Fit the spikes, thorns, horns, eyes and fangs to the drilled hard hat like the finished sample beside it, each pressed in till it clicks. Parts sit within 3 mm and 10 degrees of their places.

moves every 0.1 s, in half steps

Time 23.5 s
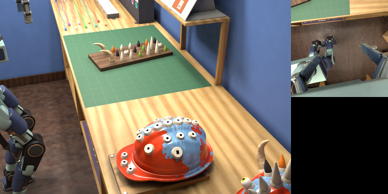C532 R384611574499600500545500410138e303531605

hold
hold
B501497500
B501494499
B501492498
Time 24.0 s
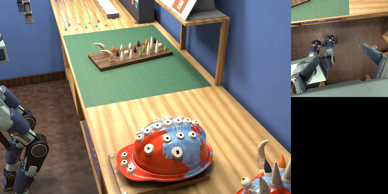C532 R385611572499600500544500410138e303531604

B502490498
B503487498
B504484497
B504482497
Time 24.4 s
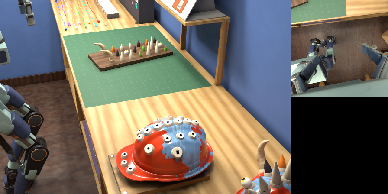C532 R388611567499600500544500410138e307531600

B504479496
B504477496
B505475496
B506473495
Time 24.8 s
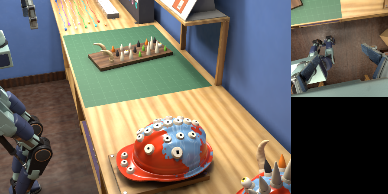C532 R394611558499600500543500410138e313531592

B506471495
B506470495
B506468494
B507466494
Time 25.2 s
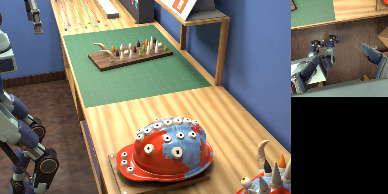C532 R401611545499600500541500409138e321531581

B507465494
B507465494
B508463493
B508462493
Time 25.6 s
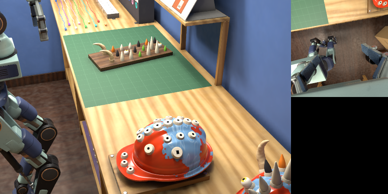C532 R410611530499600500539500408138e330531568

B508461493
B508461493
B508461493
B508461493
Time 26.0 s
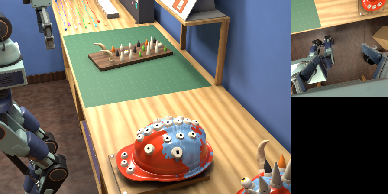C532 R419611514499600500537500407138e339531554

B508460493
B508460493
B508461493
B507462493
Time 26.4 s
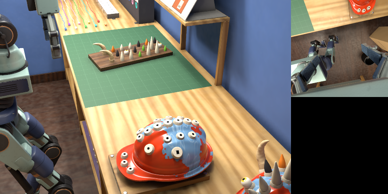C532 R427611498499600500535500406138e349531539

B507463493
B508463494
B508464494
B507465494
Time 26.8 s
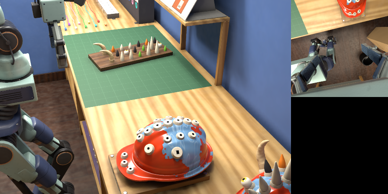C532 R435611483499600500533500406138e357531526

B506467494
B506468494
B506470495
B506472495
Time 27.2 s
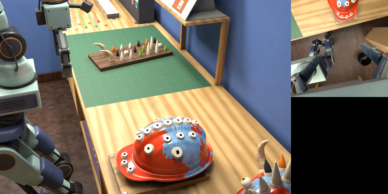C532 R441611469499600500532500405138e364531513

B506474495
B505476496
B504478496
B504481496
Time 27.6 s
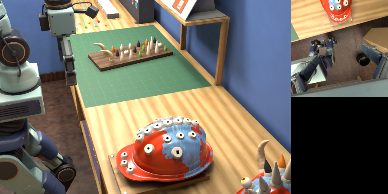C532 R445611459499600500530500405138e370531504

B504483497
B503485498
B502488498
B502490498
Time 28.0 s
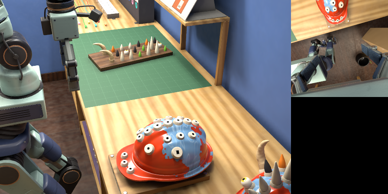C532 R448611453499600500530501405138e373531498

B502493499
B501496499
hold
hold
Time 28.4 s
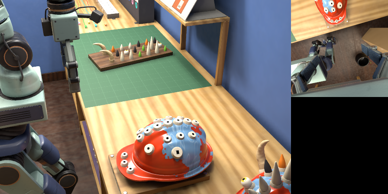C532 R449611452499600500530500404138e374531496

hold
hold
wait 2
Re490504484
Re484508473
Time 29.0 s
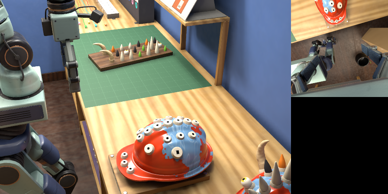C532 R449611452499600500530500404138e373531495

R499500502500500500460e483510472
R503504521500500500460e485510481
R511508547502498501460
R517512575503494499460
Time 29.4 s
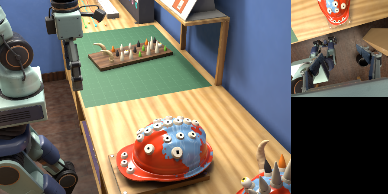C532 R450612459499600501531501405107e370533491

R522516593504492497460
R525518601504490497460
R530518603505488498460
R532518604505488498468
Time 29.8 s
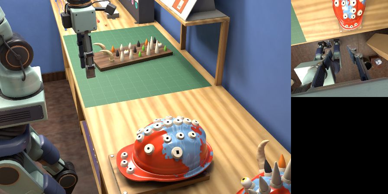C532 R456616481501600503538502408049e369533492

R532518604504488497500
R532518604504488497500
R532520604504488497500e535490510
R532520604503488499500e541490515
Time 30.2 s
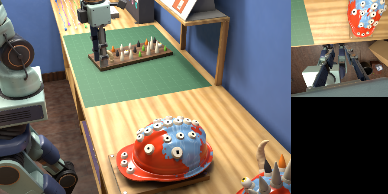C532 R463621504502600504546503411038e375531494

R530518603503488499500
R530518603503488499500
R529520605501488498500
R529522605501488498500
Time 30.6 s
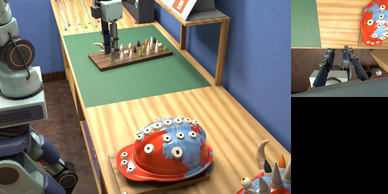C532 R469625526501600504554502416038e386529502

R528520604501488498500
R526520603500488500500
R525522605500488500500
R525524605501488498500
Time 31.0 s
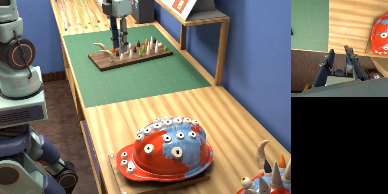C532 R475630549501600502562501421038e397528515

R521522603501488498500
R517522604503488499500
R518524606503486499500
R516526605504488497500
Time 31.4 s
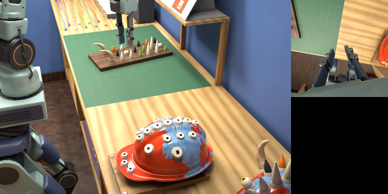C532 R479635572501600503569501427038e406531529

R512526604504488497500
R510526605506488496500e523522562
R509526606508488497500
R505528605509488495500
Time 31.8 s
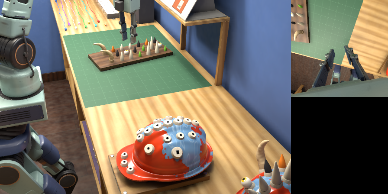C532 R481641595502600506575503434038e413536543

R503530604509488495500
R498530606510488494500
R496530605510488494500
R493530603512488493500
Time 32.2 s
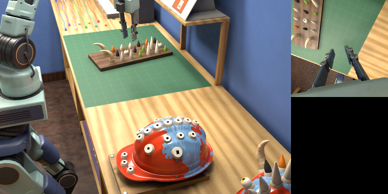C532 R481648618505599513581503441038e417542554

R490532604512488493500
R486534602512488493500
R483536600512488493500
R477536598513490491500
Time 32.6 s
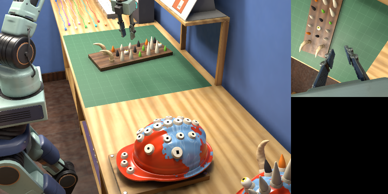C532 R477656640509597521586503449038e419549564

R475538599511490490500
R474542596511488492500
R472544595510488494500e491544551
R475544590508490493500e490550553
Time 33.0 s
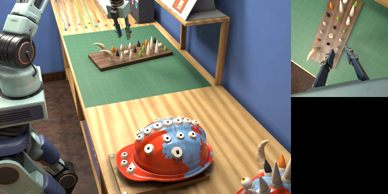C532 R472665662512595529590502457038e418559575

R477542584505492494500
R487536569504494495500
R496528554504496497500
R500514531
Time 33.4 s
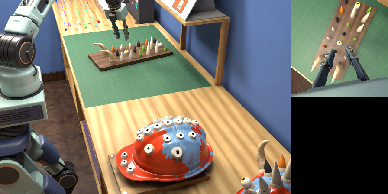C532 R469673676513594531592500461038e418570584

R502504510
hold
hold
R506518505
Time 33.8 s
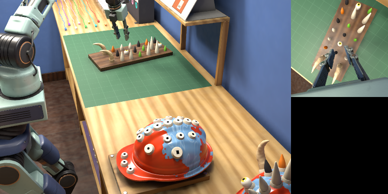C532 R469673676513594532592500461038e418571585

R510538511498500499500
R511558519
R511568523
R511570523
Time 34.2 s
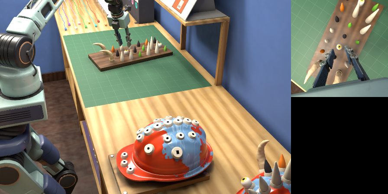C532 R472686680514594530592499460038e421581589

R510564520
R506550516
R506538512
R503520508
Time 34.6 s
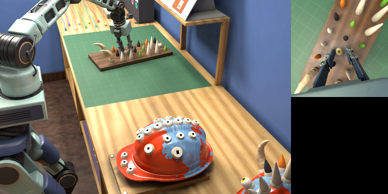C532 R473696683514594530592499461038e423593593

R501506503
hold
hold
R500500500500500500462
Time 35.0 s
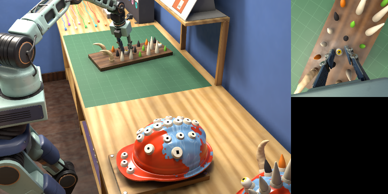C532 R473696684514594531592499461038e424593593

hold
hold
hold
hold
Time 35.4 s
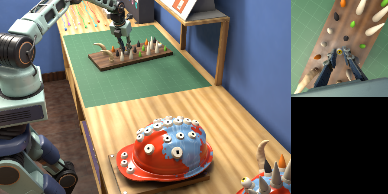C532 R473696684514594531592499461024e424593593

hold
R500498500
R501482498
R502462496500502500500
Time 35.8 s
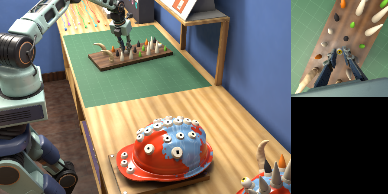C532 R473694684514594531592500460023e423592593

R506436478501510503500
R510422456500518504500
R515422436501526507500
R519432418500532509500
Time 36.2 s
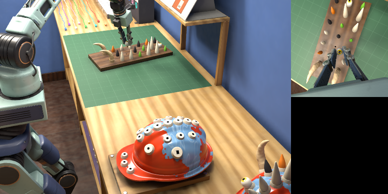C532 R476678673515594530584504447023e421577587

R520444403497536510500e481420456
R520452394497538510500e480426455
R518460393497538510500e482436454
R517466395497536512500e487446454
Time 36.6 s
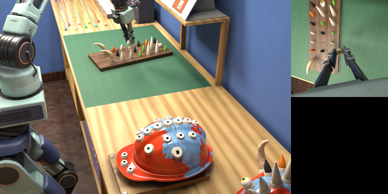C532 R480668650516595526566509425023e418560576

R517472395497536512500
R516474392495536511500
R514476387495538511500
R514476383495540511500
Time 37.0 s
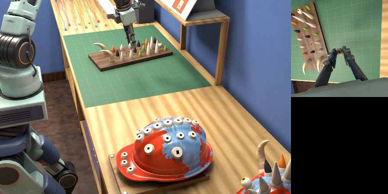C532 R483662626515597519542512410023e415549565

R513478386497538512500
R512482392497536512500
R512484392496536509500
R510486392497536507500
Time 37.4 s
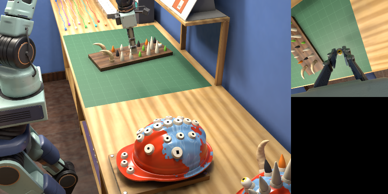C532 R485657602512598514514512402023e414542555

R510486387498536508500e488476461
R512486384498538508500
R509486384499538506500
R510488387500536504500
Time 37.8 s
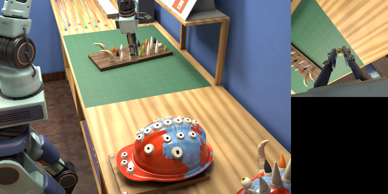C532 R487654577511599512485513402023e411536545

R510490387501538503500
R509492384503538504500
R506492385504538502500
R507492388504536500500
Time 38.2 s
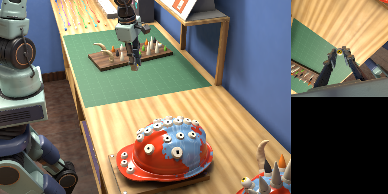C532 R488652552513598512458516411023e409532533

R506492390505536498500
R507494393507536499500
R507496388508536497500
R505496383509538495500
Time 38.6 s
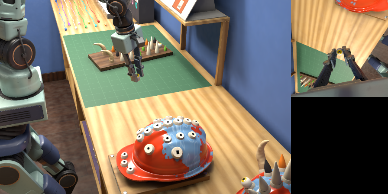C532 R490651528518597514436522427023e407530523

R505496383511538496500
R505498387511536496500
R505500392511534496500
R505500389512536494500e524504496
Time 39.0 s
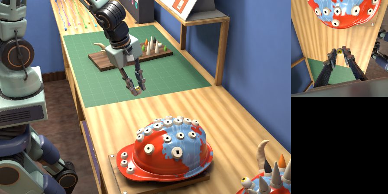C532 R490651503526595517419531450023e408530518

R504502385513536495500
R505506383513536495500
R504508385513536495500
R504508386512536497500
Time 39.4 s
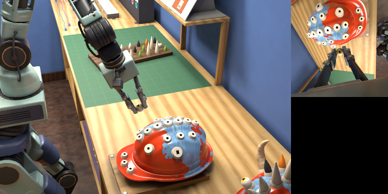C532 R491652478534592519410538478023e419532516

R504512386514536498500
R504518385513536500500
R506524390513532500500
R507530406511528501500
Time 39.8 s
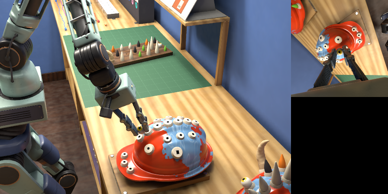C532 R492656453539590520408539505023e436540507

R509532435504518500500
R510530465500508500500e536530480
R508520484
R505512494500502500500
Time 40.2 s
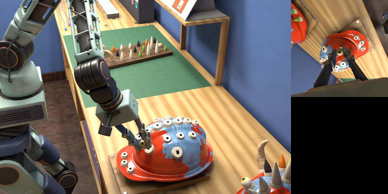C532 R494661446540590519408538511023e445547501

hold
hold
hold
R501506507500498500500
R504514511502498501500
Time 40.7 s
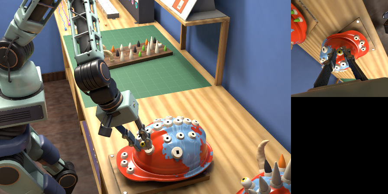C532 R494662446540590519408538511023e445548501

R505514509
R504508506
R502508505
R504510506
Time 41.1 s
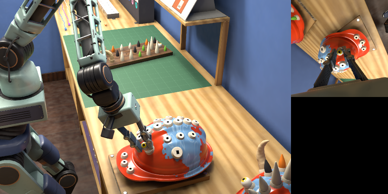C532 R495665448540590520408538511023e447549501

R507512508
R508512511
R508516515
R511518519
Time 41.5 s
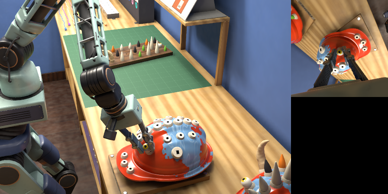C532 R496667449540590520408538511023e448549501

R515522525
R517526530
R517526530
hold
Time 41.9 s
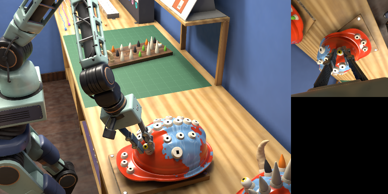C532 R496667450540590518409539512023e447549502

hold
R509512513
R502500501
R500498500
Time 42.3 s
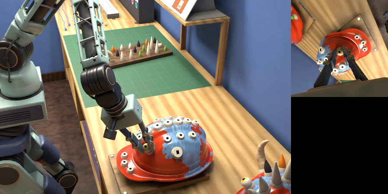C532 R496667450539590519408538511023e447549502

R500498500
hold
hold
R499496502500500500514
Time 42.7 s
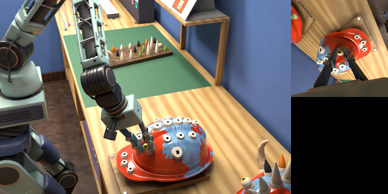C532 R496667450539590520408538511024e448549501

hold
hold
hold
hold
R500502500
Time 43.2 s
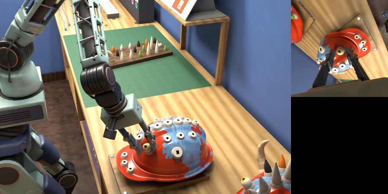C532 R496667450539590520408538511038e447549501

hold
hold
hold
R494480513500498500500
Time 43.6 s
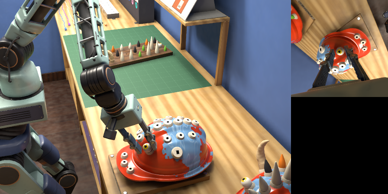C532 R496667450539590520408538511038e447549501

R487460532498494499500
R484454561495480497500
R489460583490468497500e442458547
R493470588487464498500e444464546
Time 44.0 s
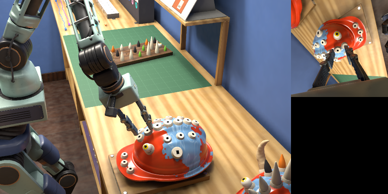C532 R493657464537590521408540493038e437541509

R494480586490464497500
R494488581492464498500
R495490584490464497500
R496492591491462496500
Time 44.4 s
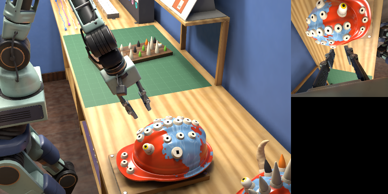C532 R492654483533591524415540465038e425534515

R493494592491462496500
R493496588491462496500
R494496586491462496500
R493498588491462496500
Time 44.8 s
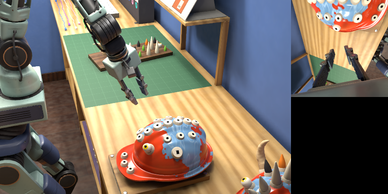C532 R491654502529592526430539440038e414531517

R493500592494462495500
R492500590494462495500
R492500585494464495500
R491502584495464493500
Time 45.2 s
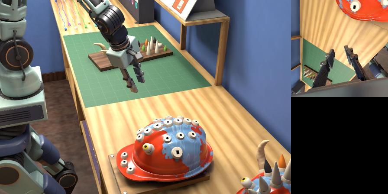C532 R489654522525593528452537421038e409530518

R491502584496464494500
R492502587496462494500
R492504591495460493500
R490504591495462493500
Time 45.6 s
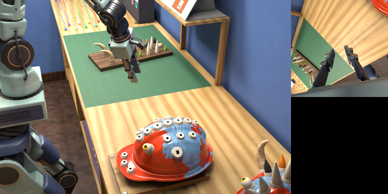C532 R487655541521593531479535409038e408530520

R488504585496464494500
R486506584496464494500
R489506583497464492500e507506528
R490506586498462490500
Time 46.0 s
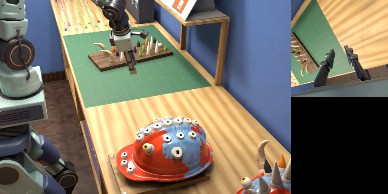C532 R485656559517593533507532406038e409531525

R486508589497462492500
R484508588499462493500
R486506584500462491500
R485508582500464491500
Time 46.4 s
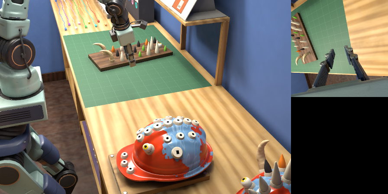C532 R482658579513592536536529411038e412532532

R485508582500466491500
R485508586500464491500
R482510589500460491500
R483512587501462489500
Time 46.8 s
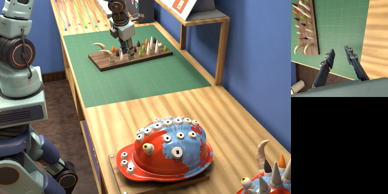C532 R478660597508592538562525425038e415535539

R483510585501464489500e510516538
R482510584501462489500e511518541
R480512588503460490500e514522540
R481514586503464488500e516522536
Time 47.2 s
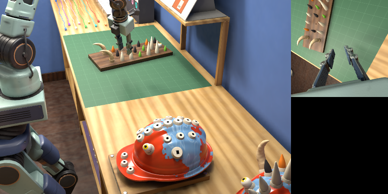C532 R475663616504591540582520446038e418540548

R480514584503464488500e515522534
R480512579503464488500
R482514580503466488500
R480516584503464488500
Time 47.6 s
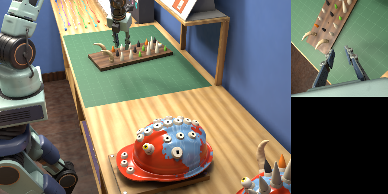C532 R470666634501591542595513471038e421545556

R479518585503462488500
R478518583505464489500
R477518580506466487500
R479520581506468487500
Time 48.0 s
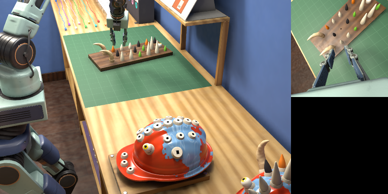C532 R466670653497590544600504499038e425553565

R479524581505470489500e507544546
R484524566503480493500
R487518549504490497500
R496508527
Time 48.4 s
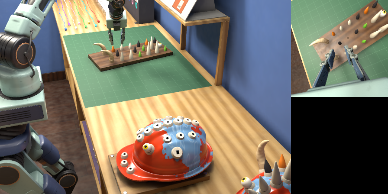C532 R462675666494589546599500512038e426562574

hold
hold
hold
R499516506501500498493
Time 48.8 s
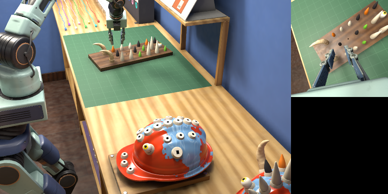C532 R463675666495589546599500511038e426562574

R498534517
R496554527
R496564531
R496564531
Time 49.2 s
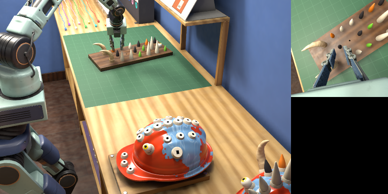C532 R462687672495589546599500512031e428570580

R497556530
R498544523
R498534517
R500518509
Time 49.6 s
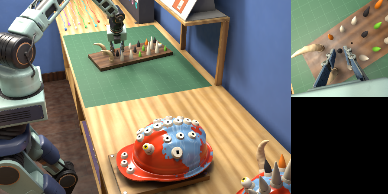C532 R461696677495589546599500512031e430580584

hold
hold
hold
R500500500500500500470
hold
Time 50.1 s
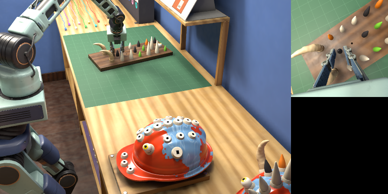C532 R461697677495589546599499512031e430580585

hold
hold
hold
hold
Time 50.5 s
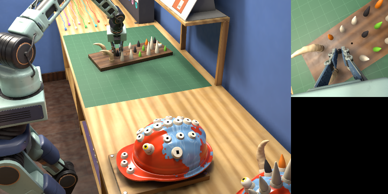C532 R461696677495589546599499512017e430580585

R500496500
R500482500
R502464496497502501500
R510440485496506503500
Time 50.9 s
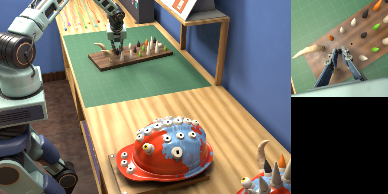C532 R462693677495589546599500511016e429578584

R520422467497512505500e482444473
R530420448497518507500
R535430432493520510500
R541440420492524512500
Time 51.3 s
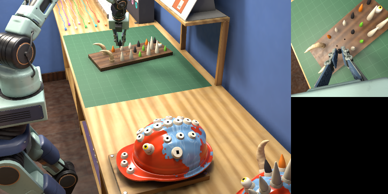C532 R467676666496590544600505499016e426565576

R544446408492526512500
R543454405492526512500
R540460408493524510500
R541466406493524510500
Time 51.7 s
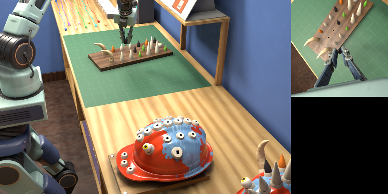C532 R476665646497591541597512479016e426554565

R540468404493524510500e494468462
R541470400493526510500e493470463
R540472397493528510500e495472460
R539474395493526510500e497474461
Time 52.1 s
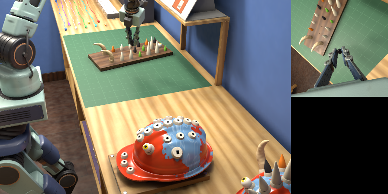C532 R485658625498593537590518460016e425547556

R535476399493524510500
R535478404494524508500
R536480402494526508500
R536482397494526508500
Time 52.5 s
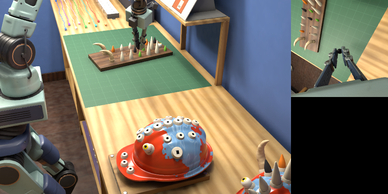C532 R493653602499594534579522443016e424542548

R536482393494528508500
R534482392494526508500
R534484397495526506500
R535486395495526506500e506496483
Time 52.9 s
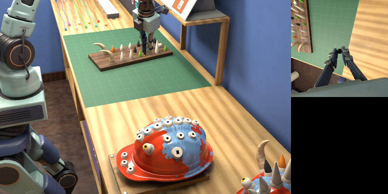C532 R500649579500595531564523427016e425539540

R534488392492528507500
R531488393492526507500
R531490398495526506500
R531490399496526505500
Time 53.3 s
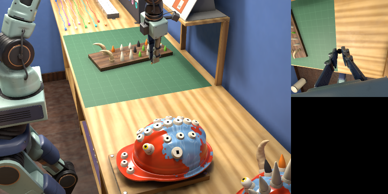C532 R507646556501596527547523415016e428539536

R530492397496526505500
R530492392495526506500
R531494389495528506500
R532496391494528504500e532516489
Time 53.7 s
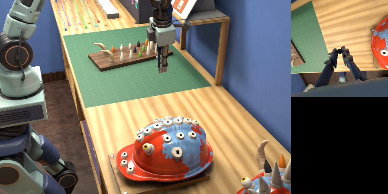C532 R514645532502597523527522406016e434541532

R530498397494526504500
R527500398496526505500
R528500396496528503500
R530502392496528503500
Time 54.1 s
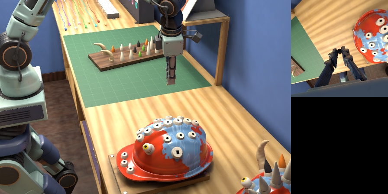C532 R520644509503598520507519402016e441545527

R530506390494528504500
R530510392494528504500
R530510397495528502500e546538469
R531516393496528500500e549544463
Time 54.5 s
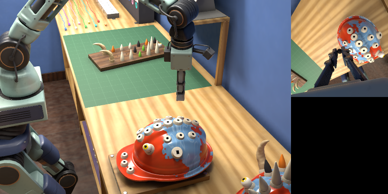C532 R526646486504599516485516402016e452553520

R534522392496528500500e551548454
R534528401497524501500
R533532418497520501500
R527532444497514501500
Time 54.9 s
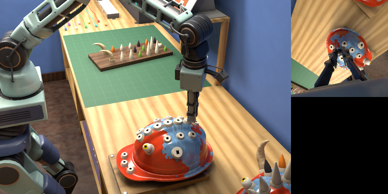C532 R534652464505599513467514407016e463564509

R522526464
R513516482499502497500
R506508492
hold
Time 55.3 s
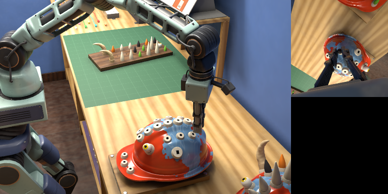C532 R537656459506599512464513408016e466569505

hold
hold
R498506504499500502500
R496512505500498504500
R496514505500498504500
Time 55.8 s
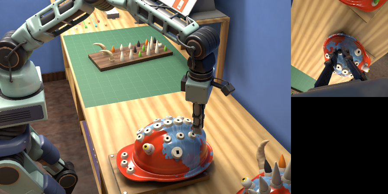C532 R536657460504599512465512407016e466570505

R496512505
R493512505
R493514505
R492518507
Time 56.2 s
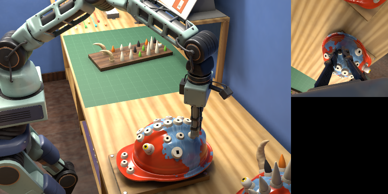C532 R535660460503599512465512407016e466570506

R491522509
R489528510
R488534512
R488536512
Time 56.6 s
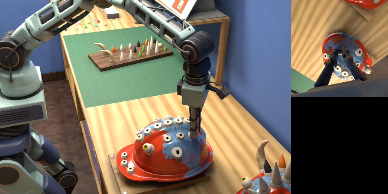C532 R535661461506599511465512407016e465568507

hold
hold
R496516505
R500502500
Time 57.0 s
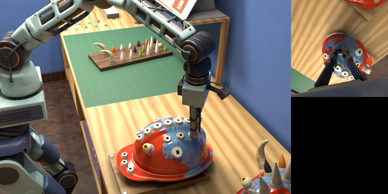C532 R535661461504599511465512407016e465568507

R501498498
hold
hold
R500496500500500500513
hold
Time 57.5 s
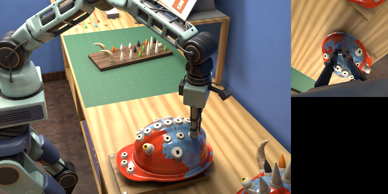C532 R535661461503599512465512407016e466569506

hold
hold
hold
R500502500
hold
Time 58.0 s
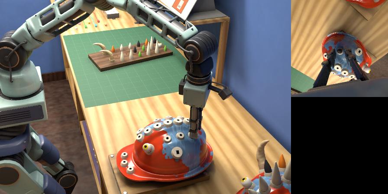C532 R535660461503599512465512407030e466569506

hold
hold
R488480507e492486516
R474462521500498500500
R460456547501492498500
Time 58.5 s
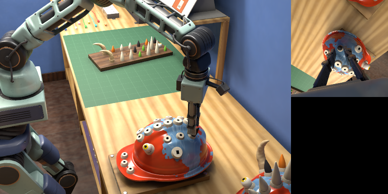C532 R532656463503599512465512407030e464566509

R450462571502488496500
R449472587503484495500
R451480592503482495500
R452488595504482497500
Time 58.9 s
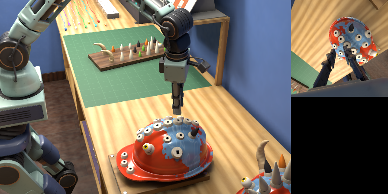C532 R521650480507599514477515404030e450551520

R454492596504482497500e441458540
R455496598504482497500
R458498597503484495500
R458498597503484495500
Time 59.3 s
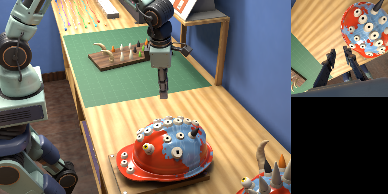C532 R512649502509598517490517402030e436541527

R458500597503482495500
R459502600504482495500
R459504600504482495500
R460504596503482495500
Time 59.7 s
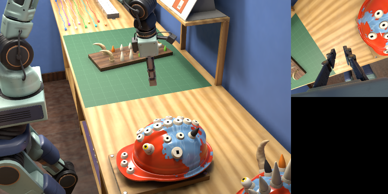C532 R502649523510597520504519402030e422535528

R460506598503482495500
R460506598503484495500
R461506599503484495500e463490507
R461508599503482493500e469494509
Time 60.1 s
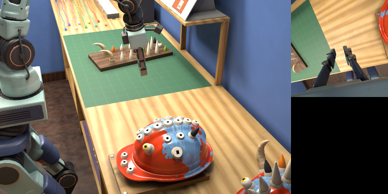C532 R494651545512597522518520404030e413532529

R461508599502482492500
R461508599502484492500
R461510599503484495500
R461512599503482495500
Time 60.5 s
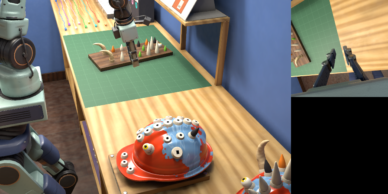C532 R485653567515596525531519407030e408531531

R463512600502482492500
R461510599502484492500
R461510599503484493500
R463512600503482493500
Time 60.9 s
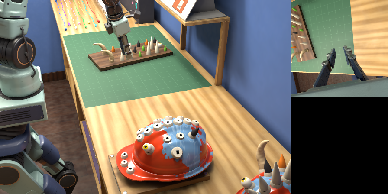C532 R477655589517595528544518412030e406532536

R463514600502482492500
R463514600502484492500
R463514600502484492500e487516549
R464514598503484490500e486520553
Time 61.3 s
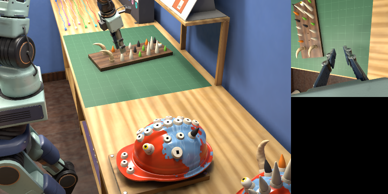C532 R469659611519593530556515418030e405536547

R464514598503484490500
R463516600502484492500
R465518601502482492500
R466518599501482489500
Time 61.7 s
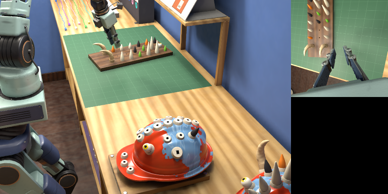C532 R462662632521592533567511426030e402541559

R466518599501484489500
R466520599502484492500
R468522598502484492500
R470522599501484489500
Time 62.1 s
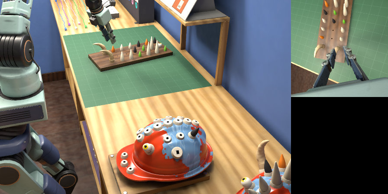C532 R455667654523591535576506435030e398550572

R468524598501484489500
R473526593502486492500
R479526585501488494500e482558551
R482524569503492495500e485552541
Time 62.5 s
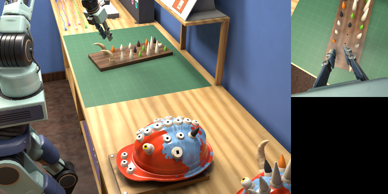C532 R449672675525589537583500444030e393563584

R487520549502496496500
R494510526
hold
hold
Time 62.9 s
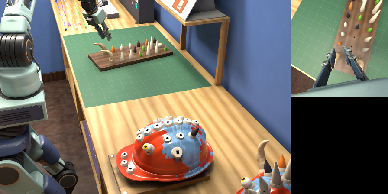C532 R447675682526589538583499445030e392569588

hold
R510516507
R516532517
R519550525
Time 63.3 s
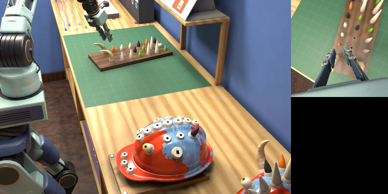C532 R449678683526589538583499445030e394572590

R520560527
R520564527
R518558527
R513544519
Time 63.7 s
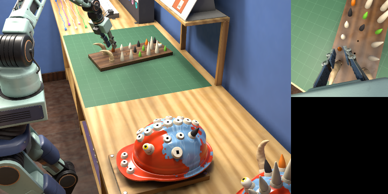C532 R453692689526589538583499445030e399584596

R509534513
R505518507
hold
hold
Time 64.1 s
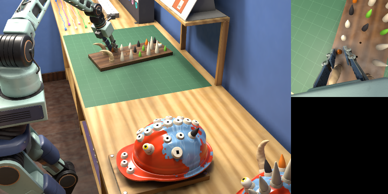C532 R454696691526589538583499445030e400589598

hold
R500500500500500500471
hold
hold
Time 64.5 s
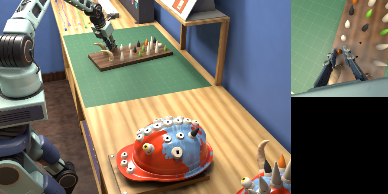C532 R454696691526589538583499445019e400589598

hold
hold
hold
R500496500
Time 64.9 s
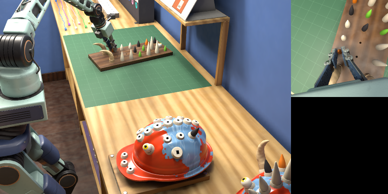C532 R454696691526589538583499445017e400589598

R501480498
R506458492502502501500
R517440468501504503500
R529434445500508504500
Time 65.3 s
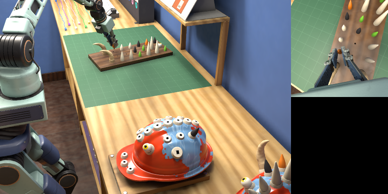C532 R457686687526588539582501443017e401581595

R537440427500512504500
R542450418500514504500
R544456408501514507500
R546458400501516507500
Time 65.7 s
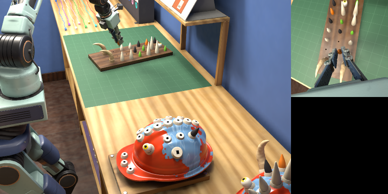C532 R466675668526589538576505435017e404565584

R548462396501516507500e518438444
R546466396501516507500
R544468395500516504500
R545470393500516504500
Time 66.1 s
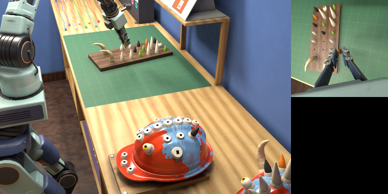C532 R475667644527589536567509426017e409551571

R540474397501516507500
R540476399501516507500
R539476397502516505500
R539476392500516504500
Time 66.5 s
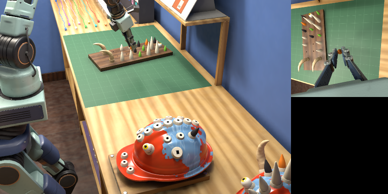C532 R484662622527590535557514419017e413542556

R541476391499516506500
R539478390501516507500
R538478389502516505500
R538478389502516505500e499482451
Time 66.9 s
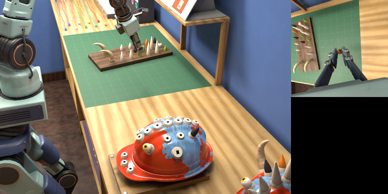C532 R492656597527590533546518413017e415536542

R535482395502516505500
R534484397500516504500
R534484392500516504500
R536482389502516505500
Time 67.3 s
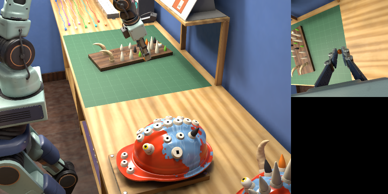C532 R499653574528591531535521409017e415533533

R535484386502516505500
R533486385502516505500
R533486385502516505500
R533486385500516504500
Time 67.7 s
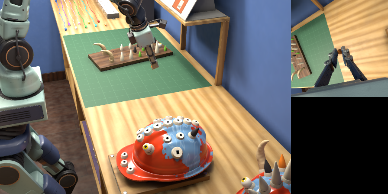C532 R506649549528591530523524406017e416532525

R530488390500516504500
R527488393501516503500
R528490391503516504500e523506489
R529490385502518505500
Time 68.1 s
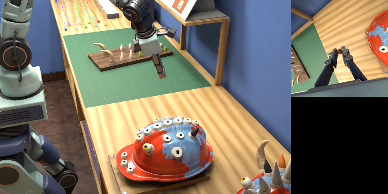C532 R512646525528592528510527404017e420533521

R528492387502516505500
R528492382501516503500
R525494383501518503500
R525496383503518504500
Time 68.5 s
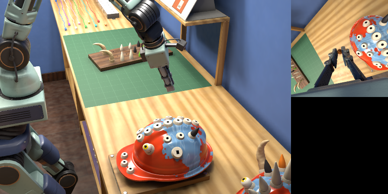C532 R518645499529592526497528404017e429536517

R522500389503516504500
R521502392501516503500
R519506391501516503500e550532471
R519510387503516504500
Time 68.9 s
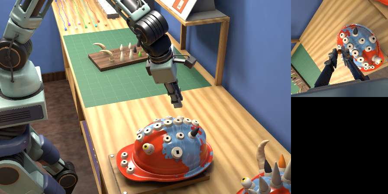C532 R522646475529592525485530406017e440543510

R517520391501516503500
R514526398501514503500
R507530430
R504530460500504500500
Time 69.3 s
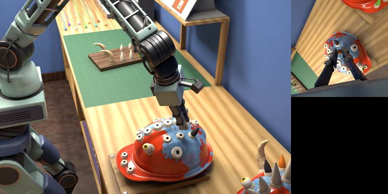C532 R525652456529593524477531408017e450551500

R502520483
R501510494
hold
R500502500
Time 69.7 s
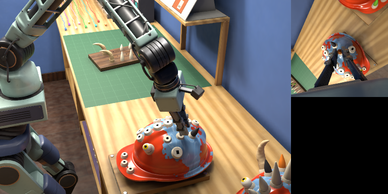C532 R525654454529593524476531408017e451553498

hold
hold
R498506504499500502500
R497512507500498504500
R497514507
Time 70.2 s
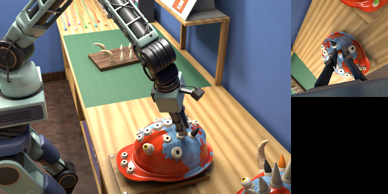C532 R524655455527593524476530408017e452554498

R497514505
R497516505
R497516507
R496520509
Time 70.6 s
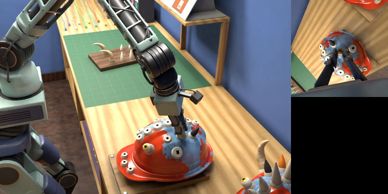C532 R524659456527593524476530408017e452554499

R497522512
R495530515
R495534520
R495536520
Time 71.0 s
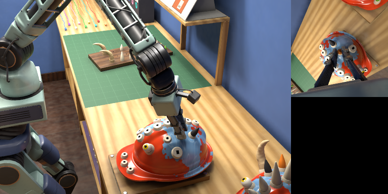C532 R524659456530593522476530408017e451553499

hold
hold
R498518508
R500502500
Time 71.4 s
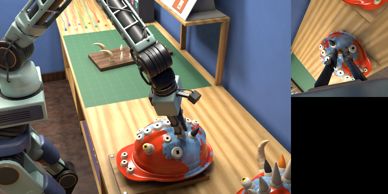C532 R524659456528593523476530408017e451553499

R501498498
hold
hold
R500496500500500500512
hold
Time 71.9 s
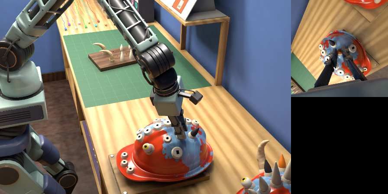C532 R524659456527593523476530408017e452554499

hold
hold
R500502500
hold
hold
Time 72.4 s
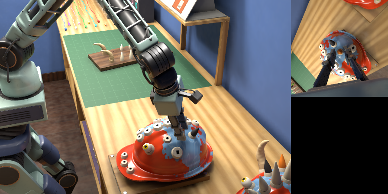C532 R524658456527593523476530408029e452554499

hold
R485482504500498500510
R466464510500496500500e473472518
R454452536500486500500
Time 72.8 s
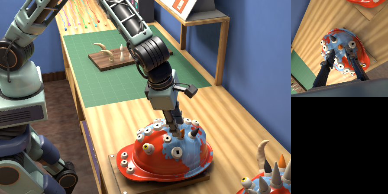C532 R519653458527593524479530407039e449551500

R450454563499474502500
R453464579499468502500
R458472588499464502500
R463482595500462500500
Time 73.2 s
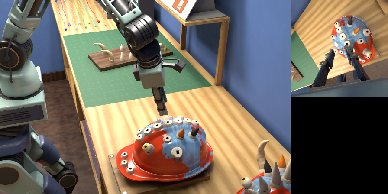C532 R509646476520594529502529404039e437541507

R466488594502464501500
R467492597502464501500
R471494597503464499500
R472498600505462498500
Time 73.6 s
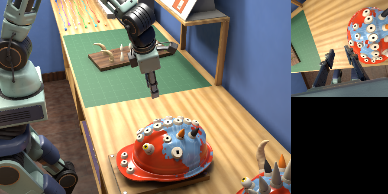C532 R502644497513593534528530409039e428536512

R473502598505464498500
R473504598505464498500
R475506599506464496500
R476508597507466495500
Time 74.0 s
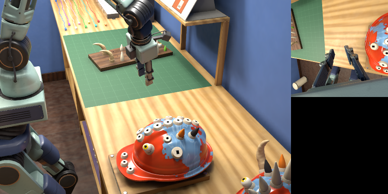C532 R496645519505591540553532421039e423534515

R476510597509466495500
R477512598509466495500e503502521
R477514598509464495500
R477516600510464494500
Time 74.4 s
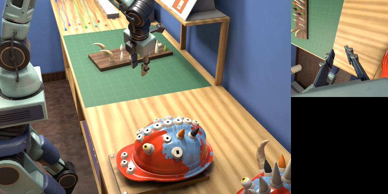C532 R491648540496589546573534440039e423534519

R476516597511466492500
R477518598511468492500
R478518596511468492500
R479520594512468493500
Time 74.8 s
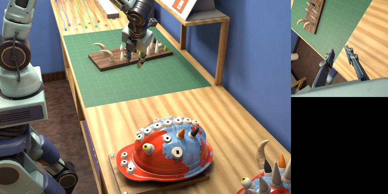C532 R486652562490585551587532463039e425535523

R478522596513468491500
R478524596514468489500
R476524595514468489500
R477524593514468489500
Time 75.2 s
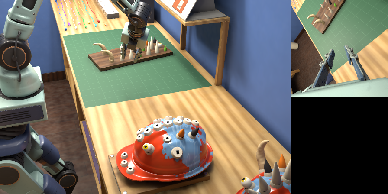C532 R481657583482581556595528489039e431539528

R479524594516470490500e531524533
R478526596517470488500
R477528593517470488500
R476528593517472488500
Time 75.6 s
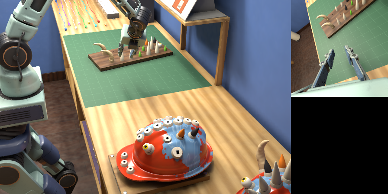C532 R476663604475576560597520515039e439545535

R476530593518472486500
R476530593519474487500
R476530591519474487500
R476530586518476486500e527540537
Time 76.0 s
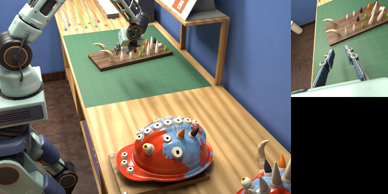C532 R471670624469570564593507537039e447554542

R474528583514482489500
R479524567510488494500
R486516549506494496500
R493508523
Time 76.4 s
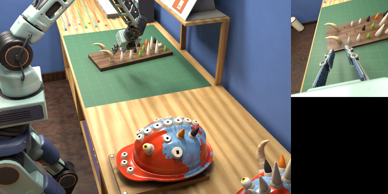C532 R467675637466567566589501545039e450561549

R497502505
hold
hold
R490516515
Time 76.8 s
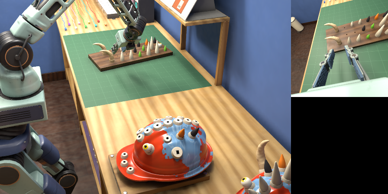C532 R467675638467568566589500545039e450561549

R478534532500502500500
R469552551
R468562562
R470564563e508552548
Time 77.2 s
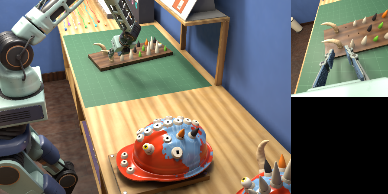C532 R460687649467568566590501544039e453569556

R472560558e503550546
R477546547501502498500
R484534532
R492516516
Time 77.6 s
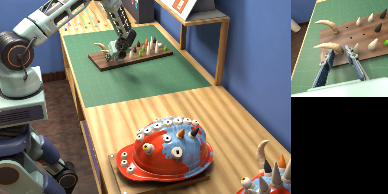C532 R455697658467568566590500544039e453579564

R497506505
hold
hold
R500500500500500500461
hold
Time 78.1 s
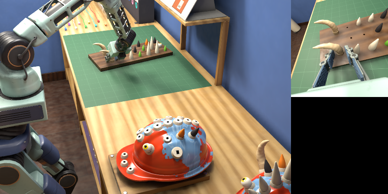C532 R455697659468568566590500544037e454580564

hold
hold
hold
hold
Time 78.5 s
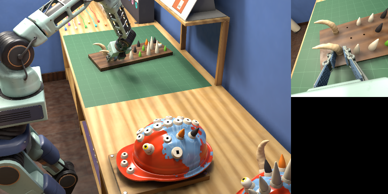C532 R455697659468568566590500544026e454580564

R500490500
R501474498
R504456482497504501500
R514444453496508503500
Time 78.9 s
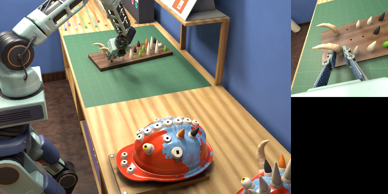C532 R456692657469568566590500543025e452575563

R521440428496514505500
R524444414493518505500
R524450407491522505500e469428445
R528452400490526506500e463430442
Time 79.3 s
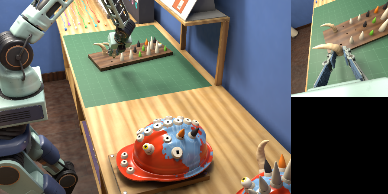C532 R461679639476570567595504529025e448559550

R529456398492528507500e464438441
R530460401494526508500e464446445
R528464405495524506500
R528466405495524506500
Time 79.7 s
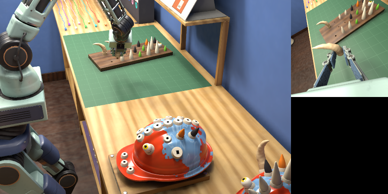C532 R467670618487573568599510509025e439546537

R528468400495526506500
R531466393497528507500
R531468395497528507500
R531470398498526508500
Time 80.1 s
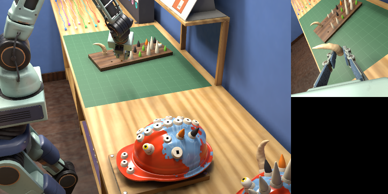C532 R473662595497574567598515488025e430538526

R530474401499524506500
R530474401499524506500
R531474398499526506500
R531474393502528505500
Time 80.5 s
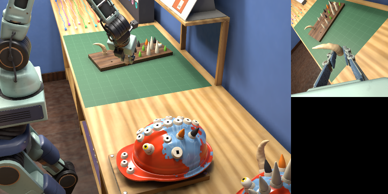C532 R480656573507574567593519469025e423534518

R532476391504528506500
R530478397504526506500
R531480398504526506500
R531480393504528506500
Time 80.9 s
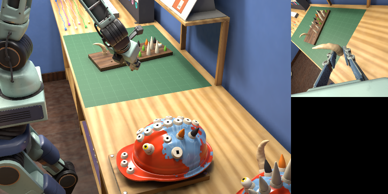C532 R486651550518572567584524451025e419532512

R533480389505528507500
R531482393506526505500
R531486399506524505500
R530486401507524503500
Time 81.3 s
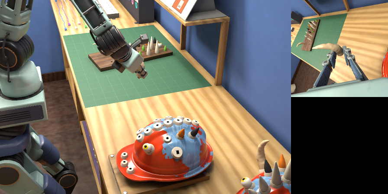C532 R493647527528570566571530437025e420533507

R530488397509526504500
R532488391511526505500
R533490389511526505500
R531494395511526505500
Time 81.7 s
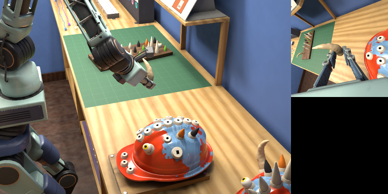C532 R500645503538566565557538427025e426536499

R529496398512524503500e541526466
R530498401512522503500e542530463
R533502398513524504500
R533506389515526505500
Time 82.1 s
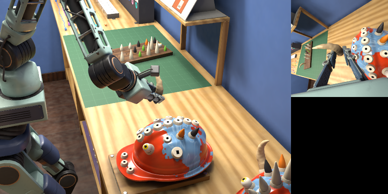C532 R506644481547562563542547423025e435543490

R533510389516526503500
R531514398514524502500
R531522399516522503500
R531532398518524504500
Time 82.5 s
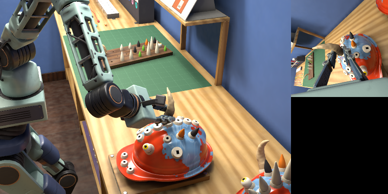C532 R513647457556556562526558423025e443554476

R531546404517522502500
R526558422515520501500
R520558450511514501500
R511550477506508501500
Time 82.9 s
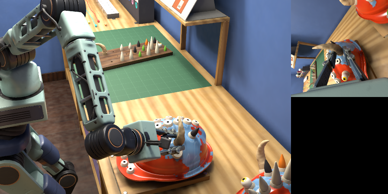C532 R519659440563550560515568428025e447570462

R505536494e512524493
R503520499
R501508503
R500502500500502500500
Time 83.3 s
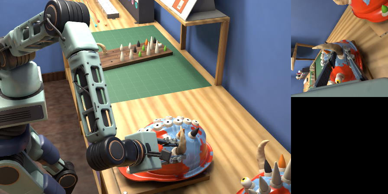C532 R520664439564549560514568428025e449574460

hold
hold
R499506506502498501500
R498510513
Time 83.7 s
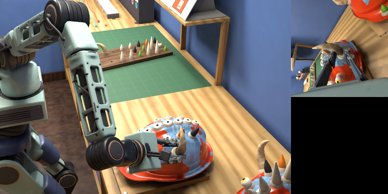C532 R519665440564549560514569429025e449574460

R498512513503498499500
R499510511
R497512510
R498514513
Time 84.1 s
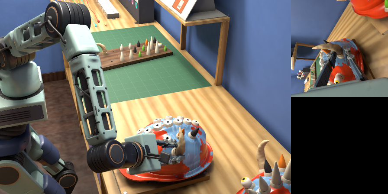C532 R519667442564548560514570430025e450575460

R498516517499498502500
R498516519
R498520523
R497526530
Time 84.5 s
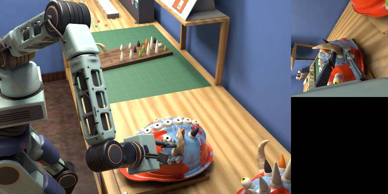C532 R519668443565548559515569429025e450574461

hold
R498526528
hold
hold
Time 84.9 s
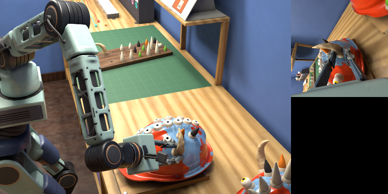C532 R519669443566547559515569429025e450574461

R500512513
R500500500
R501496498
hold
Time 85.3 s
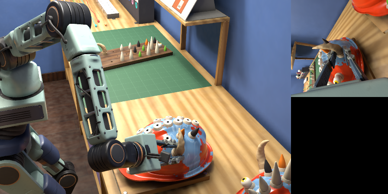C532 R519669443563549560514569429025e450575461

hold
R500496500502500501513
hold
hold
hold
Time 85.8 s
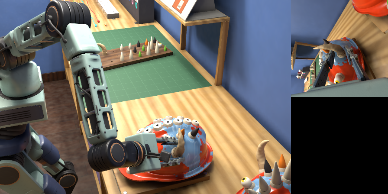C532 R519668443563549561514569429039e450574461

hold
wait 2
R500502500
hold
hold
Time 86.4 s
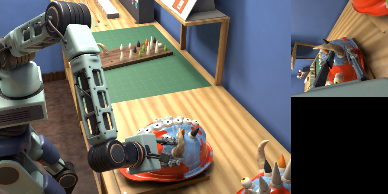C532 R519668443563549561514570430039e450575461

hold
R483486485
R467472475
R455454487496496498500
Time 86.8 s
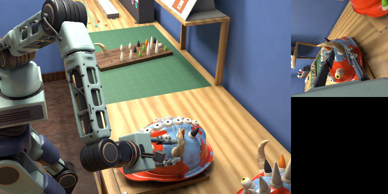C532 R514664440563549561514569429039e448573460

R455442516490492497500
R462440551487488496500e479428552
R470446577485484495500e481428568
R477456593484482497500e476430573
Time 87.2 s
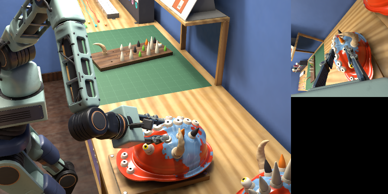C532 R506652452559553561523561424039e443558470

R480462601484482497500e471432575
R484468603484482497500
R486474602484480497500
R488478603486480498500
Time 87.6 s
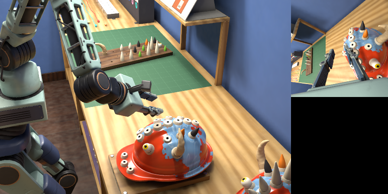C532 R503645475552559561535550421039e435544486

R487482605487480496500
R489484606487480496500
R489488606487480496500
R489490606487480496500
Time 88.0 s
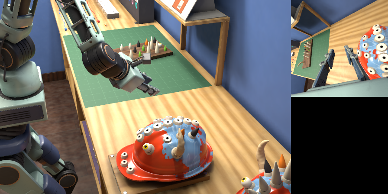C532 R501642498546564561548540422039e425536498

R489492606488480497500
R489492606488480497500
R489496606488480497500
R488498608488480497500
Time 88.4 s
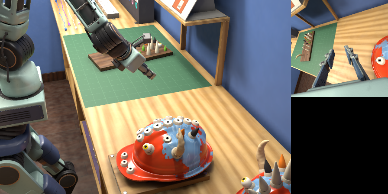C532 R498641521538569561561531427039e416532506

R487500605489480495500
R488500603491480496500
R488502608491478496500
R488504608491478496500
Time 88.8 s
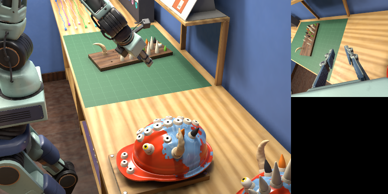C532 R496641545531573561573524436039e411530511

R486506607491478496500
R487508605491478496500
R486510607494478495500
R486512604494480495500
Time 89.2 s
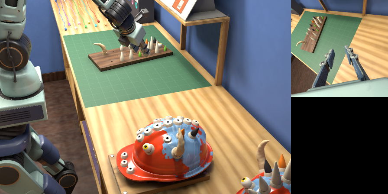C532 R493644568523576561583517447039e412530516

R486512604494478495500
R486512604495478496500
R486514604495478497500
R484516603495478497500
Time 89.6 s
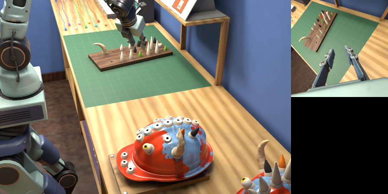C532 R490647591515579560591512461039e418533522

R484518603495478496500
R481520604496476494500
R482522602498478495500e533524551
R482524602497478496500
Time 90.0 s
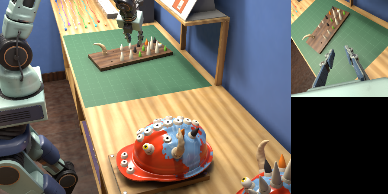C532 R486651613507580559597508477039e425537532

R482524602497478496500
R483526600498476495500
R481528600500476496500
R479530599500478496500
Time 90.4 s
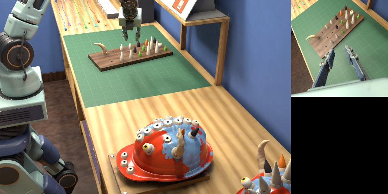C532 R482658636498582558600505496039e433545545

R477530598500478496500
R477532598502478496500
R478534596502478496500
R476536595502478496500e513560566
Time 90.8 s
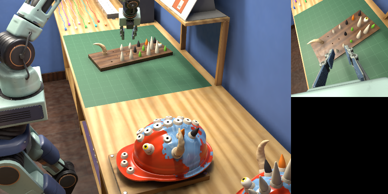C532 R477665657490582557599503513039e438557559

R475538594502478496500e510566567
R476538591502480496500e506568561
R478536583504484497500e505568554
R482528565504490497500
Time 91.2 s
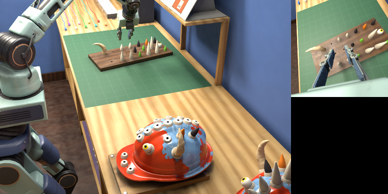C532 R471673676483582555596501527039e439572573

R488520548503494499500
R497510525
R498504508
hold
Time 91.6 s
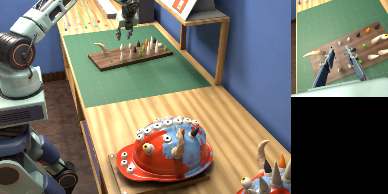C532 R470675681483581556596501529039e439578577

hold
R499514511500500500493
R497532525
R491552538
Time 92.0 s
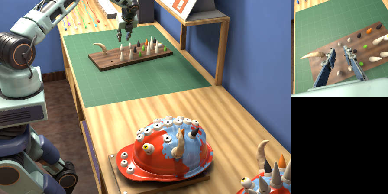C532 R470680685483581555596501529032e439582579

R487562545501502498500
R488562543
R490556540
R492546531
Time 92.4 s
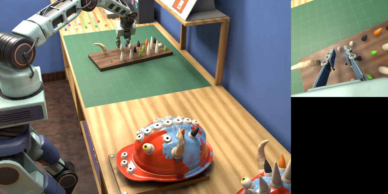C532 R467693694483582555596500528032e438596586

R493534523
R496518513
hold
hold
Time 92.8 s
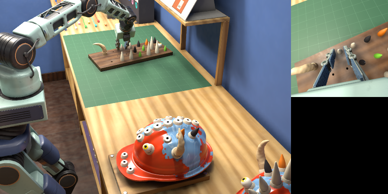C532 R466696696484581556596500528032e438603588

R501498498500500500469
R500500500
hold
hold
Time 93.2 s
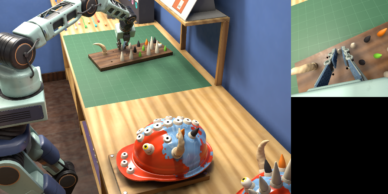C532 R467696696484581556596500528018e438603588

hold
hold
R500498500
R500484500
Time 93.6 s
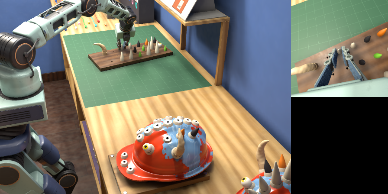C532 R466696696484581556596500528018e438602588

R500464496
R503446475496504503500
R508438451493510505500
R513442426489514508500e491406467
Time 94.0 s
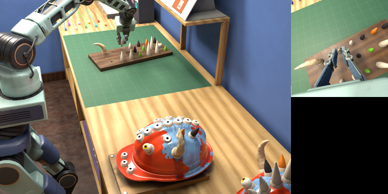C532 R468684689485583554597503523018e437590585

R514450411485518508500
R517456404482522509500
R521462401482524509500
R523468398482524509500
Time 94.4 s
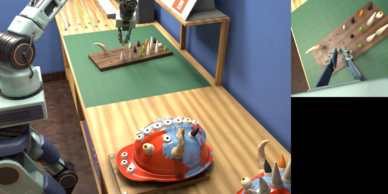C532 R472675668488587547599511505018e434571576

R523472398482524509500
R524474399483524507500
R527474398483524507500
R527476398483524507500e482460469
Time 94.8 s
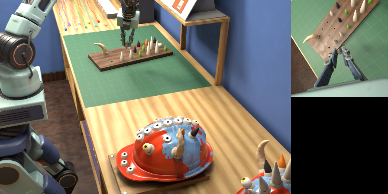C532 R477669645491592539598516485018e431558567

R526478399485526508500e481464471
R526480399486526506500e481466471
R530480397485526504500
R532480396483526503500
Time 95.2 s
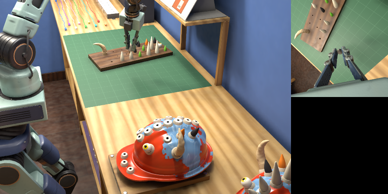C532 R482664623494595531592517465018e427550559

R531482398485526504500
R531482398485526504500
R534482397486526502500
R533484398486526502500
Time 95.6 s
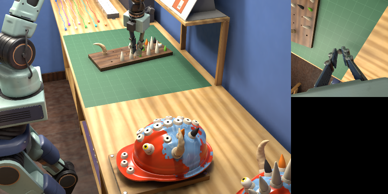C532 R489660600497597522583515445018e425545552

R533486398486526502500
R535484399487528500500e494490486
R533484398487528500500
R535486399487526498500
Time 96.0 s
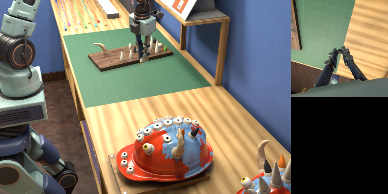C532 R497656578501599513569509428018e424542548

R538488398487526498500
R537488400487528498500
R537488400487528498500
R537488400488528497500
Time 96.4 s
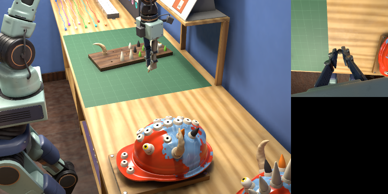C532 R505654556504600504553502415018e425541544

R540488399489528495500e512504497
R540488397489526495500
R540490402489526495500
R542492403489528495500
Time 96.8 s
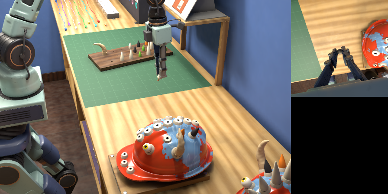C532 R513651534507600496534493406018e429542543

R543494401490528493500
R543494401488526492500
R543494401488526492500e533520500
R547496403491528491500e538524500
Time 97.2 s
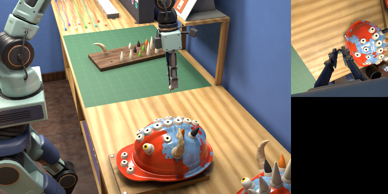C532 R523650512510599486513485402018e436545541

R549498404492528489500
R549500404492526489500
R548504405492526489500
R549508412492524489500
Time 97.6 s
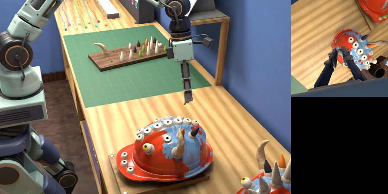C532 R533651491514597478492479403018e446552539

R548512419494520490500
R539514437495512493500
R526514459497506496500
R515510478
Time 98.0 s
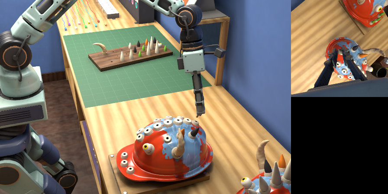C532 R541653479515595474483477404018e455559534

R507506490
hold
hold
hold
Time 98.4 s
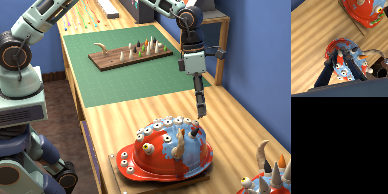C532 R541654478515595474483477404018e456559533

hold
R496506498499500502500
R495512497500502504500
R494514499
R494512499501500503500
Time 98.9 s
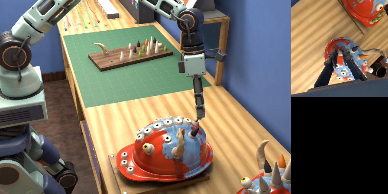C532 R540656478513596474483476404018e457560533

R492514498
R493516497e502504505
R490520497e501504507
R488522497e500502504
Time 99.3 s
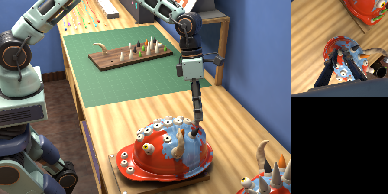C532 R539658477514596474483476404018e457561534

R485530495
R483536494
R483538494
hold
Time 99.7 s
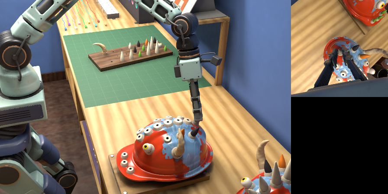C532 R539659477516595474483476404018e456560534

R483538494
hold
R483534494
R493518497
R501502498
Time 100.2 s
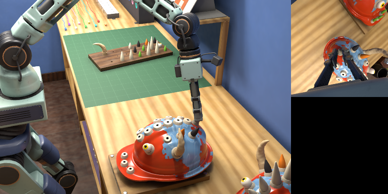C532 R539659477514596474483477404018e456560534

R503498499
hold
hold
R503498499500500500512
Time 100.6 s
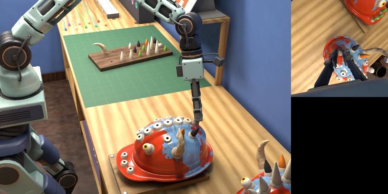C532 R539659477512596474483477404018e457561534

hold
R500498500
hold
hold
hold
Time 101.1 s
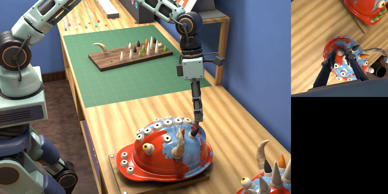C532 R539658477513596474483477404030e457561534

R485484513500500500503
R469468527500498500500
R457460553502490501500
R449466573505482504500
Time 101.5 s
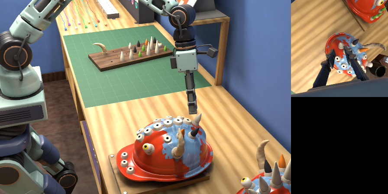C532 R533653484513596475486477404033e450554537

R447476588505478507500
R450484594507476508500e444466520
R453490597507476508500
R453496597507476508500
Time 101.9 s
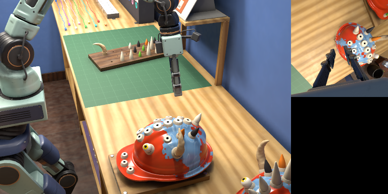C532 R522648504513598482504482402033e436545541

R455500598508476506500
R457502599506476505500
R459504600506474505500
R459506600507474503500
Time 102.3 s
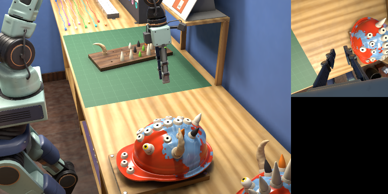C532 R513649526512599489524487404033e426540542

R460506598509476504500e468488507
R459508600509476504500
R461510599507474503500
R461510599508474502500
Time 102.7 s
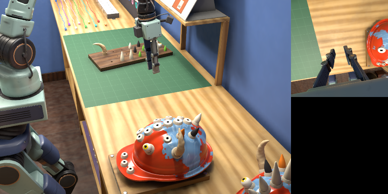C532 R504651547511599497542492410033e419538543

R463510600508476502500
R463512600508476502500
R463514600508474502500
R461516599509474500500e489504519
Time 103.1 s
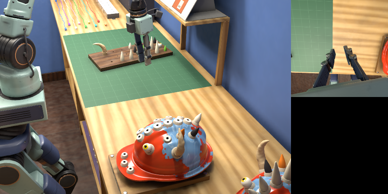C532 R496653569510599504559497419033e416538545

R463516600510476498500
R463516600507476499500
R466516599507476499500
R463518600510474498500
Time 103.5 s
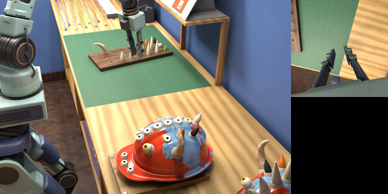C532 R488657591510599511573501431033e415540551

R463518600511474496500
R464520598508476497500
R466522599508476497500
R465522601509474495500e498522537
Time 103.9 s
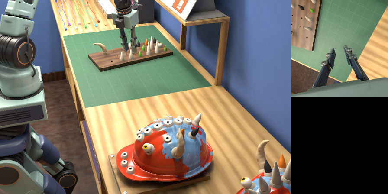C532 R480661613509598519585503447033e415543557

R466522599510476494500
R467524597509476495500
R467528597509476495500
R469530596510476494500
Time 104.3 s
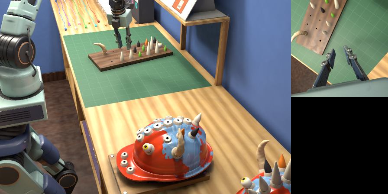C532 R473667635508596526593502464033e416549566

R469530592510480494500
R473530585507484495500
R478528569505488498500
R486522549503494499500
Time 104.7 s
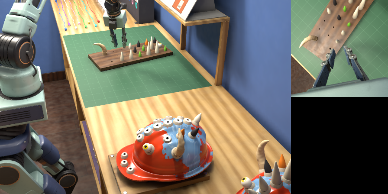C532 R466674654508595532597500476033e417557574

R496510522503498499500
R498502508
hold
hold
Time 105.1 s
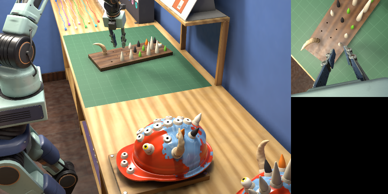C532 R466675657508594533597500477033e417559576

R503516504
R505534509
R507552517e507536528
R507562523e509546533
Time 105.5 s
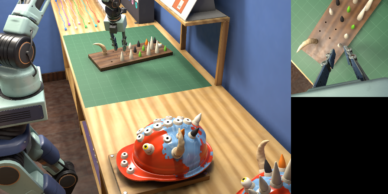C532 R467682659508594533597500477033e419564579

R505564522501500498500e512546530
R507556519
R504544515
R503534512
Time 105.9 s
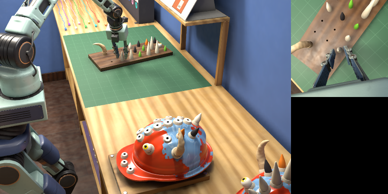C532 R468694663508594533597499477033e421573585

R501518507
hold
hold
hold
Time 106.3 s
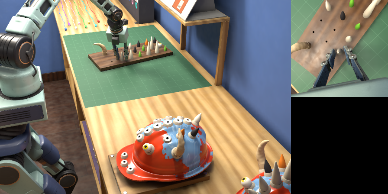C532 R468696664508594533597499477033e422575586

R500500500500500500467
hold
hold
hold
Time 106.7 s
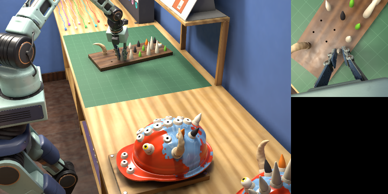C532 R468696664508594533597499477021e422575586

hold
hold
R500498500
R500484500
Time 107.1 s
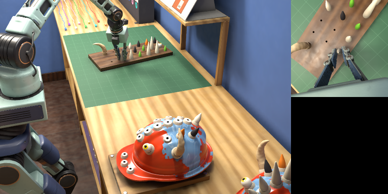C532 R468696664508594533597499477020e422575586

R504468495
R516456476499502502500
R529452454499504502500
R538452434498508504500
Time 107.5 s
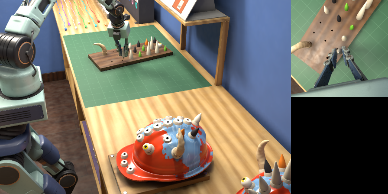C532 R471688659508594533597500475020e422568581

R543458421496512505500
R545464415495512506500
R544466413495512506500
R543468410496512505500
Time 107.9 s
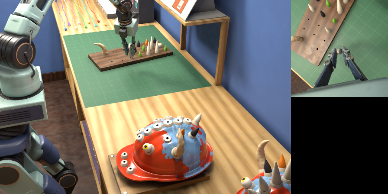C532 R481679640507595530594503467020e426559571

R542470409496512505500e507466459
R540474408496512505500e506470461
R539474405496514505500e507472459
R539474405496514505500e507474457
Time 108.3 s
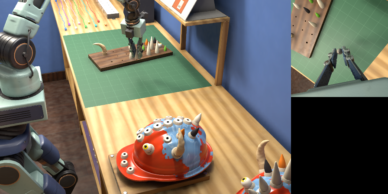C532 R489673620507596527590505457020e428551561

R538474407496512505500e507478461
R538476407496512505500e507480463
R535478404496512505500e507482463
R535478404496512505500e506484465
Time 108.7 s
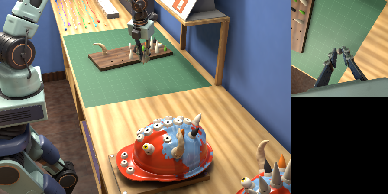C532 R497667599507597524586507449020e429547552

R532478405496514505500
R535478404496514505500
R532480405496512505500
R533480403496512505500
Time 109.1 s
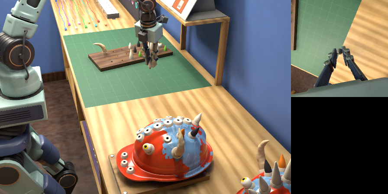C532 R505662578505598521580508440020e431544544

R531480404496514503500
R532480402496514503500
R530480401495512502500
R530482401496512505500e511502481
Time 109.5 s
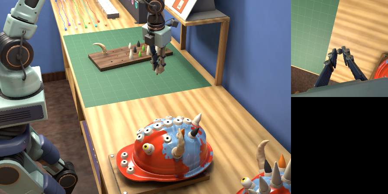C532 R511658557505598518573508433020e433542537

R529482403496514505500
R529484403496514503500
R528482400495512502500
R526484399495512502500
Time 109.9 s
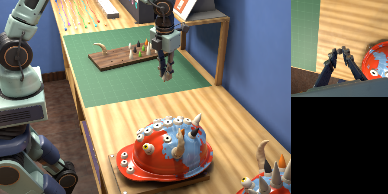C532 R517654535504599515566508425020e437543532

R527486402496514503500
R525486401496514503500
R526486399495512502500
R524488399495512502500e530518479
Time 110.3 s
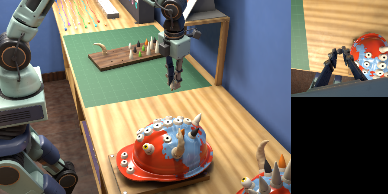C532 R523651513503599512558507419020e443546526

R523490400495514502500
R523492400495514502500
R524492399496514503500
R524498405497512501500
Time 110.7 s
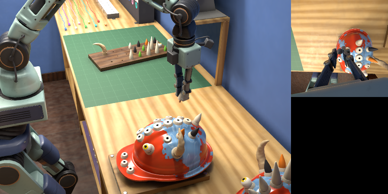C532 R528649491502600508549506413020e451551519

R522502413496510500500
R520506434
R517510455498502499500
R510510478
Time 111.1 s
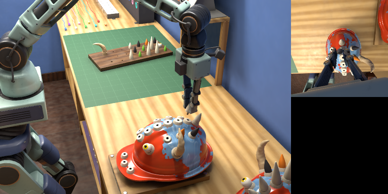C532 R533650476502600507545505411020e457557512

R506506492
hold
hold
R500500500
hold
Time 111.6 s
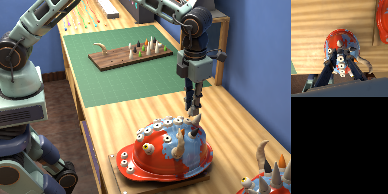C532 R533651475502600506545505411020e457558511

R500502500
R498506499
R496512500499500502500
R496514500
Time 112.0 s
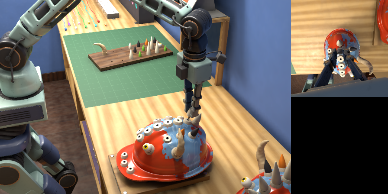C532 R533652474502600506545505411020e458558511

R496514500
R495516497
R495518497
R493520497
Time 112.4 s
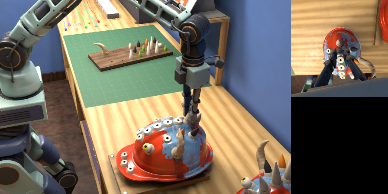C532 R532656474502600506545505411020e458558511

R492522498e505506507
R490528497
R488536497
R488536497
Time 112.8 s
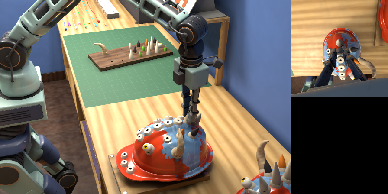C532 R532656474504600506545504411020e458558512

hold
hold
R495516497
R500500500
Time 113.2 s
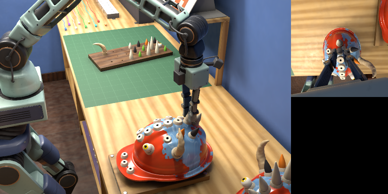C532 R532656474503600506545505411020e458558512

R500496500
R500496500
hold
hold
R500496500501500503512
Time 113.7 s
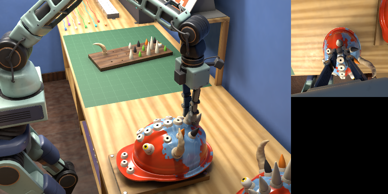C532 R532656474502600506545505411020e458559512

hold
R500496500500500500500
hold
hold
hold
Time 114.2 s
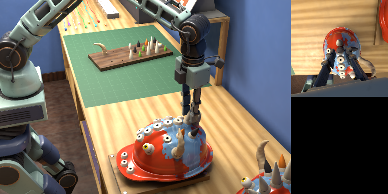C532 R532655474502600506545505411032e458559512

hold
hold
R498480495
R499460493
R517456502
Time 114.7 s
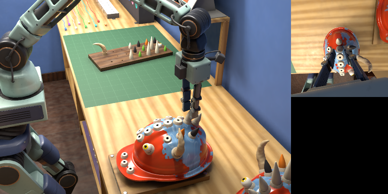C532 R532650473502600506545505411032e457558512

R537468520
R532490549499500502500
R511504574
R485500586498500499500
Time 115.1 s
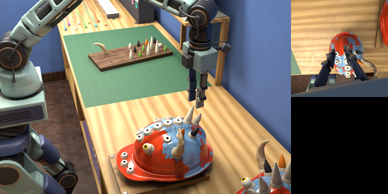C532 R537648485501600506545505411032e458559515

R470494585e462464555
R472490568
R483490549
R491492527
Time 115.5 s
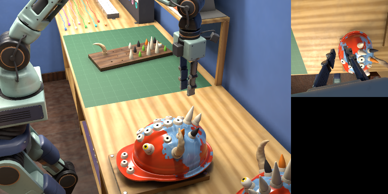C532 R532646499502600505545504411032e451552524

hold
hold
hold
hold
B500501500
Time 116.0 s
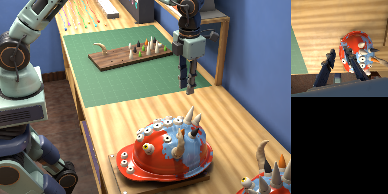C532 R532645499501600505545504411032e451552524

B500503500
B500504500
B500505500
B500505500
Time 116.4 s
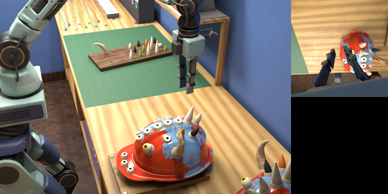C532 R531645501501600505545504411032e450552526

B500506500
B500507500
B500509500
B500509500
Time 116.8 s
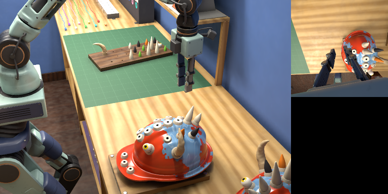C532 R530645504501600505545504411032e449552529

B500510500
B500510500
B500510500
B500510500
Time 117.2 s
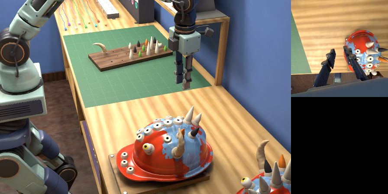C532 R529645508501600505545504411032e448552533

B500511500
B500511500
B500510500
B500509501
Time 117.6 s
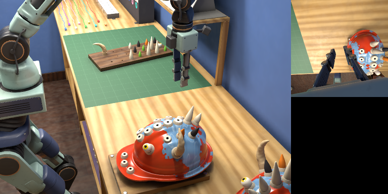C532 R527645512501600505545504411032e447552538

B500509501
B500509500
B500508500
B500507500
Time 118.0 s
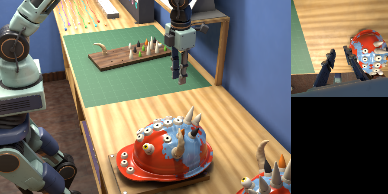C532 R526645516501600505545504411032e446552541

B500506500
B500505500
B500504500
hold
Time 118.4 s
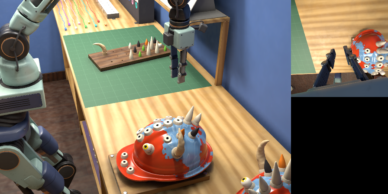C532 R526645518501600505545504411032e445552543

B500501500
hold
hold
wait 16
B500502500
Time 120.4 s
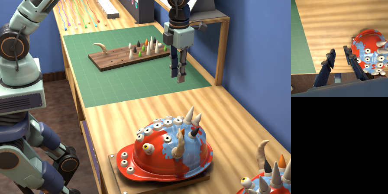C532 R526645519501600505545504411032e445552544

B499507500
B497513500
B496519500
B496524500
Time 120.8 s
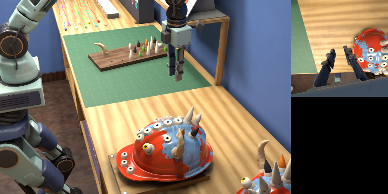C532 R523645523501600505545504411032e442552548

B495528499
B494531499
B494534500
B494535500
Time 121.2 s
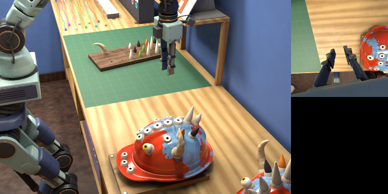C532 R517645535501600505545504411032e436552560

B494535499
B494535499
B494533500
B494530500
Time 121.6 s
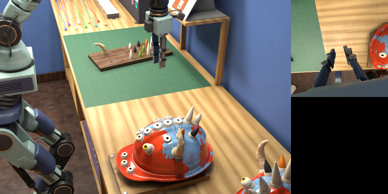C532 R510645549501600505545504411032e429552574

B495526500
B496522499
B497517500
B498511500
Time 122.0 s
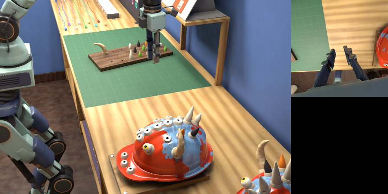C532 R505645558501600505545504411032e424552583

B499505500
hold
hold
hold
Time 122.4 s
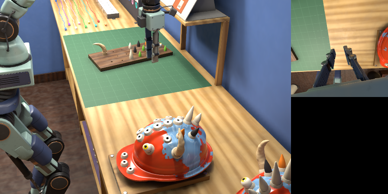C532 R504645559501600505545504411032e424552584

hold
R497506525501500498500
R495512553502500496500
R493514579503500495500
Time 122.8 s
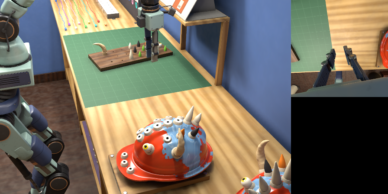C532 R504647564503600506545504411032e422551586

R497516594503500493500
R502516601503500490500
R505516605503500488500
R505514605505500489500
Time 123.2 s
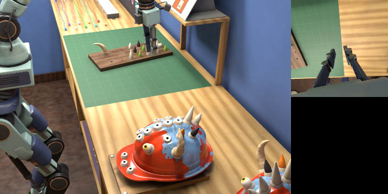C532 R504650586510599508545503411032e416548594

R505514605505500489500e483500541
R508512604504500491500
R507510605503500493500
R505510605503500493500
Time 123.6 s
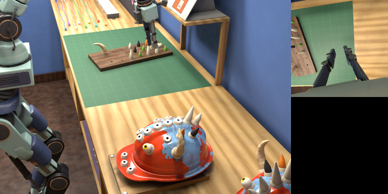C532 R506653609516598511545502411032e413549602

R503508604503500493500
R501508605503500493500
R500508606503500493500
R498508606504500491500
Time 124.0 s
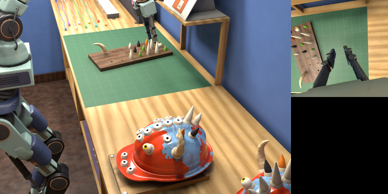C532 R506655632521597512545501411032e411552611

R494506604505500489500e478514545
R487506605506500487500
R486508604506500487500
R482510602507500486500
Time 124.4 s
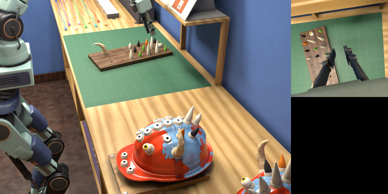C532 R504657655530594516545501411032e406555620

R477510602509500482500
R471512602510500480500
R468514598510500478500
R466520599510500478500
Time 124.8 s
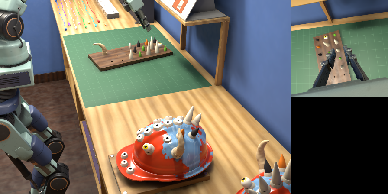C532 R499659677543588522545500411032e398557629

R465524596510500478500
R466530594510500478500
R470536590510500480500
R481542586508500484500
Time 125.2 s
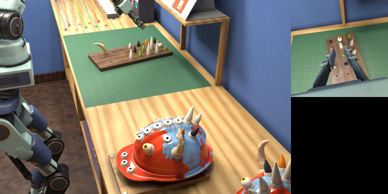C532 R491666697556578527545499411032e388564641

R491548578506500487500
R505544560504500491500
R511532541
R511516519
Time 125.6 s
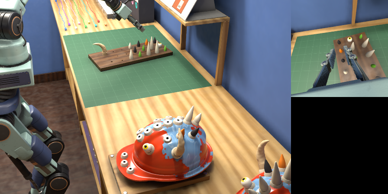C532 R492675711561573529544499410032e385578650

hold
hold
hold
R500500500
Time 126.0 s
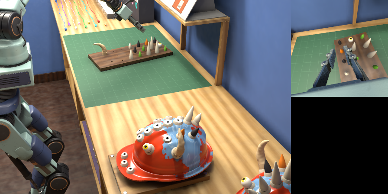C532 R492676712561573530544499410032e386578650

R509506504
R522520510
R539540516499498502500
R550556524
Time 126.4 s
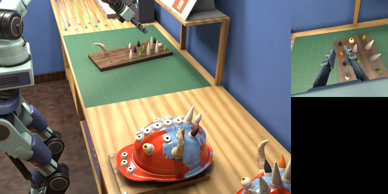C532 R497680714561574530545499411032e390584652

R554562526
R550562526e542588509
R542552523503500499500
R532540517
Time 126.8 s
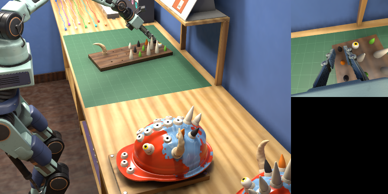C532 R508693719560574530545499411032e400602653

R522524510
R511510505
hold
hold
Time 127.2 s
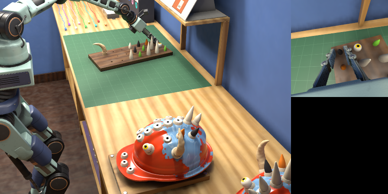C532 R510696721561574530545499411032e403608653

hold
R500500500500500500468
hold
hold
hold
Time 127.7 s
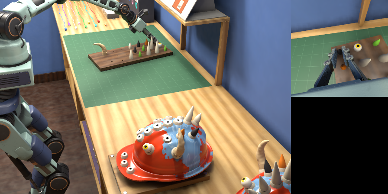C532 R510696721561574530545499411018e403608653

hold
hold
R499486497
R498462495
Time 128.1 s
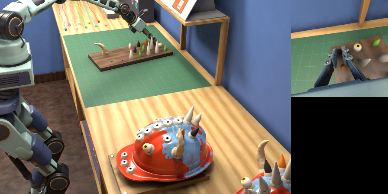C532 R510695720561573530545500411017e403607653

R496432480501504503500
R492412461502508505500
R487404438502510505500
R484408417504514506500
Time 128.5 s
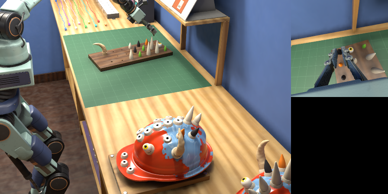C532 R509678712560574529541502409017e399588650

R484416404505516507500
R484422395503516508500
R485430388503518508500
R485440384503518508500
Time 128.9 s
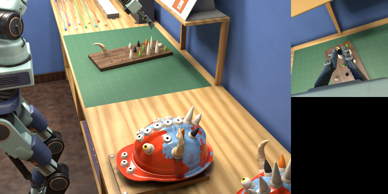C532 R505660690560576525530508405017e393565639

R488446381504516506500
R490452382504516506500e478436445
R489458384504516506500e477446447
R488460381504518506500e479448441
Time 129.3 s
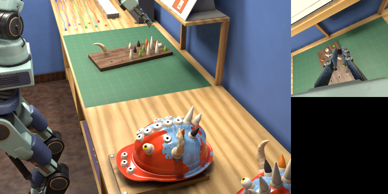C532 R501649665559578521518513403017e389550625

R491460371504518506500
R491462367504518506500
R492468370502518505500
R493472370502518505500
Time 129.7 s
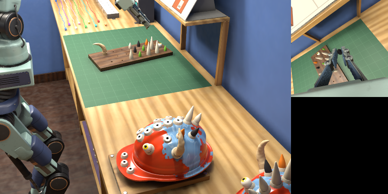C532 R499641637559579516505516401017e385539610

R495474367504518506500
R495478367504518506500
R496480365503518504500
R496484369503518504500
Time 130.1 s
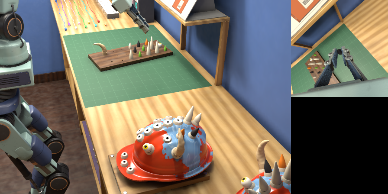C532 R497636609558581511492520402017e382533595

R495486367505518504500
R497488368505518504500
R501490365503518504500
R501494368503518504500e510500480
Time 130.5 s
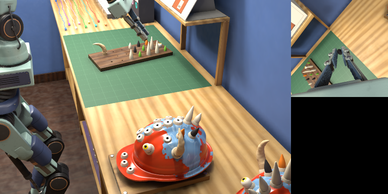C532 R496633580557582507479523405017e381530584

R501498368504518502500e518502486
R501500368504518502500
R503502368504518502500
R504504367503518504500
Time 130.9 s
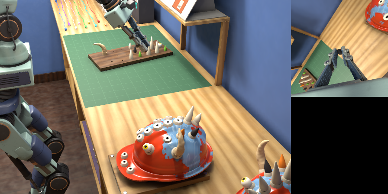C532 R496633551556583503466526410017e387531581

R506508372502516501500
R506510376502516501500
R508510377502516501500
R510514374502518501500e572532475
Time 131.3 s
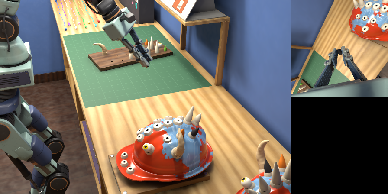C532 R497634527555584499456527414017e400536576

R513518371503518499500e576540466
R515522372503518499500
R515524372503518499500
R519528374503518499500
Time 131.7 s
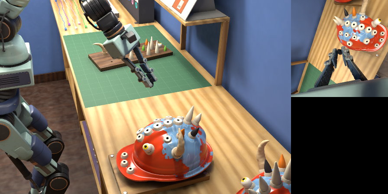C532 R500639495553584493444530423017e417546566

R523532374503518499500
R526536377503518499500
R528538382501518498500e551576427
R533542389502516496500e543582425
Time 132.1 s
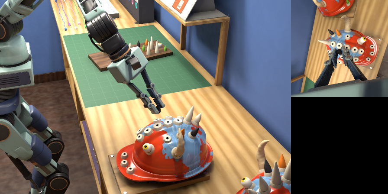C532 R505647468552585489434531432017e429561549

R533538409502512496500
R525528439499508497500
R517514468
R511506487
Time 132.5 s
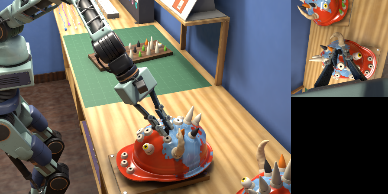C532 R511654453552584487431533436017e433574538

R505502494
hold
hold
hold
hold
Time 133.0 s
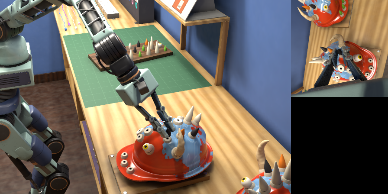C532 R511654452552584486430533436017e434575537

R499506502509500500500
R496512503516500499500
R498516504513498500500
R500514504
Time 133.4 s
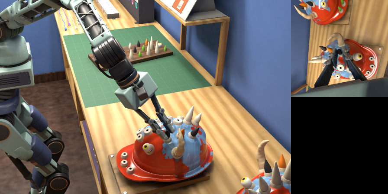C532 R511656453552585493431538439017e433577533

R501514507500500500500
R502516510
R503522512
R506526516
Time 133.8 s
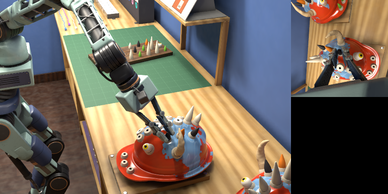C532 R511659454553585492431538439017e434577534

R507534519
R509542522
R509544522
hold
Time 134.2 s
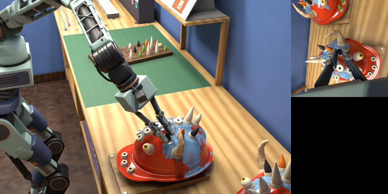C532 R511660454554583490431537438017e434576535

hold
R505520509
R500500500
R501496498
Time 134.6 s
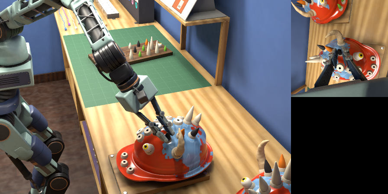C532 R511660454552585492431537439017e433577534

R500496500
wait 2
R500496500500500500512
hold
R500496500
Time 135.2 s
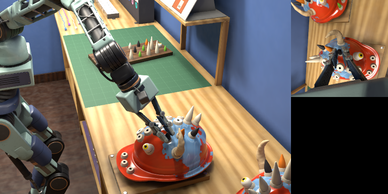C532 R511660454552585493431537438017e433577533

hold
hold
hold
hold
hold
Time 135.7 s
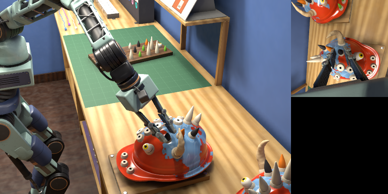C532 R511659454552585493431537438029e433577533

hold
hold
hold
hold
R482486514500498500506e498480517
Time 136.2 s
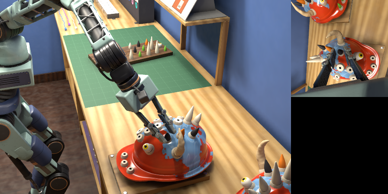C532 R511659454552585493431537438029e433577533

R466472530500496500500
R458464555497490501500
R456466574496484505500
R461472590496480505500
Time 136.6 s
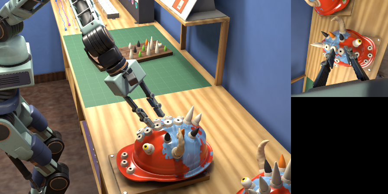C532 R502651467552585495436535432035e429564543

R466480599496478505500
R473488602496476505500e472450562
R479492603496474505500
R484494603496474505500
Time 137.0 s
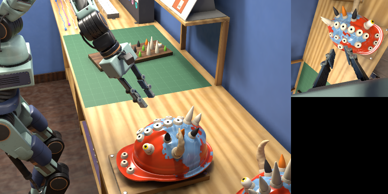C532 R496649490551586501449531420035e422552557

R486496604496476505500
R487500605496476505500
R491502607496474503500
R492502605496474503500e468474540
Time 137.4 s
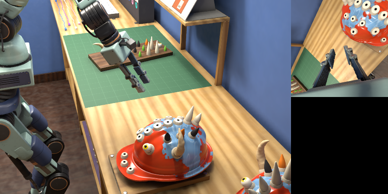C532 R494649513548587507464527411035e413543566

R492502605496476503500e469478541
R495504607497476501500
R495508607497476501500
R497508603496476500500
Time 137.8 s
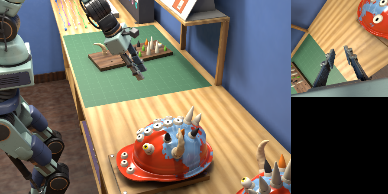C532 R492650536546588512481524405035e406539574

R499508604496476498500
R498508606498476499500
R498510606498474499500
R501510605496474498500
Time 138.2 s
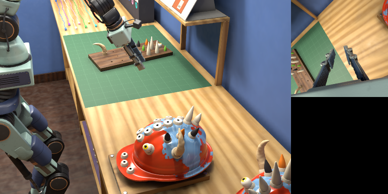C532 R492652559544588519500521402035e401536578

R501512605496476498500e490498526
R501510605497476496500e494500526
R501512605497476496500
R502512603497476496500
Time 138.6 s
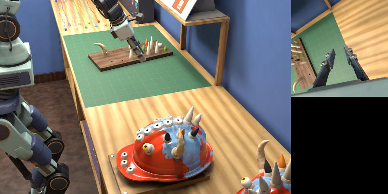C532 R492654582542588524518518403035e399536584

R503514606499476497500
R503514606500476496500
R503514604498476495500
R502514603498476495500
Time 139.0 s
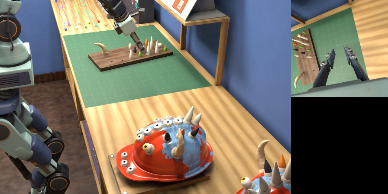C532 R493658605540587530536515408035e400537588

R503514606498476495500
R503514604498476495500e514516536
R503516604498476495500
R505516605499476493500
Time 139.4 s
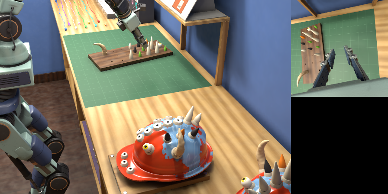C532 R494661628537586535553512416035e403541596

R506516603500476491500
R503518604499478493500
R503518604499478493500
R505518605500476491500
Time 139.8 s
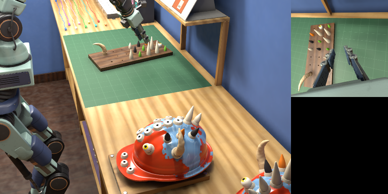C532 R495665651535584540567507426035e408546603

R506520603500476491500e521532539
R507522601500478491500e519536543
R505522600500478491500e521538539
R505522596500480491500e519540538
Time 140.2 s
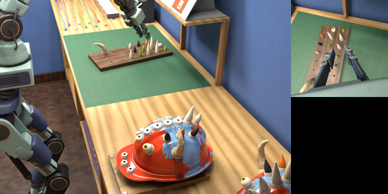C532 R497670673533583546579502439035e412554613

R507522588502484492500e518540537
R507522572501490494500
R505516549502496496500
R503508526501498498500
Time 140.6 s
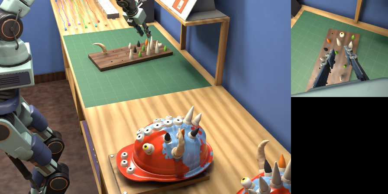C532 R498675687532581548583500445035e415562621

hold
hold
hold
hold
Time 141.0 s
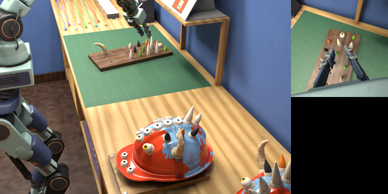C532 R498675687533581548583499445035e415562621

R505516509
R511536519
R518556531502500501500
R524562538
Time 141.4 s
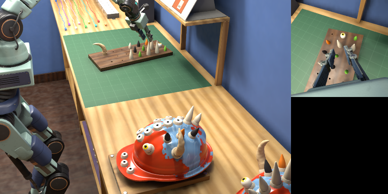C532 R501683692532581549583500445035e419569624

R527562537
R523558535
R517546528
R515534520
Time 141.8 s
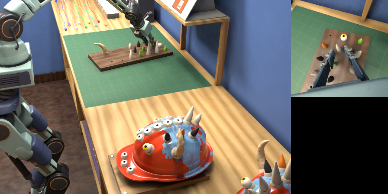C532 R505695699532581549583500445035e423582629

R508518511
hold
hold
R500498500
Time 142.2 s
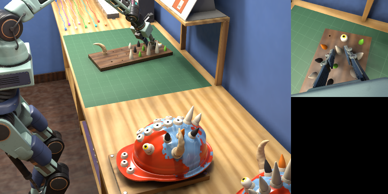C532 R506696700532581549583500445035e424585630

R500500500500500500465
hold
hold
hold
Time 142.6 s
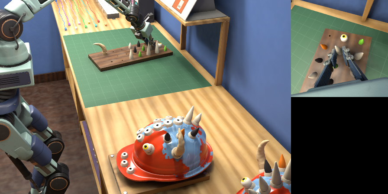C532 R506696700532581549583500445020e424585630

hold
hold
R500496500
R500482500
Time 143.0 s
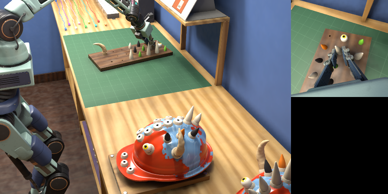C532 R506696700532581549583500445020e424585630

R499462497
R495438487e475456497
R487424472
R484420450
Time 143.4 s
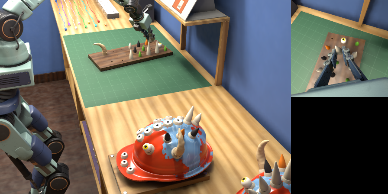C532 R504682696533581549583500445020e420576628

R485424430
R487432416
R491444409
R493452403496504503500
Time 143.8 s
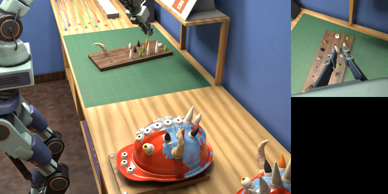C532 R502668677533581549583500444020e416559616

R498460399496508503500e475452459
R501466396497512505500e478458463
R504472395497516505500e481464462
R507476393498518504500e481470462
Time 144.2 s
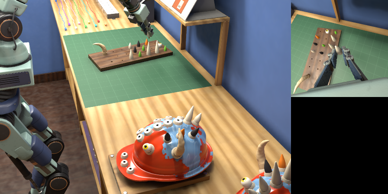C532 R502660655535582544577501436020e411549606

R507478393500520504500
R510480392501522503500
R513484391499522502500
R511486390500522500500
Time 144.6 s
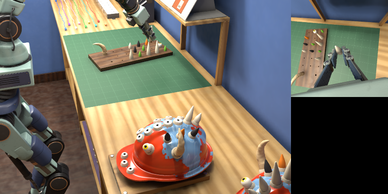C532 R504656631541583539566503425020e407543597

R512488392500522500500
R514490393500522500500e492488474
R514492393498522499500e493490477
R513494391498522499500e496492476
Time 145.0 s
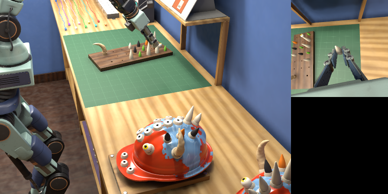C532 R506654607547582531552502415020e405540590

R514494392498522499500e500494478
R514496392496522498500e502498481
R514496392496522500500
R514496393495522502500
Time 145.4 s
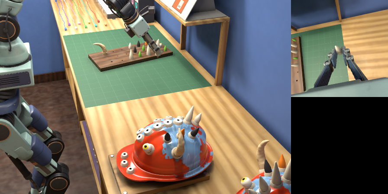C532 R509652583552583521537501407020e406540586

R514498392495524502500
R514500392494524504500
R514500393496522505500
R513500391496524505500
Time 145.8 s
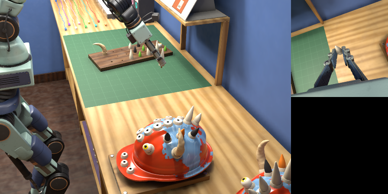C532 R512652559552585509520498402020e410542583

R513500391496524505500e530518497
R512502392496522505500e535522497
R514502393496522505500e536524490
R513500391496524503500e536526484
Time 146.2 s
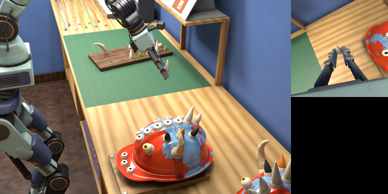C532 R515652535549587498503496400020e417546581

R510500392496522503500e536528480
R510500392497522501500e536528475
R511498390498522499500e535530468
R511498390499520497500e533530463
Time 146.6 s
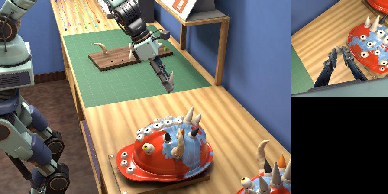C532 R517652511547587489487495401020e425553575

R507498393499518497500
R509496393499514497500
R509494393497508496500
R510492396498504499500
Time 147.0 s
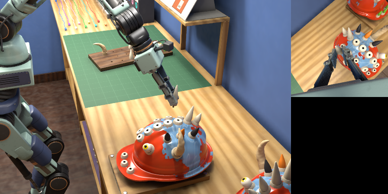C532 R519651488547587484478494403020e432560564

R512488406
R512488428
R510490452499500497500
R507492472
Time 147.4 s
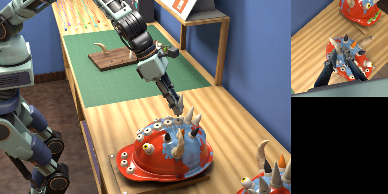C532 R521649473547587484478495403020e435567552

R504496487
R504498495
R501498498
Re504504506
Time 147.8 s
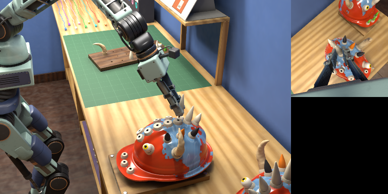C532 R522649472548586484478494403020e435568550

hold
hold
hold
hold
R500506500503500504500
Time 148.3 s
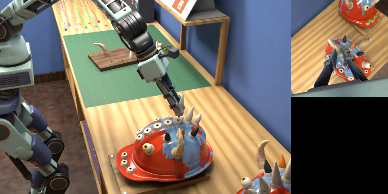C532 R522649472548586484478494403020e435569551

R500512500503502508500
R498516499
R498514499
R498516499
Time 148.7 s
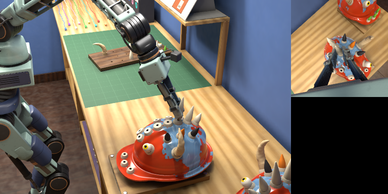C532 R522651472544588485477495403020e437571550

R498520499
R497526501
R496528500
R496538500
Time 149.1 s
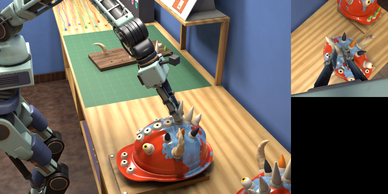C532 R521654472546587484477494403020e437571550

R496546500
R496546500
hold
hold
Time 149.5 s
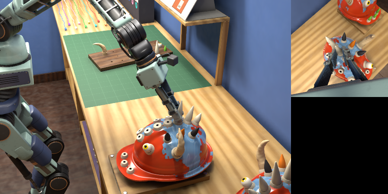C532 R521654472548586484477494403020e437571550

R500522500
R502502501
R502496501
hold
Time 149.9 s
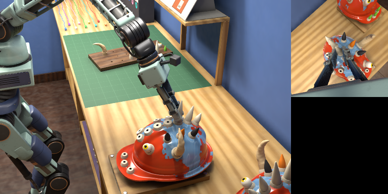C532 R521654472544588485477495403020e437571550

hold
R500496500502500501514
hold
R500498500
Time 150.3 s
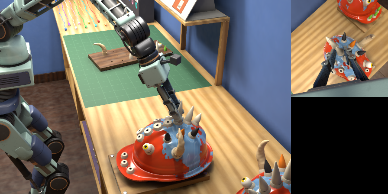C532 R521653472544589485477495403034e437571550

hold
hold
hold
R481486511
R462470524500498500500
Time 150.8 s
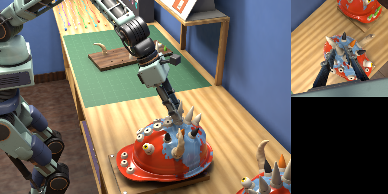C532 R520653473544589485477495403034e436570551

R452460548500496500500
R456464574501494503500e466440561
R466474594502494505500
R475482603503492508500
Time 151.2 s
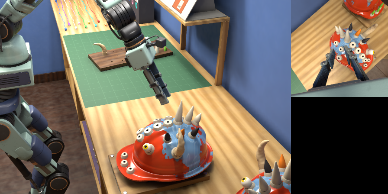C532 R511645488544589487481496402034e428556563

R483490605504492511500
R489496606503492512500
R494500610503492512500e486486562
R494502610504492515500
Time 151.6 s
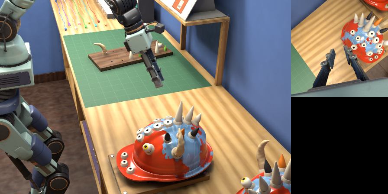C532 R508644511538592491487496401034e422550576

R495504608504492515500
R495506607504492515500
R496508609505492513500
R497510607503494512500e492504549
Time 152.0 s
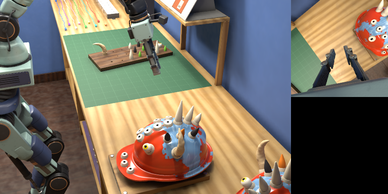C532 R507645535528596496493497400034e420549587

R495510607503492512500e492508549
R498512606502492510500e492506545
R498512606502492510500e488506543
R497512607501492507500e488506543
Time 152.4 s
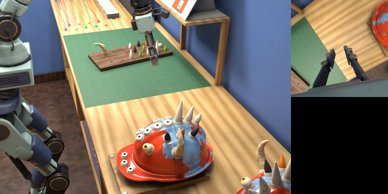C532 R506647558521598498499498400034e417550597

R497514607502492505500e485506541
R495514607501492503500e483504541
R496516605502492501500e481504540
R496516605501494498500
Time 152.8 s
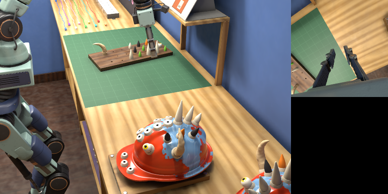C532 R506650581519598499505498400034e413551607

R497518607502494496500
R497516607501492494500
R496518605502492492500
R496518605503492490500e472508540
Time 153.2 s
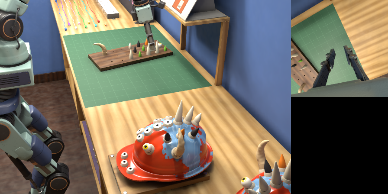C532 R505654605523597501510498401034e408552615

R496518605503492488500e471510542
R495520607502492487500
R494522606502492487500
R494522604504492487500
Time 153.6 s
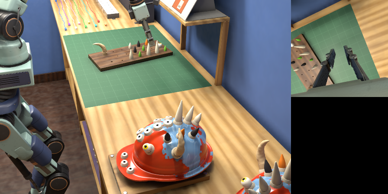C532 R504658628531595503516498401034e402555624

R493522603504492487500
R493522603503492488500
R494524606503492488500e477530542
R493526603503494488500e478534545
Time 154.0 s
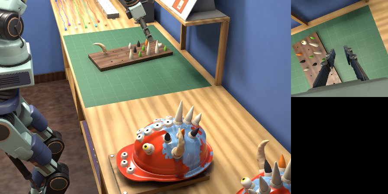C532 R503664651540591507522499402034e397560633

R492528605503492490500e484538543
R494530604503492493500e490542540
R496532596503494495500e495546538
R498532588502494496500e499548535
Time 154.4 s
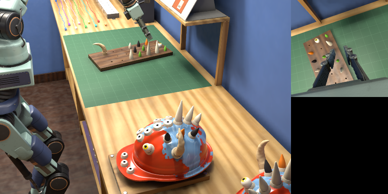C532 R502670673544589511526499403034e395570642

R500528569e503544526
R503522550e505536518
R502512528503498499500e505518509
hold
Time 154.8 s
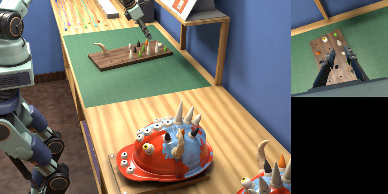C532 R502675685545589512528499404034e395578647

hold
hold
hold
hold
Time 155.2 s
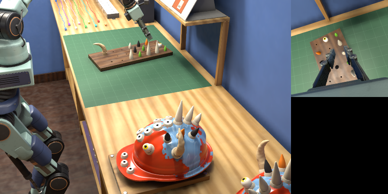C532 R502675685545588513528499404034e395577647

R511514501
R522532504
R531552506
R533560509
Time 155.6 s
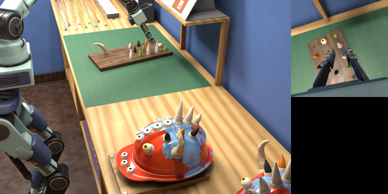C532 R507683686545589512528499404034e400583647

R533560509
R530556508
R523546507
R518534504
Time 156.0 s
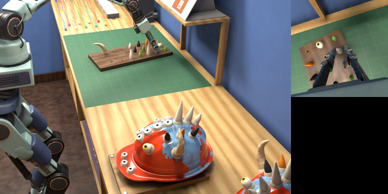C532 R513694687545589512528499404034e407594648

R507518503
hold
R500498500
hold
hold
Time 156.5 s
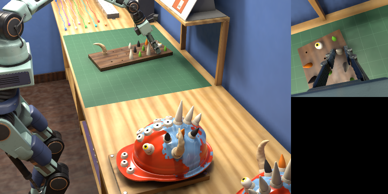C532 R514696687545588513528499404034e409596647

hold
R500500500500500500466
hold
hold
hold
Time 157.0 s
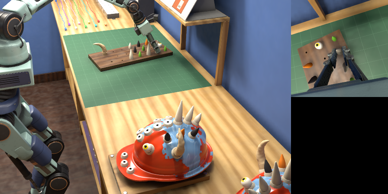C532 R514696687545588513528499404021e409596647

hold
hold
R500490500
R500474500
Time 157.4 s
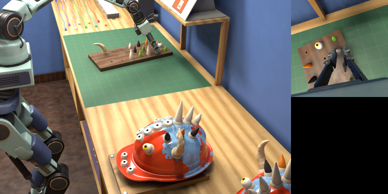C532 R514695687545588513528499404020e409596647

R499460484
R497454456
R496452429500502500500e485434481
R494454411500504500500
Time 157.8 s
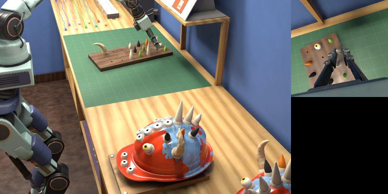C532 R513686679545588513528500404020e406585645

R494460402500506500500
R494464397497506501500
R494468397497506501500
R492470396500506500500
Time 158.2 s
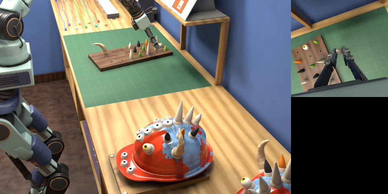C532 R511678657546588511524499403020e406569635

R493472395500506500500
R494472397
R494474397499506502500e503456448
R493474395500506500500e502458445
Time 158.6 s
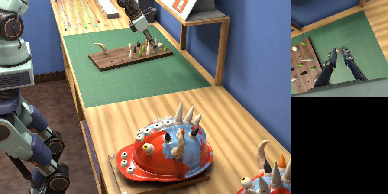C532 R509671634547588510520500402020e407557622

R493476395500506500500
R496476394500506500500
R495476395
R494478397500504500500
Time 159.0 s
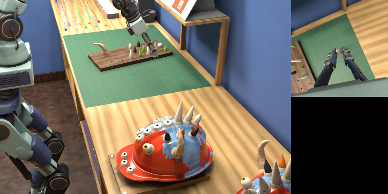C532 R508666611547588508517500401020e407548608

R493478395498506499500
R495478395500506500500
R495478395500506500500e497482450
R496480394500506500500e497486454
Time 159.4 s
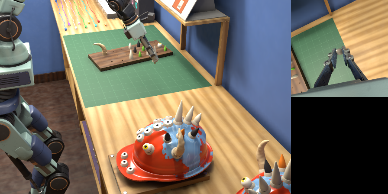C532 R506661588548587507513500401020e407542595

R496480394e498488453
R494480393500504500500
R495480391498506499500
R496482394498506499500
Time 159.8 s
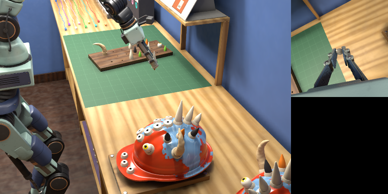C532 R505657565549587505509500400020e407540584

R497482394500506500500
R497482394500506500500
R498482393500506500500
R497484394499506497500
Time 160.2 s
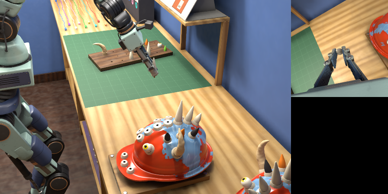C532 R504653541549587503505501400020e408540575

R500484394e518510467
R500484394500504500500
R502486394500506500500
R503488393499506497500
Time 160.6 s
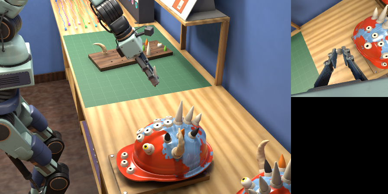C532 R504649518549587502502501400020e413543567

R503488393499506497500
R505488393501506498500
R508490395
R511494394498504499500
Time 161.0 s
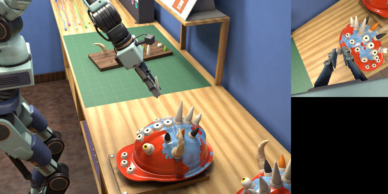C532 R505647495550586501499502400020e419549555

R514498396499506497500e534546448
R520502403499506497500
R523506420
R525508443
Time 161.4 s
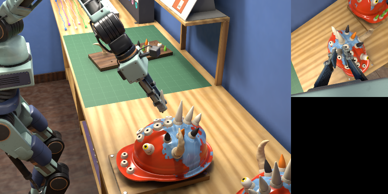C532 R509647474550586499495502400020e426560543

R520508467499502497500
R512504484
R504502495
hold
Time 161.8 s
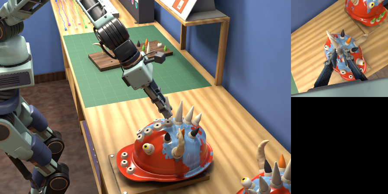C532 R512648469551586498495501400020e428564540

R500500500
hold
hold
R500508500502500505500
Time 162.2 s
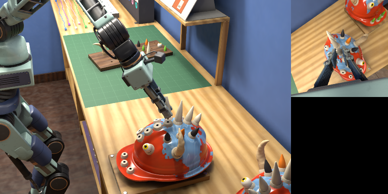C532 R512649469551586498495501400020e428564540

R500514500503500508500
R501516498
R501514498
R500514500
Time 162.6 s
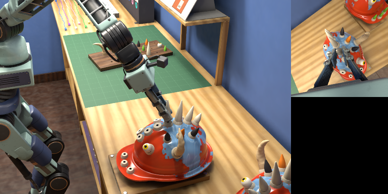C532 R513652469549587499495502400020e429567538

R502518501
R499528502
R501530503
R501536503
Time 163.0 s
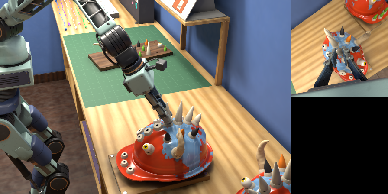C532 R513654469550587498494501400020e430568538

R501546503
R501546503
hold
hold
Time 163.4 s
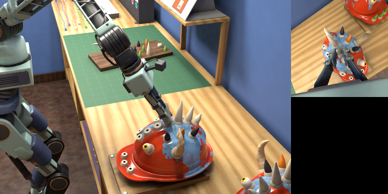C532 R513654469551586498494501400020e429568538

R502522501
R500502500
R500498500
hold
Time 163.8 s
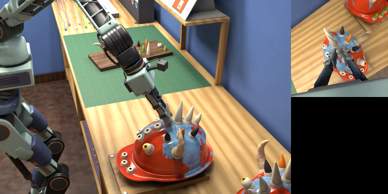C532 R513654469549587499495502400020e429568538

hold
R500496500502500501514
hold
hold
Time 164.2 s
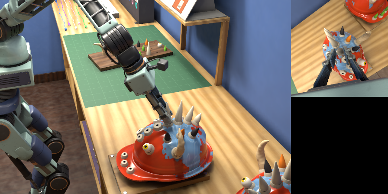C532 R513654469548588500495503400033e430568538

hold
R500502500
hold
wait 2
R479486503
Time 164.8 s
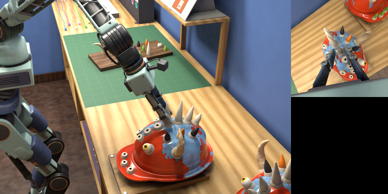C532 R512654469548588500495503400034e430568538

R456472512500496500500
R440462533496490503500e469442536
R435466557496486505500e464436552
R441472581495482506500
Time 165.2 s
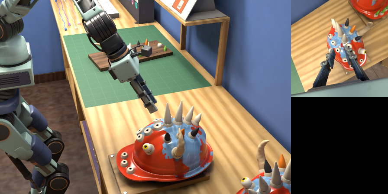C532 R499646478547588501502500400034e423556545

R450480591497480507500
R460490598496478509500
R467496602496478509500
R472500604497478507500
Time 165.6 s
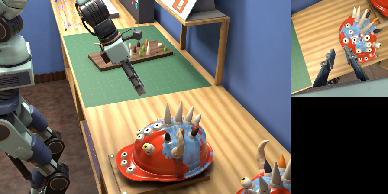C532 R491644500542591505518497402034e413544557

R477502604497478507500
R480504606497478507500
R484506608499478506500
R486510604499478506500e474482536
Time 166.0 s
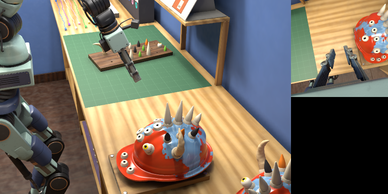C532 R487645523537592509534496406034e404538566

R487510605497478505500e476486537
R489510606497478505500
R489512606498478504500
R492514605500478504500
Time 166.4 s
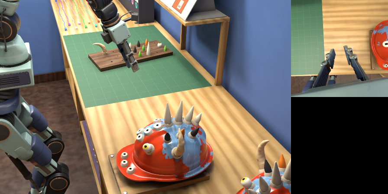C532 R484648546533594513549495413034e398535573

R492514605500478504500
R494516606500478504500
R494516606498478504500
R494516604499478502500
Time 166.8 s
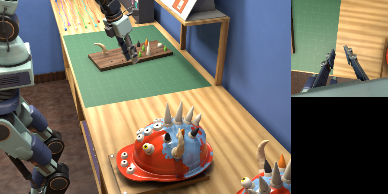C532 R483651569527595516563495423034e395534578

R494516606501478503500
R494518604501478503500
R496518605501478503500
R494520604501478503500
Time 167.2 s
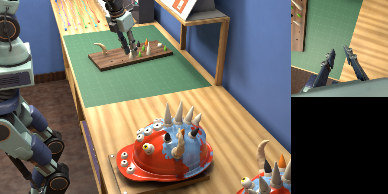C532 R482655592522595521575497434034e396535583

R494520604501478503500e515510534
R496520605502478501500e516512536
R495522607502478501500e518514535
R494524604502478501500e520518532
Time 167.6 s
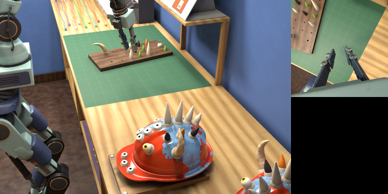C532 R481660615517595524585498448034e400537590

R495524602504478502500e522520533
R495524602504478500500
R494526601503478499500
R494528601503478499500
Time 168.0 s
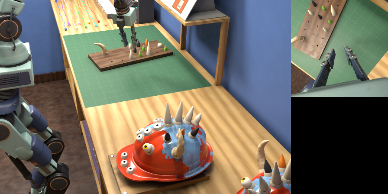C532 R480666637512595528593499463034e405542598

R494528601504480500500
R493530597504482500500
R493530588503484499500
R493526570503490499500
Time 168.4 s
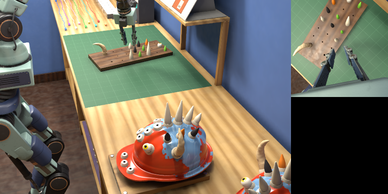C532 R478672658508595531597500475034e410549607

R495522548503496499500
R497512525503498499500e503510517
hold
hold
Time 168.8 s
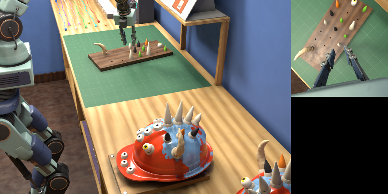C532 R478675662508594532597500477034e411552611

hold
hold
hold
R500516504
R501534512
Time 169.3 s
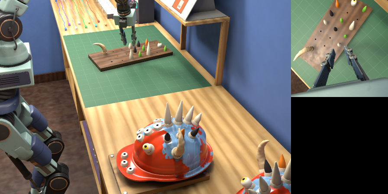C532 R478676663508594532597500477034e412553611

R504552520
R503564521
R504564520
R504556520
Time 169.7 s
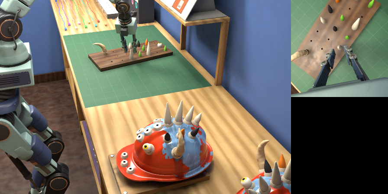C532 R479688667508594532597500477034e418560615

R504546515
R503534512
R501518507
hold
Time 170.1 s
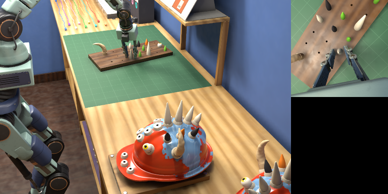C532 R479696670508594532597500477034e421566618

hold
hold
R500500500502500501500
R500500500502500501466
hold
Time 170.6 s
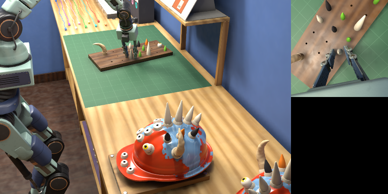C532 R479696670508594533597500477034e422566617

hold
hold
hold
hold
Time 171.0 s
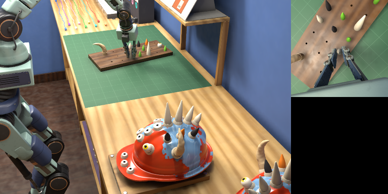C532 R479696670508594533597500477020e422566617

R500492500
R501476498
R500460482498502499500
R499452455498506499500
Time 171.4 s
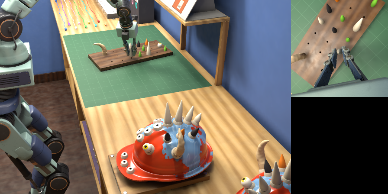C532 R479691668508594533597500476020e420562616

R499454428498512499500e474452466
R499458409498518499500e473452460
R498464402498524499500e472452456
R500468398498526499500e473456454
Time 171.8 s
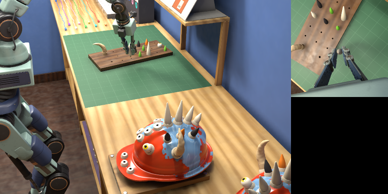C532 R479682650514594531593498463020e414551606

R499472395498524499500e473462454
R499474395499524497500e473466454
R499476395499524497500e475468455
R499478395499524497500e476472457
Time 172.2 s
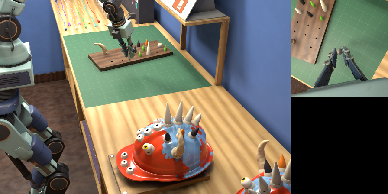C532 R479676627521594527584496447020e408543595

R499480395501524498500
R499478395501524498500
R500478394502524496500
R499482395502524496500
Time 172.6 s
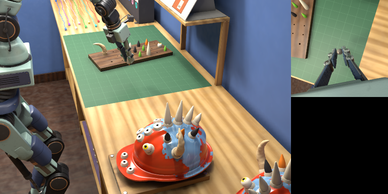C532 R478671604528593524573495432020e403538585

R499482395502524496500
R500482394502526496500
R500482394502524496500
R500482394503524495500
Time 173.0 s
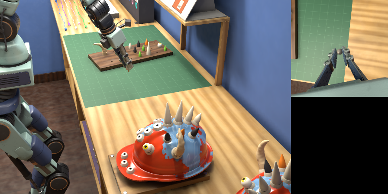C532 R478667581535591520559495420020e398535576

R502482394504524495500
R503484393504524495500
R502484394505524494500e495498478
R502484394505524494500
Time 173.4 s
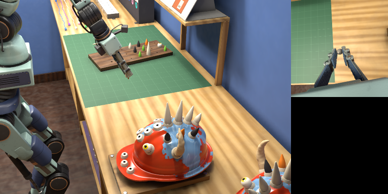C532 R478663558542589517543496410020e396534569

R503484393505524494500
R504484391505524494500
R505484393505522494500
R506486394505522494500
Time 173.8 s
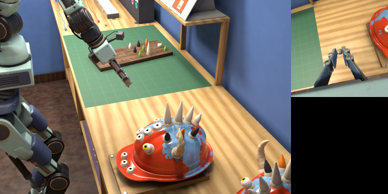C532 R479659534549586513527499404020e397535563

R506486394508522493500
R505486393508522493500
R506486394508522493500
R509488393509524491500
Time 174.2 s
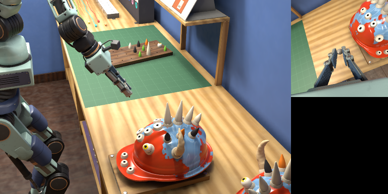C532 R480656511555583509511504401020e401538555

R513488395509522491500
R514488393509522491500
R517490395511522492500
R521492397511522492500
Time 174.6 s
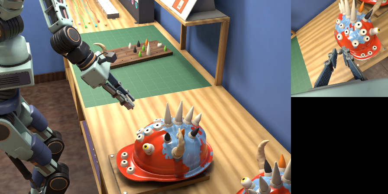C532 R483654488561579506494512401020e407545544

R523494400509520491500
R530496406509518491500e530544452
R533498423506514492500
R532502447503508495500
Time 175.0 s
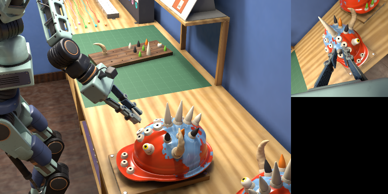C532 R489653467566575504483520404020e413554533

R524502469
R513502486
R506502496
hold
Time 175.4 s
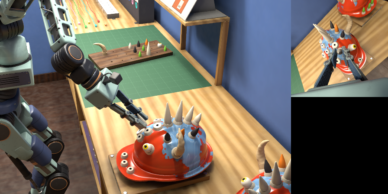C532 R493654463567574503482520404020e415557531

hold
R504506502
R506512501503500499500
R508514502
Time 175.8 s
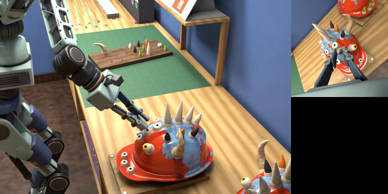C532 R494656463567574503482521404020e416558530

R505514503
R504516502
R507518503
R511522505
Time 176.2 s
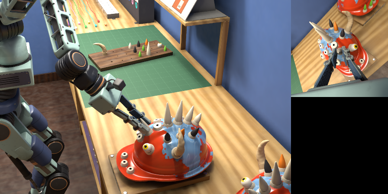C532 R495659464567574503482521404020e417560529

R512524508
R514528511
R518536513
R518538513
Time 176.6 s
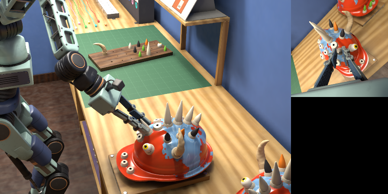C532 R495659464569573502481521404020e417560529

hold
hold
R508518506
R502500501
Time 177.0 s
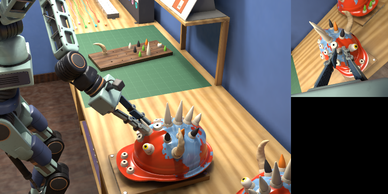C532 R495659464568573503481521404020e417560529

R500496500
hold
hold
R500496500500498500512
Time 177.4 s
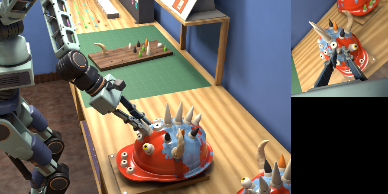C532 R495659464567574503481521404020e417560529

hold
hold
hold
hold
hold
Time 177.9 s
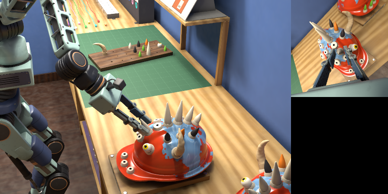C532 R495659464567574503482521404032e417560529

R477490507500500500503
R452482517499498502500
R437474543498496504500
R438476570496492505500
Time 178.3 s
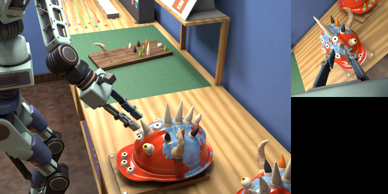C532 R486655468567575504483520404035e412553533

R450482589495490506500e463444562
R463488600495488506500e466450566
R476494606494488508500
R483496609494488508500
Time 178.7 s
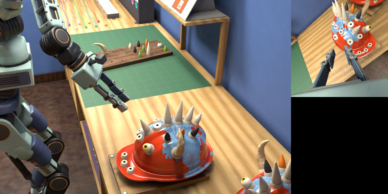C532 R478652489563577505490514402035e403541546

R489498610495488506500
R494500610497486507500
R498500610497486507500
R502502607495488506500
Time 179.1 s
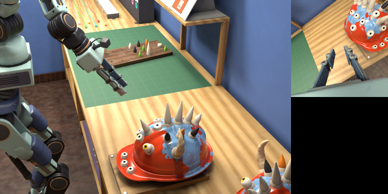C532 R476652513559580507498510401035e394535558

R503504608495488506500
R505504609497488507500
R507506610497488507500
R507506610496488505500
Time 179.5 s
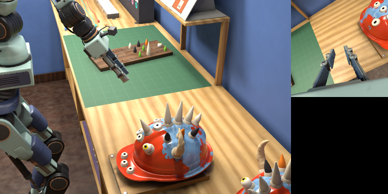C532 R477652537554584508507506400035e387531565

R509506611496486505500
R510506609497486505500
R511508607497488507500
R511508607497488505500
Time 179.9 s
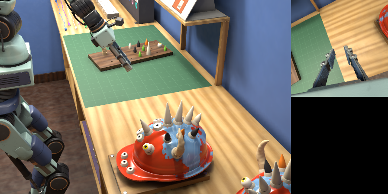C532 R479654561550586510516503401035e385531571

R512508608497486505500
R512510608497486505500
R514510609497488505500
R514510609496488505500
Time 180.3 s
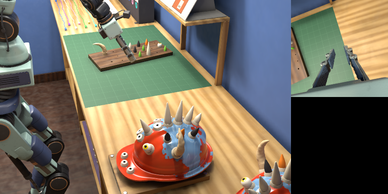C532 R482656584545588513526501403035e389532578

R513512606497488505500
R512512608498488504500
R515512607498488504500e521518559
R515512607498486504500e521522563
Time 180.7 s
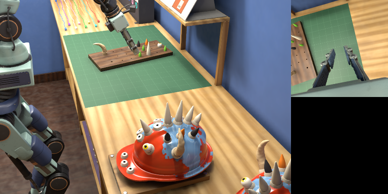C532 R485659608541590514534499406035e394535590

R514514609498486504500
R514516604498488504500
R513516606498486504500
R515518607498486504500
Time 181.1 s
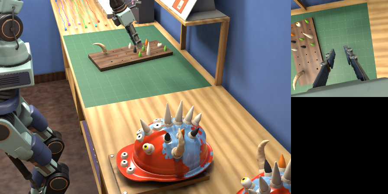C532 R489662631536592516544498410035e398541604

R515520607498486504500
R515522607500486504500
R514524604500486504500
R514526600498486504500
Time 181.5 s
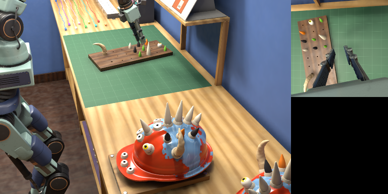C532 R492667654531593518553499415035e404550616

R512528599499488502500
R512528590501490503500
R509526573
R510522549502498501500
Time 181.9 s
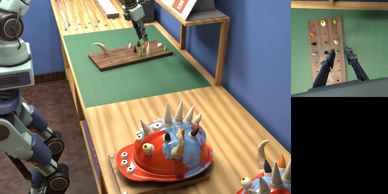C532 R495673674527594519559499419035e409562626

R505512527
hold
R500498500501498498500
hold
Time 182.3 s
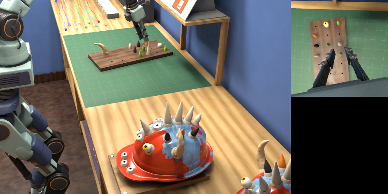C532 R495675677527594519560499420035e410564628

R502502501
R507516503
R513532506
R519550511
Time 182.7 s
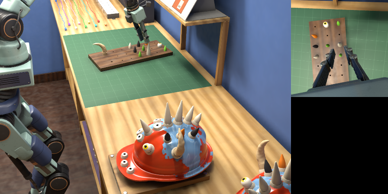C532 R497678678527594520560499420035e411567629

R521562512501500498500e524548520
R520564514e522548519
R516556512e522544515
R514544509
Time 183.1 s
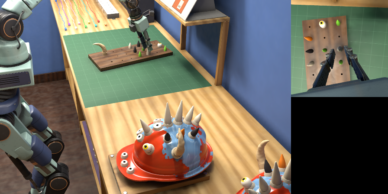C532 R501691681528594520560499420035e417577633

R510534507
R505516504
R502506501
hold
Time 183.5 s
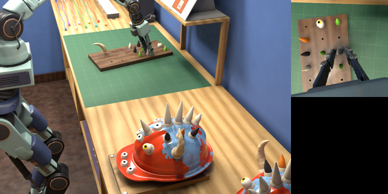C532 R502696682528594520560499420035e418581634

hold
R500500500500500500465
hold
hold
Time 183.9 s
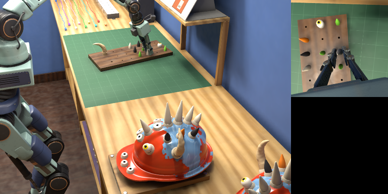C532 R503696682528594520560499420021e418581634

hold
hold
hold
R500496500
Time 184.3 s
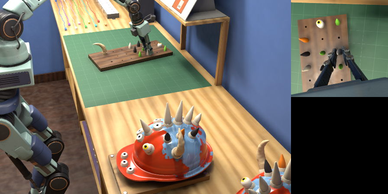C532 R503696682528594520560499420020e418581634

R498482499
R498468495
R499458471500502500500
R498454444500504500500
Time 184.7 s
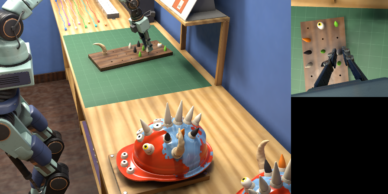C532 R502689678529594520559499419020e417576632

R499454420500506500500
R496460407500508500500
R495468400501510498500
R496472398501510498500
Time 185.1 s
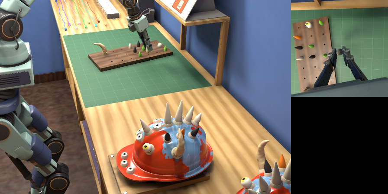C532 R501681657531593519554499416020e415562621

R497472396500510500500
R498474399500510500500
R498476399499510497500e487462454
R497478396499512497500e487466454
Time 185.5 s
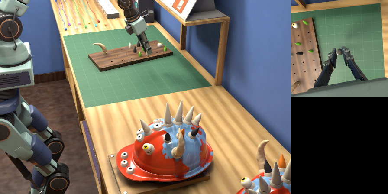C532 R500675635534592517547499412020e413552609

R497478396501512498500e489468448
R497478396501510498500
R497478396501510498500
R497480396501510498500
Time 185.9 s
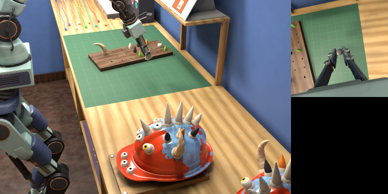C532 R499670612537592515540499408020e411545596

R497482396501510498500
R497480394501510498500
R498480397501510498500
R497482394501510498500
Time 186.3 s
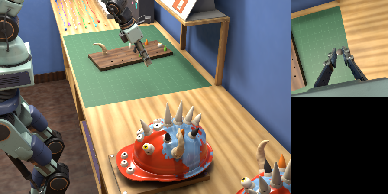C532 R499666589540591513533500406020e408541583

R497482396501510498500
R497482396502510496500
R498482399502510496500
R497482394502510496500
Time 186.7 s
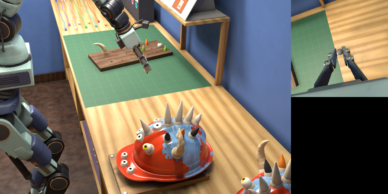C532 R498662567543589512526500403020e406538572

R497484394501510498500
R498484393501510498500
R499484395502510496500
R497484394502510496500e501504470
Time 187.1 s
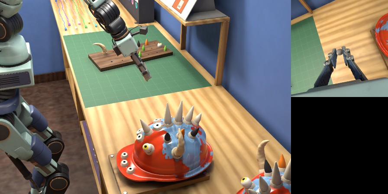C532 R497658543546588510519502402020e404538563

R499484395502510496500
R500484398502510496500
R499484395502510496500
R500484394502510496500
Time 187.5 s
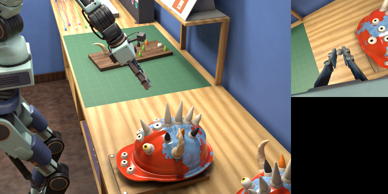C532 R497655520548587508511503401020e405540556

R502486394502510496500
R502486394502510496500
R504488395503510495500
R504488395503510495500
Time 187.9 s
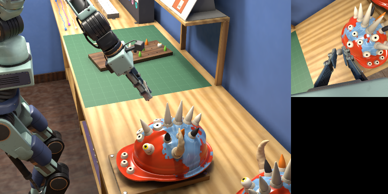C532 R498652497551585507504505400020e408544546

R506488396502510496500
R509488398502510496500
R512492401502510496500
R515496409502508496500
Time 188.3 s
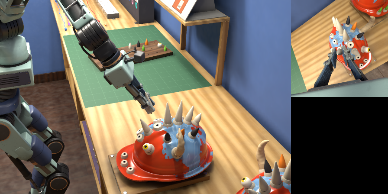C532 R500650475553584505498507400020e412552535

R516500430500504496500
R516502452
R513502477499502497500
R508502493
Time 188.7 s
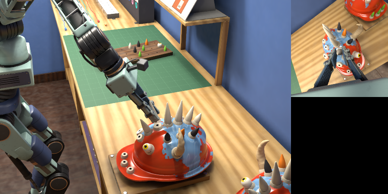C532 R503650466555583504496508400020e415559528

R504500497
hold
hold
hold
R501508503501500503500
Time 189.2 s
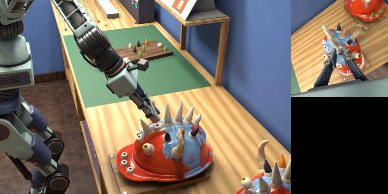C532 R503650466555583504496507400020e415559528

R503514504
R504516502
R502514501
R502514501
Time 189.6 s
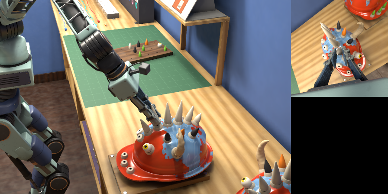C532 R503653466554584504496508400020e416560528

R504518502
R505528504
R506530505
R505534507
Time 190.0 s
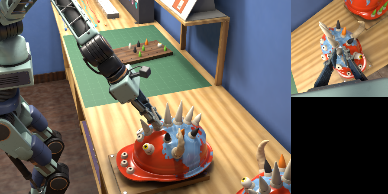C532 R504656466555583504496507400020e417562527

R506542510e515516501
R506544510
hold
hold
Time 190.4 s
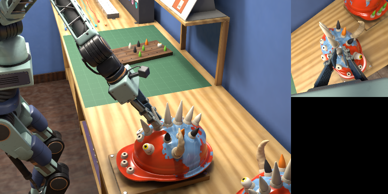C532 R504656466556583503496507400020e417562527

R503520504
R499502502
R497498501
hold
hold
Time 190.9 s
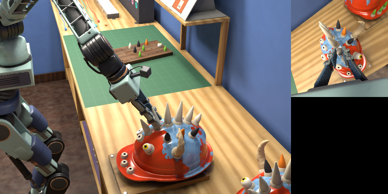C532 R504656466554584504496507400020e417562528

R499498502502498501514
hold
hold
hold
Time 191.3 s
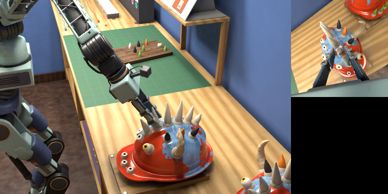C532 R504655467554584505497508400034e417562528

hold
hold
R482478500
R463456502
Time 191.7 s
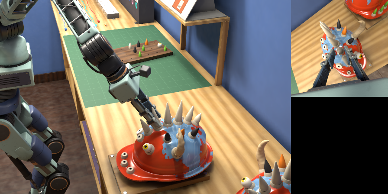C532 R503654467554584505497508400034e416560528

R444438511499498502500
R433434523496494503500
R432438545494490504500
R435450566496486505500
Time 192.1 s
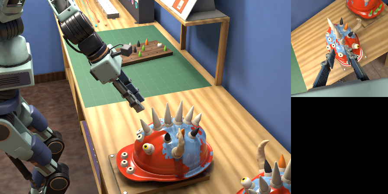C532 R491642470553584504499506400034e406548536

R448464586495484506500
R459478595493484505500
R468488604494484504500
R473496607496484505500
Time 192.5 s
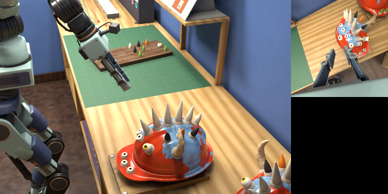C532 R479635492550586506511500401034e394537549

R479504608496484505500
R486508608496484505500
R488510608496486505500
R491512607496486505500
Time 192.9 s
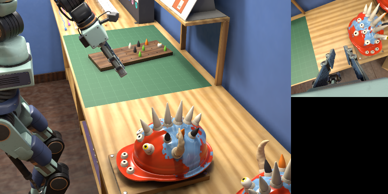C532 R476636515547588507522496403034e384531560

R491514607496484505500
R493516607496484505500
R495516607496484503500
R497518607496484503500
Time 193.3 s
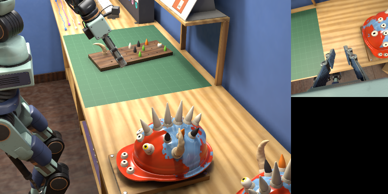C532 R474639539544589509534493406034e377529567

R497518607496484505500
R496518609496484505500
R497518607496484505500
R497520607497484507500
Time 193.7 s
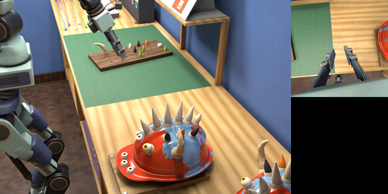C532 R473643562540591510545490411034e375529570

R499520608497484507500
R500520606497484505500
R500520606497484505500
R500520606497484507500
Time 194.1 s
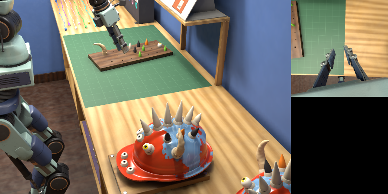C532 R473648586534593512555490417034e379529573

R500520606497484507500
R500520606497484505500
R500520606497484505500
R497520607498484508500
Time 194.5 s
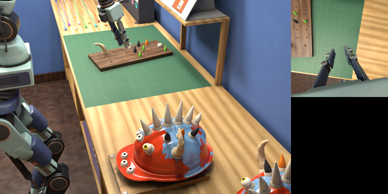C532 R473652609528595512566490425034e388532579

R498520606498484508500
R500520606499484506500
R499520608497484505500
R497520607497482505500
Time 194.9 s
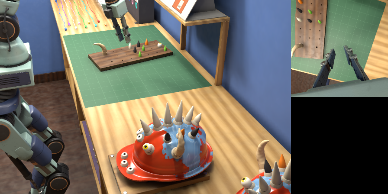C532 R473657633521597513575493434034e398536587

R498520606499482506500
R499518604499484506500
R499518608500484504500
R499520608500484504500
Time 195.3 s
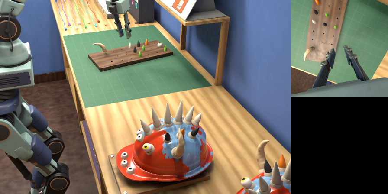C532 R473661656514598514583495444034e407544598

R499522604500484504500
R499522604500484504500
R498524606500484504500
R501526605501486503500
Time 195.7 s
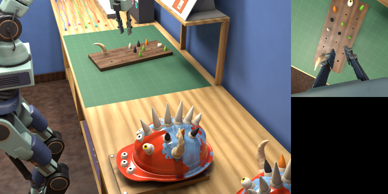C532 R473666679509599514589499455034e415556611

R507532597502488501500
R509536587502492501500
R513536566
R513530546
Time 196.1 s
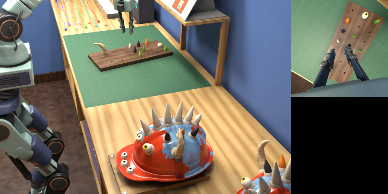C532 R475673698506599514592500460034e420571624

R509516522
hold
hold
hold
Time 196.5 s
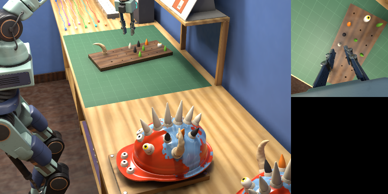C532 R476675701507599515592500460034e421574626

hold
hold
R501516503
R503534508
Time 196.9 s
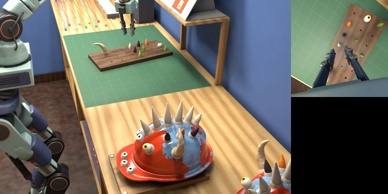C532 R476678701507599515592500460034e421575626

R504552511500498500500
R504562511
R505562509
R505556509
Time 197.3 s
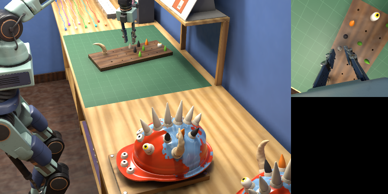C532 R477690703506599515592500461034e424583629

R503546508
R502534505
R501518503
hold
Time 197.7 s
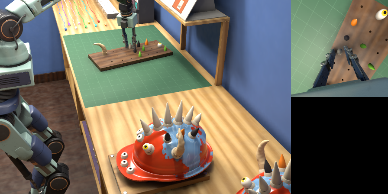C532 R477697704507599515592500461034e425588631

hold
hold
R500500500500500500466
hold
hold
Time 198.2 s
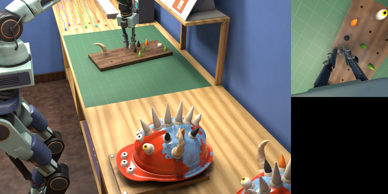C532 R477697704507599515592500461020e425588631

hold
hold
hold
R500490500
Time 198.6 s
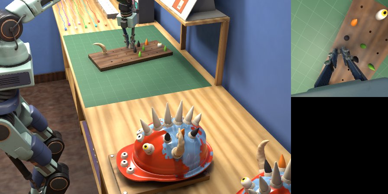C532 R477697704507599515592500461018e425588631

R501474498
R504454482501502498500
R507440452501506498500
R510438427501508498500
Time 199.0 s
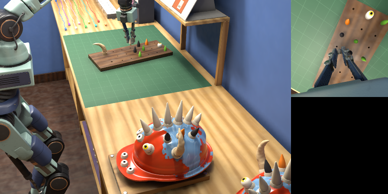C532 R478686698509598516591499458018e423579627

R512448410500512496500
R511460399500514496500
R509468389499514497500
R511472385497514496500
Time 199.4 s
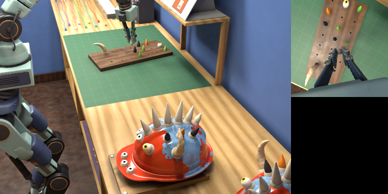C532 R481677675514598515586496449018e420562614

R509476389496514498500
R504480395498514499500
R504482395498514499500
R505482389497514501500
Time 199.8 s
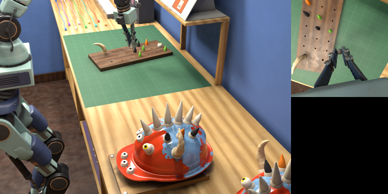C532 R482673651517598513580494440018e415551601

R504482385496514503500
R503486384496516503500
R500486389498514504500
R501488392498514504500
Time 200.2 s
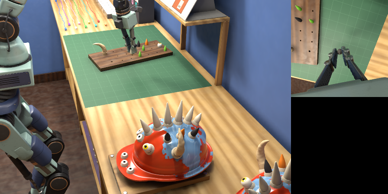C532 R482669626516598510573495432018e411544590

R500488394498514504500
R500488389498514504500
R500488385499514502500
R498490384499514502500
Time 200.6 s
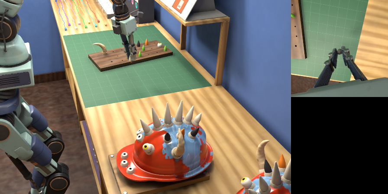C532 R482667601516598508565496424018e407540579

R497490390500514500500
R497492390501514498500
R498492384501514498500
R497490381502514496500
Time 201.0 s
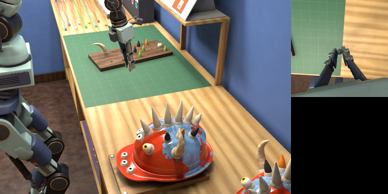C532 R481665576518598508557496418018e403538570

R496492387503514495500
R497492392503514493500
R497492392504514491500
R497492390506514487500
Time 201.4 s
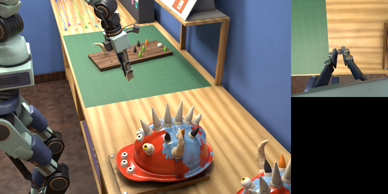C532 R480663552525596509548496412018e399536561

R498494384507514486500
R497494381508514484500
R496492387509514482500
R497494392509512482500
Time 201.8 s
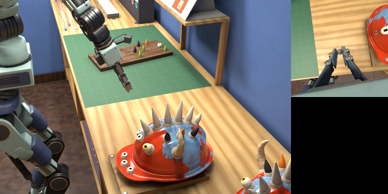C532 R479661527538592512537497407018e395537548

R497494392509512482500
R497494390510512480500
R498494384512514479500
R498494384512514479500
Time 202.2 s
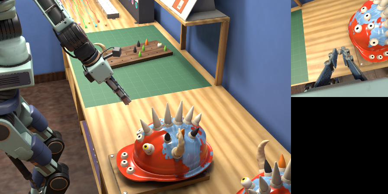C532 R479660503552584516528501404018e390542533

R500496385511512481500
R501496387511512481500
R506496385510512483500
R510496387510512485500
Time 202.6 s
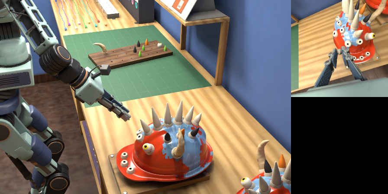C532 R480659478564575518520506402018e386551517

R516500397510510489500
R522502417505508494500
R526504446502506496500
R523502471501504498500
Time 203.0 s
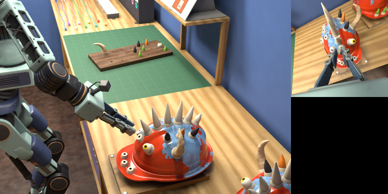C532 R484660462568571518516510402018e389562507

R515500487
R507500495
hold
hold
hold
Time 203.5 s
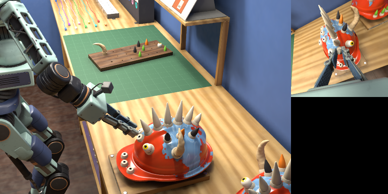C532 R486660461568571518515510402018e390564506

hold
R505506503
R510512503502498501500
R510514503
R508512502
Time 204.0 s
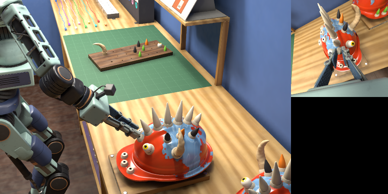C532 R487662461567571519516511402018e391566505

R509510504
R511514505
R513518506
R514520509
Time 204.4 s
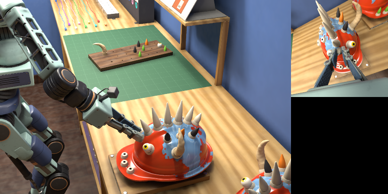C532 R489664462567571518516510402018e393567504

R518524513
R522530515
R522532515
hold
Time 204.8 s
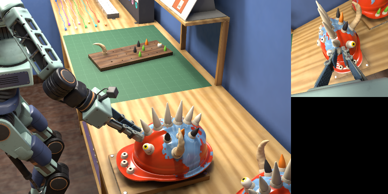C532 R489664462568571517516509402018e393567504

hold
R510514507
R502500501
R500496500
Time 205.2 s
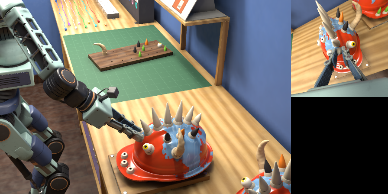C532 R489664462567572518516510402018e392567504

R499496502
hold
hold
R499496502502500501512
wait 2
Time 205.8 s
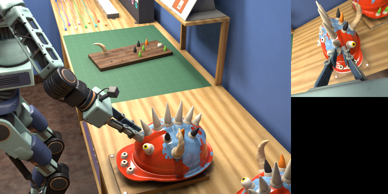C532 R489664462567572518516510402025e393566505

hold
hold
hold
hold
hold
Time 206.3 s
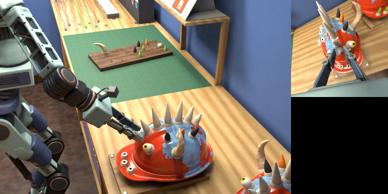C532 R489664462567572519516511402030e393567505

R485480499500498500500
R472456502
R468434525497496501500
R475426552496492503500
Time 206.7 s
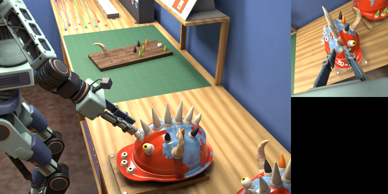C532 R484655464567572519517510402030e389560509

R482432575494488504500
R489442588494488504500
R498452597496488505500
R502460601495488506500
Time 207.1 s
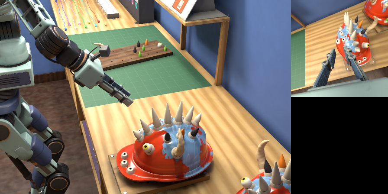C532 R481642482563574521525506403030e385546523

R504468602496486505500
R503472604496486505500
R505478605496486505500
R506482607496488505500
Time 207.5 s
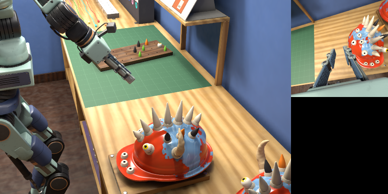C532 R482636505559578523534502406030e383537538

R504488606497488505500
R504490606496486503500
R507492605496486503500
R506494607496488505500
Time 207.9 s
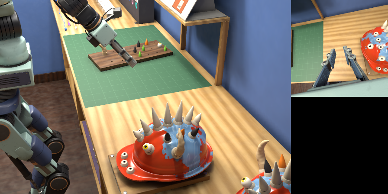C532 R483633528554580526542500409030e381533550

R506498607496488505500
R505502609496486503500
R504504606498486504500
R504506606498488504500
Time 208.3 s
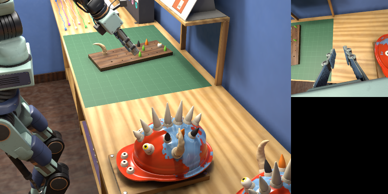C532 R484634552549582528551499414030e379531559

R504506606496488503500
R503510608496486503500
R504512606498486504500
R503514606498486504500
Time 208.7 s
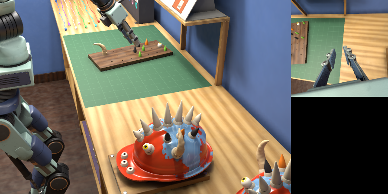C532 R485636575544584530559498419030e380530563

R503516606499488502500
R502516607499488502500
R501518605497486501500
R503520606497486501500
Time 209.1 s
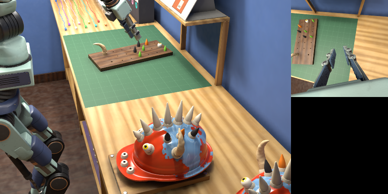C532 R486639598540586533567497426030e385531565

R502522607498488504500
R501524605498486504500
R500526602499486502500
R500526602500488500500
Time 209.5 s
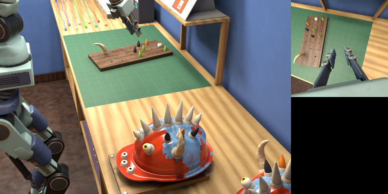C532 R486645621534587535574498433030e395534569

R499530604499488502500
R497532603499486502500
R496532600500486500500
R496532600500488500500
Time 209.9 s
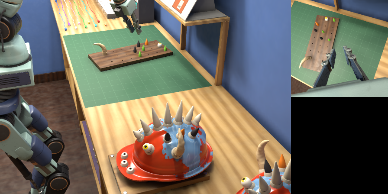C532 R486652644530588537580498441030e406539578

R495534602499488502500
R496538600499486502500
R495540598500486500500
R493540597502486501500
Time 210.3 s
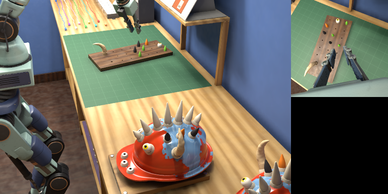C532 R485660666525589539586499449030e415547590

R493542599502488501500
R494544595502488501500
R495542593502488501500
R498540583500490500500
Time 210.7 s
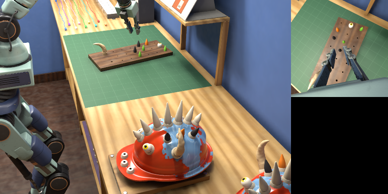C532 R484670687519589542591500458030e423558603

R498532568501494498500
R500524551
R501512525
hold
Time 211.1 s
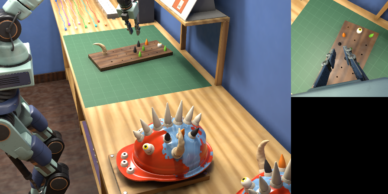C532 R484675698519589542592500460030e425565611

hold
hold
R500498500500498500500
hold
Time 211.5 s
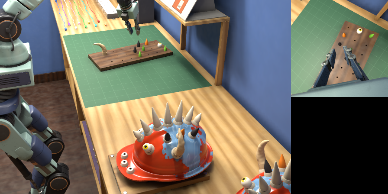C532 R483675699519589542592499461030e425565611

R503508504
R506524512
R510542520499500502500
R511560528
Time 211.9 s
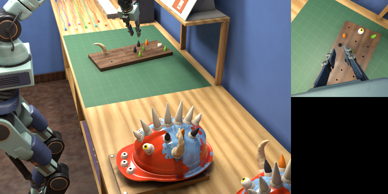C532 R485680701518589542592500461030e427569614

R512564530
R510560529
R511550523
R508540520
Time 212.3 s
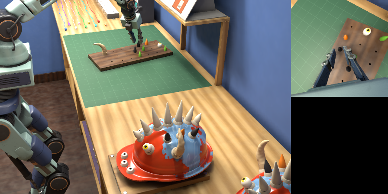C532 R487693707517589542592500461030e430581620

R505526513
R502510505
hold
R500500500
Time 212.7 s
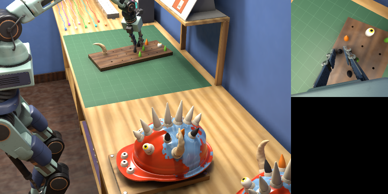C532 R488696709518589542592500461030e431585622

hold
R500500500500500500470
hold
hold
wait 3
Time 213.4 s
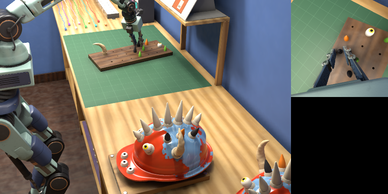C532 R488696709518589542592500461025e431585622

hold
hold
hold
hold
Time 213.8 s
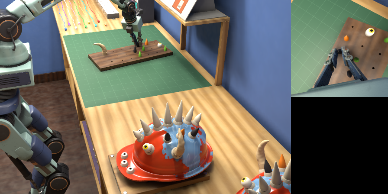C532 R488696709518589542592500461017e431585622

R500492500
R501474498
R502460483
R506454456497502501500
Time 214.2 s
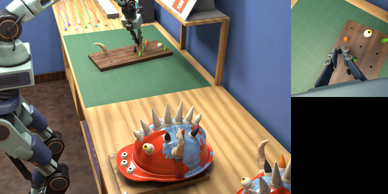C532 R488692707518589542592500461017e430581620

R511454430496504503500
R512456410494508504500
R513462400492510503500
R514468398489510504500
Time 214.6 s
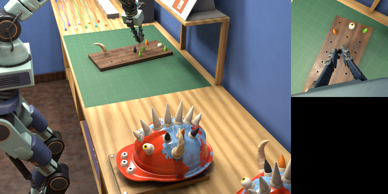C532 R490682689519591538590499456017e428568609

R515472399491510505500
R516474397492510503500
R515472394490510502500
R514474396490510502500
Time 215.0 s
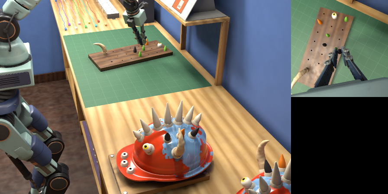C532 R494676666520593531586498449017e426559599

R514476396490510502500
R515478394490510502500
R514478396492510503500
R514480396492510503500
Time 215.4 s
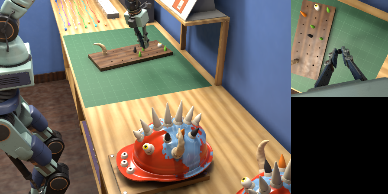C532 R497670644521595523582496443017e422552589

R515478394490510502500
R515480394490510502500
R515480394491510500500
R515480394491510500500
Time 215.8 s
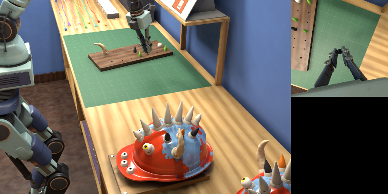C532 R500666620521596516578493437017e419548581

R515480394491510500500
R517482395493510501500
R515482394493512501500
R517482395492512498500
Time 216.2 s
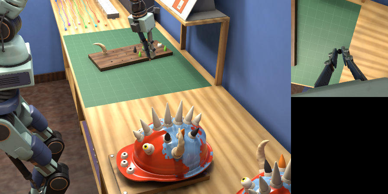C532 R503662597522597509572490432017e416545574

R517482395490510497500
R518484393491510500500
R517486395491510500500
R516486392492510498500
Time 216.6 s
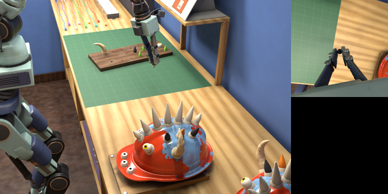C532 R507658574523597501567485427017e415545569

R517484395492510498500
R518486393492512498500
R519488396492512498500
R520488394493510497500
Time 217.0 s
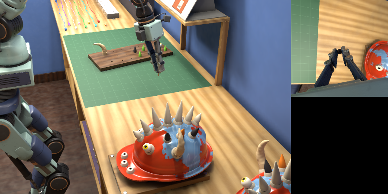C532 R511655551524597494560480423017e416546563

R520490394491510496500
R521492392490510497500
R522492395492510498500
R522494393493512497500
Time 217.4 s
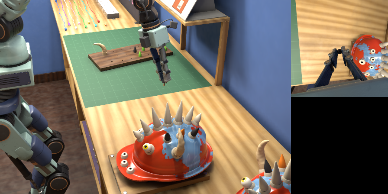C532 R515653527525596486554475420017e420550556

R524496394491512496500
R527498398491510496500
R530504401493510497500
R530510406493508497500
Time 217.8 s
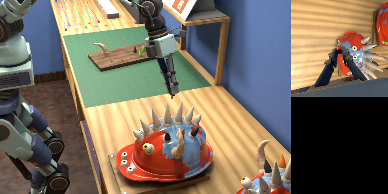C532 R521653505525595480547470417017e426558549

R530514419493506497500
R527516444
R519514469497502496500
R511508487
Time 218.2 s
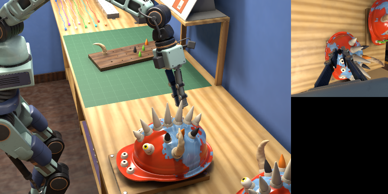C532 R526656491526594476544466417017e431567543

R504504495
hold
R500500500
hold
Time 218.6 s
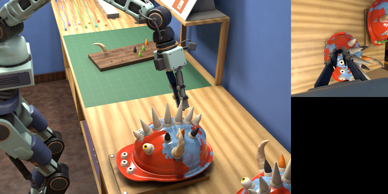C532 R527656491526593475543466417017e431567543

hold
R499506497501502503500
R498510495502502505500
R498514495
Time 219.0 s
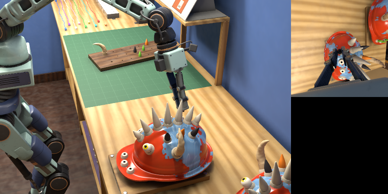C532 R527658490524594476544467416017e432569543

R498514495
R496514494
R495516491
R493522488
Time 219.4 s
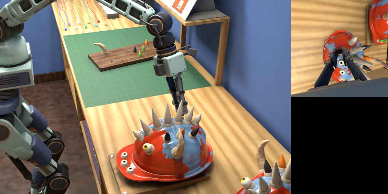C532 R526661488525594476544467416017e433570542

R492526485
R489534481
R486542478
R486542478
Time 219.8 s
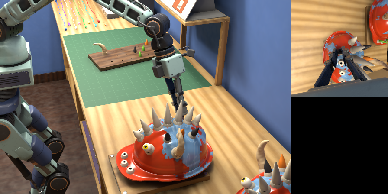C532 R526661488527593476543466416017e432570540

hold
hold
R494520490
R499500502
R501496503
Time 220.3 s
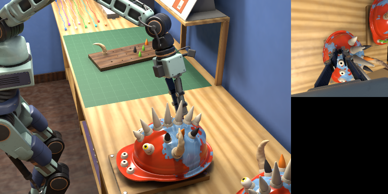C532 R526661488525594476543467416017e432570541

hold
hold
R500496500500500500512
hold
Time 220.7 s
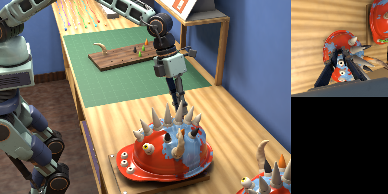C532 R526661488524594476544467416017e433570541

R499496502
hold
hold
hold
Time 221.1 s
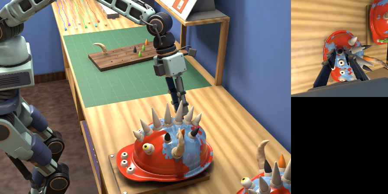C532 R526661489524594476544467416029e433570541

R498480514
R494458535502500501500
R489450565504500500500
R484460590504498500500
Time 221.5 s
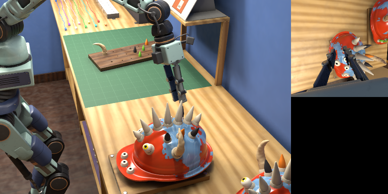C532 R524653499525594478544469416029e430564545

R481472604505496498500
R479482608507496499500
R479488608509498500500
R479492608509498500500
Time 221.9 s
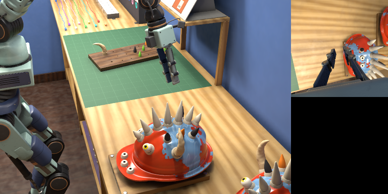C532 R520649522527595483545472415029e423553556

R479496608509496500500
R478500607507496499500
R478502609507496499500
R478502609509496500500
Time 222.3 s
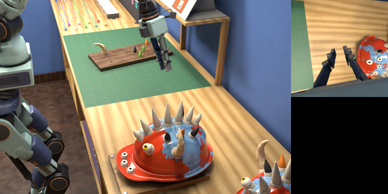C532 R515648546528595489547476415029e417546564

R479504608509496500500
R478506607507496499500
R478508609507496499500
R479508608507496499500
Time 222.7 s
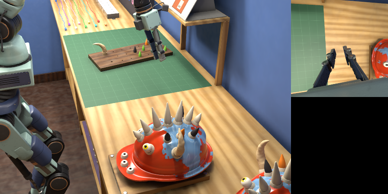C532 R510650570530595494549480415029e412542571

R479510608509496500500
R478510607509498500500
R478510609508498497500
R479512608508496497500
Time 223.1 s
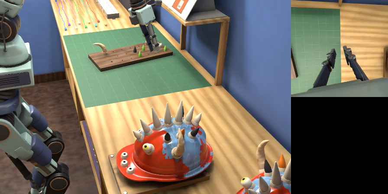C532 R506652594531595500551484415029e410541578

R479512608507496499500
R479512608507496499500
R480514606508496497500
R480514606508496497500
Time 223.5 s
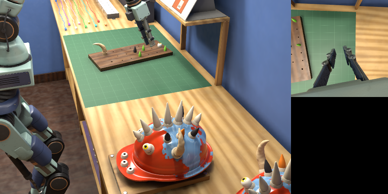C532 R501655617533594506553487416029e409542586

R480516606507496499500
R481516609508496497500
R481516609508496497500
R481516609508498497500
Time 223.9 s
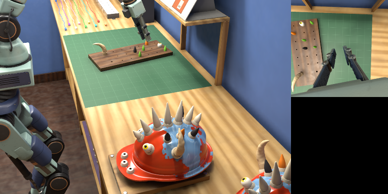C532 R497658641534593512555491417029e410544595

R481518609508498497500
R482520607508496497500
R482520607508496497500
R485520606508496497500
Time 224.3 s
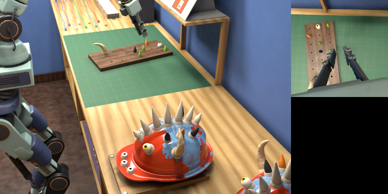C532 R494663665536592517556494418029e410549606

R485522606508496497500
R486524607508496497500
R486524607508496497500
R487526605508496497500
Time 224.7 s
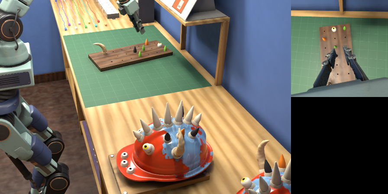C532 R491668688536590523558497419029e411557618

R491528602508496497500
R495530593508498497500
R498526572
R499522553
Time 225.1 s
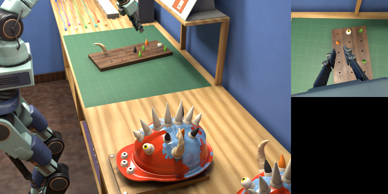C532 R490674706537589526559499420029e412568629

R502512528
hold
hold
hold
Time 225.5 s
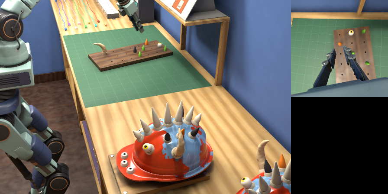C532 R490675709538589527559499420029e413571632

hold
hold
R507514503500498500500
R515532510
R524552516
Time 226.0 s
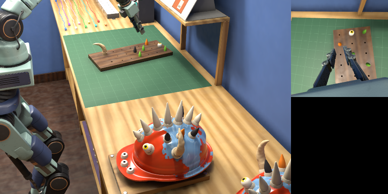C532 R492678709537589527560499420029e414574632

R528562520
R528564520
R525558517
R518546513
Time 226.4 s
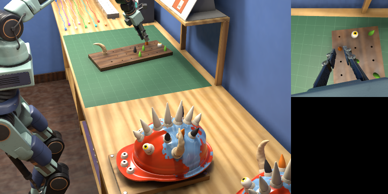C532 R497692714537589527560499420029e420589636

R514534511
R508516506
hold
R500498500
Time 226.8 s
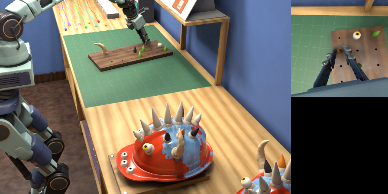C532 R499696715537589527560499420029e421594638

hold
R500502500500500500471
hold
hold
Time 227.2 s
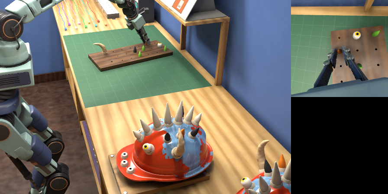C532 R499696715537589527560499420018e421594638

hold
hold
hold
R500496500
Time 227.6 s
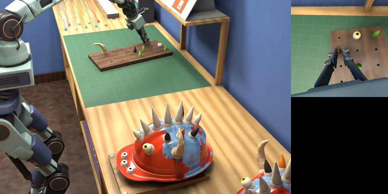C532 R499696715537589527560499420017e421594638

R500482500
R500468496
R502456472
R503452444497500501500
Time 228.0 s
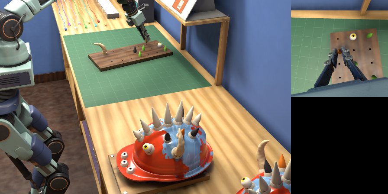C532 R500689711538589527560499420017e420588635

R505454420496502500500
R507460408496502500500
R508464400494502499500
R507466397493502501500
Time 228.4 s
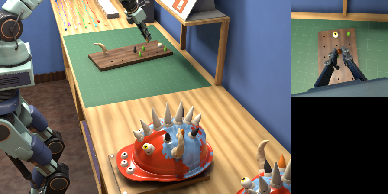C532 R501680690539589524559496419017e419571625

R506470399493504501500
R506472399494504499500
R507472397494502499500
R509474398494502499500
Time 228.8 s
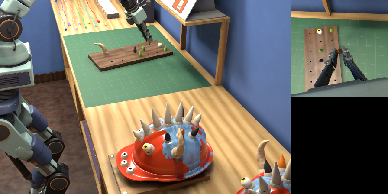C532 R502674668540590520557492418017e418559614

R509476398493502501500
R506476399493502501500
R506476399494502499500
R507476397494504499500
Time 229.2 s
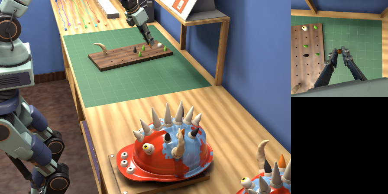C532 R504668646540590515556489418017e416551602

R508476395494504499500
R508478395494502499500
R507480397494502499500
R507480397494504499500
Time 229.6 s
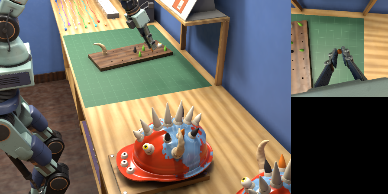C532 R505664623541590511554485417017e413545591

R507480397494504499500
R508480395494502499500
R508480395494502499500
R506482396494502499500
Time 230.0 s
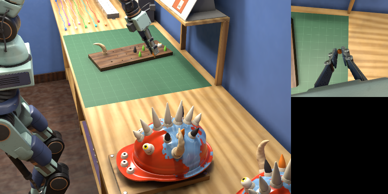C532 R507659600542590506553481417017e410542580

R507480397494502499500
R507482397494504499500
R506482394494504499500
R506484394494502499500
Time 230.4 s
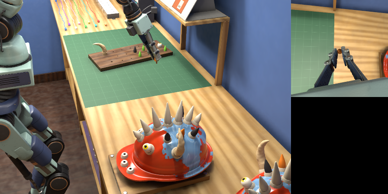C532 R508655577543590502551477417017e407540571

R508484395495502497500
R508486395495504497500
R506486394494504499500
R507486393492502498500
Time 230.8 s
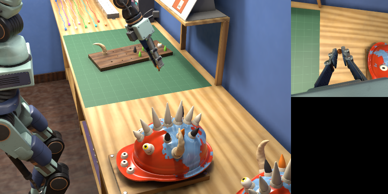C532 R509652554544590497549473417017e406540562

R507488393493502497500
R508490395495502497500
R508492395494504499500
R507492393494504499500
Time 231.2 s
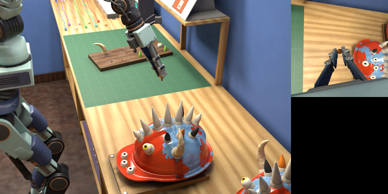C532 R511650530545589492547469418017e406541553

R506492394495502497500
R506494394495502497500
R506500394495504497500
R508504395495504497500e507524448
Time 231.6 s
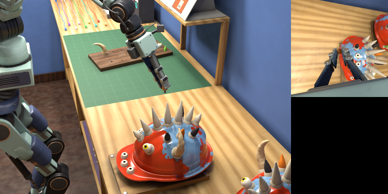C532 R512649507546588489545466418017e407545544

R506510399494502499500
R506516410495502497500
R504520431
R504520455
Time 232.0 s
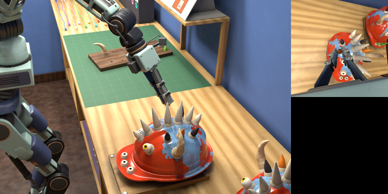C532 R514653490547587486544463418017e409551533

R502514477
R501506489
R499502497
hold
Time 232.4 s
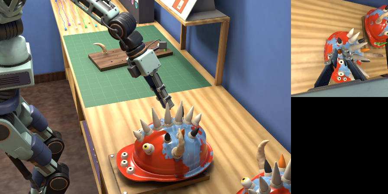C532 R514654487547587486544463418017e410553531

hold
hold
R501506498499500502500
R503514495498502504500
R503516495
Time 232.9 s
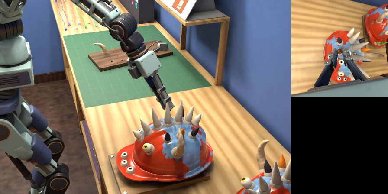C532 R514656487546588485544463418017e411554531

R503512495
R501512494
R500518491
R498524490
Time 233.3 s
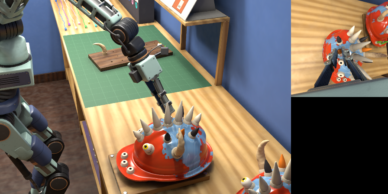C532 R514659486546588484544463418017e413556530

R496526489
R495532487501500503500
R494540484
R494542484
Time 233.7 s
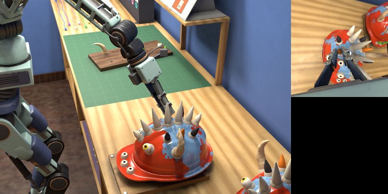C532 R514659485547587485544462418017e413557528

R494542484
hold
hold
R497520492
R500502500
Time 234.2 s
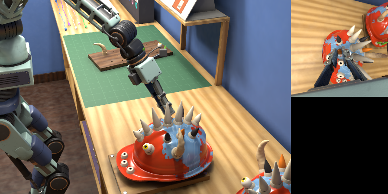C532 R514659485547587485544463418017e412557529

R501498503
R499496502
hold
hold
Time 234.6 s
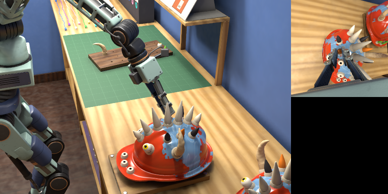C532 R514659485545588485544463418017e413556530

R499496502500500500512
hold
hold
hold
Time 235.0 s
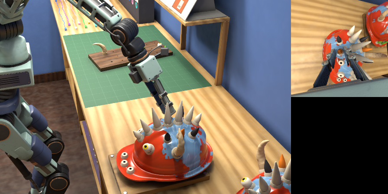C532 R514659486546588485544463418029e412556530

R501502498
hold
hold
hold
R491480514
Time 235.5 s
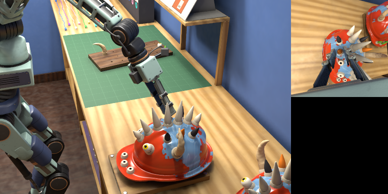C532 R514659485545588485544463418029e413556530

R484460532
R479452561501498503500
R477462584502496505500
R477474598503496508500
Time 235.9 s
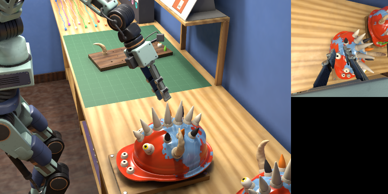C532 R510650498544589486546464419029e407547538

R477484602503496508500
R480492606504496506500
R480496606504496506500
R482500607504496506500
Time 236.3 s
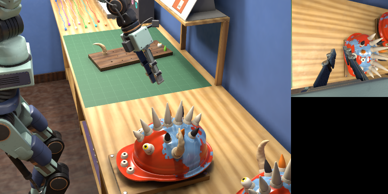C532 R506648521541591489550468419029e404541550

R482504607503496508500
R483506605503494508500
R482506607504494506500
R483506605504496506500
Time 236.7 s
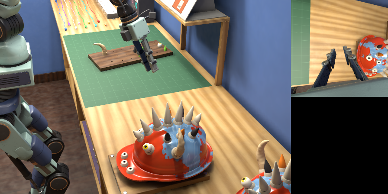C532 R502649544537593492554472421029e402538559

R484508608505496507500
R485510606505496507500
R484512608504496506500
R484512608504494506500
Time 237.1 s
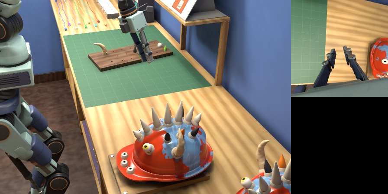C532 R498650567532594495557476422029e401537567

R483514605504494506500
R483514605504496506500
R485514606504496506500
R486516607504494506500
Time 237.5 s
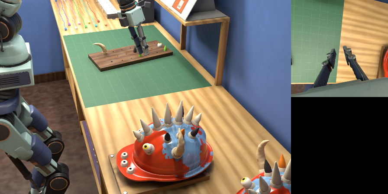C532 R495653591528596498561480423029e404537574

R486516604505494504500
R485516606505496504500
R485516606504496506500
R485518606505496507500
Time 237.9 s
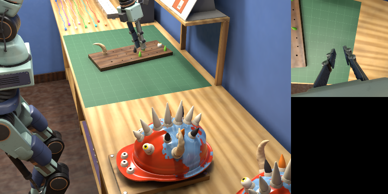C532 R491657614524597501564485425029e408540582

R485518606506496505500
R485520606505494504500
R485520606505494504500
R485520606505496504500e528530538
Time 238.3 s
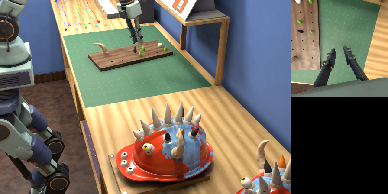C532 R488661637520598505568490427029e413545591

R486520604505496504500e529532541
R488522603505496504500
R486524604505494504500
R486526604505494504500
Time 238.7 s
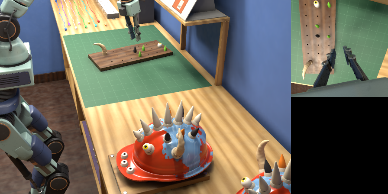C532 R485666660516598508570494429029e419553601

R487526600505496504500
R489528597505496504500
R489528588505496504500
R490526571
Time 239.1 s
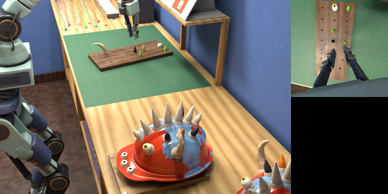C532 R482672681512599511573499431029e423564613

R495522551
R498512528
hold
hold
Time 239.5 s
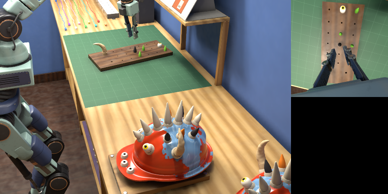C532 R482675688512599511573499431029e424569618

hold
R502516501502500501500
R505534503
R506552505
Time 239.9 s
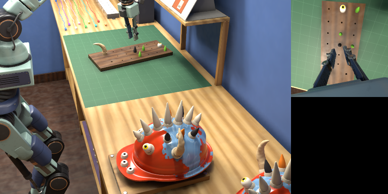C532 R482679688511599512573500431029e425571618

R507562508
R507562508
R507558508
R505546507
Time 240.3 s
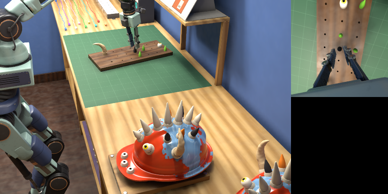C532 R484692690511599512573500431029e428579622

R505534504
R502518501
hold
hold
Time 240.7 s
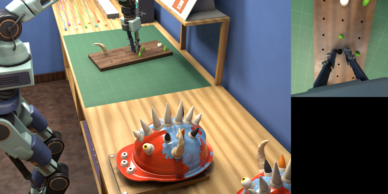C532 R484697690511599512573500431029e429582623

hold
R500500500500500500471
hold
hold
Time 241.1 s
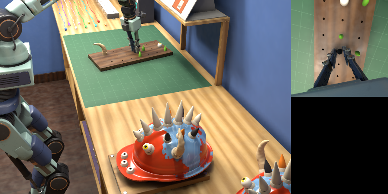C532 R484697690511599512573500431020e429582623

hold
hold
hold
R500498500
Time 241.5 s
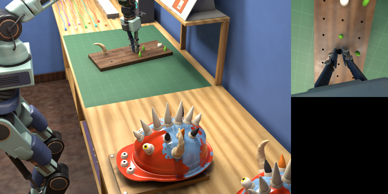C532 R484697690511599512573500431017e429582623

R500484500
R501466494
R503454470500504500500
R503452444497510501500
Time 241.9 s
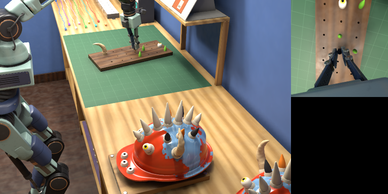C532 R484690688512599512572500431016e428577620

R504454422497520501500
R505460407495528502500
R506464401493532501500
R506468396494532499500
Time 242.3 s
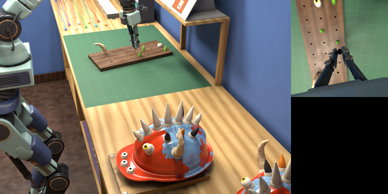C532 R485681668514599507557497418016e424564611

R505470398494532499500
R505474398494532499500
R506476399495532497500
R507476397495532497500e478466463
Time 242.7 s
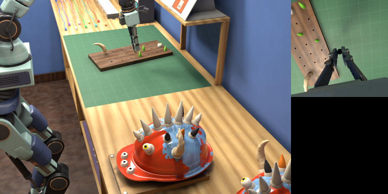C532 R486675646516599500536494407016e418554604

R506476396495532497500e479468465
R506478396494530495500e476470471
R506478396494530495500
R506478394495532496500
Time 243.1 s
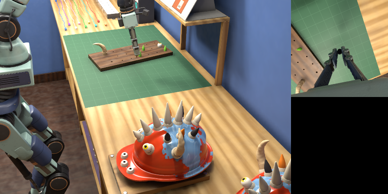C532 R488670623519598492513490401016e413547596

R508478395496532494500
R508480395496532494500
R507480397496532494500
R506482394495532491500
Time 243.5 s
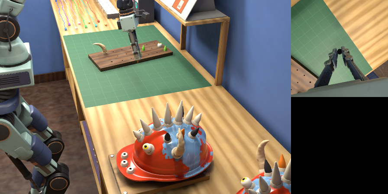C532 R489665600521597485488488402016e409542590

R506482394495530491500
R509482393495530491500
R508484395498530490500
R507484397498530490500
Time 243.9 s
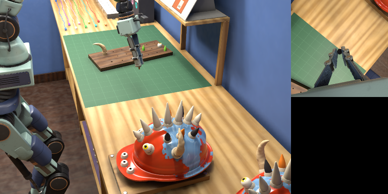C532 R491662577523595478465487407016e406540586

R507482393496530489500
R511484394497530488500
R510486396497530488500
R510486396497530488500
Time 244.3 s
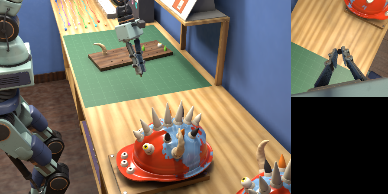C532 R492658554526592471443490418016e406539582

R511486394498530486500
R511488394498528486500
R510490392498528486500
R512490392498528486500
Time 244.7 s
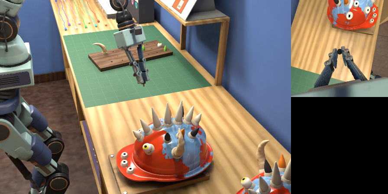C532 R495655530528589464426496433016e408540577

R514490396499528484500
R514494396499528484500
R515496394499528484500
R517498395500526482500
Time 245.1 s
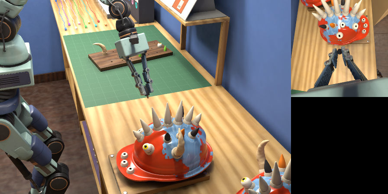C532 R498654507529586458413505451016e414544572

R519500400499522484500
R517502408500520487500
R516506430500514491500
R512506452500506496500
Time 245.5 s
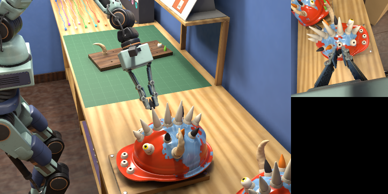C532 R502655487531583454408514464016e420549564

R509504473499502497500
R504502487
hold
hold
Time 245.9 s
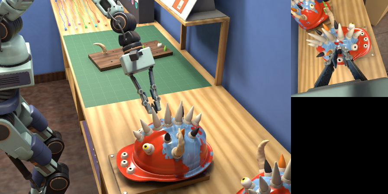C532 R503655483531583453408515465016e422550561

hold
R501506498
R502512496
R503514495
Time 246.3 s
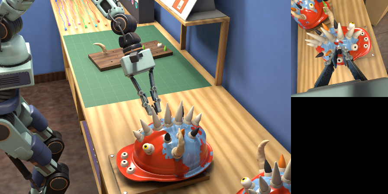C532 R503657483531583453408515465016e422551561

R504514495
R504514495
R504516495
R505520494
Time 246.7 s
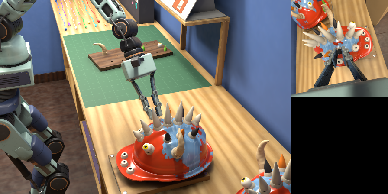C532 R504660482531583453408515465016e424553560

R503524493
R503530493
R504538491
R504538491
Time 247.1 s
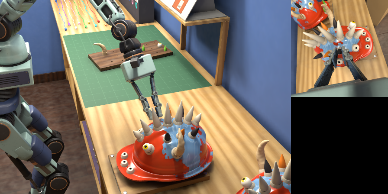C532 R504660482533582453408516465016e425554560

hold
hold
R502518496
R500500500
R499496502
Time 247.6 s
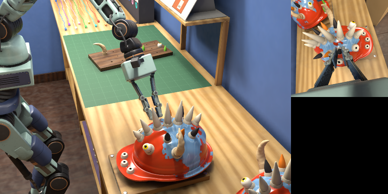C532 R504660482531582453408515465016e425553560

hold
hold
R499496502500500500513
hold
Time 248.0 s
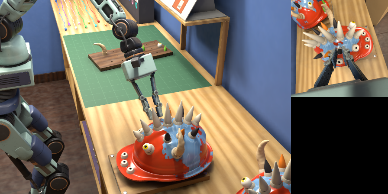C532 R504660482532582453408515465023e425553560

hold
R498502499
hold
hold
hold
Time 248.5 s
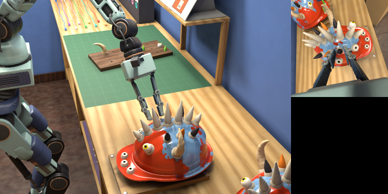C532 R504660482531583453408515465030e424553560

R492488521500498500500
R485476544502496501500
R486464571502492501500
R492464587503488504500e456462532
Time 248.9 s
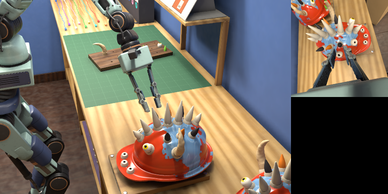C532 R501655491533583455409515462030e419548565

R499468599505484507500
R504472602509482509500
R512478605511480510500
R514482604512480512500
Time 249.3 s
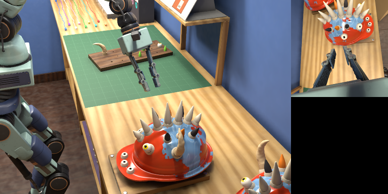C532 R502649513534587464414513451030e411542570

R516486605513480515500
R516488605515478516500
R515492607515478516500
R514494604515480516500
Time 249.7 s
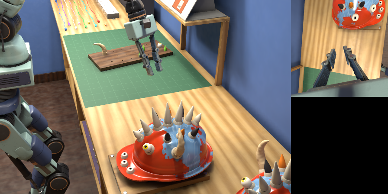C532 R505646536528593478422509439030e410541571

R514498604512480517500
R513500606512480517500
R510502605510480516500
R509502606508480515500
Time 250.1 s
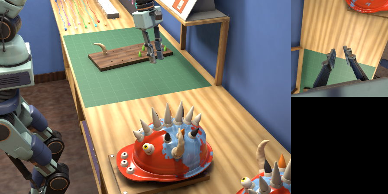C532 R508646559518598489431505428030e414544574

R509504606507480512500
R506506607506478510500
R503506606504480506500
R500508606501480503500
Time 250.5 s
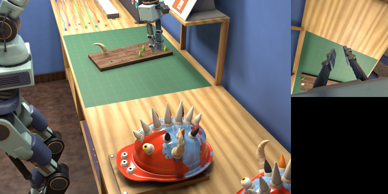C532 R509647582512599495442503418030e418547580

R500510606500480500500
R499512604500480496500
R496512605498480490500
R493512603497480488500
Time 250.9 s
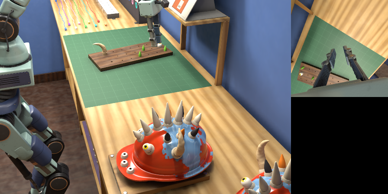C532 R509649605516599496456503410030e418549589

R490514604496480485500
R491516602496480480500
R488518603496480476500
R485518601495480473500
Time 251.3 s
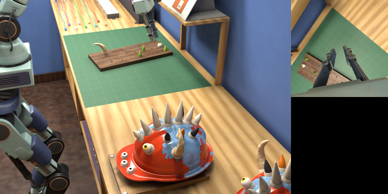C532 R507653628530595496471505404030e414548599

R483520600495480473500
R482522602496480471500
R480524601495482469500e458510569
R477524600495482469500e450518580
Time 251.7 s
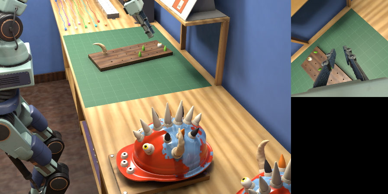C532 R503658650550586498486506401030e405549613

R476528597496482471500
R477532600496480471500
R477534598495480473500
R480536597495482478500
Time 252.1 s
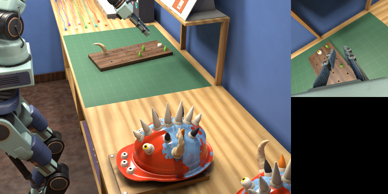C532 R498664672567574504502503400030e392558633

R488540590495486482500
R499544580495488487500
R511540561497492492500
R518532537499496497500
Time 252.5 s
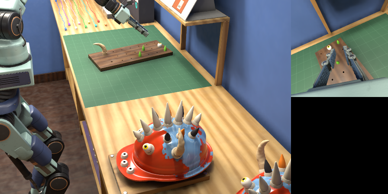C532 R498673689574567508511499401030e387573647

R513518515
R505506504
hold
hold
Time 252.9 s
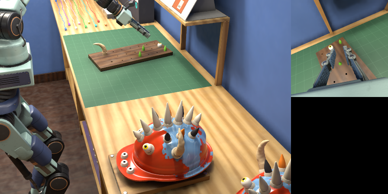C532 R499676692574567508512499401030e388576648

R519514498
R540530499
R561550503
R571562505
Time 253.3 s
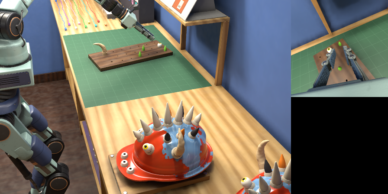C532 R507682692574567508511499401030e396582649

R571562505
R564558506
R551546505
R539534503
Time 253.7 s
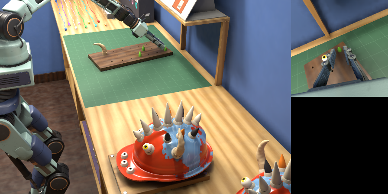C532 R521694693573567507511499401030e409597647

R521516503
R505504503
R500500500501500498500
R500500500
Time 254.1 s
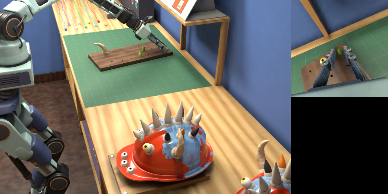C532 R523696693574567508512499401030e411600647

hold
R500498500500500500471
hold
R500500500
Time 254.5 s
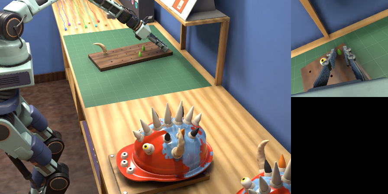C532 R523696693574567508511499401023e411600647

hold
hold
hold
R500498500
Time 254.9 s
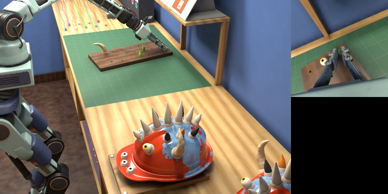C532 R523696693574567508512499401014e411600647

R499480497
R499458488
R498440462
R498436435499500502500
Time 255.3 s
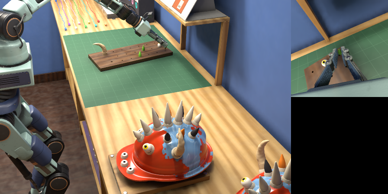C532 R523688689574567508512499401014e409592646

R494440420500500504500
R491444409498500508500
R489452399497500510500
R488454392498500513500e520406416
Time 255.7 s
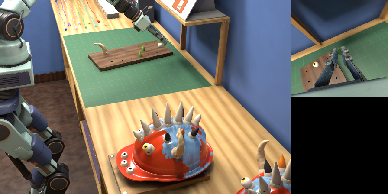C532 R521676670571570508512500401014e407573637

R485458388498500517500e533408394
R484460386498500519500e537416378
R481466387497500521500
R479468386496500522500
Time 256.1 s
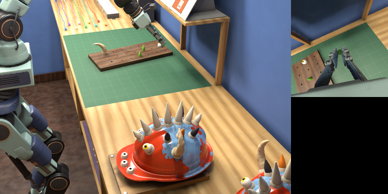C532 R517668645562578507512500401014e413555613

R479470388496500522500
R480474395497500521500
R479478392497500521500
R478480385499500521500
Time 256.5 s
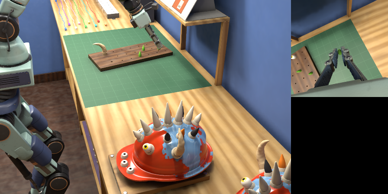C532 R512662622549587505512499401014e416546588

R477482382499500520500
R475484381498500519500
R474486383497500516500
R475488386498500513500
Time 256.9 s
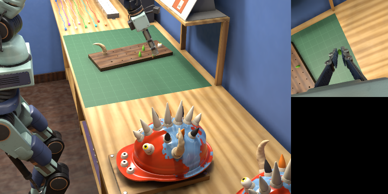C532 R506658596537593504512500401014e412542570

R475492390500500509500
R476494393499500506500
R476494393e471492449
R474496388498500499500e468492447
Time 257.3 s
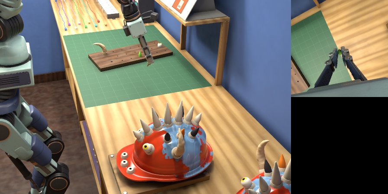C532 R501656573533594504513500401014e406540558

R472498382500502496500
R471502384502502492500
R473504385501500489500
R474504383500500487500
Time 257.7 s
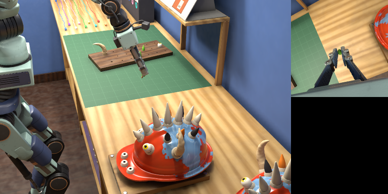C532 R495657547538592505512500401014e398539546

R476506389501500485500
R475510395501500485500
R477512391502500483500
R475514386503500479500
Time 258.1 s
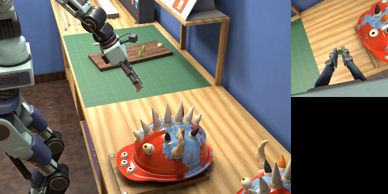C532 R490658527548588506512500401014e388542531

R472516382501500479500
R474518383501500479500
R478522385503500479500
R477526382502502481500
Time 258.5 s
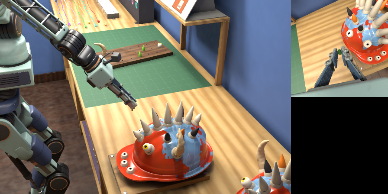C532 R484662498562578508513500401014e372555508

R478528389502502483500
R482530398501500485500
R486534396502500487500
R490540391501502489500e467600449
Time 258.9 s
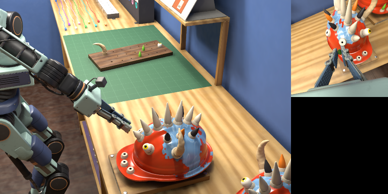C532 R480669475571570509513500401014e359575493

R497546394
R505546407500500496500
R511536430
R514526458
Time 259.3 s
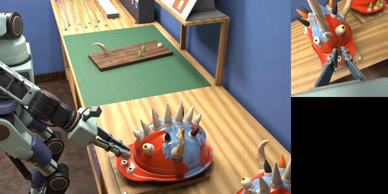C532 R481678455573567510513501401014e359594485

R510512478
R507506490
hold
hold
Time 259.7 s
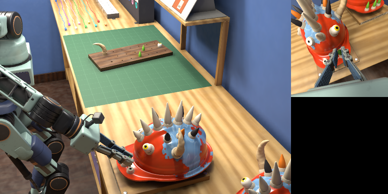C532 R483680452573567509513500401014e362597485

hold
hold
R503504499496502505500
R505510498492502507500
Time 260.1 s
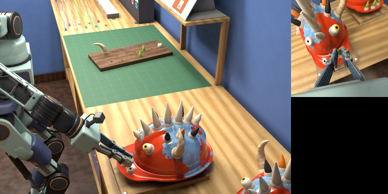C532 R483681451572569507512498401014e362595485

R504512500
R500512500
R498514499
R501518498
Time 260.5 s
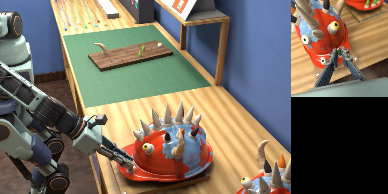C532 R483684451571570506512497401014e364595485

R500522500
R497524501
R497530501
R497536501
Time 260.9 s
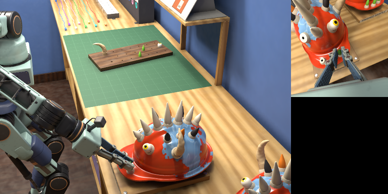C532 R483685451573568506512496401014e363598484

R497536501
hold
hold
R500516500
R502500501
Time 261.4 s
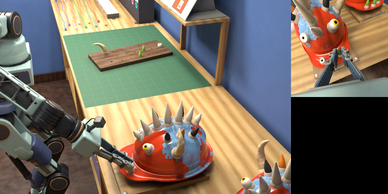C532 R483685451573568506512496401014e363598484

R502496501
hold
hold
R500496500500498500513
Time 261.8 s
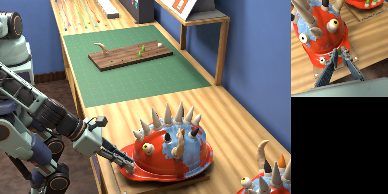C532 R483685451571570506512497401014e364596485

hold
R500498500
hold
hold
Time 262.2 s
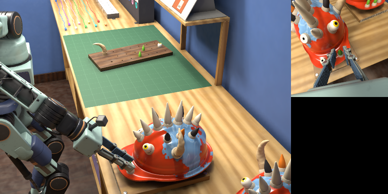C532 R483684451571570507513497401028e365596485

hold
R490478506
R482456520499498502500
R480446550496496505500
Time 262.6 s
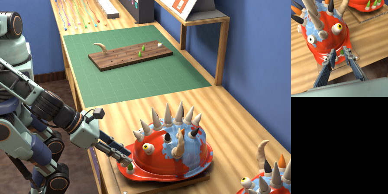C532 R480678455571571507513496401028e362591486

R485452582495492506500
R491462598494488508500
R494472604494486508500
R500480606494486508500
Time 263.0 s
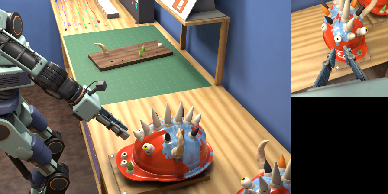C532 R478670476566575508522491403028e361574494

R500484606494486508500
R502486607496486509500
R502488607496486509500
R503492608496486509500
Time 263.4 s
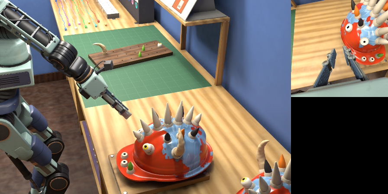C532 R479667500560579511532489406028e367560503

R503492608497484507500
R505492609497484507500
R503494608495486506500
R504496611494486508500
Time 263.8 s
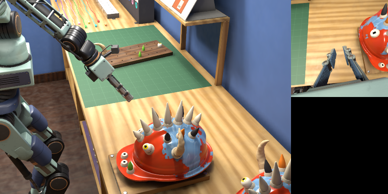C532 R479666524554583514542487410028e375550515

R505496609496484509500
R505498609497484507500
R504498606497486507500
R505498609497486507500
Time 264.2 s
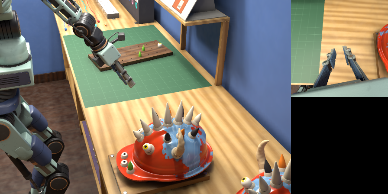C532 R480665547548586516553487416028e385542528

R507500610498484508500
R505500609499484506500
R506500607497486505500
R505500609497484505500
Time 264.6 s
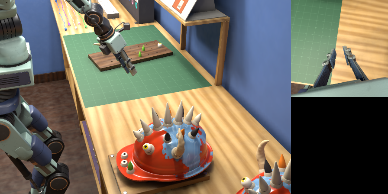C532 R482665571541589519563488423028e394539542

R508502608497484507500
R505504609498484508500
R506502612499484506500
R505504609499484506500
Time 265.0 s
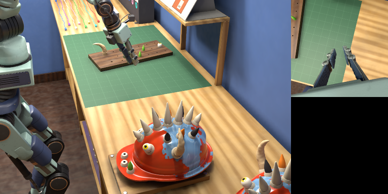C532 R483666595534591522572490431028e402539554

R507504610499484506500
R506504607500486504500
R506504607500486504500
R506506607500484504500
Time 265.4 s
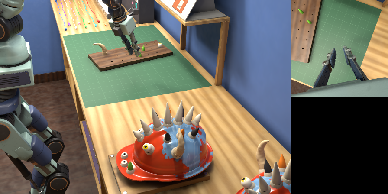C532 R485667619527593525580493440028e411542564

R506508607500484504500
R506508607500484504500e546532538
R507510610500484504500e548536539
R508512608502484505500e545540544
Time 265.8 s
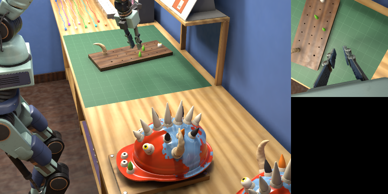C532 R486669642520594527587496450028e421549574

R507512605502484505500e544542548
R505514600503486504500
R506518594503488504500
R504520575
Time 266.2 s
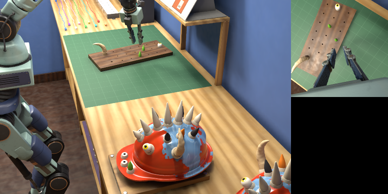C532 R488673664513595530591500459028e430558585

R504516553500496500500
R502508528501498498500
hold
hold
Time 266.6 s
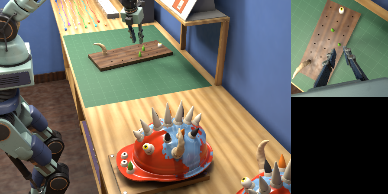C532 R488675669513594530592500460028e432562590

hold
hold
hold
R502516505
R502534510502500501500
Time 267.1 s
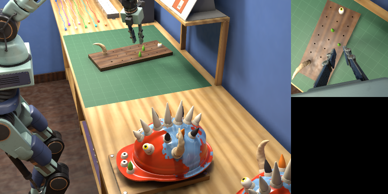C532 R488676669514594530592499460028e432563590

R503554517
R507562521
R507564523
R508558520501500498500
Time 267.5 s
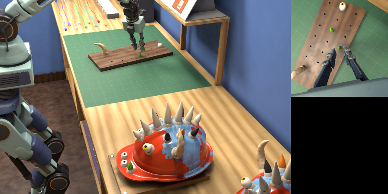C532 R489689673513594531592500460028e437571595

R506546514
R505534509
R504518506
hold
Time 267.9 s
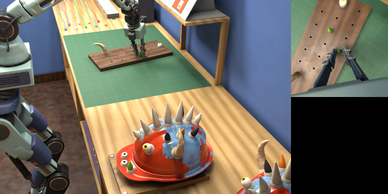C532 R490697676513594531592500460028e439577599

hold
hold
R500500500500500500473
hold
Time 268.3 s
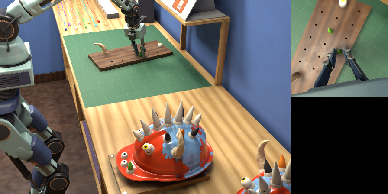C532 R490696676514594531592500460021e439577599

hold
hold
hold
hold
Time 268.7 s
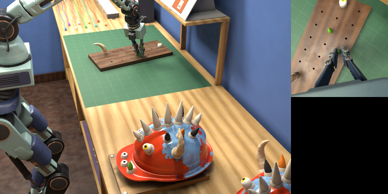C532 R490696676514594531592500460015e439577599

R500496500
R500484500
R498468495
R496460471499502502500
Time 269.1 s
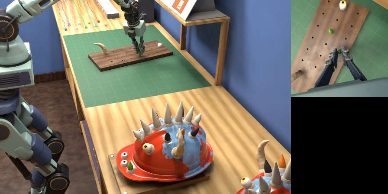C532 R490692675514594531592500460015e438574598

R494460444499506502500
R493464421498514504500
R491470407497518505500
R489478397496522505500
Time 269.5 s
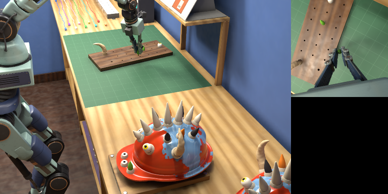C532 R488684657515595529587501450015e433563588

R489482397496522505500
R489484399496522505500
R489486397496522505500
R490486395496522503500
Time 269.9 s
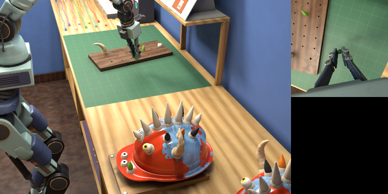C532 R486681634517596523577502436015e426554578

R490488395496522503500
R489490397496522503500
R490490395496522503500e471478455
R490490395496522503500
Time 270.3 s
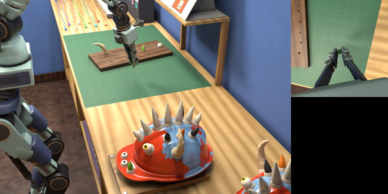C532 R484678611520596518565501424015e419547568

R490490395496522503500
R489492397496522503500
R490494395497524501500
R490494395497524501500
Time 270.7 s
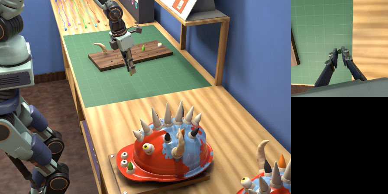C532 R481676588521597513550501414015e412543560

R490492395497522501500
R490492395497522501500
R490494395498522499500
R491496394498522499500
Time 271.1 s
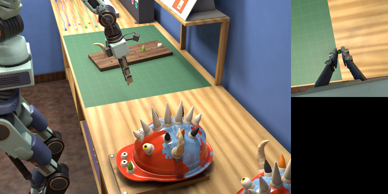C532 R479675565523597509535500406015e406541553

R492496396498522499500
R493496395498524499500
R491496394498524499500
R492498396498522499500
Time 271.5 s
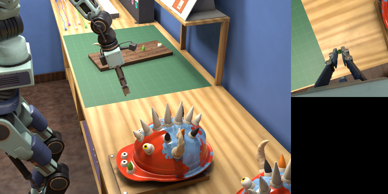C532 R477674542525597504518499402015e402541547

R493498395496522498500
R493498395497522496500
R493498395499524497500
R495498395499524497500
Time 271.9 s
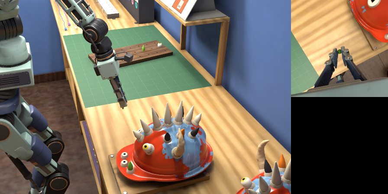C532 R476674519527596499501498400015e399542540

R495500395497522496500
R495502395497522496500
R497502394500522496500e494520457
R499504395500522496500e495524455
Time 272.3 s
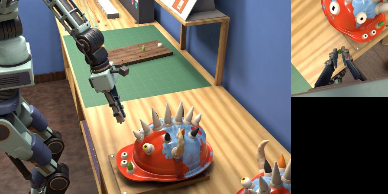C532 R475674496529596494484498401015e398546531

R500504394498524495500e498526457
R501506396498524495500e504528460
R506510396498522495500e507532459
R511514403498518495500e510538460
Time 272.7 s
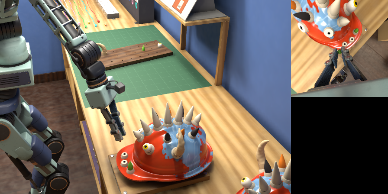C532 R476676473530595488468499405015e398552521

R514516411500516496500e514540462
R514516434500512496500
R515514456
R511510477
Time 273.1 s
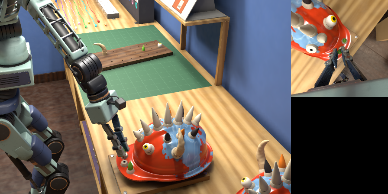C532 R479680460532594487461500408015e401561514

R507504490
hold
R500500500
hold
hold
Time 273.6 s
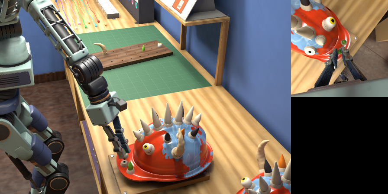C532 R479680460532594486461500408015e402562513

R501506498501500503500
R501514498
R501518498
R501514498
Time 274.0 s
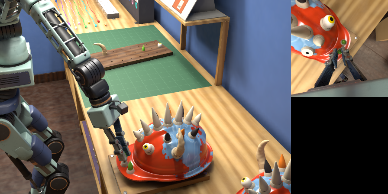C532 R479683459531594487461499408015e403563513

R500514500
R500520500
R497530501
R496540503
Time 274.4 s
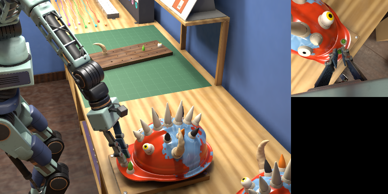C532 R479685459531594486461499408015e404565512

R497532501
R496534503
hold
R496536505
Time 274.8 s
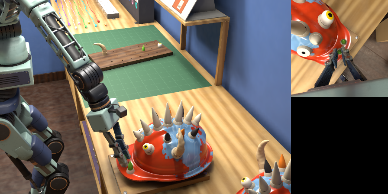C532 R479686459532593485461499408015e404565511

hold
hold
R497516501
R500500500
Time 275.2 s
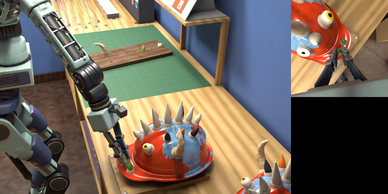C532 R479686459532594486462499408015e403565512

R500496500
hold
hold
R500496500500502500510
hold
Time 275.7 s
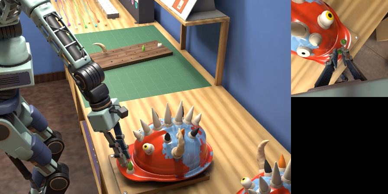C532 R479686459531594487461500408015e404565512

hold
hold
hold
hold
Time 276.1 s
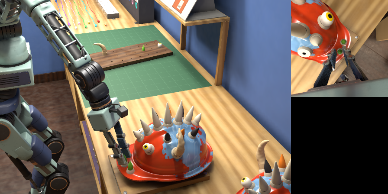C532 R479685459531594486461499408025e404565512

R485484513499498502500
R471468533
R471460561500494500500
R474466587502490501500
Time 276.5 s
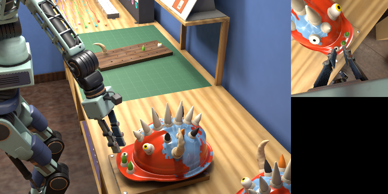C532 R474678469531594487464499407025e400557517

R481472600501486503500
R489478606503486504500
R495482608503486504500
R497486607501486503500
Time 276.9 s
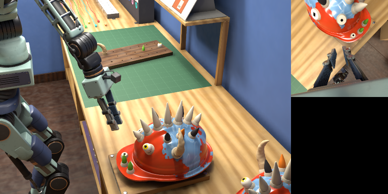C532 R471674492531595491474499404025e396546529

R501486609501484503500
R503488610503484504500
R503490610503486504500
R503492608501486503500
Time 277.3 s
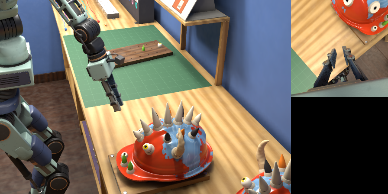C532 R472671516530595494485499401025e395540540

R504492606502484501500
R504494606502484501500
R507494610502486501500
R509494611502486501500
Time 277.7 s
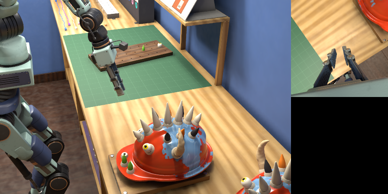C532 R473669540530595498496499400025e395536551

R507494610502486501500
R507494610502484501500
R507496610502484501500
R508498608502486501500
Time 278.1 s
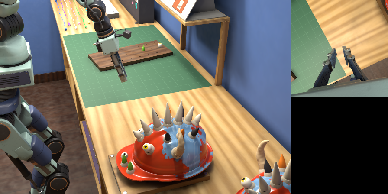C532 R475668564529596501507499400025e396535560

R510498609502486501500
R510498609500484500500
R510498609501484498500e515506529
R510498609503486499500
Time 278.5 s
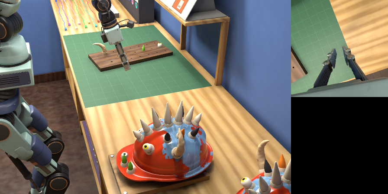C532 R477668588529596504518499402025e399535569

R508500608502486501500
R509500611502486501500
R510500609503486499500
R511500607503484499500
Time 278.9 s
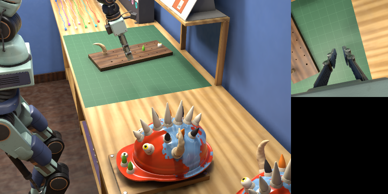C532 R479668611528596508529500404025e403537577

R512502608501484498500
R512502610501486498500
R510502609503486499500
R511504607503486499500
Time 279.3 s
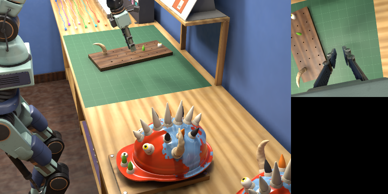C532 R481668635527595512539500408025e409542586

R512504610502484496500
R510506609502484496500
R511506607504486497500
R512506605501486498500
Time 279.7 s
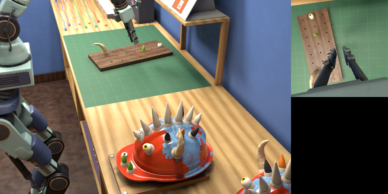C532 R484669659528595515549500413025e415548597

R512508608501486498500
R512512608502486496500e528548547
R513516602502486496500e527550546
R513516593504488497500
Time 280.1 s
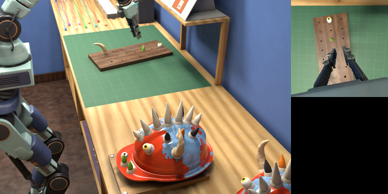C532 R487672682527595518558499418025e421559608

R510516576
R508516553501496498500
R505510527501498498500
R503504508
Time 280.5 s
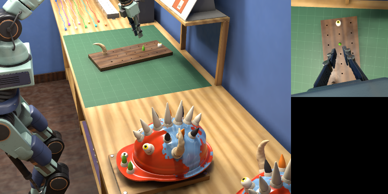C532 R488675692527594519560499420025e424567616

hold
hold
R505516503500500500505
R511534505
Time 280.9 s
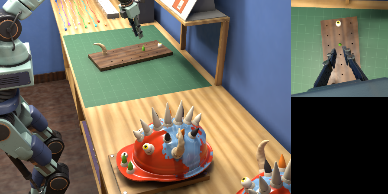C532 R489677692527594520560499420028e424568616

R515552510
R519560511
R518564513
R518558513
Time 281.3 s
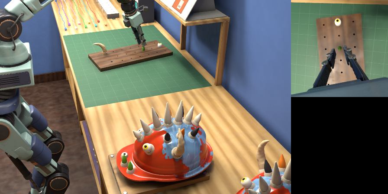C532 R493690695527594519560499420030e428578620

R514544509501500498500
R510532507
R505516504
R502506501
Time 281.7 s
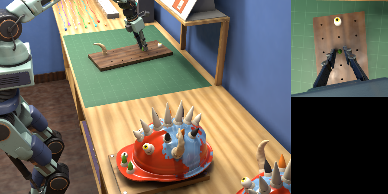C532 R495696696528594520560499420030e430584623

hold
R500500500
R500500500500500500470
hold
hold
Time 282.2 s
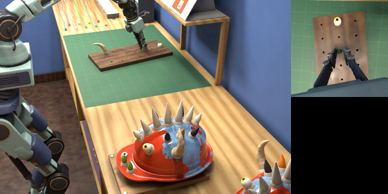C532 R495696696528594520560499420019e430584623

hold
hold
hold
R500498500
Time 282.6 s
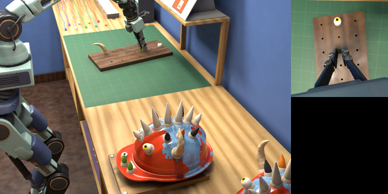C532 R495696696528594520560499420015e430584623

R500484500
R500468496
R502460472500502500500
R504460444
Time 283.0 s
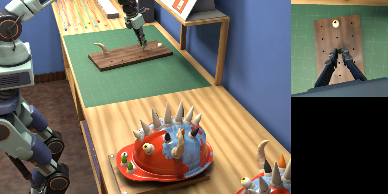C532 R495690692528594520559499419015e429579621

R506464419499506502500
R507470403498508504500
R504478400497510505500
R501482396497510507500
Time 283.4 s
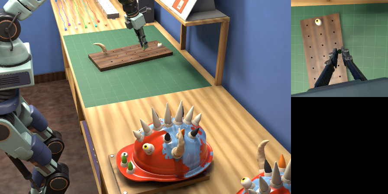C532 R496684671527595517554500416015e428567609

R498484397495510506500e499462437
R497484394495510506500e498466439
R497486394494510508500
R495488395496508509500
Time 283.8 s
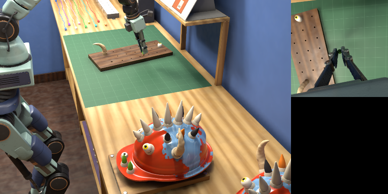C532 R495680648524596513548500412015e427559595

R494490397496508509500
R495490395496510509500
R492490396496510509500
R492490396494510508500
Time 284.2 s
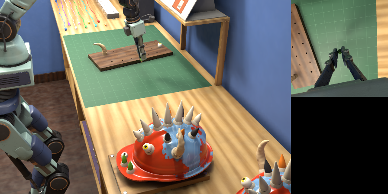C532 R494678625518598509542500409015e425553583

R492490396494510508500
R490492395497510507500
R490494395497508505500
R490492395497508505500
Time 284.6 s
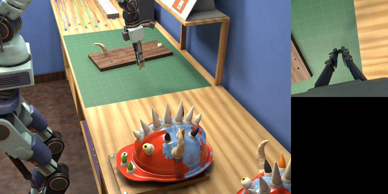C532 R491676602514599505535500406015e421549573

R489494397497510505500
R488494396498510504500
R488494395499510502500
R488494395498510499500e477490451
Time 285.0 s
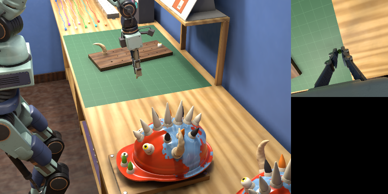C532 R489674579513599504528500404015e417546563

R488494395499510497500
R487496398501508498500
R486496396500510496500
R486496396500510496500
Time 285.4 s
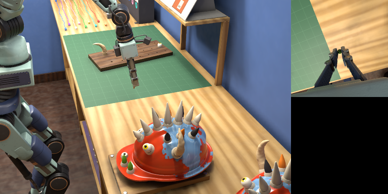C532 R486673556516599503521500402015e411544552

R486496396499510493500
R486498396499510493500
R486500396499510493500
R486500396502508492500
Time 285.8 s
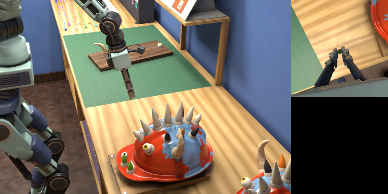C532 R483673534521598502514499401015e405544543

R486500396500510491500
R485500397500510491500
R487500398500510491500
R488502395500510491500
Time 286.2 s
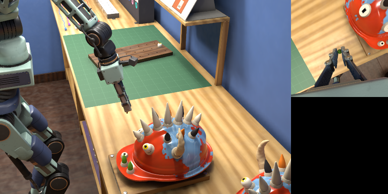C532 R480673511528596501507499400015e399546532

R486504396499510493500
R488504396499508493500
R488508396499508493500
R491510398499510493500
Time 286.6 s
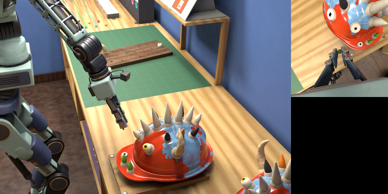C532 R477675488533594499500499400015e395551521

R497514401500510496500e488538447
R500518411499508497500
R506520432
R510518456498502499500
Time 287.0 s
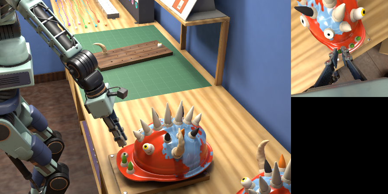C532 R477679471535594498496500400015e393560511

R510512478
R506506492
hold
hold
hold
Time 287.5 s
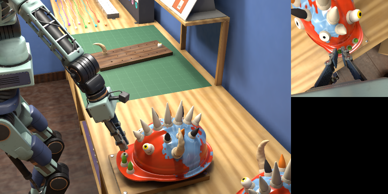C532 R479680469535594497495499400015e395562509

R503506499503500504500
R504514497505500504500
R502518496
R500516500
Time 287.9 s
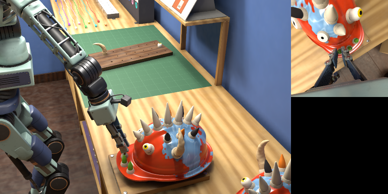C532 R479682468533594500495501400015e396564508

R500514500
R500518500
R499522502
R496522503
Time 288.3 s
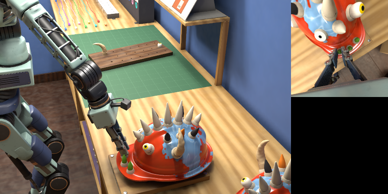C532 R479685468534594499495501400015e397566507

R496528503
R496534503
R496536505
hold
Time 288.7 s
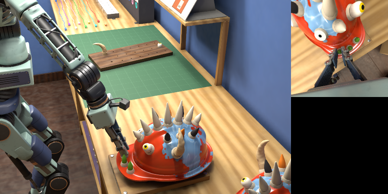C532 R479685468535594498495500400015e397566507

hold
R499516502
R502500501
R502496501
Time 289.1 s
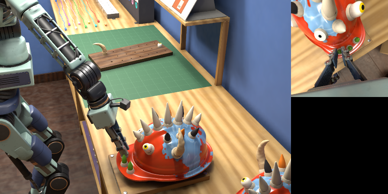C532 R479685468534594499495501400015e397566507

hold
hold
R500496500500500500510
R500496500500500500509
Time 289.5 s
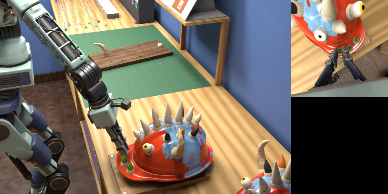C532 R479685468533594499495500400017e397566508

hold
hold
hold
hold
R496478509
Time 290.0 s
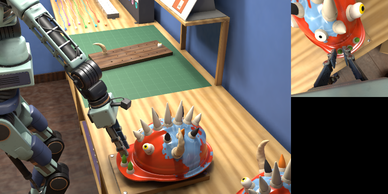C532 R479685468533594499495501400024e397565508

R493454523
R498444555501496498500
R508452584503494499500
R515462598502494501500
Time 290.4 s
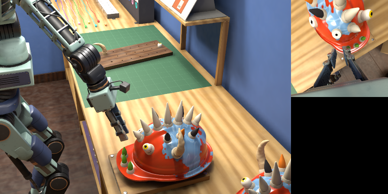C532 R479674479534594500497501400024e394556515

R519470604501492503500
R517478608501492503500
R516482605503492504500
R518484606502492505500
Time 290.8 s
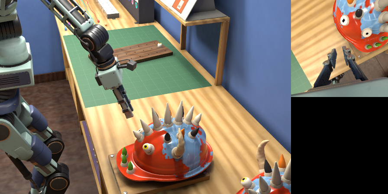C532 R482669503532595503503502400024e396548527

R517488608501492507500
R516490610501492507500
R514490609501492507500
R514492609500492509500e519490544
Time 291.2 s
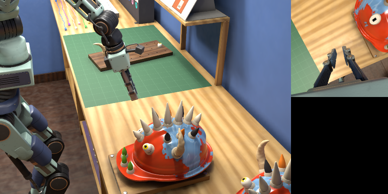C532 R486666526527596504508502400024e400543539

R515494612500492509500e521494543
R514494609499494506500e521494543
R512496608499494506500
R512496608499492506500
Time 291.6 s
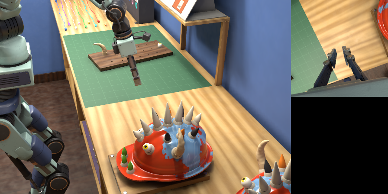C532 R489665550521598504513501401024e405542549

R512496608500492504500
R512498608501492503500
R512498610501492503500
R512500610500494500500
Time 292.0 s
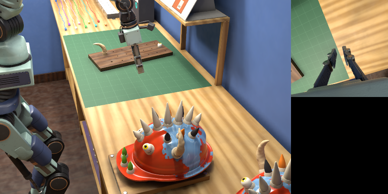C532 R492664574518598505519501402024e410542558

R512500610501494498500
R508500608502492496500
R508502608503492495500
R509502611503492493500
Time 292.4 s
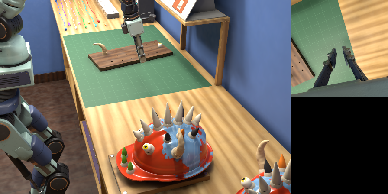C532 R494664598520598506524501403024e414544569

R509502611504492491500
R509502611505492489500
R509502611504492487500
R508504608505494485500e506510547
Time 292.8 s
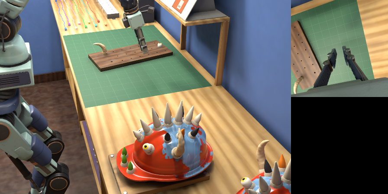C532 R496665622527596510530501405024e416545580

R507506610506494483500
R506506607508492484500
R506506612508492484500
R505508609506494483500
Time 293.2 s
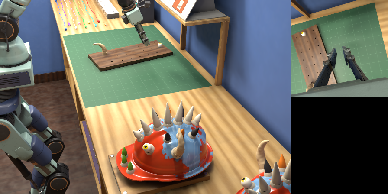C532 R498666646538591516535502406024e417548592

R506508612506492483500
R505508609505492485500
R508510608505494485500
R508514608505494485500
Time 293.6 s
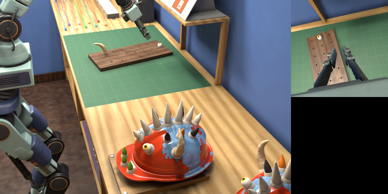C532 R499669671547586521540501408024e415554609

R507516605504494487500
R511520603503494490500
R512522595501494494500
R514520573502496496500
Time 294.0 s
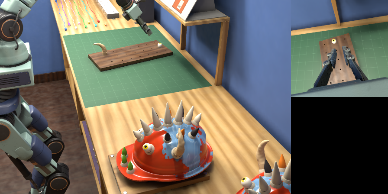C532 R501673693552582525544499410024e415565624

R512516553
R508510524501500498500
R503504508
hold
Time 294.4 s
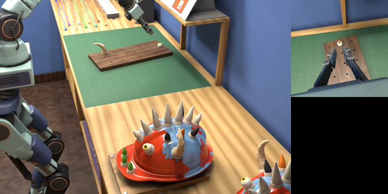C532 R503675700552581525545499411024e416571628

hold
hold
hold
R512514503500500500514
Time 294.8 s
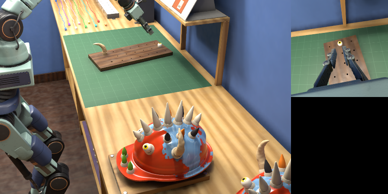C532 R503675701553581526545499411024e416571628

R525532508499500502500
R538554514
R542564518
R540564519
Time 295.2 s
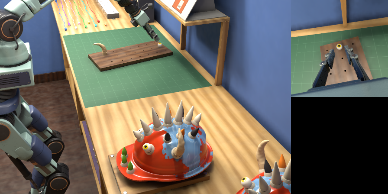C532 R511687704551582525545499411038e423583630

R536558517
R532546513
R523534511
R510518507
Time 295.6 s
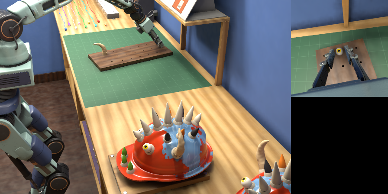C532 R517697707552582525545499411038e428598632

hold
R500498500
hold
R500500500500500500462
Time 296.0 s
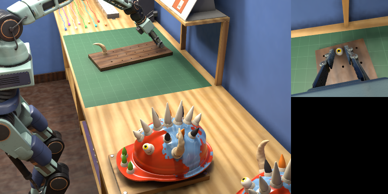C532 R517697707552582525545499411038e428598632

hold
hold
hold
hold
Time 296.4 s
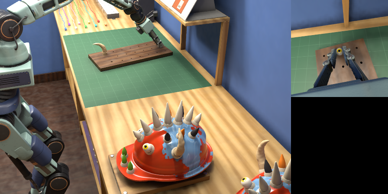C532 R517697707552582525545499411024e428598632

hold
R500496500
R500480496
R500462487501502503500
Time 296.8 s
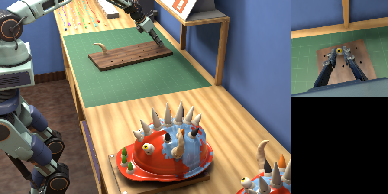C532 R517694706552582526545500411023e428597632

R496452458502510505500e502440472
R491454431505518509500
R489462417506526512500
R488470410507532512500
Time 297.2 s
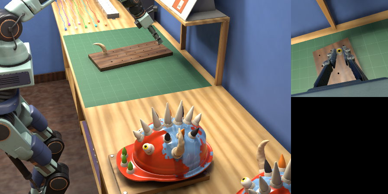C532 R515685691550584521530506405023e427582625

R487474403506536514500
R487476398506538514500
R487478398506538514500
R486480396507540512500
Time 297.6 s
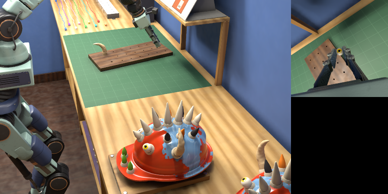C532 R512679669547588513502513401023e423568617

R486480396506540512500
R488482396505540509500
R488484401505538509500
R488486405505538509500
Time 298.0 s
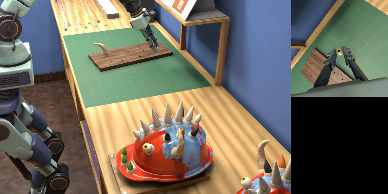C532 R509675647543590503472517406023e419558610

R488486401505538507500e490472466
R488486396504540506500e488470465
R486484396505540504500
R488484396503540504500
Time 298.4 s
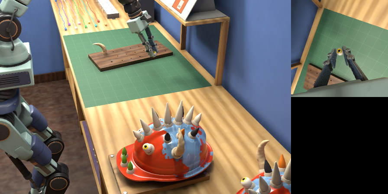C532 R506672624540592495444519419023e416552603

R486486396503542504500
R486486396503542504500
R487486398502540501500
R488488401502538501500
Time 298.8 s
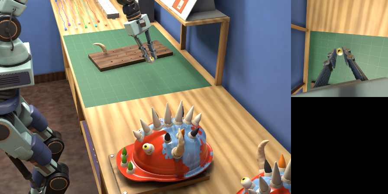C532 R503669602535592485422520440023e413547598

R488488401501538498500
R488488396501540498500
R486488396501540498500
R487488394500540496500
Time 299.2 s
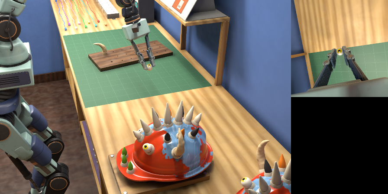C532 R500666579531592477409522466023e411545594

R487488394498542495500
R486488396498540495500
R487490398499538493500
R488490401499538493500e503500484
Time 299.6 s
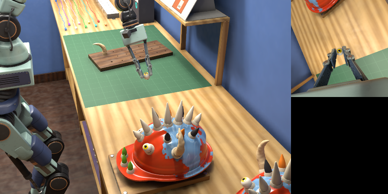C532 R497664556527591468404527495023e411544592

R488492401497538492500e507502486
R488492396496538489500
R486492396496538489500
R484492395497540488500
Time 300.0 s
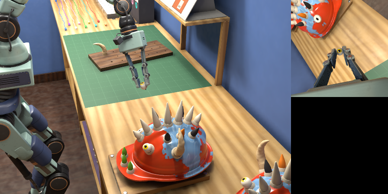C532 R494662533523588458409534522023e413545589

R487492394497538488500
R487494394495538487500
R487496398495536487500
R486496405495534487500
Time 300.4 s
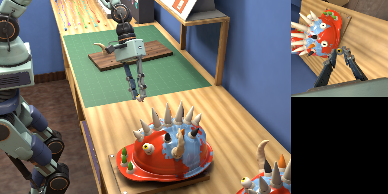C532 R491661513519585451421543544023e419548586

R487496403494534484500
R487500398495536482500
R487504394494534484500
R487508398494528486500
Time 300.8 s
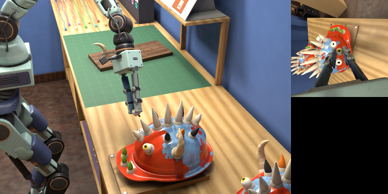C532 R488661488514581443443554562023e426554581

R490510424494518488500
R493508450496510494500
R497504474
R499504488
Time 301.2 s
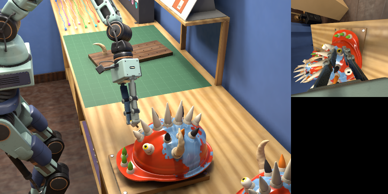C532 R486662478514579440449557564023e430558576

hold
hold
hold
R503506499504496497500
R504512497507494495500
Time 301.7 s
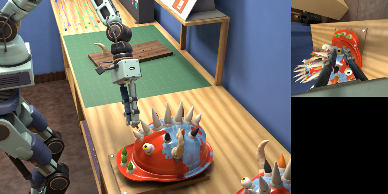C532 R486663478515579441449557564023e430557575

R506512496506496496500
R508510497
R510512498
R512514499
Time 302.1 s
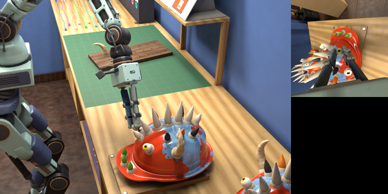C532 R488666477517581444449556565023e430558571

R514516498
R516518499
R520522501501498498500
R524528501
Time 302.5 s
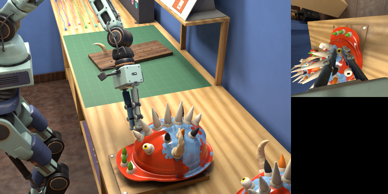C532 R489667477517580443449557565023e432560571

hold
R524528501
hold
hold
R511512501
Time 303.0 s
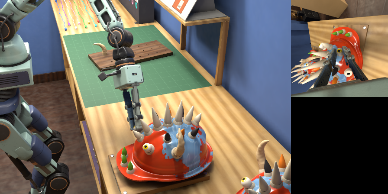C532 R489667477516580443449557565023e433560571

R499500502
R497498501e487484489
Re493490492
hold
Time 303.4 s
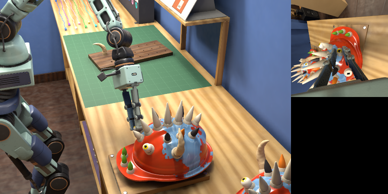C532 R489667477517581444449556565023e431558570

hold
R499498502500500500514
hold
hold
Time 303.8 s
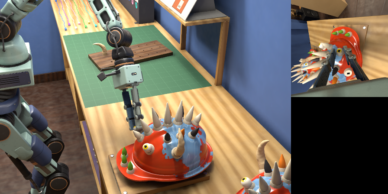C532 R489667477517581444449556565036e431558570

hold
R500500500
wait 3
R503486521499498502500
R506472547500494504500
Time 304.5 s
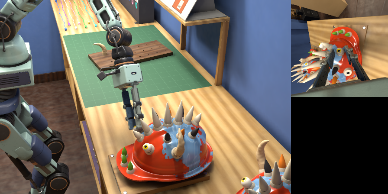C532 R489666479517581444448556565038e430557572

R500468573500484509500
R492474585501476516500
R489480588501472521500
R487486587501470521500
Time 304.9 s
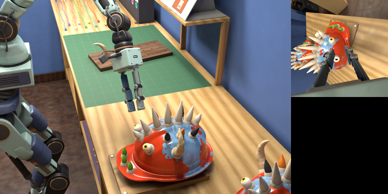C532 R488660496518583447433550555038e422550580

R485492586501468521500
R483494583502468519500e457470511
R482494584504468520500
R480494584504468520500
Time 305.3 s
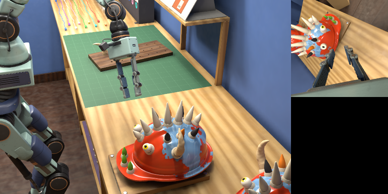C532 R484658515518586453415538537038e413544584

R482498584502468519500
R481500586502468519500
R479500585503466517500
R477500584503466517500
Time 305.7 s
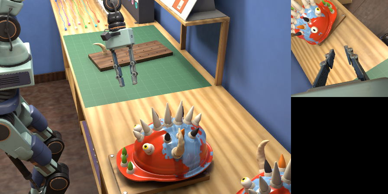C532 R480658534518589459404525514038e404539587

R476500582501466516500
R480502584502466514500
R477502584502466514500
R477504584504466515500
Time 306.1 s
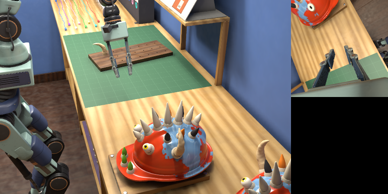C532 R475658552518592464402514488038e397536588

R477504584504466515500
R476504582503466512500
R475504584503466512500
R477504584503466512500
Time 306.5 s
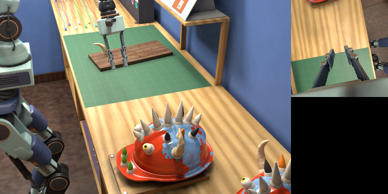C532 R470658570517594470407505463038e392534588

R477506584503464512500
R475506584502464510500
R476506582502464510500
R475506584504464511500
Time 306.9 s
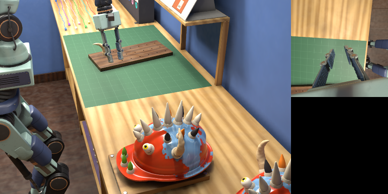C532 R465660589517595476421499439038e390534590

R475506584505464509500
R475506584503464508500
R475508584503464508500
R476508582503464508500
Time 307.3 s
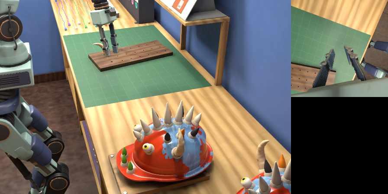C532 R460661608517597482441495419038e389534592

R476508582504464506500
R476508582504464506500
R476510582502464505500
R475510584503464504500
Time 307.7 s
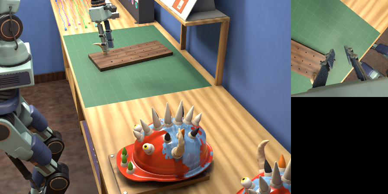C532 R454663625516598488466494406038e390535596

R477510584505462504500
R476510582505462504500
R476512582503464504500
R475512584504464502500
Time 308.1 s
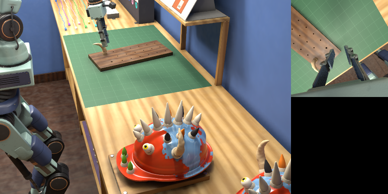C532 R449665644516599495494496400038e392537601

R478514583504462502500
R479514581504462502500
R478516583504462500500
R478518583503464499500
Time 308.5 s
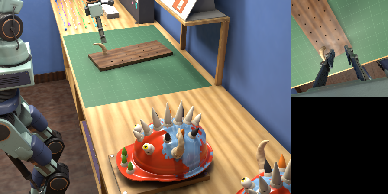C532 R444669662515599501523498403038e395541608

R480520584503466499500e520524532
R481524582503470499500e522528533
R486524566503480499500
R489520550503488499500
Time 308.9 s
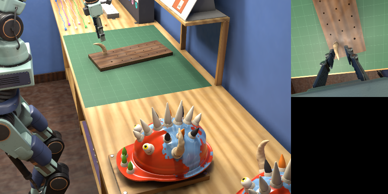C532 R440674679515599505543498410038e399547616

R496512527
hold
hold
hold
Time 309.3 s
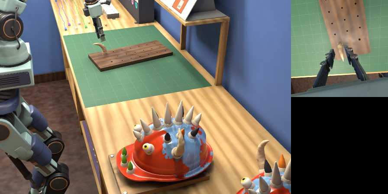C532 R440675682515599506545499411038e399549618

R500500500
hold
R502508501
R504524502500498500500
R508542502
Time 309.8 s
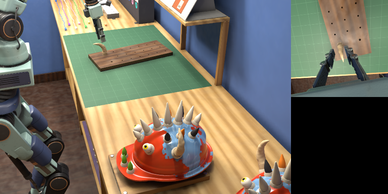C532 R440678683515599507545499411038e400550619

R510556503
R509562504
R509560504
R509552504
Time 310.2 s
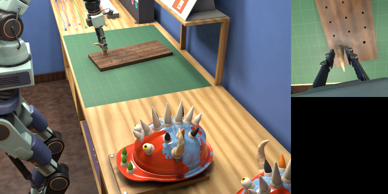C532 R442690683515599506546499411038e404557625

R507540503
R504526502
hold
hold
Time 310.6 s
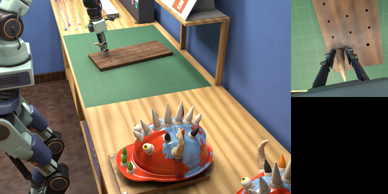C532 R443696684515599507546499411038e406561628

hold
R500500500
R500500500500500500463
hold
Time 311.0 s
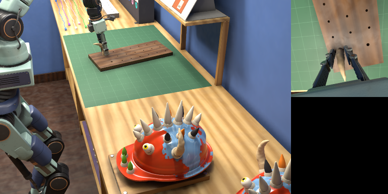C532 R443696684515599507546499411031e406561628

hold
hold
hold
hold
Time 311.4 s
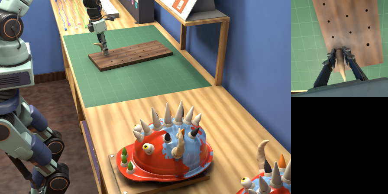C532 R443696684515599507546499411026e406561628

R500492500
R500476500
R505460485498498499500
R513452460496494498500
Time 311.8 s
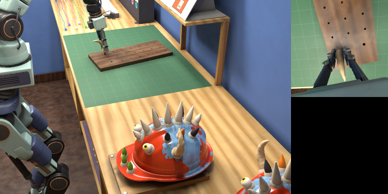C532 R444690681516599506547498412026e405558625

R521452433494488499500
R527458415489482499500
R532464406487480498500
R533468403485478499500
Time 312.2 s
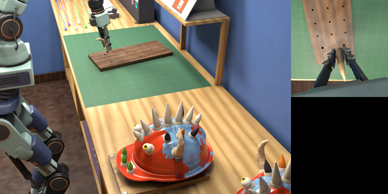C532 R450681663517599501558491419026e404549613

R532472400485476499500
R534474401485476499500
R532476400485478499500
R532476402484478501500
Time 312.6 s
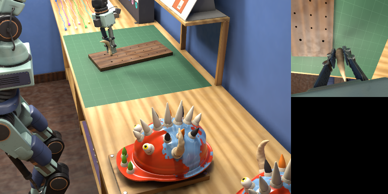C532 R457676641517598494572483432026e404543602

R532478402484478501500
R532478400484478501500
R532480400484478501500
R534480401484478501500
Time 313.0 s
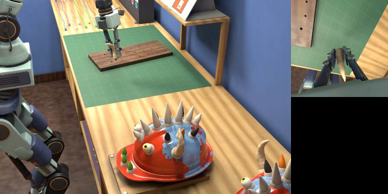C532 R464671619517597486583478448026e403540592

R533482403486478502500
R532484402486478502500
R532482400486478502500
R532484400485478504500
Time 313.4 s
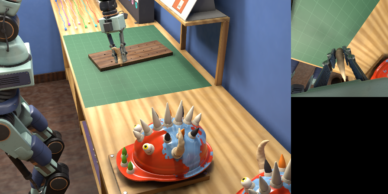C532 R471667597518596479591475465026e402538585

R533484398483478503500
R535484399483478503500
R533486403485478504500
R532486400484480506500
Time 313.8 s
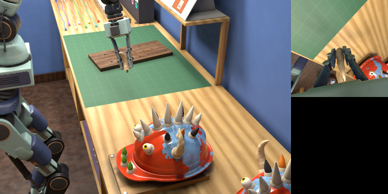C532 R478664575519594472596476484026e403537578

R533486398484480506500
R532488400486478506500
R533490398484478506500e515506465
R533492398484480506500e518510467
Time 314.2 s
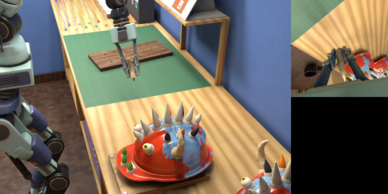C532 R485662553519591465598480502026e406539572

R534492401486480506500
R532492400485478508500
R533494398483478507500
R533496398483480507500
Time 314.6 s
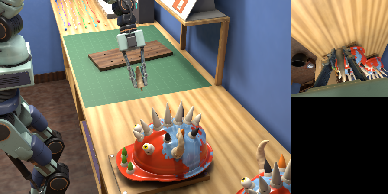C532 R493660531520589458597488520026e411542565

R533498398485480508500
R534500401485480508500
R533506403485480508500
R533512409486484506500
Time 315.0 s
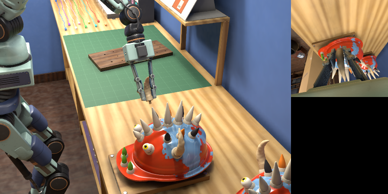C532 R500661509520585452594498535026e417547557

R526516422489488504500
R520516445495492502500
R512512466
R507508486
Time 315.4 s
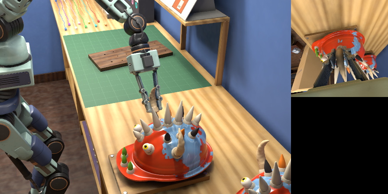C532 R504665498521584450592501540026e421552552

R503502495498500499500
R500500500
hold
hold
R502506496500502500500
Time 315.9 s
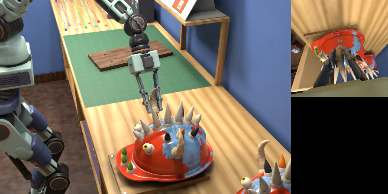C532 R504665498521584449592501540026e422553552

R503512493501504498500
R504514491
R504510491
R505510489
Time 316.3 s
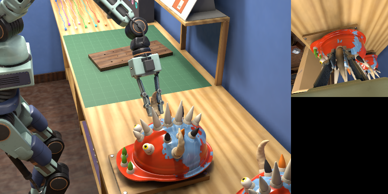C532 R505667496521584449593500538026e424555551

R506514487
R503518484
R502518483
R501524479
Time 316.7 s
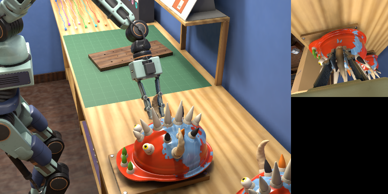C532 R506669495521584449592500538026e425556550

R501528474
R502530472
hold
hold
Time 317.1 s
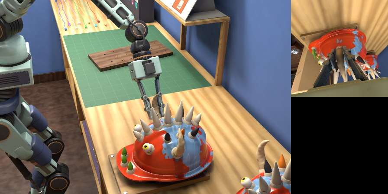C532 R506669495522583449592499539026e425557550

R500514487
R500502500
R499498502
R499498502
hold
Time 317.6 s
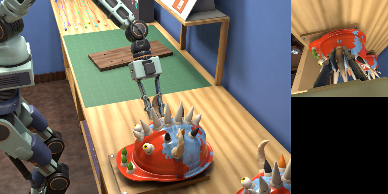C532 R506669495522584449592499539026e424556550

hold
R499498502499502502512
hold
hold
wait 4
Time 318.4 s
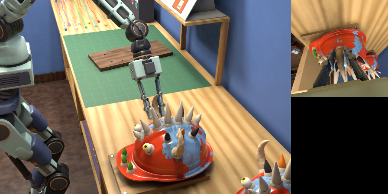C532 R506668495521583449592500538036e424556551

R500502500500500500500
hold
hold
hold
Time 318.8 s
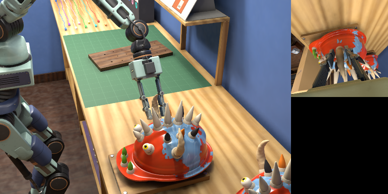C532 R506669495521583449592500538038e425556551

R495484511
R489466523
R486454533502500501500
R488452534507500503500
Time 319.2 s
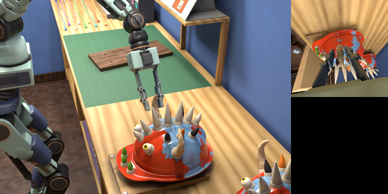C532 R503661500521584450592500538038e421551553

R495452529511500505500
R499452524514500507500
R497448530518500509500
R495442533517500506500
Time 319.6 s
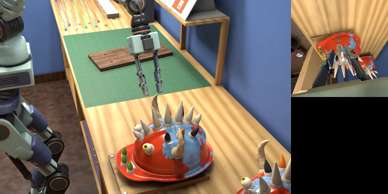C532 R503650507517590460592500538038e415547551

R492450530512500503500
R496464522505500503500
R498482513
hold
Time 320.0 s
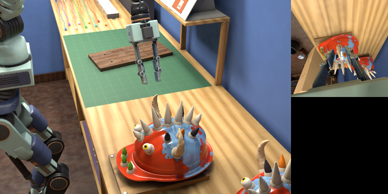C532 R502643511515592463592500538038e411545551

hold
hold
R500500500
hold
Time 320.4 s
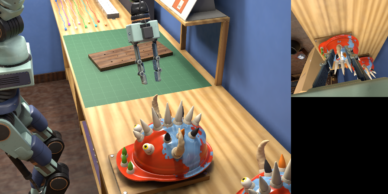C532 R502643511515592463592500538038e411545551

hold
hold
hold
hold
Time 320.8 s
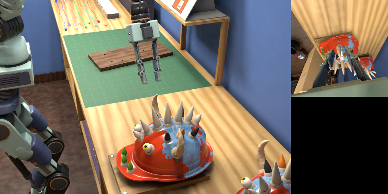C532 R502643511515592463592500538038e411545551

done
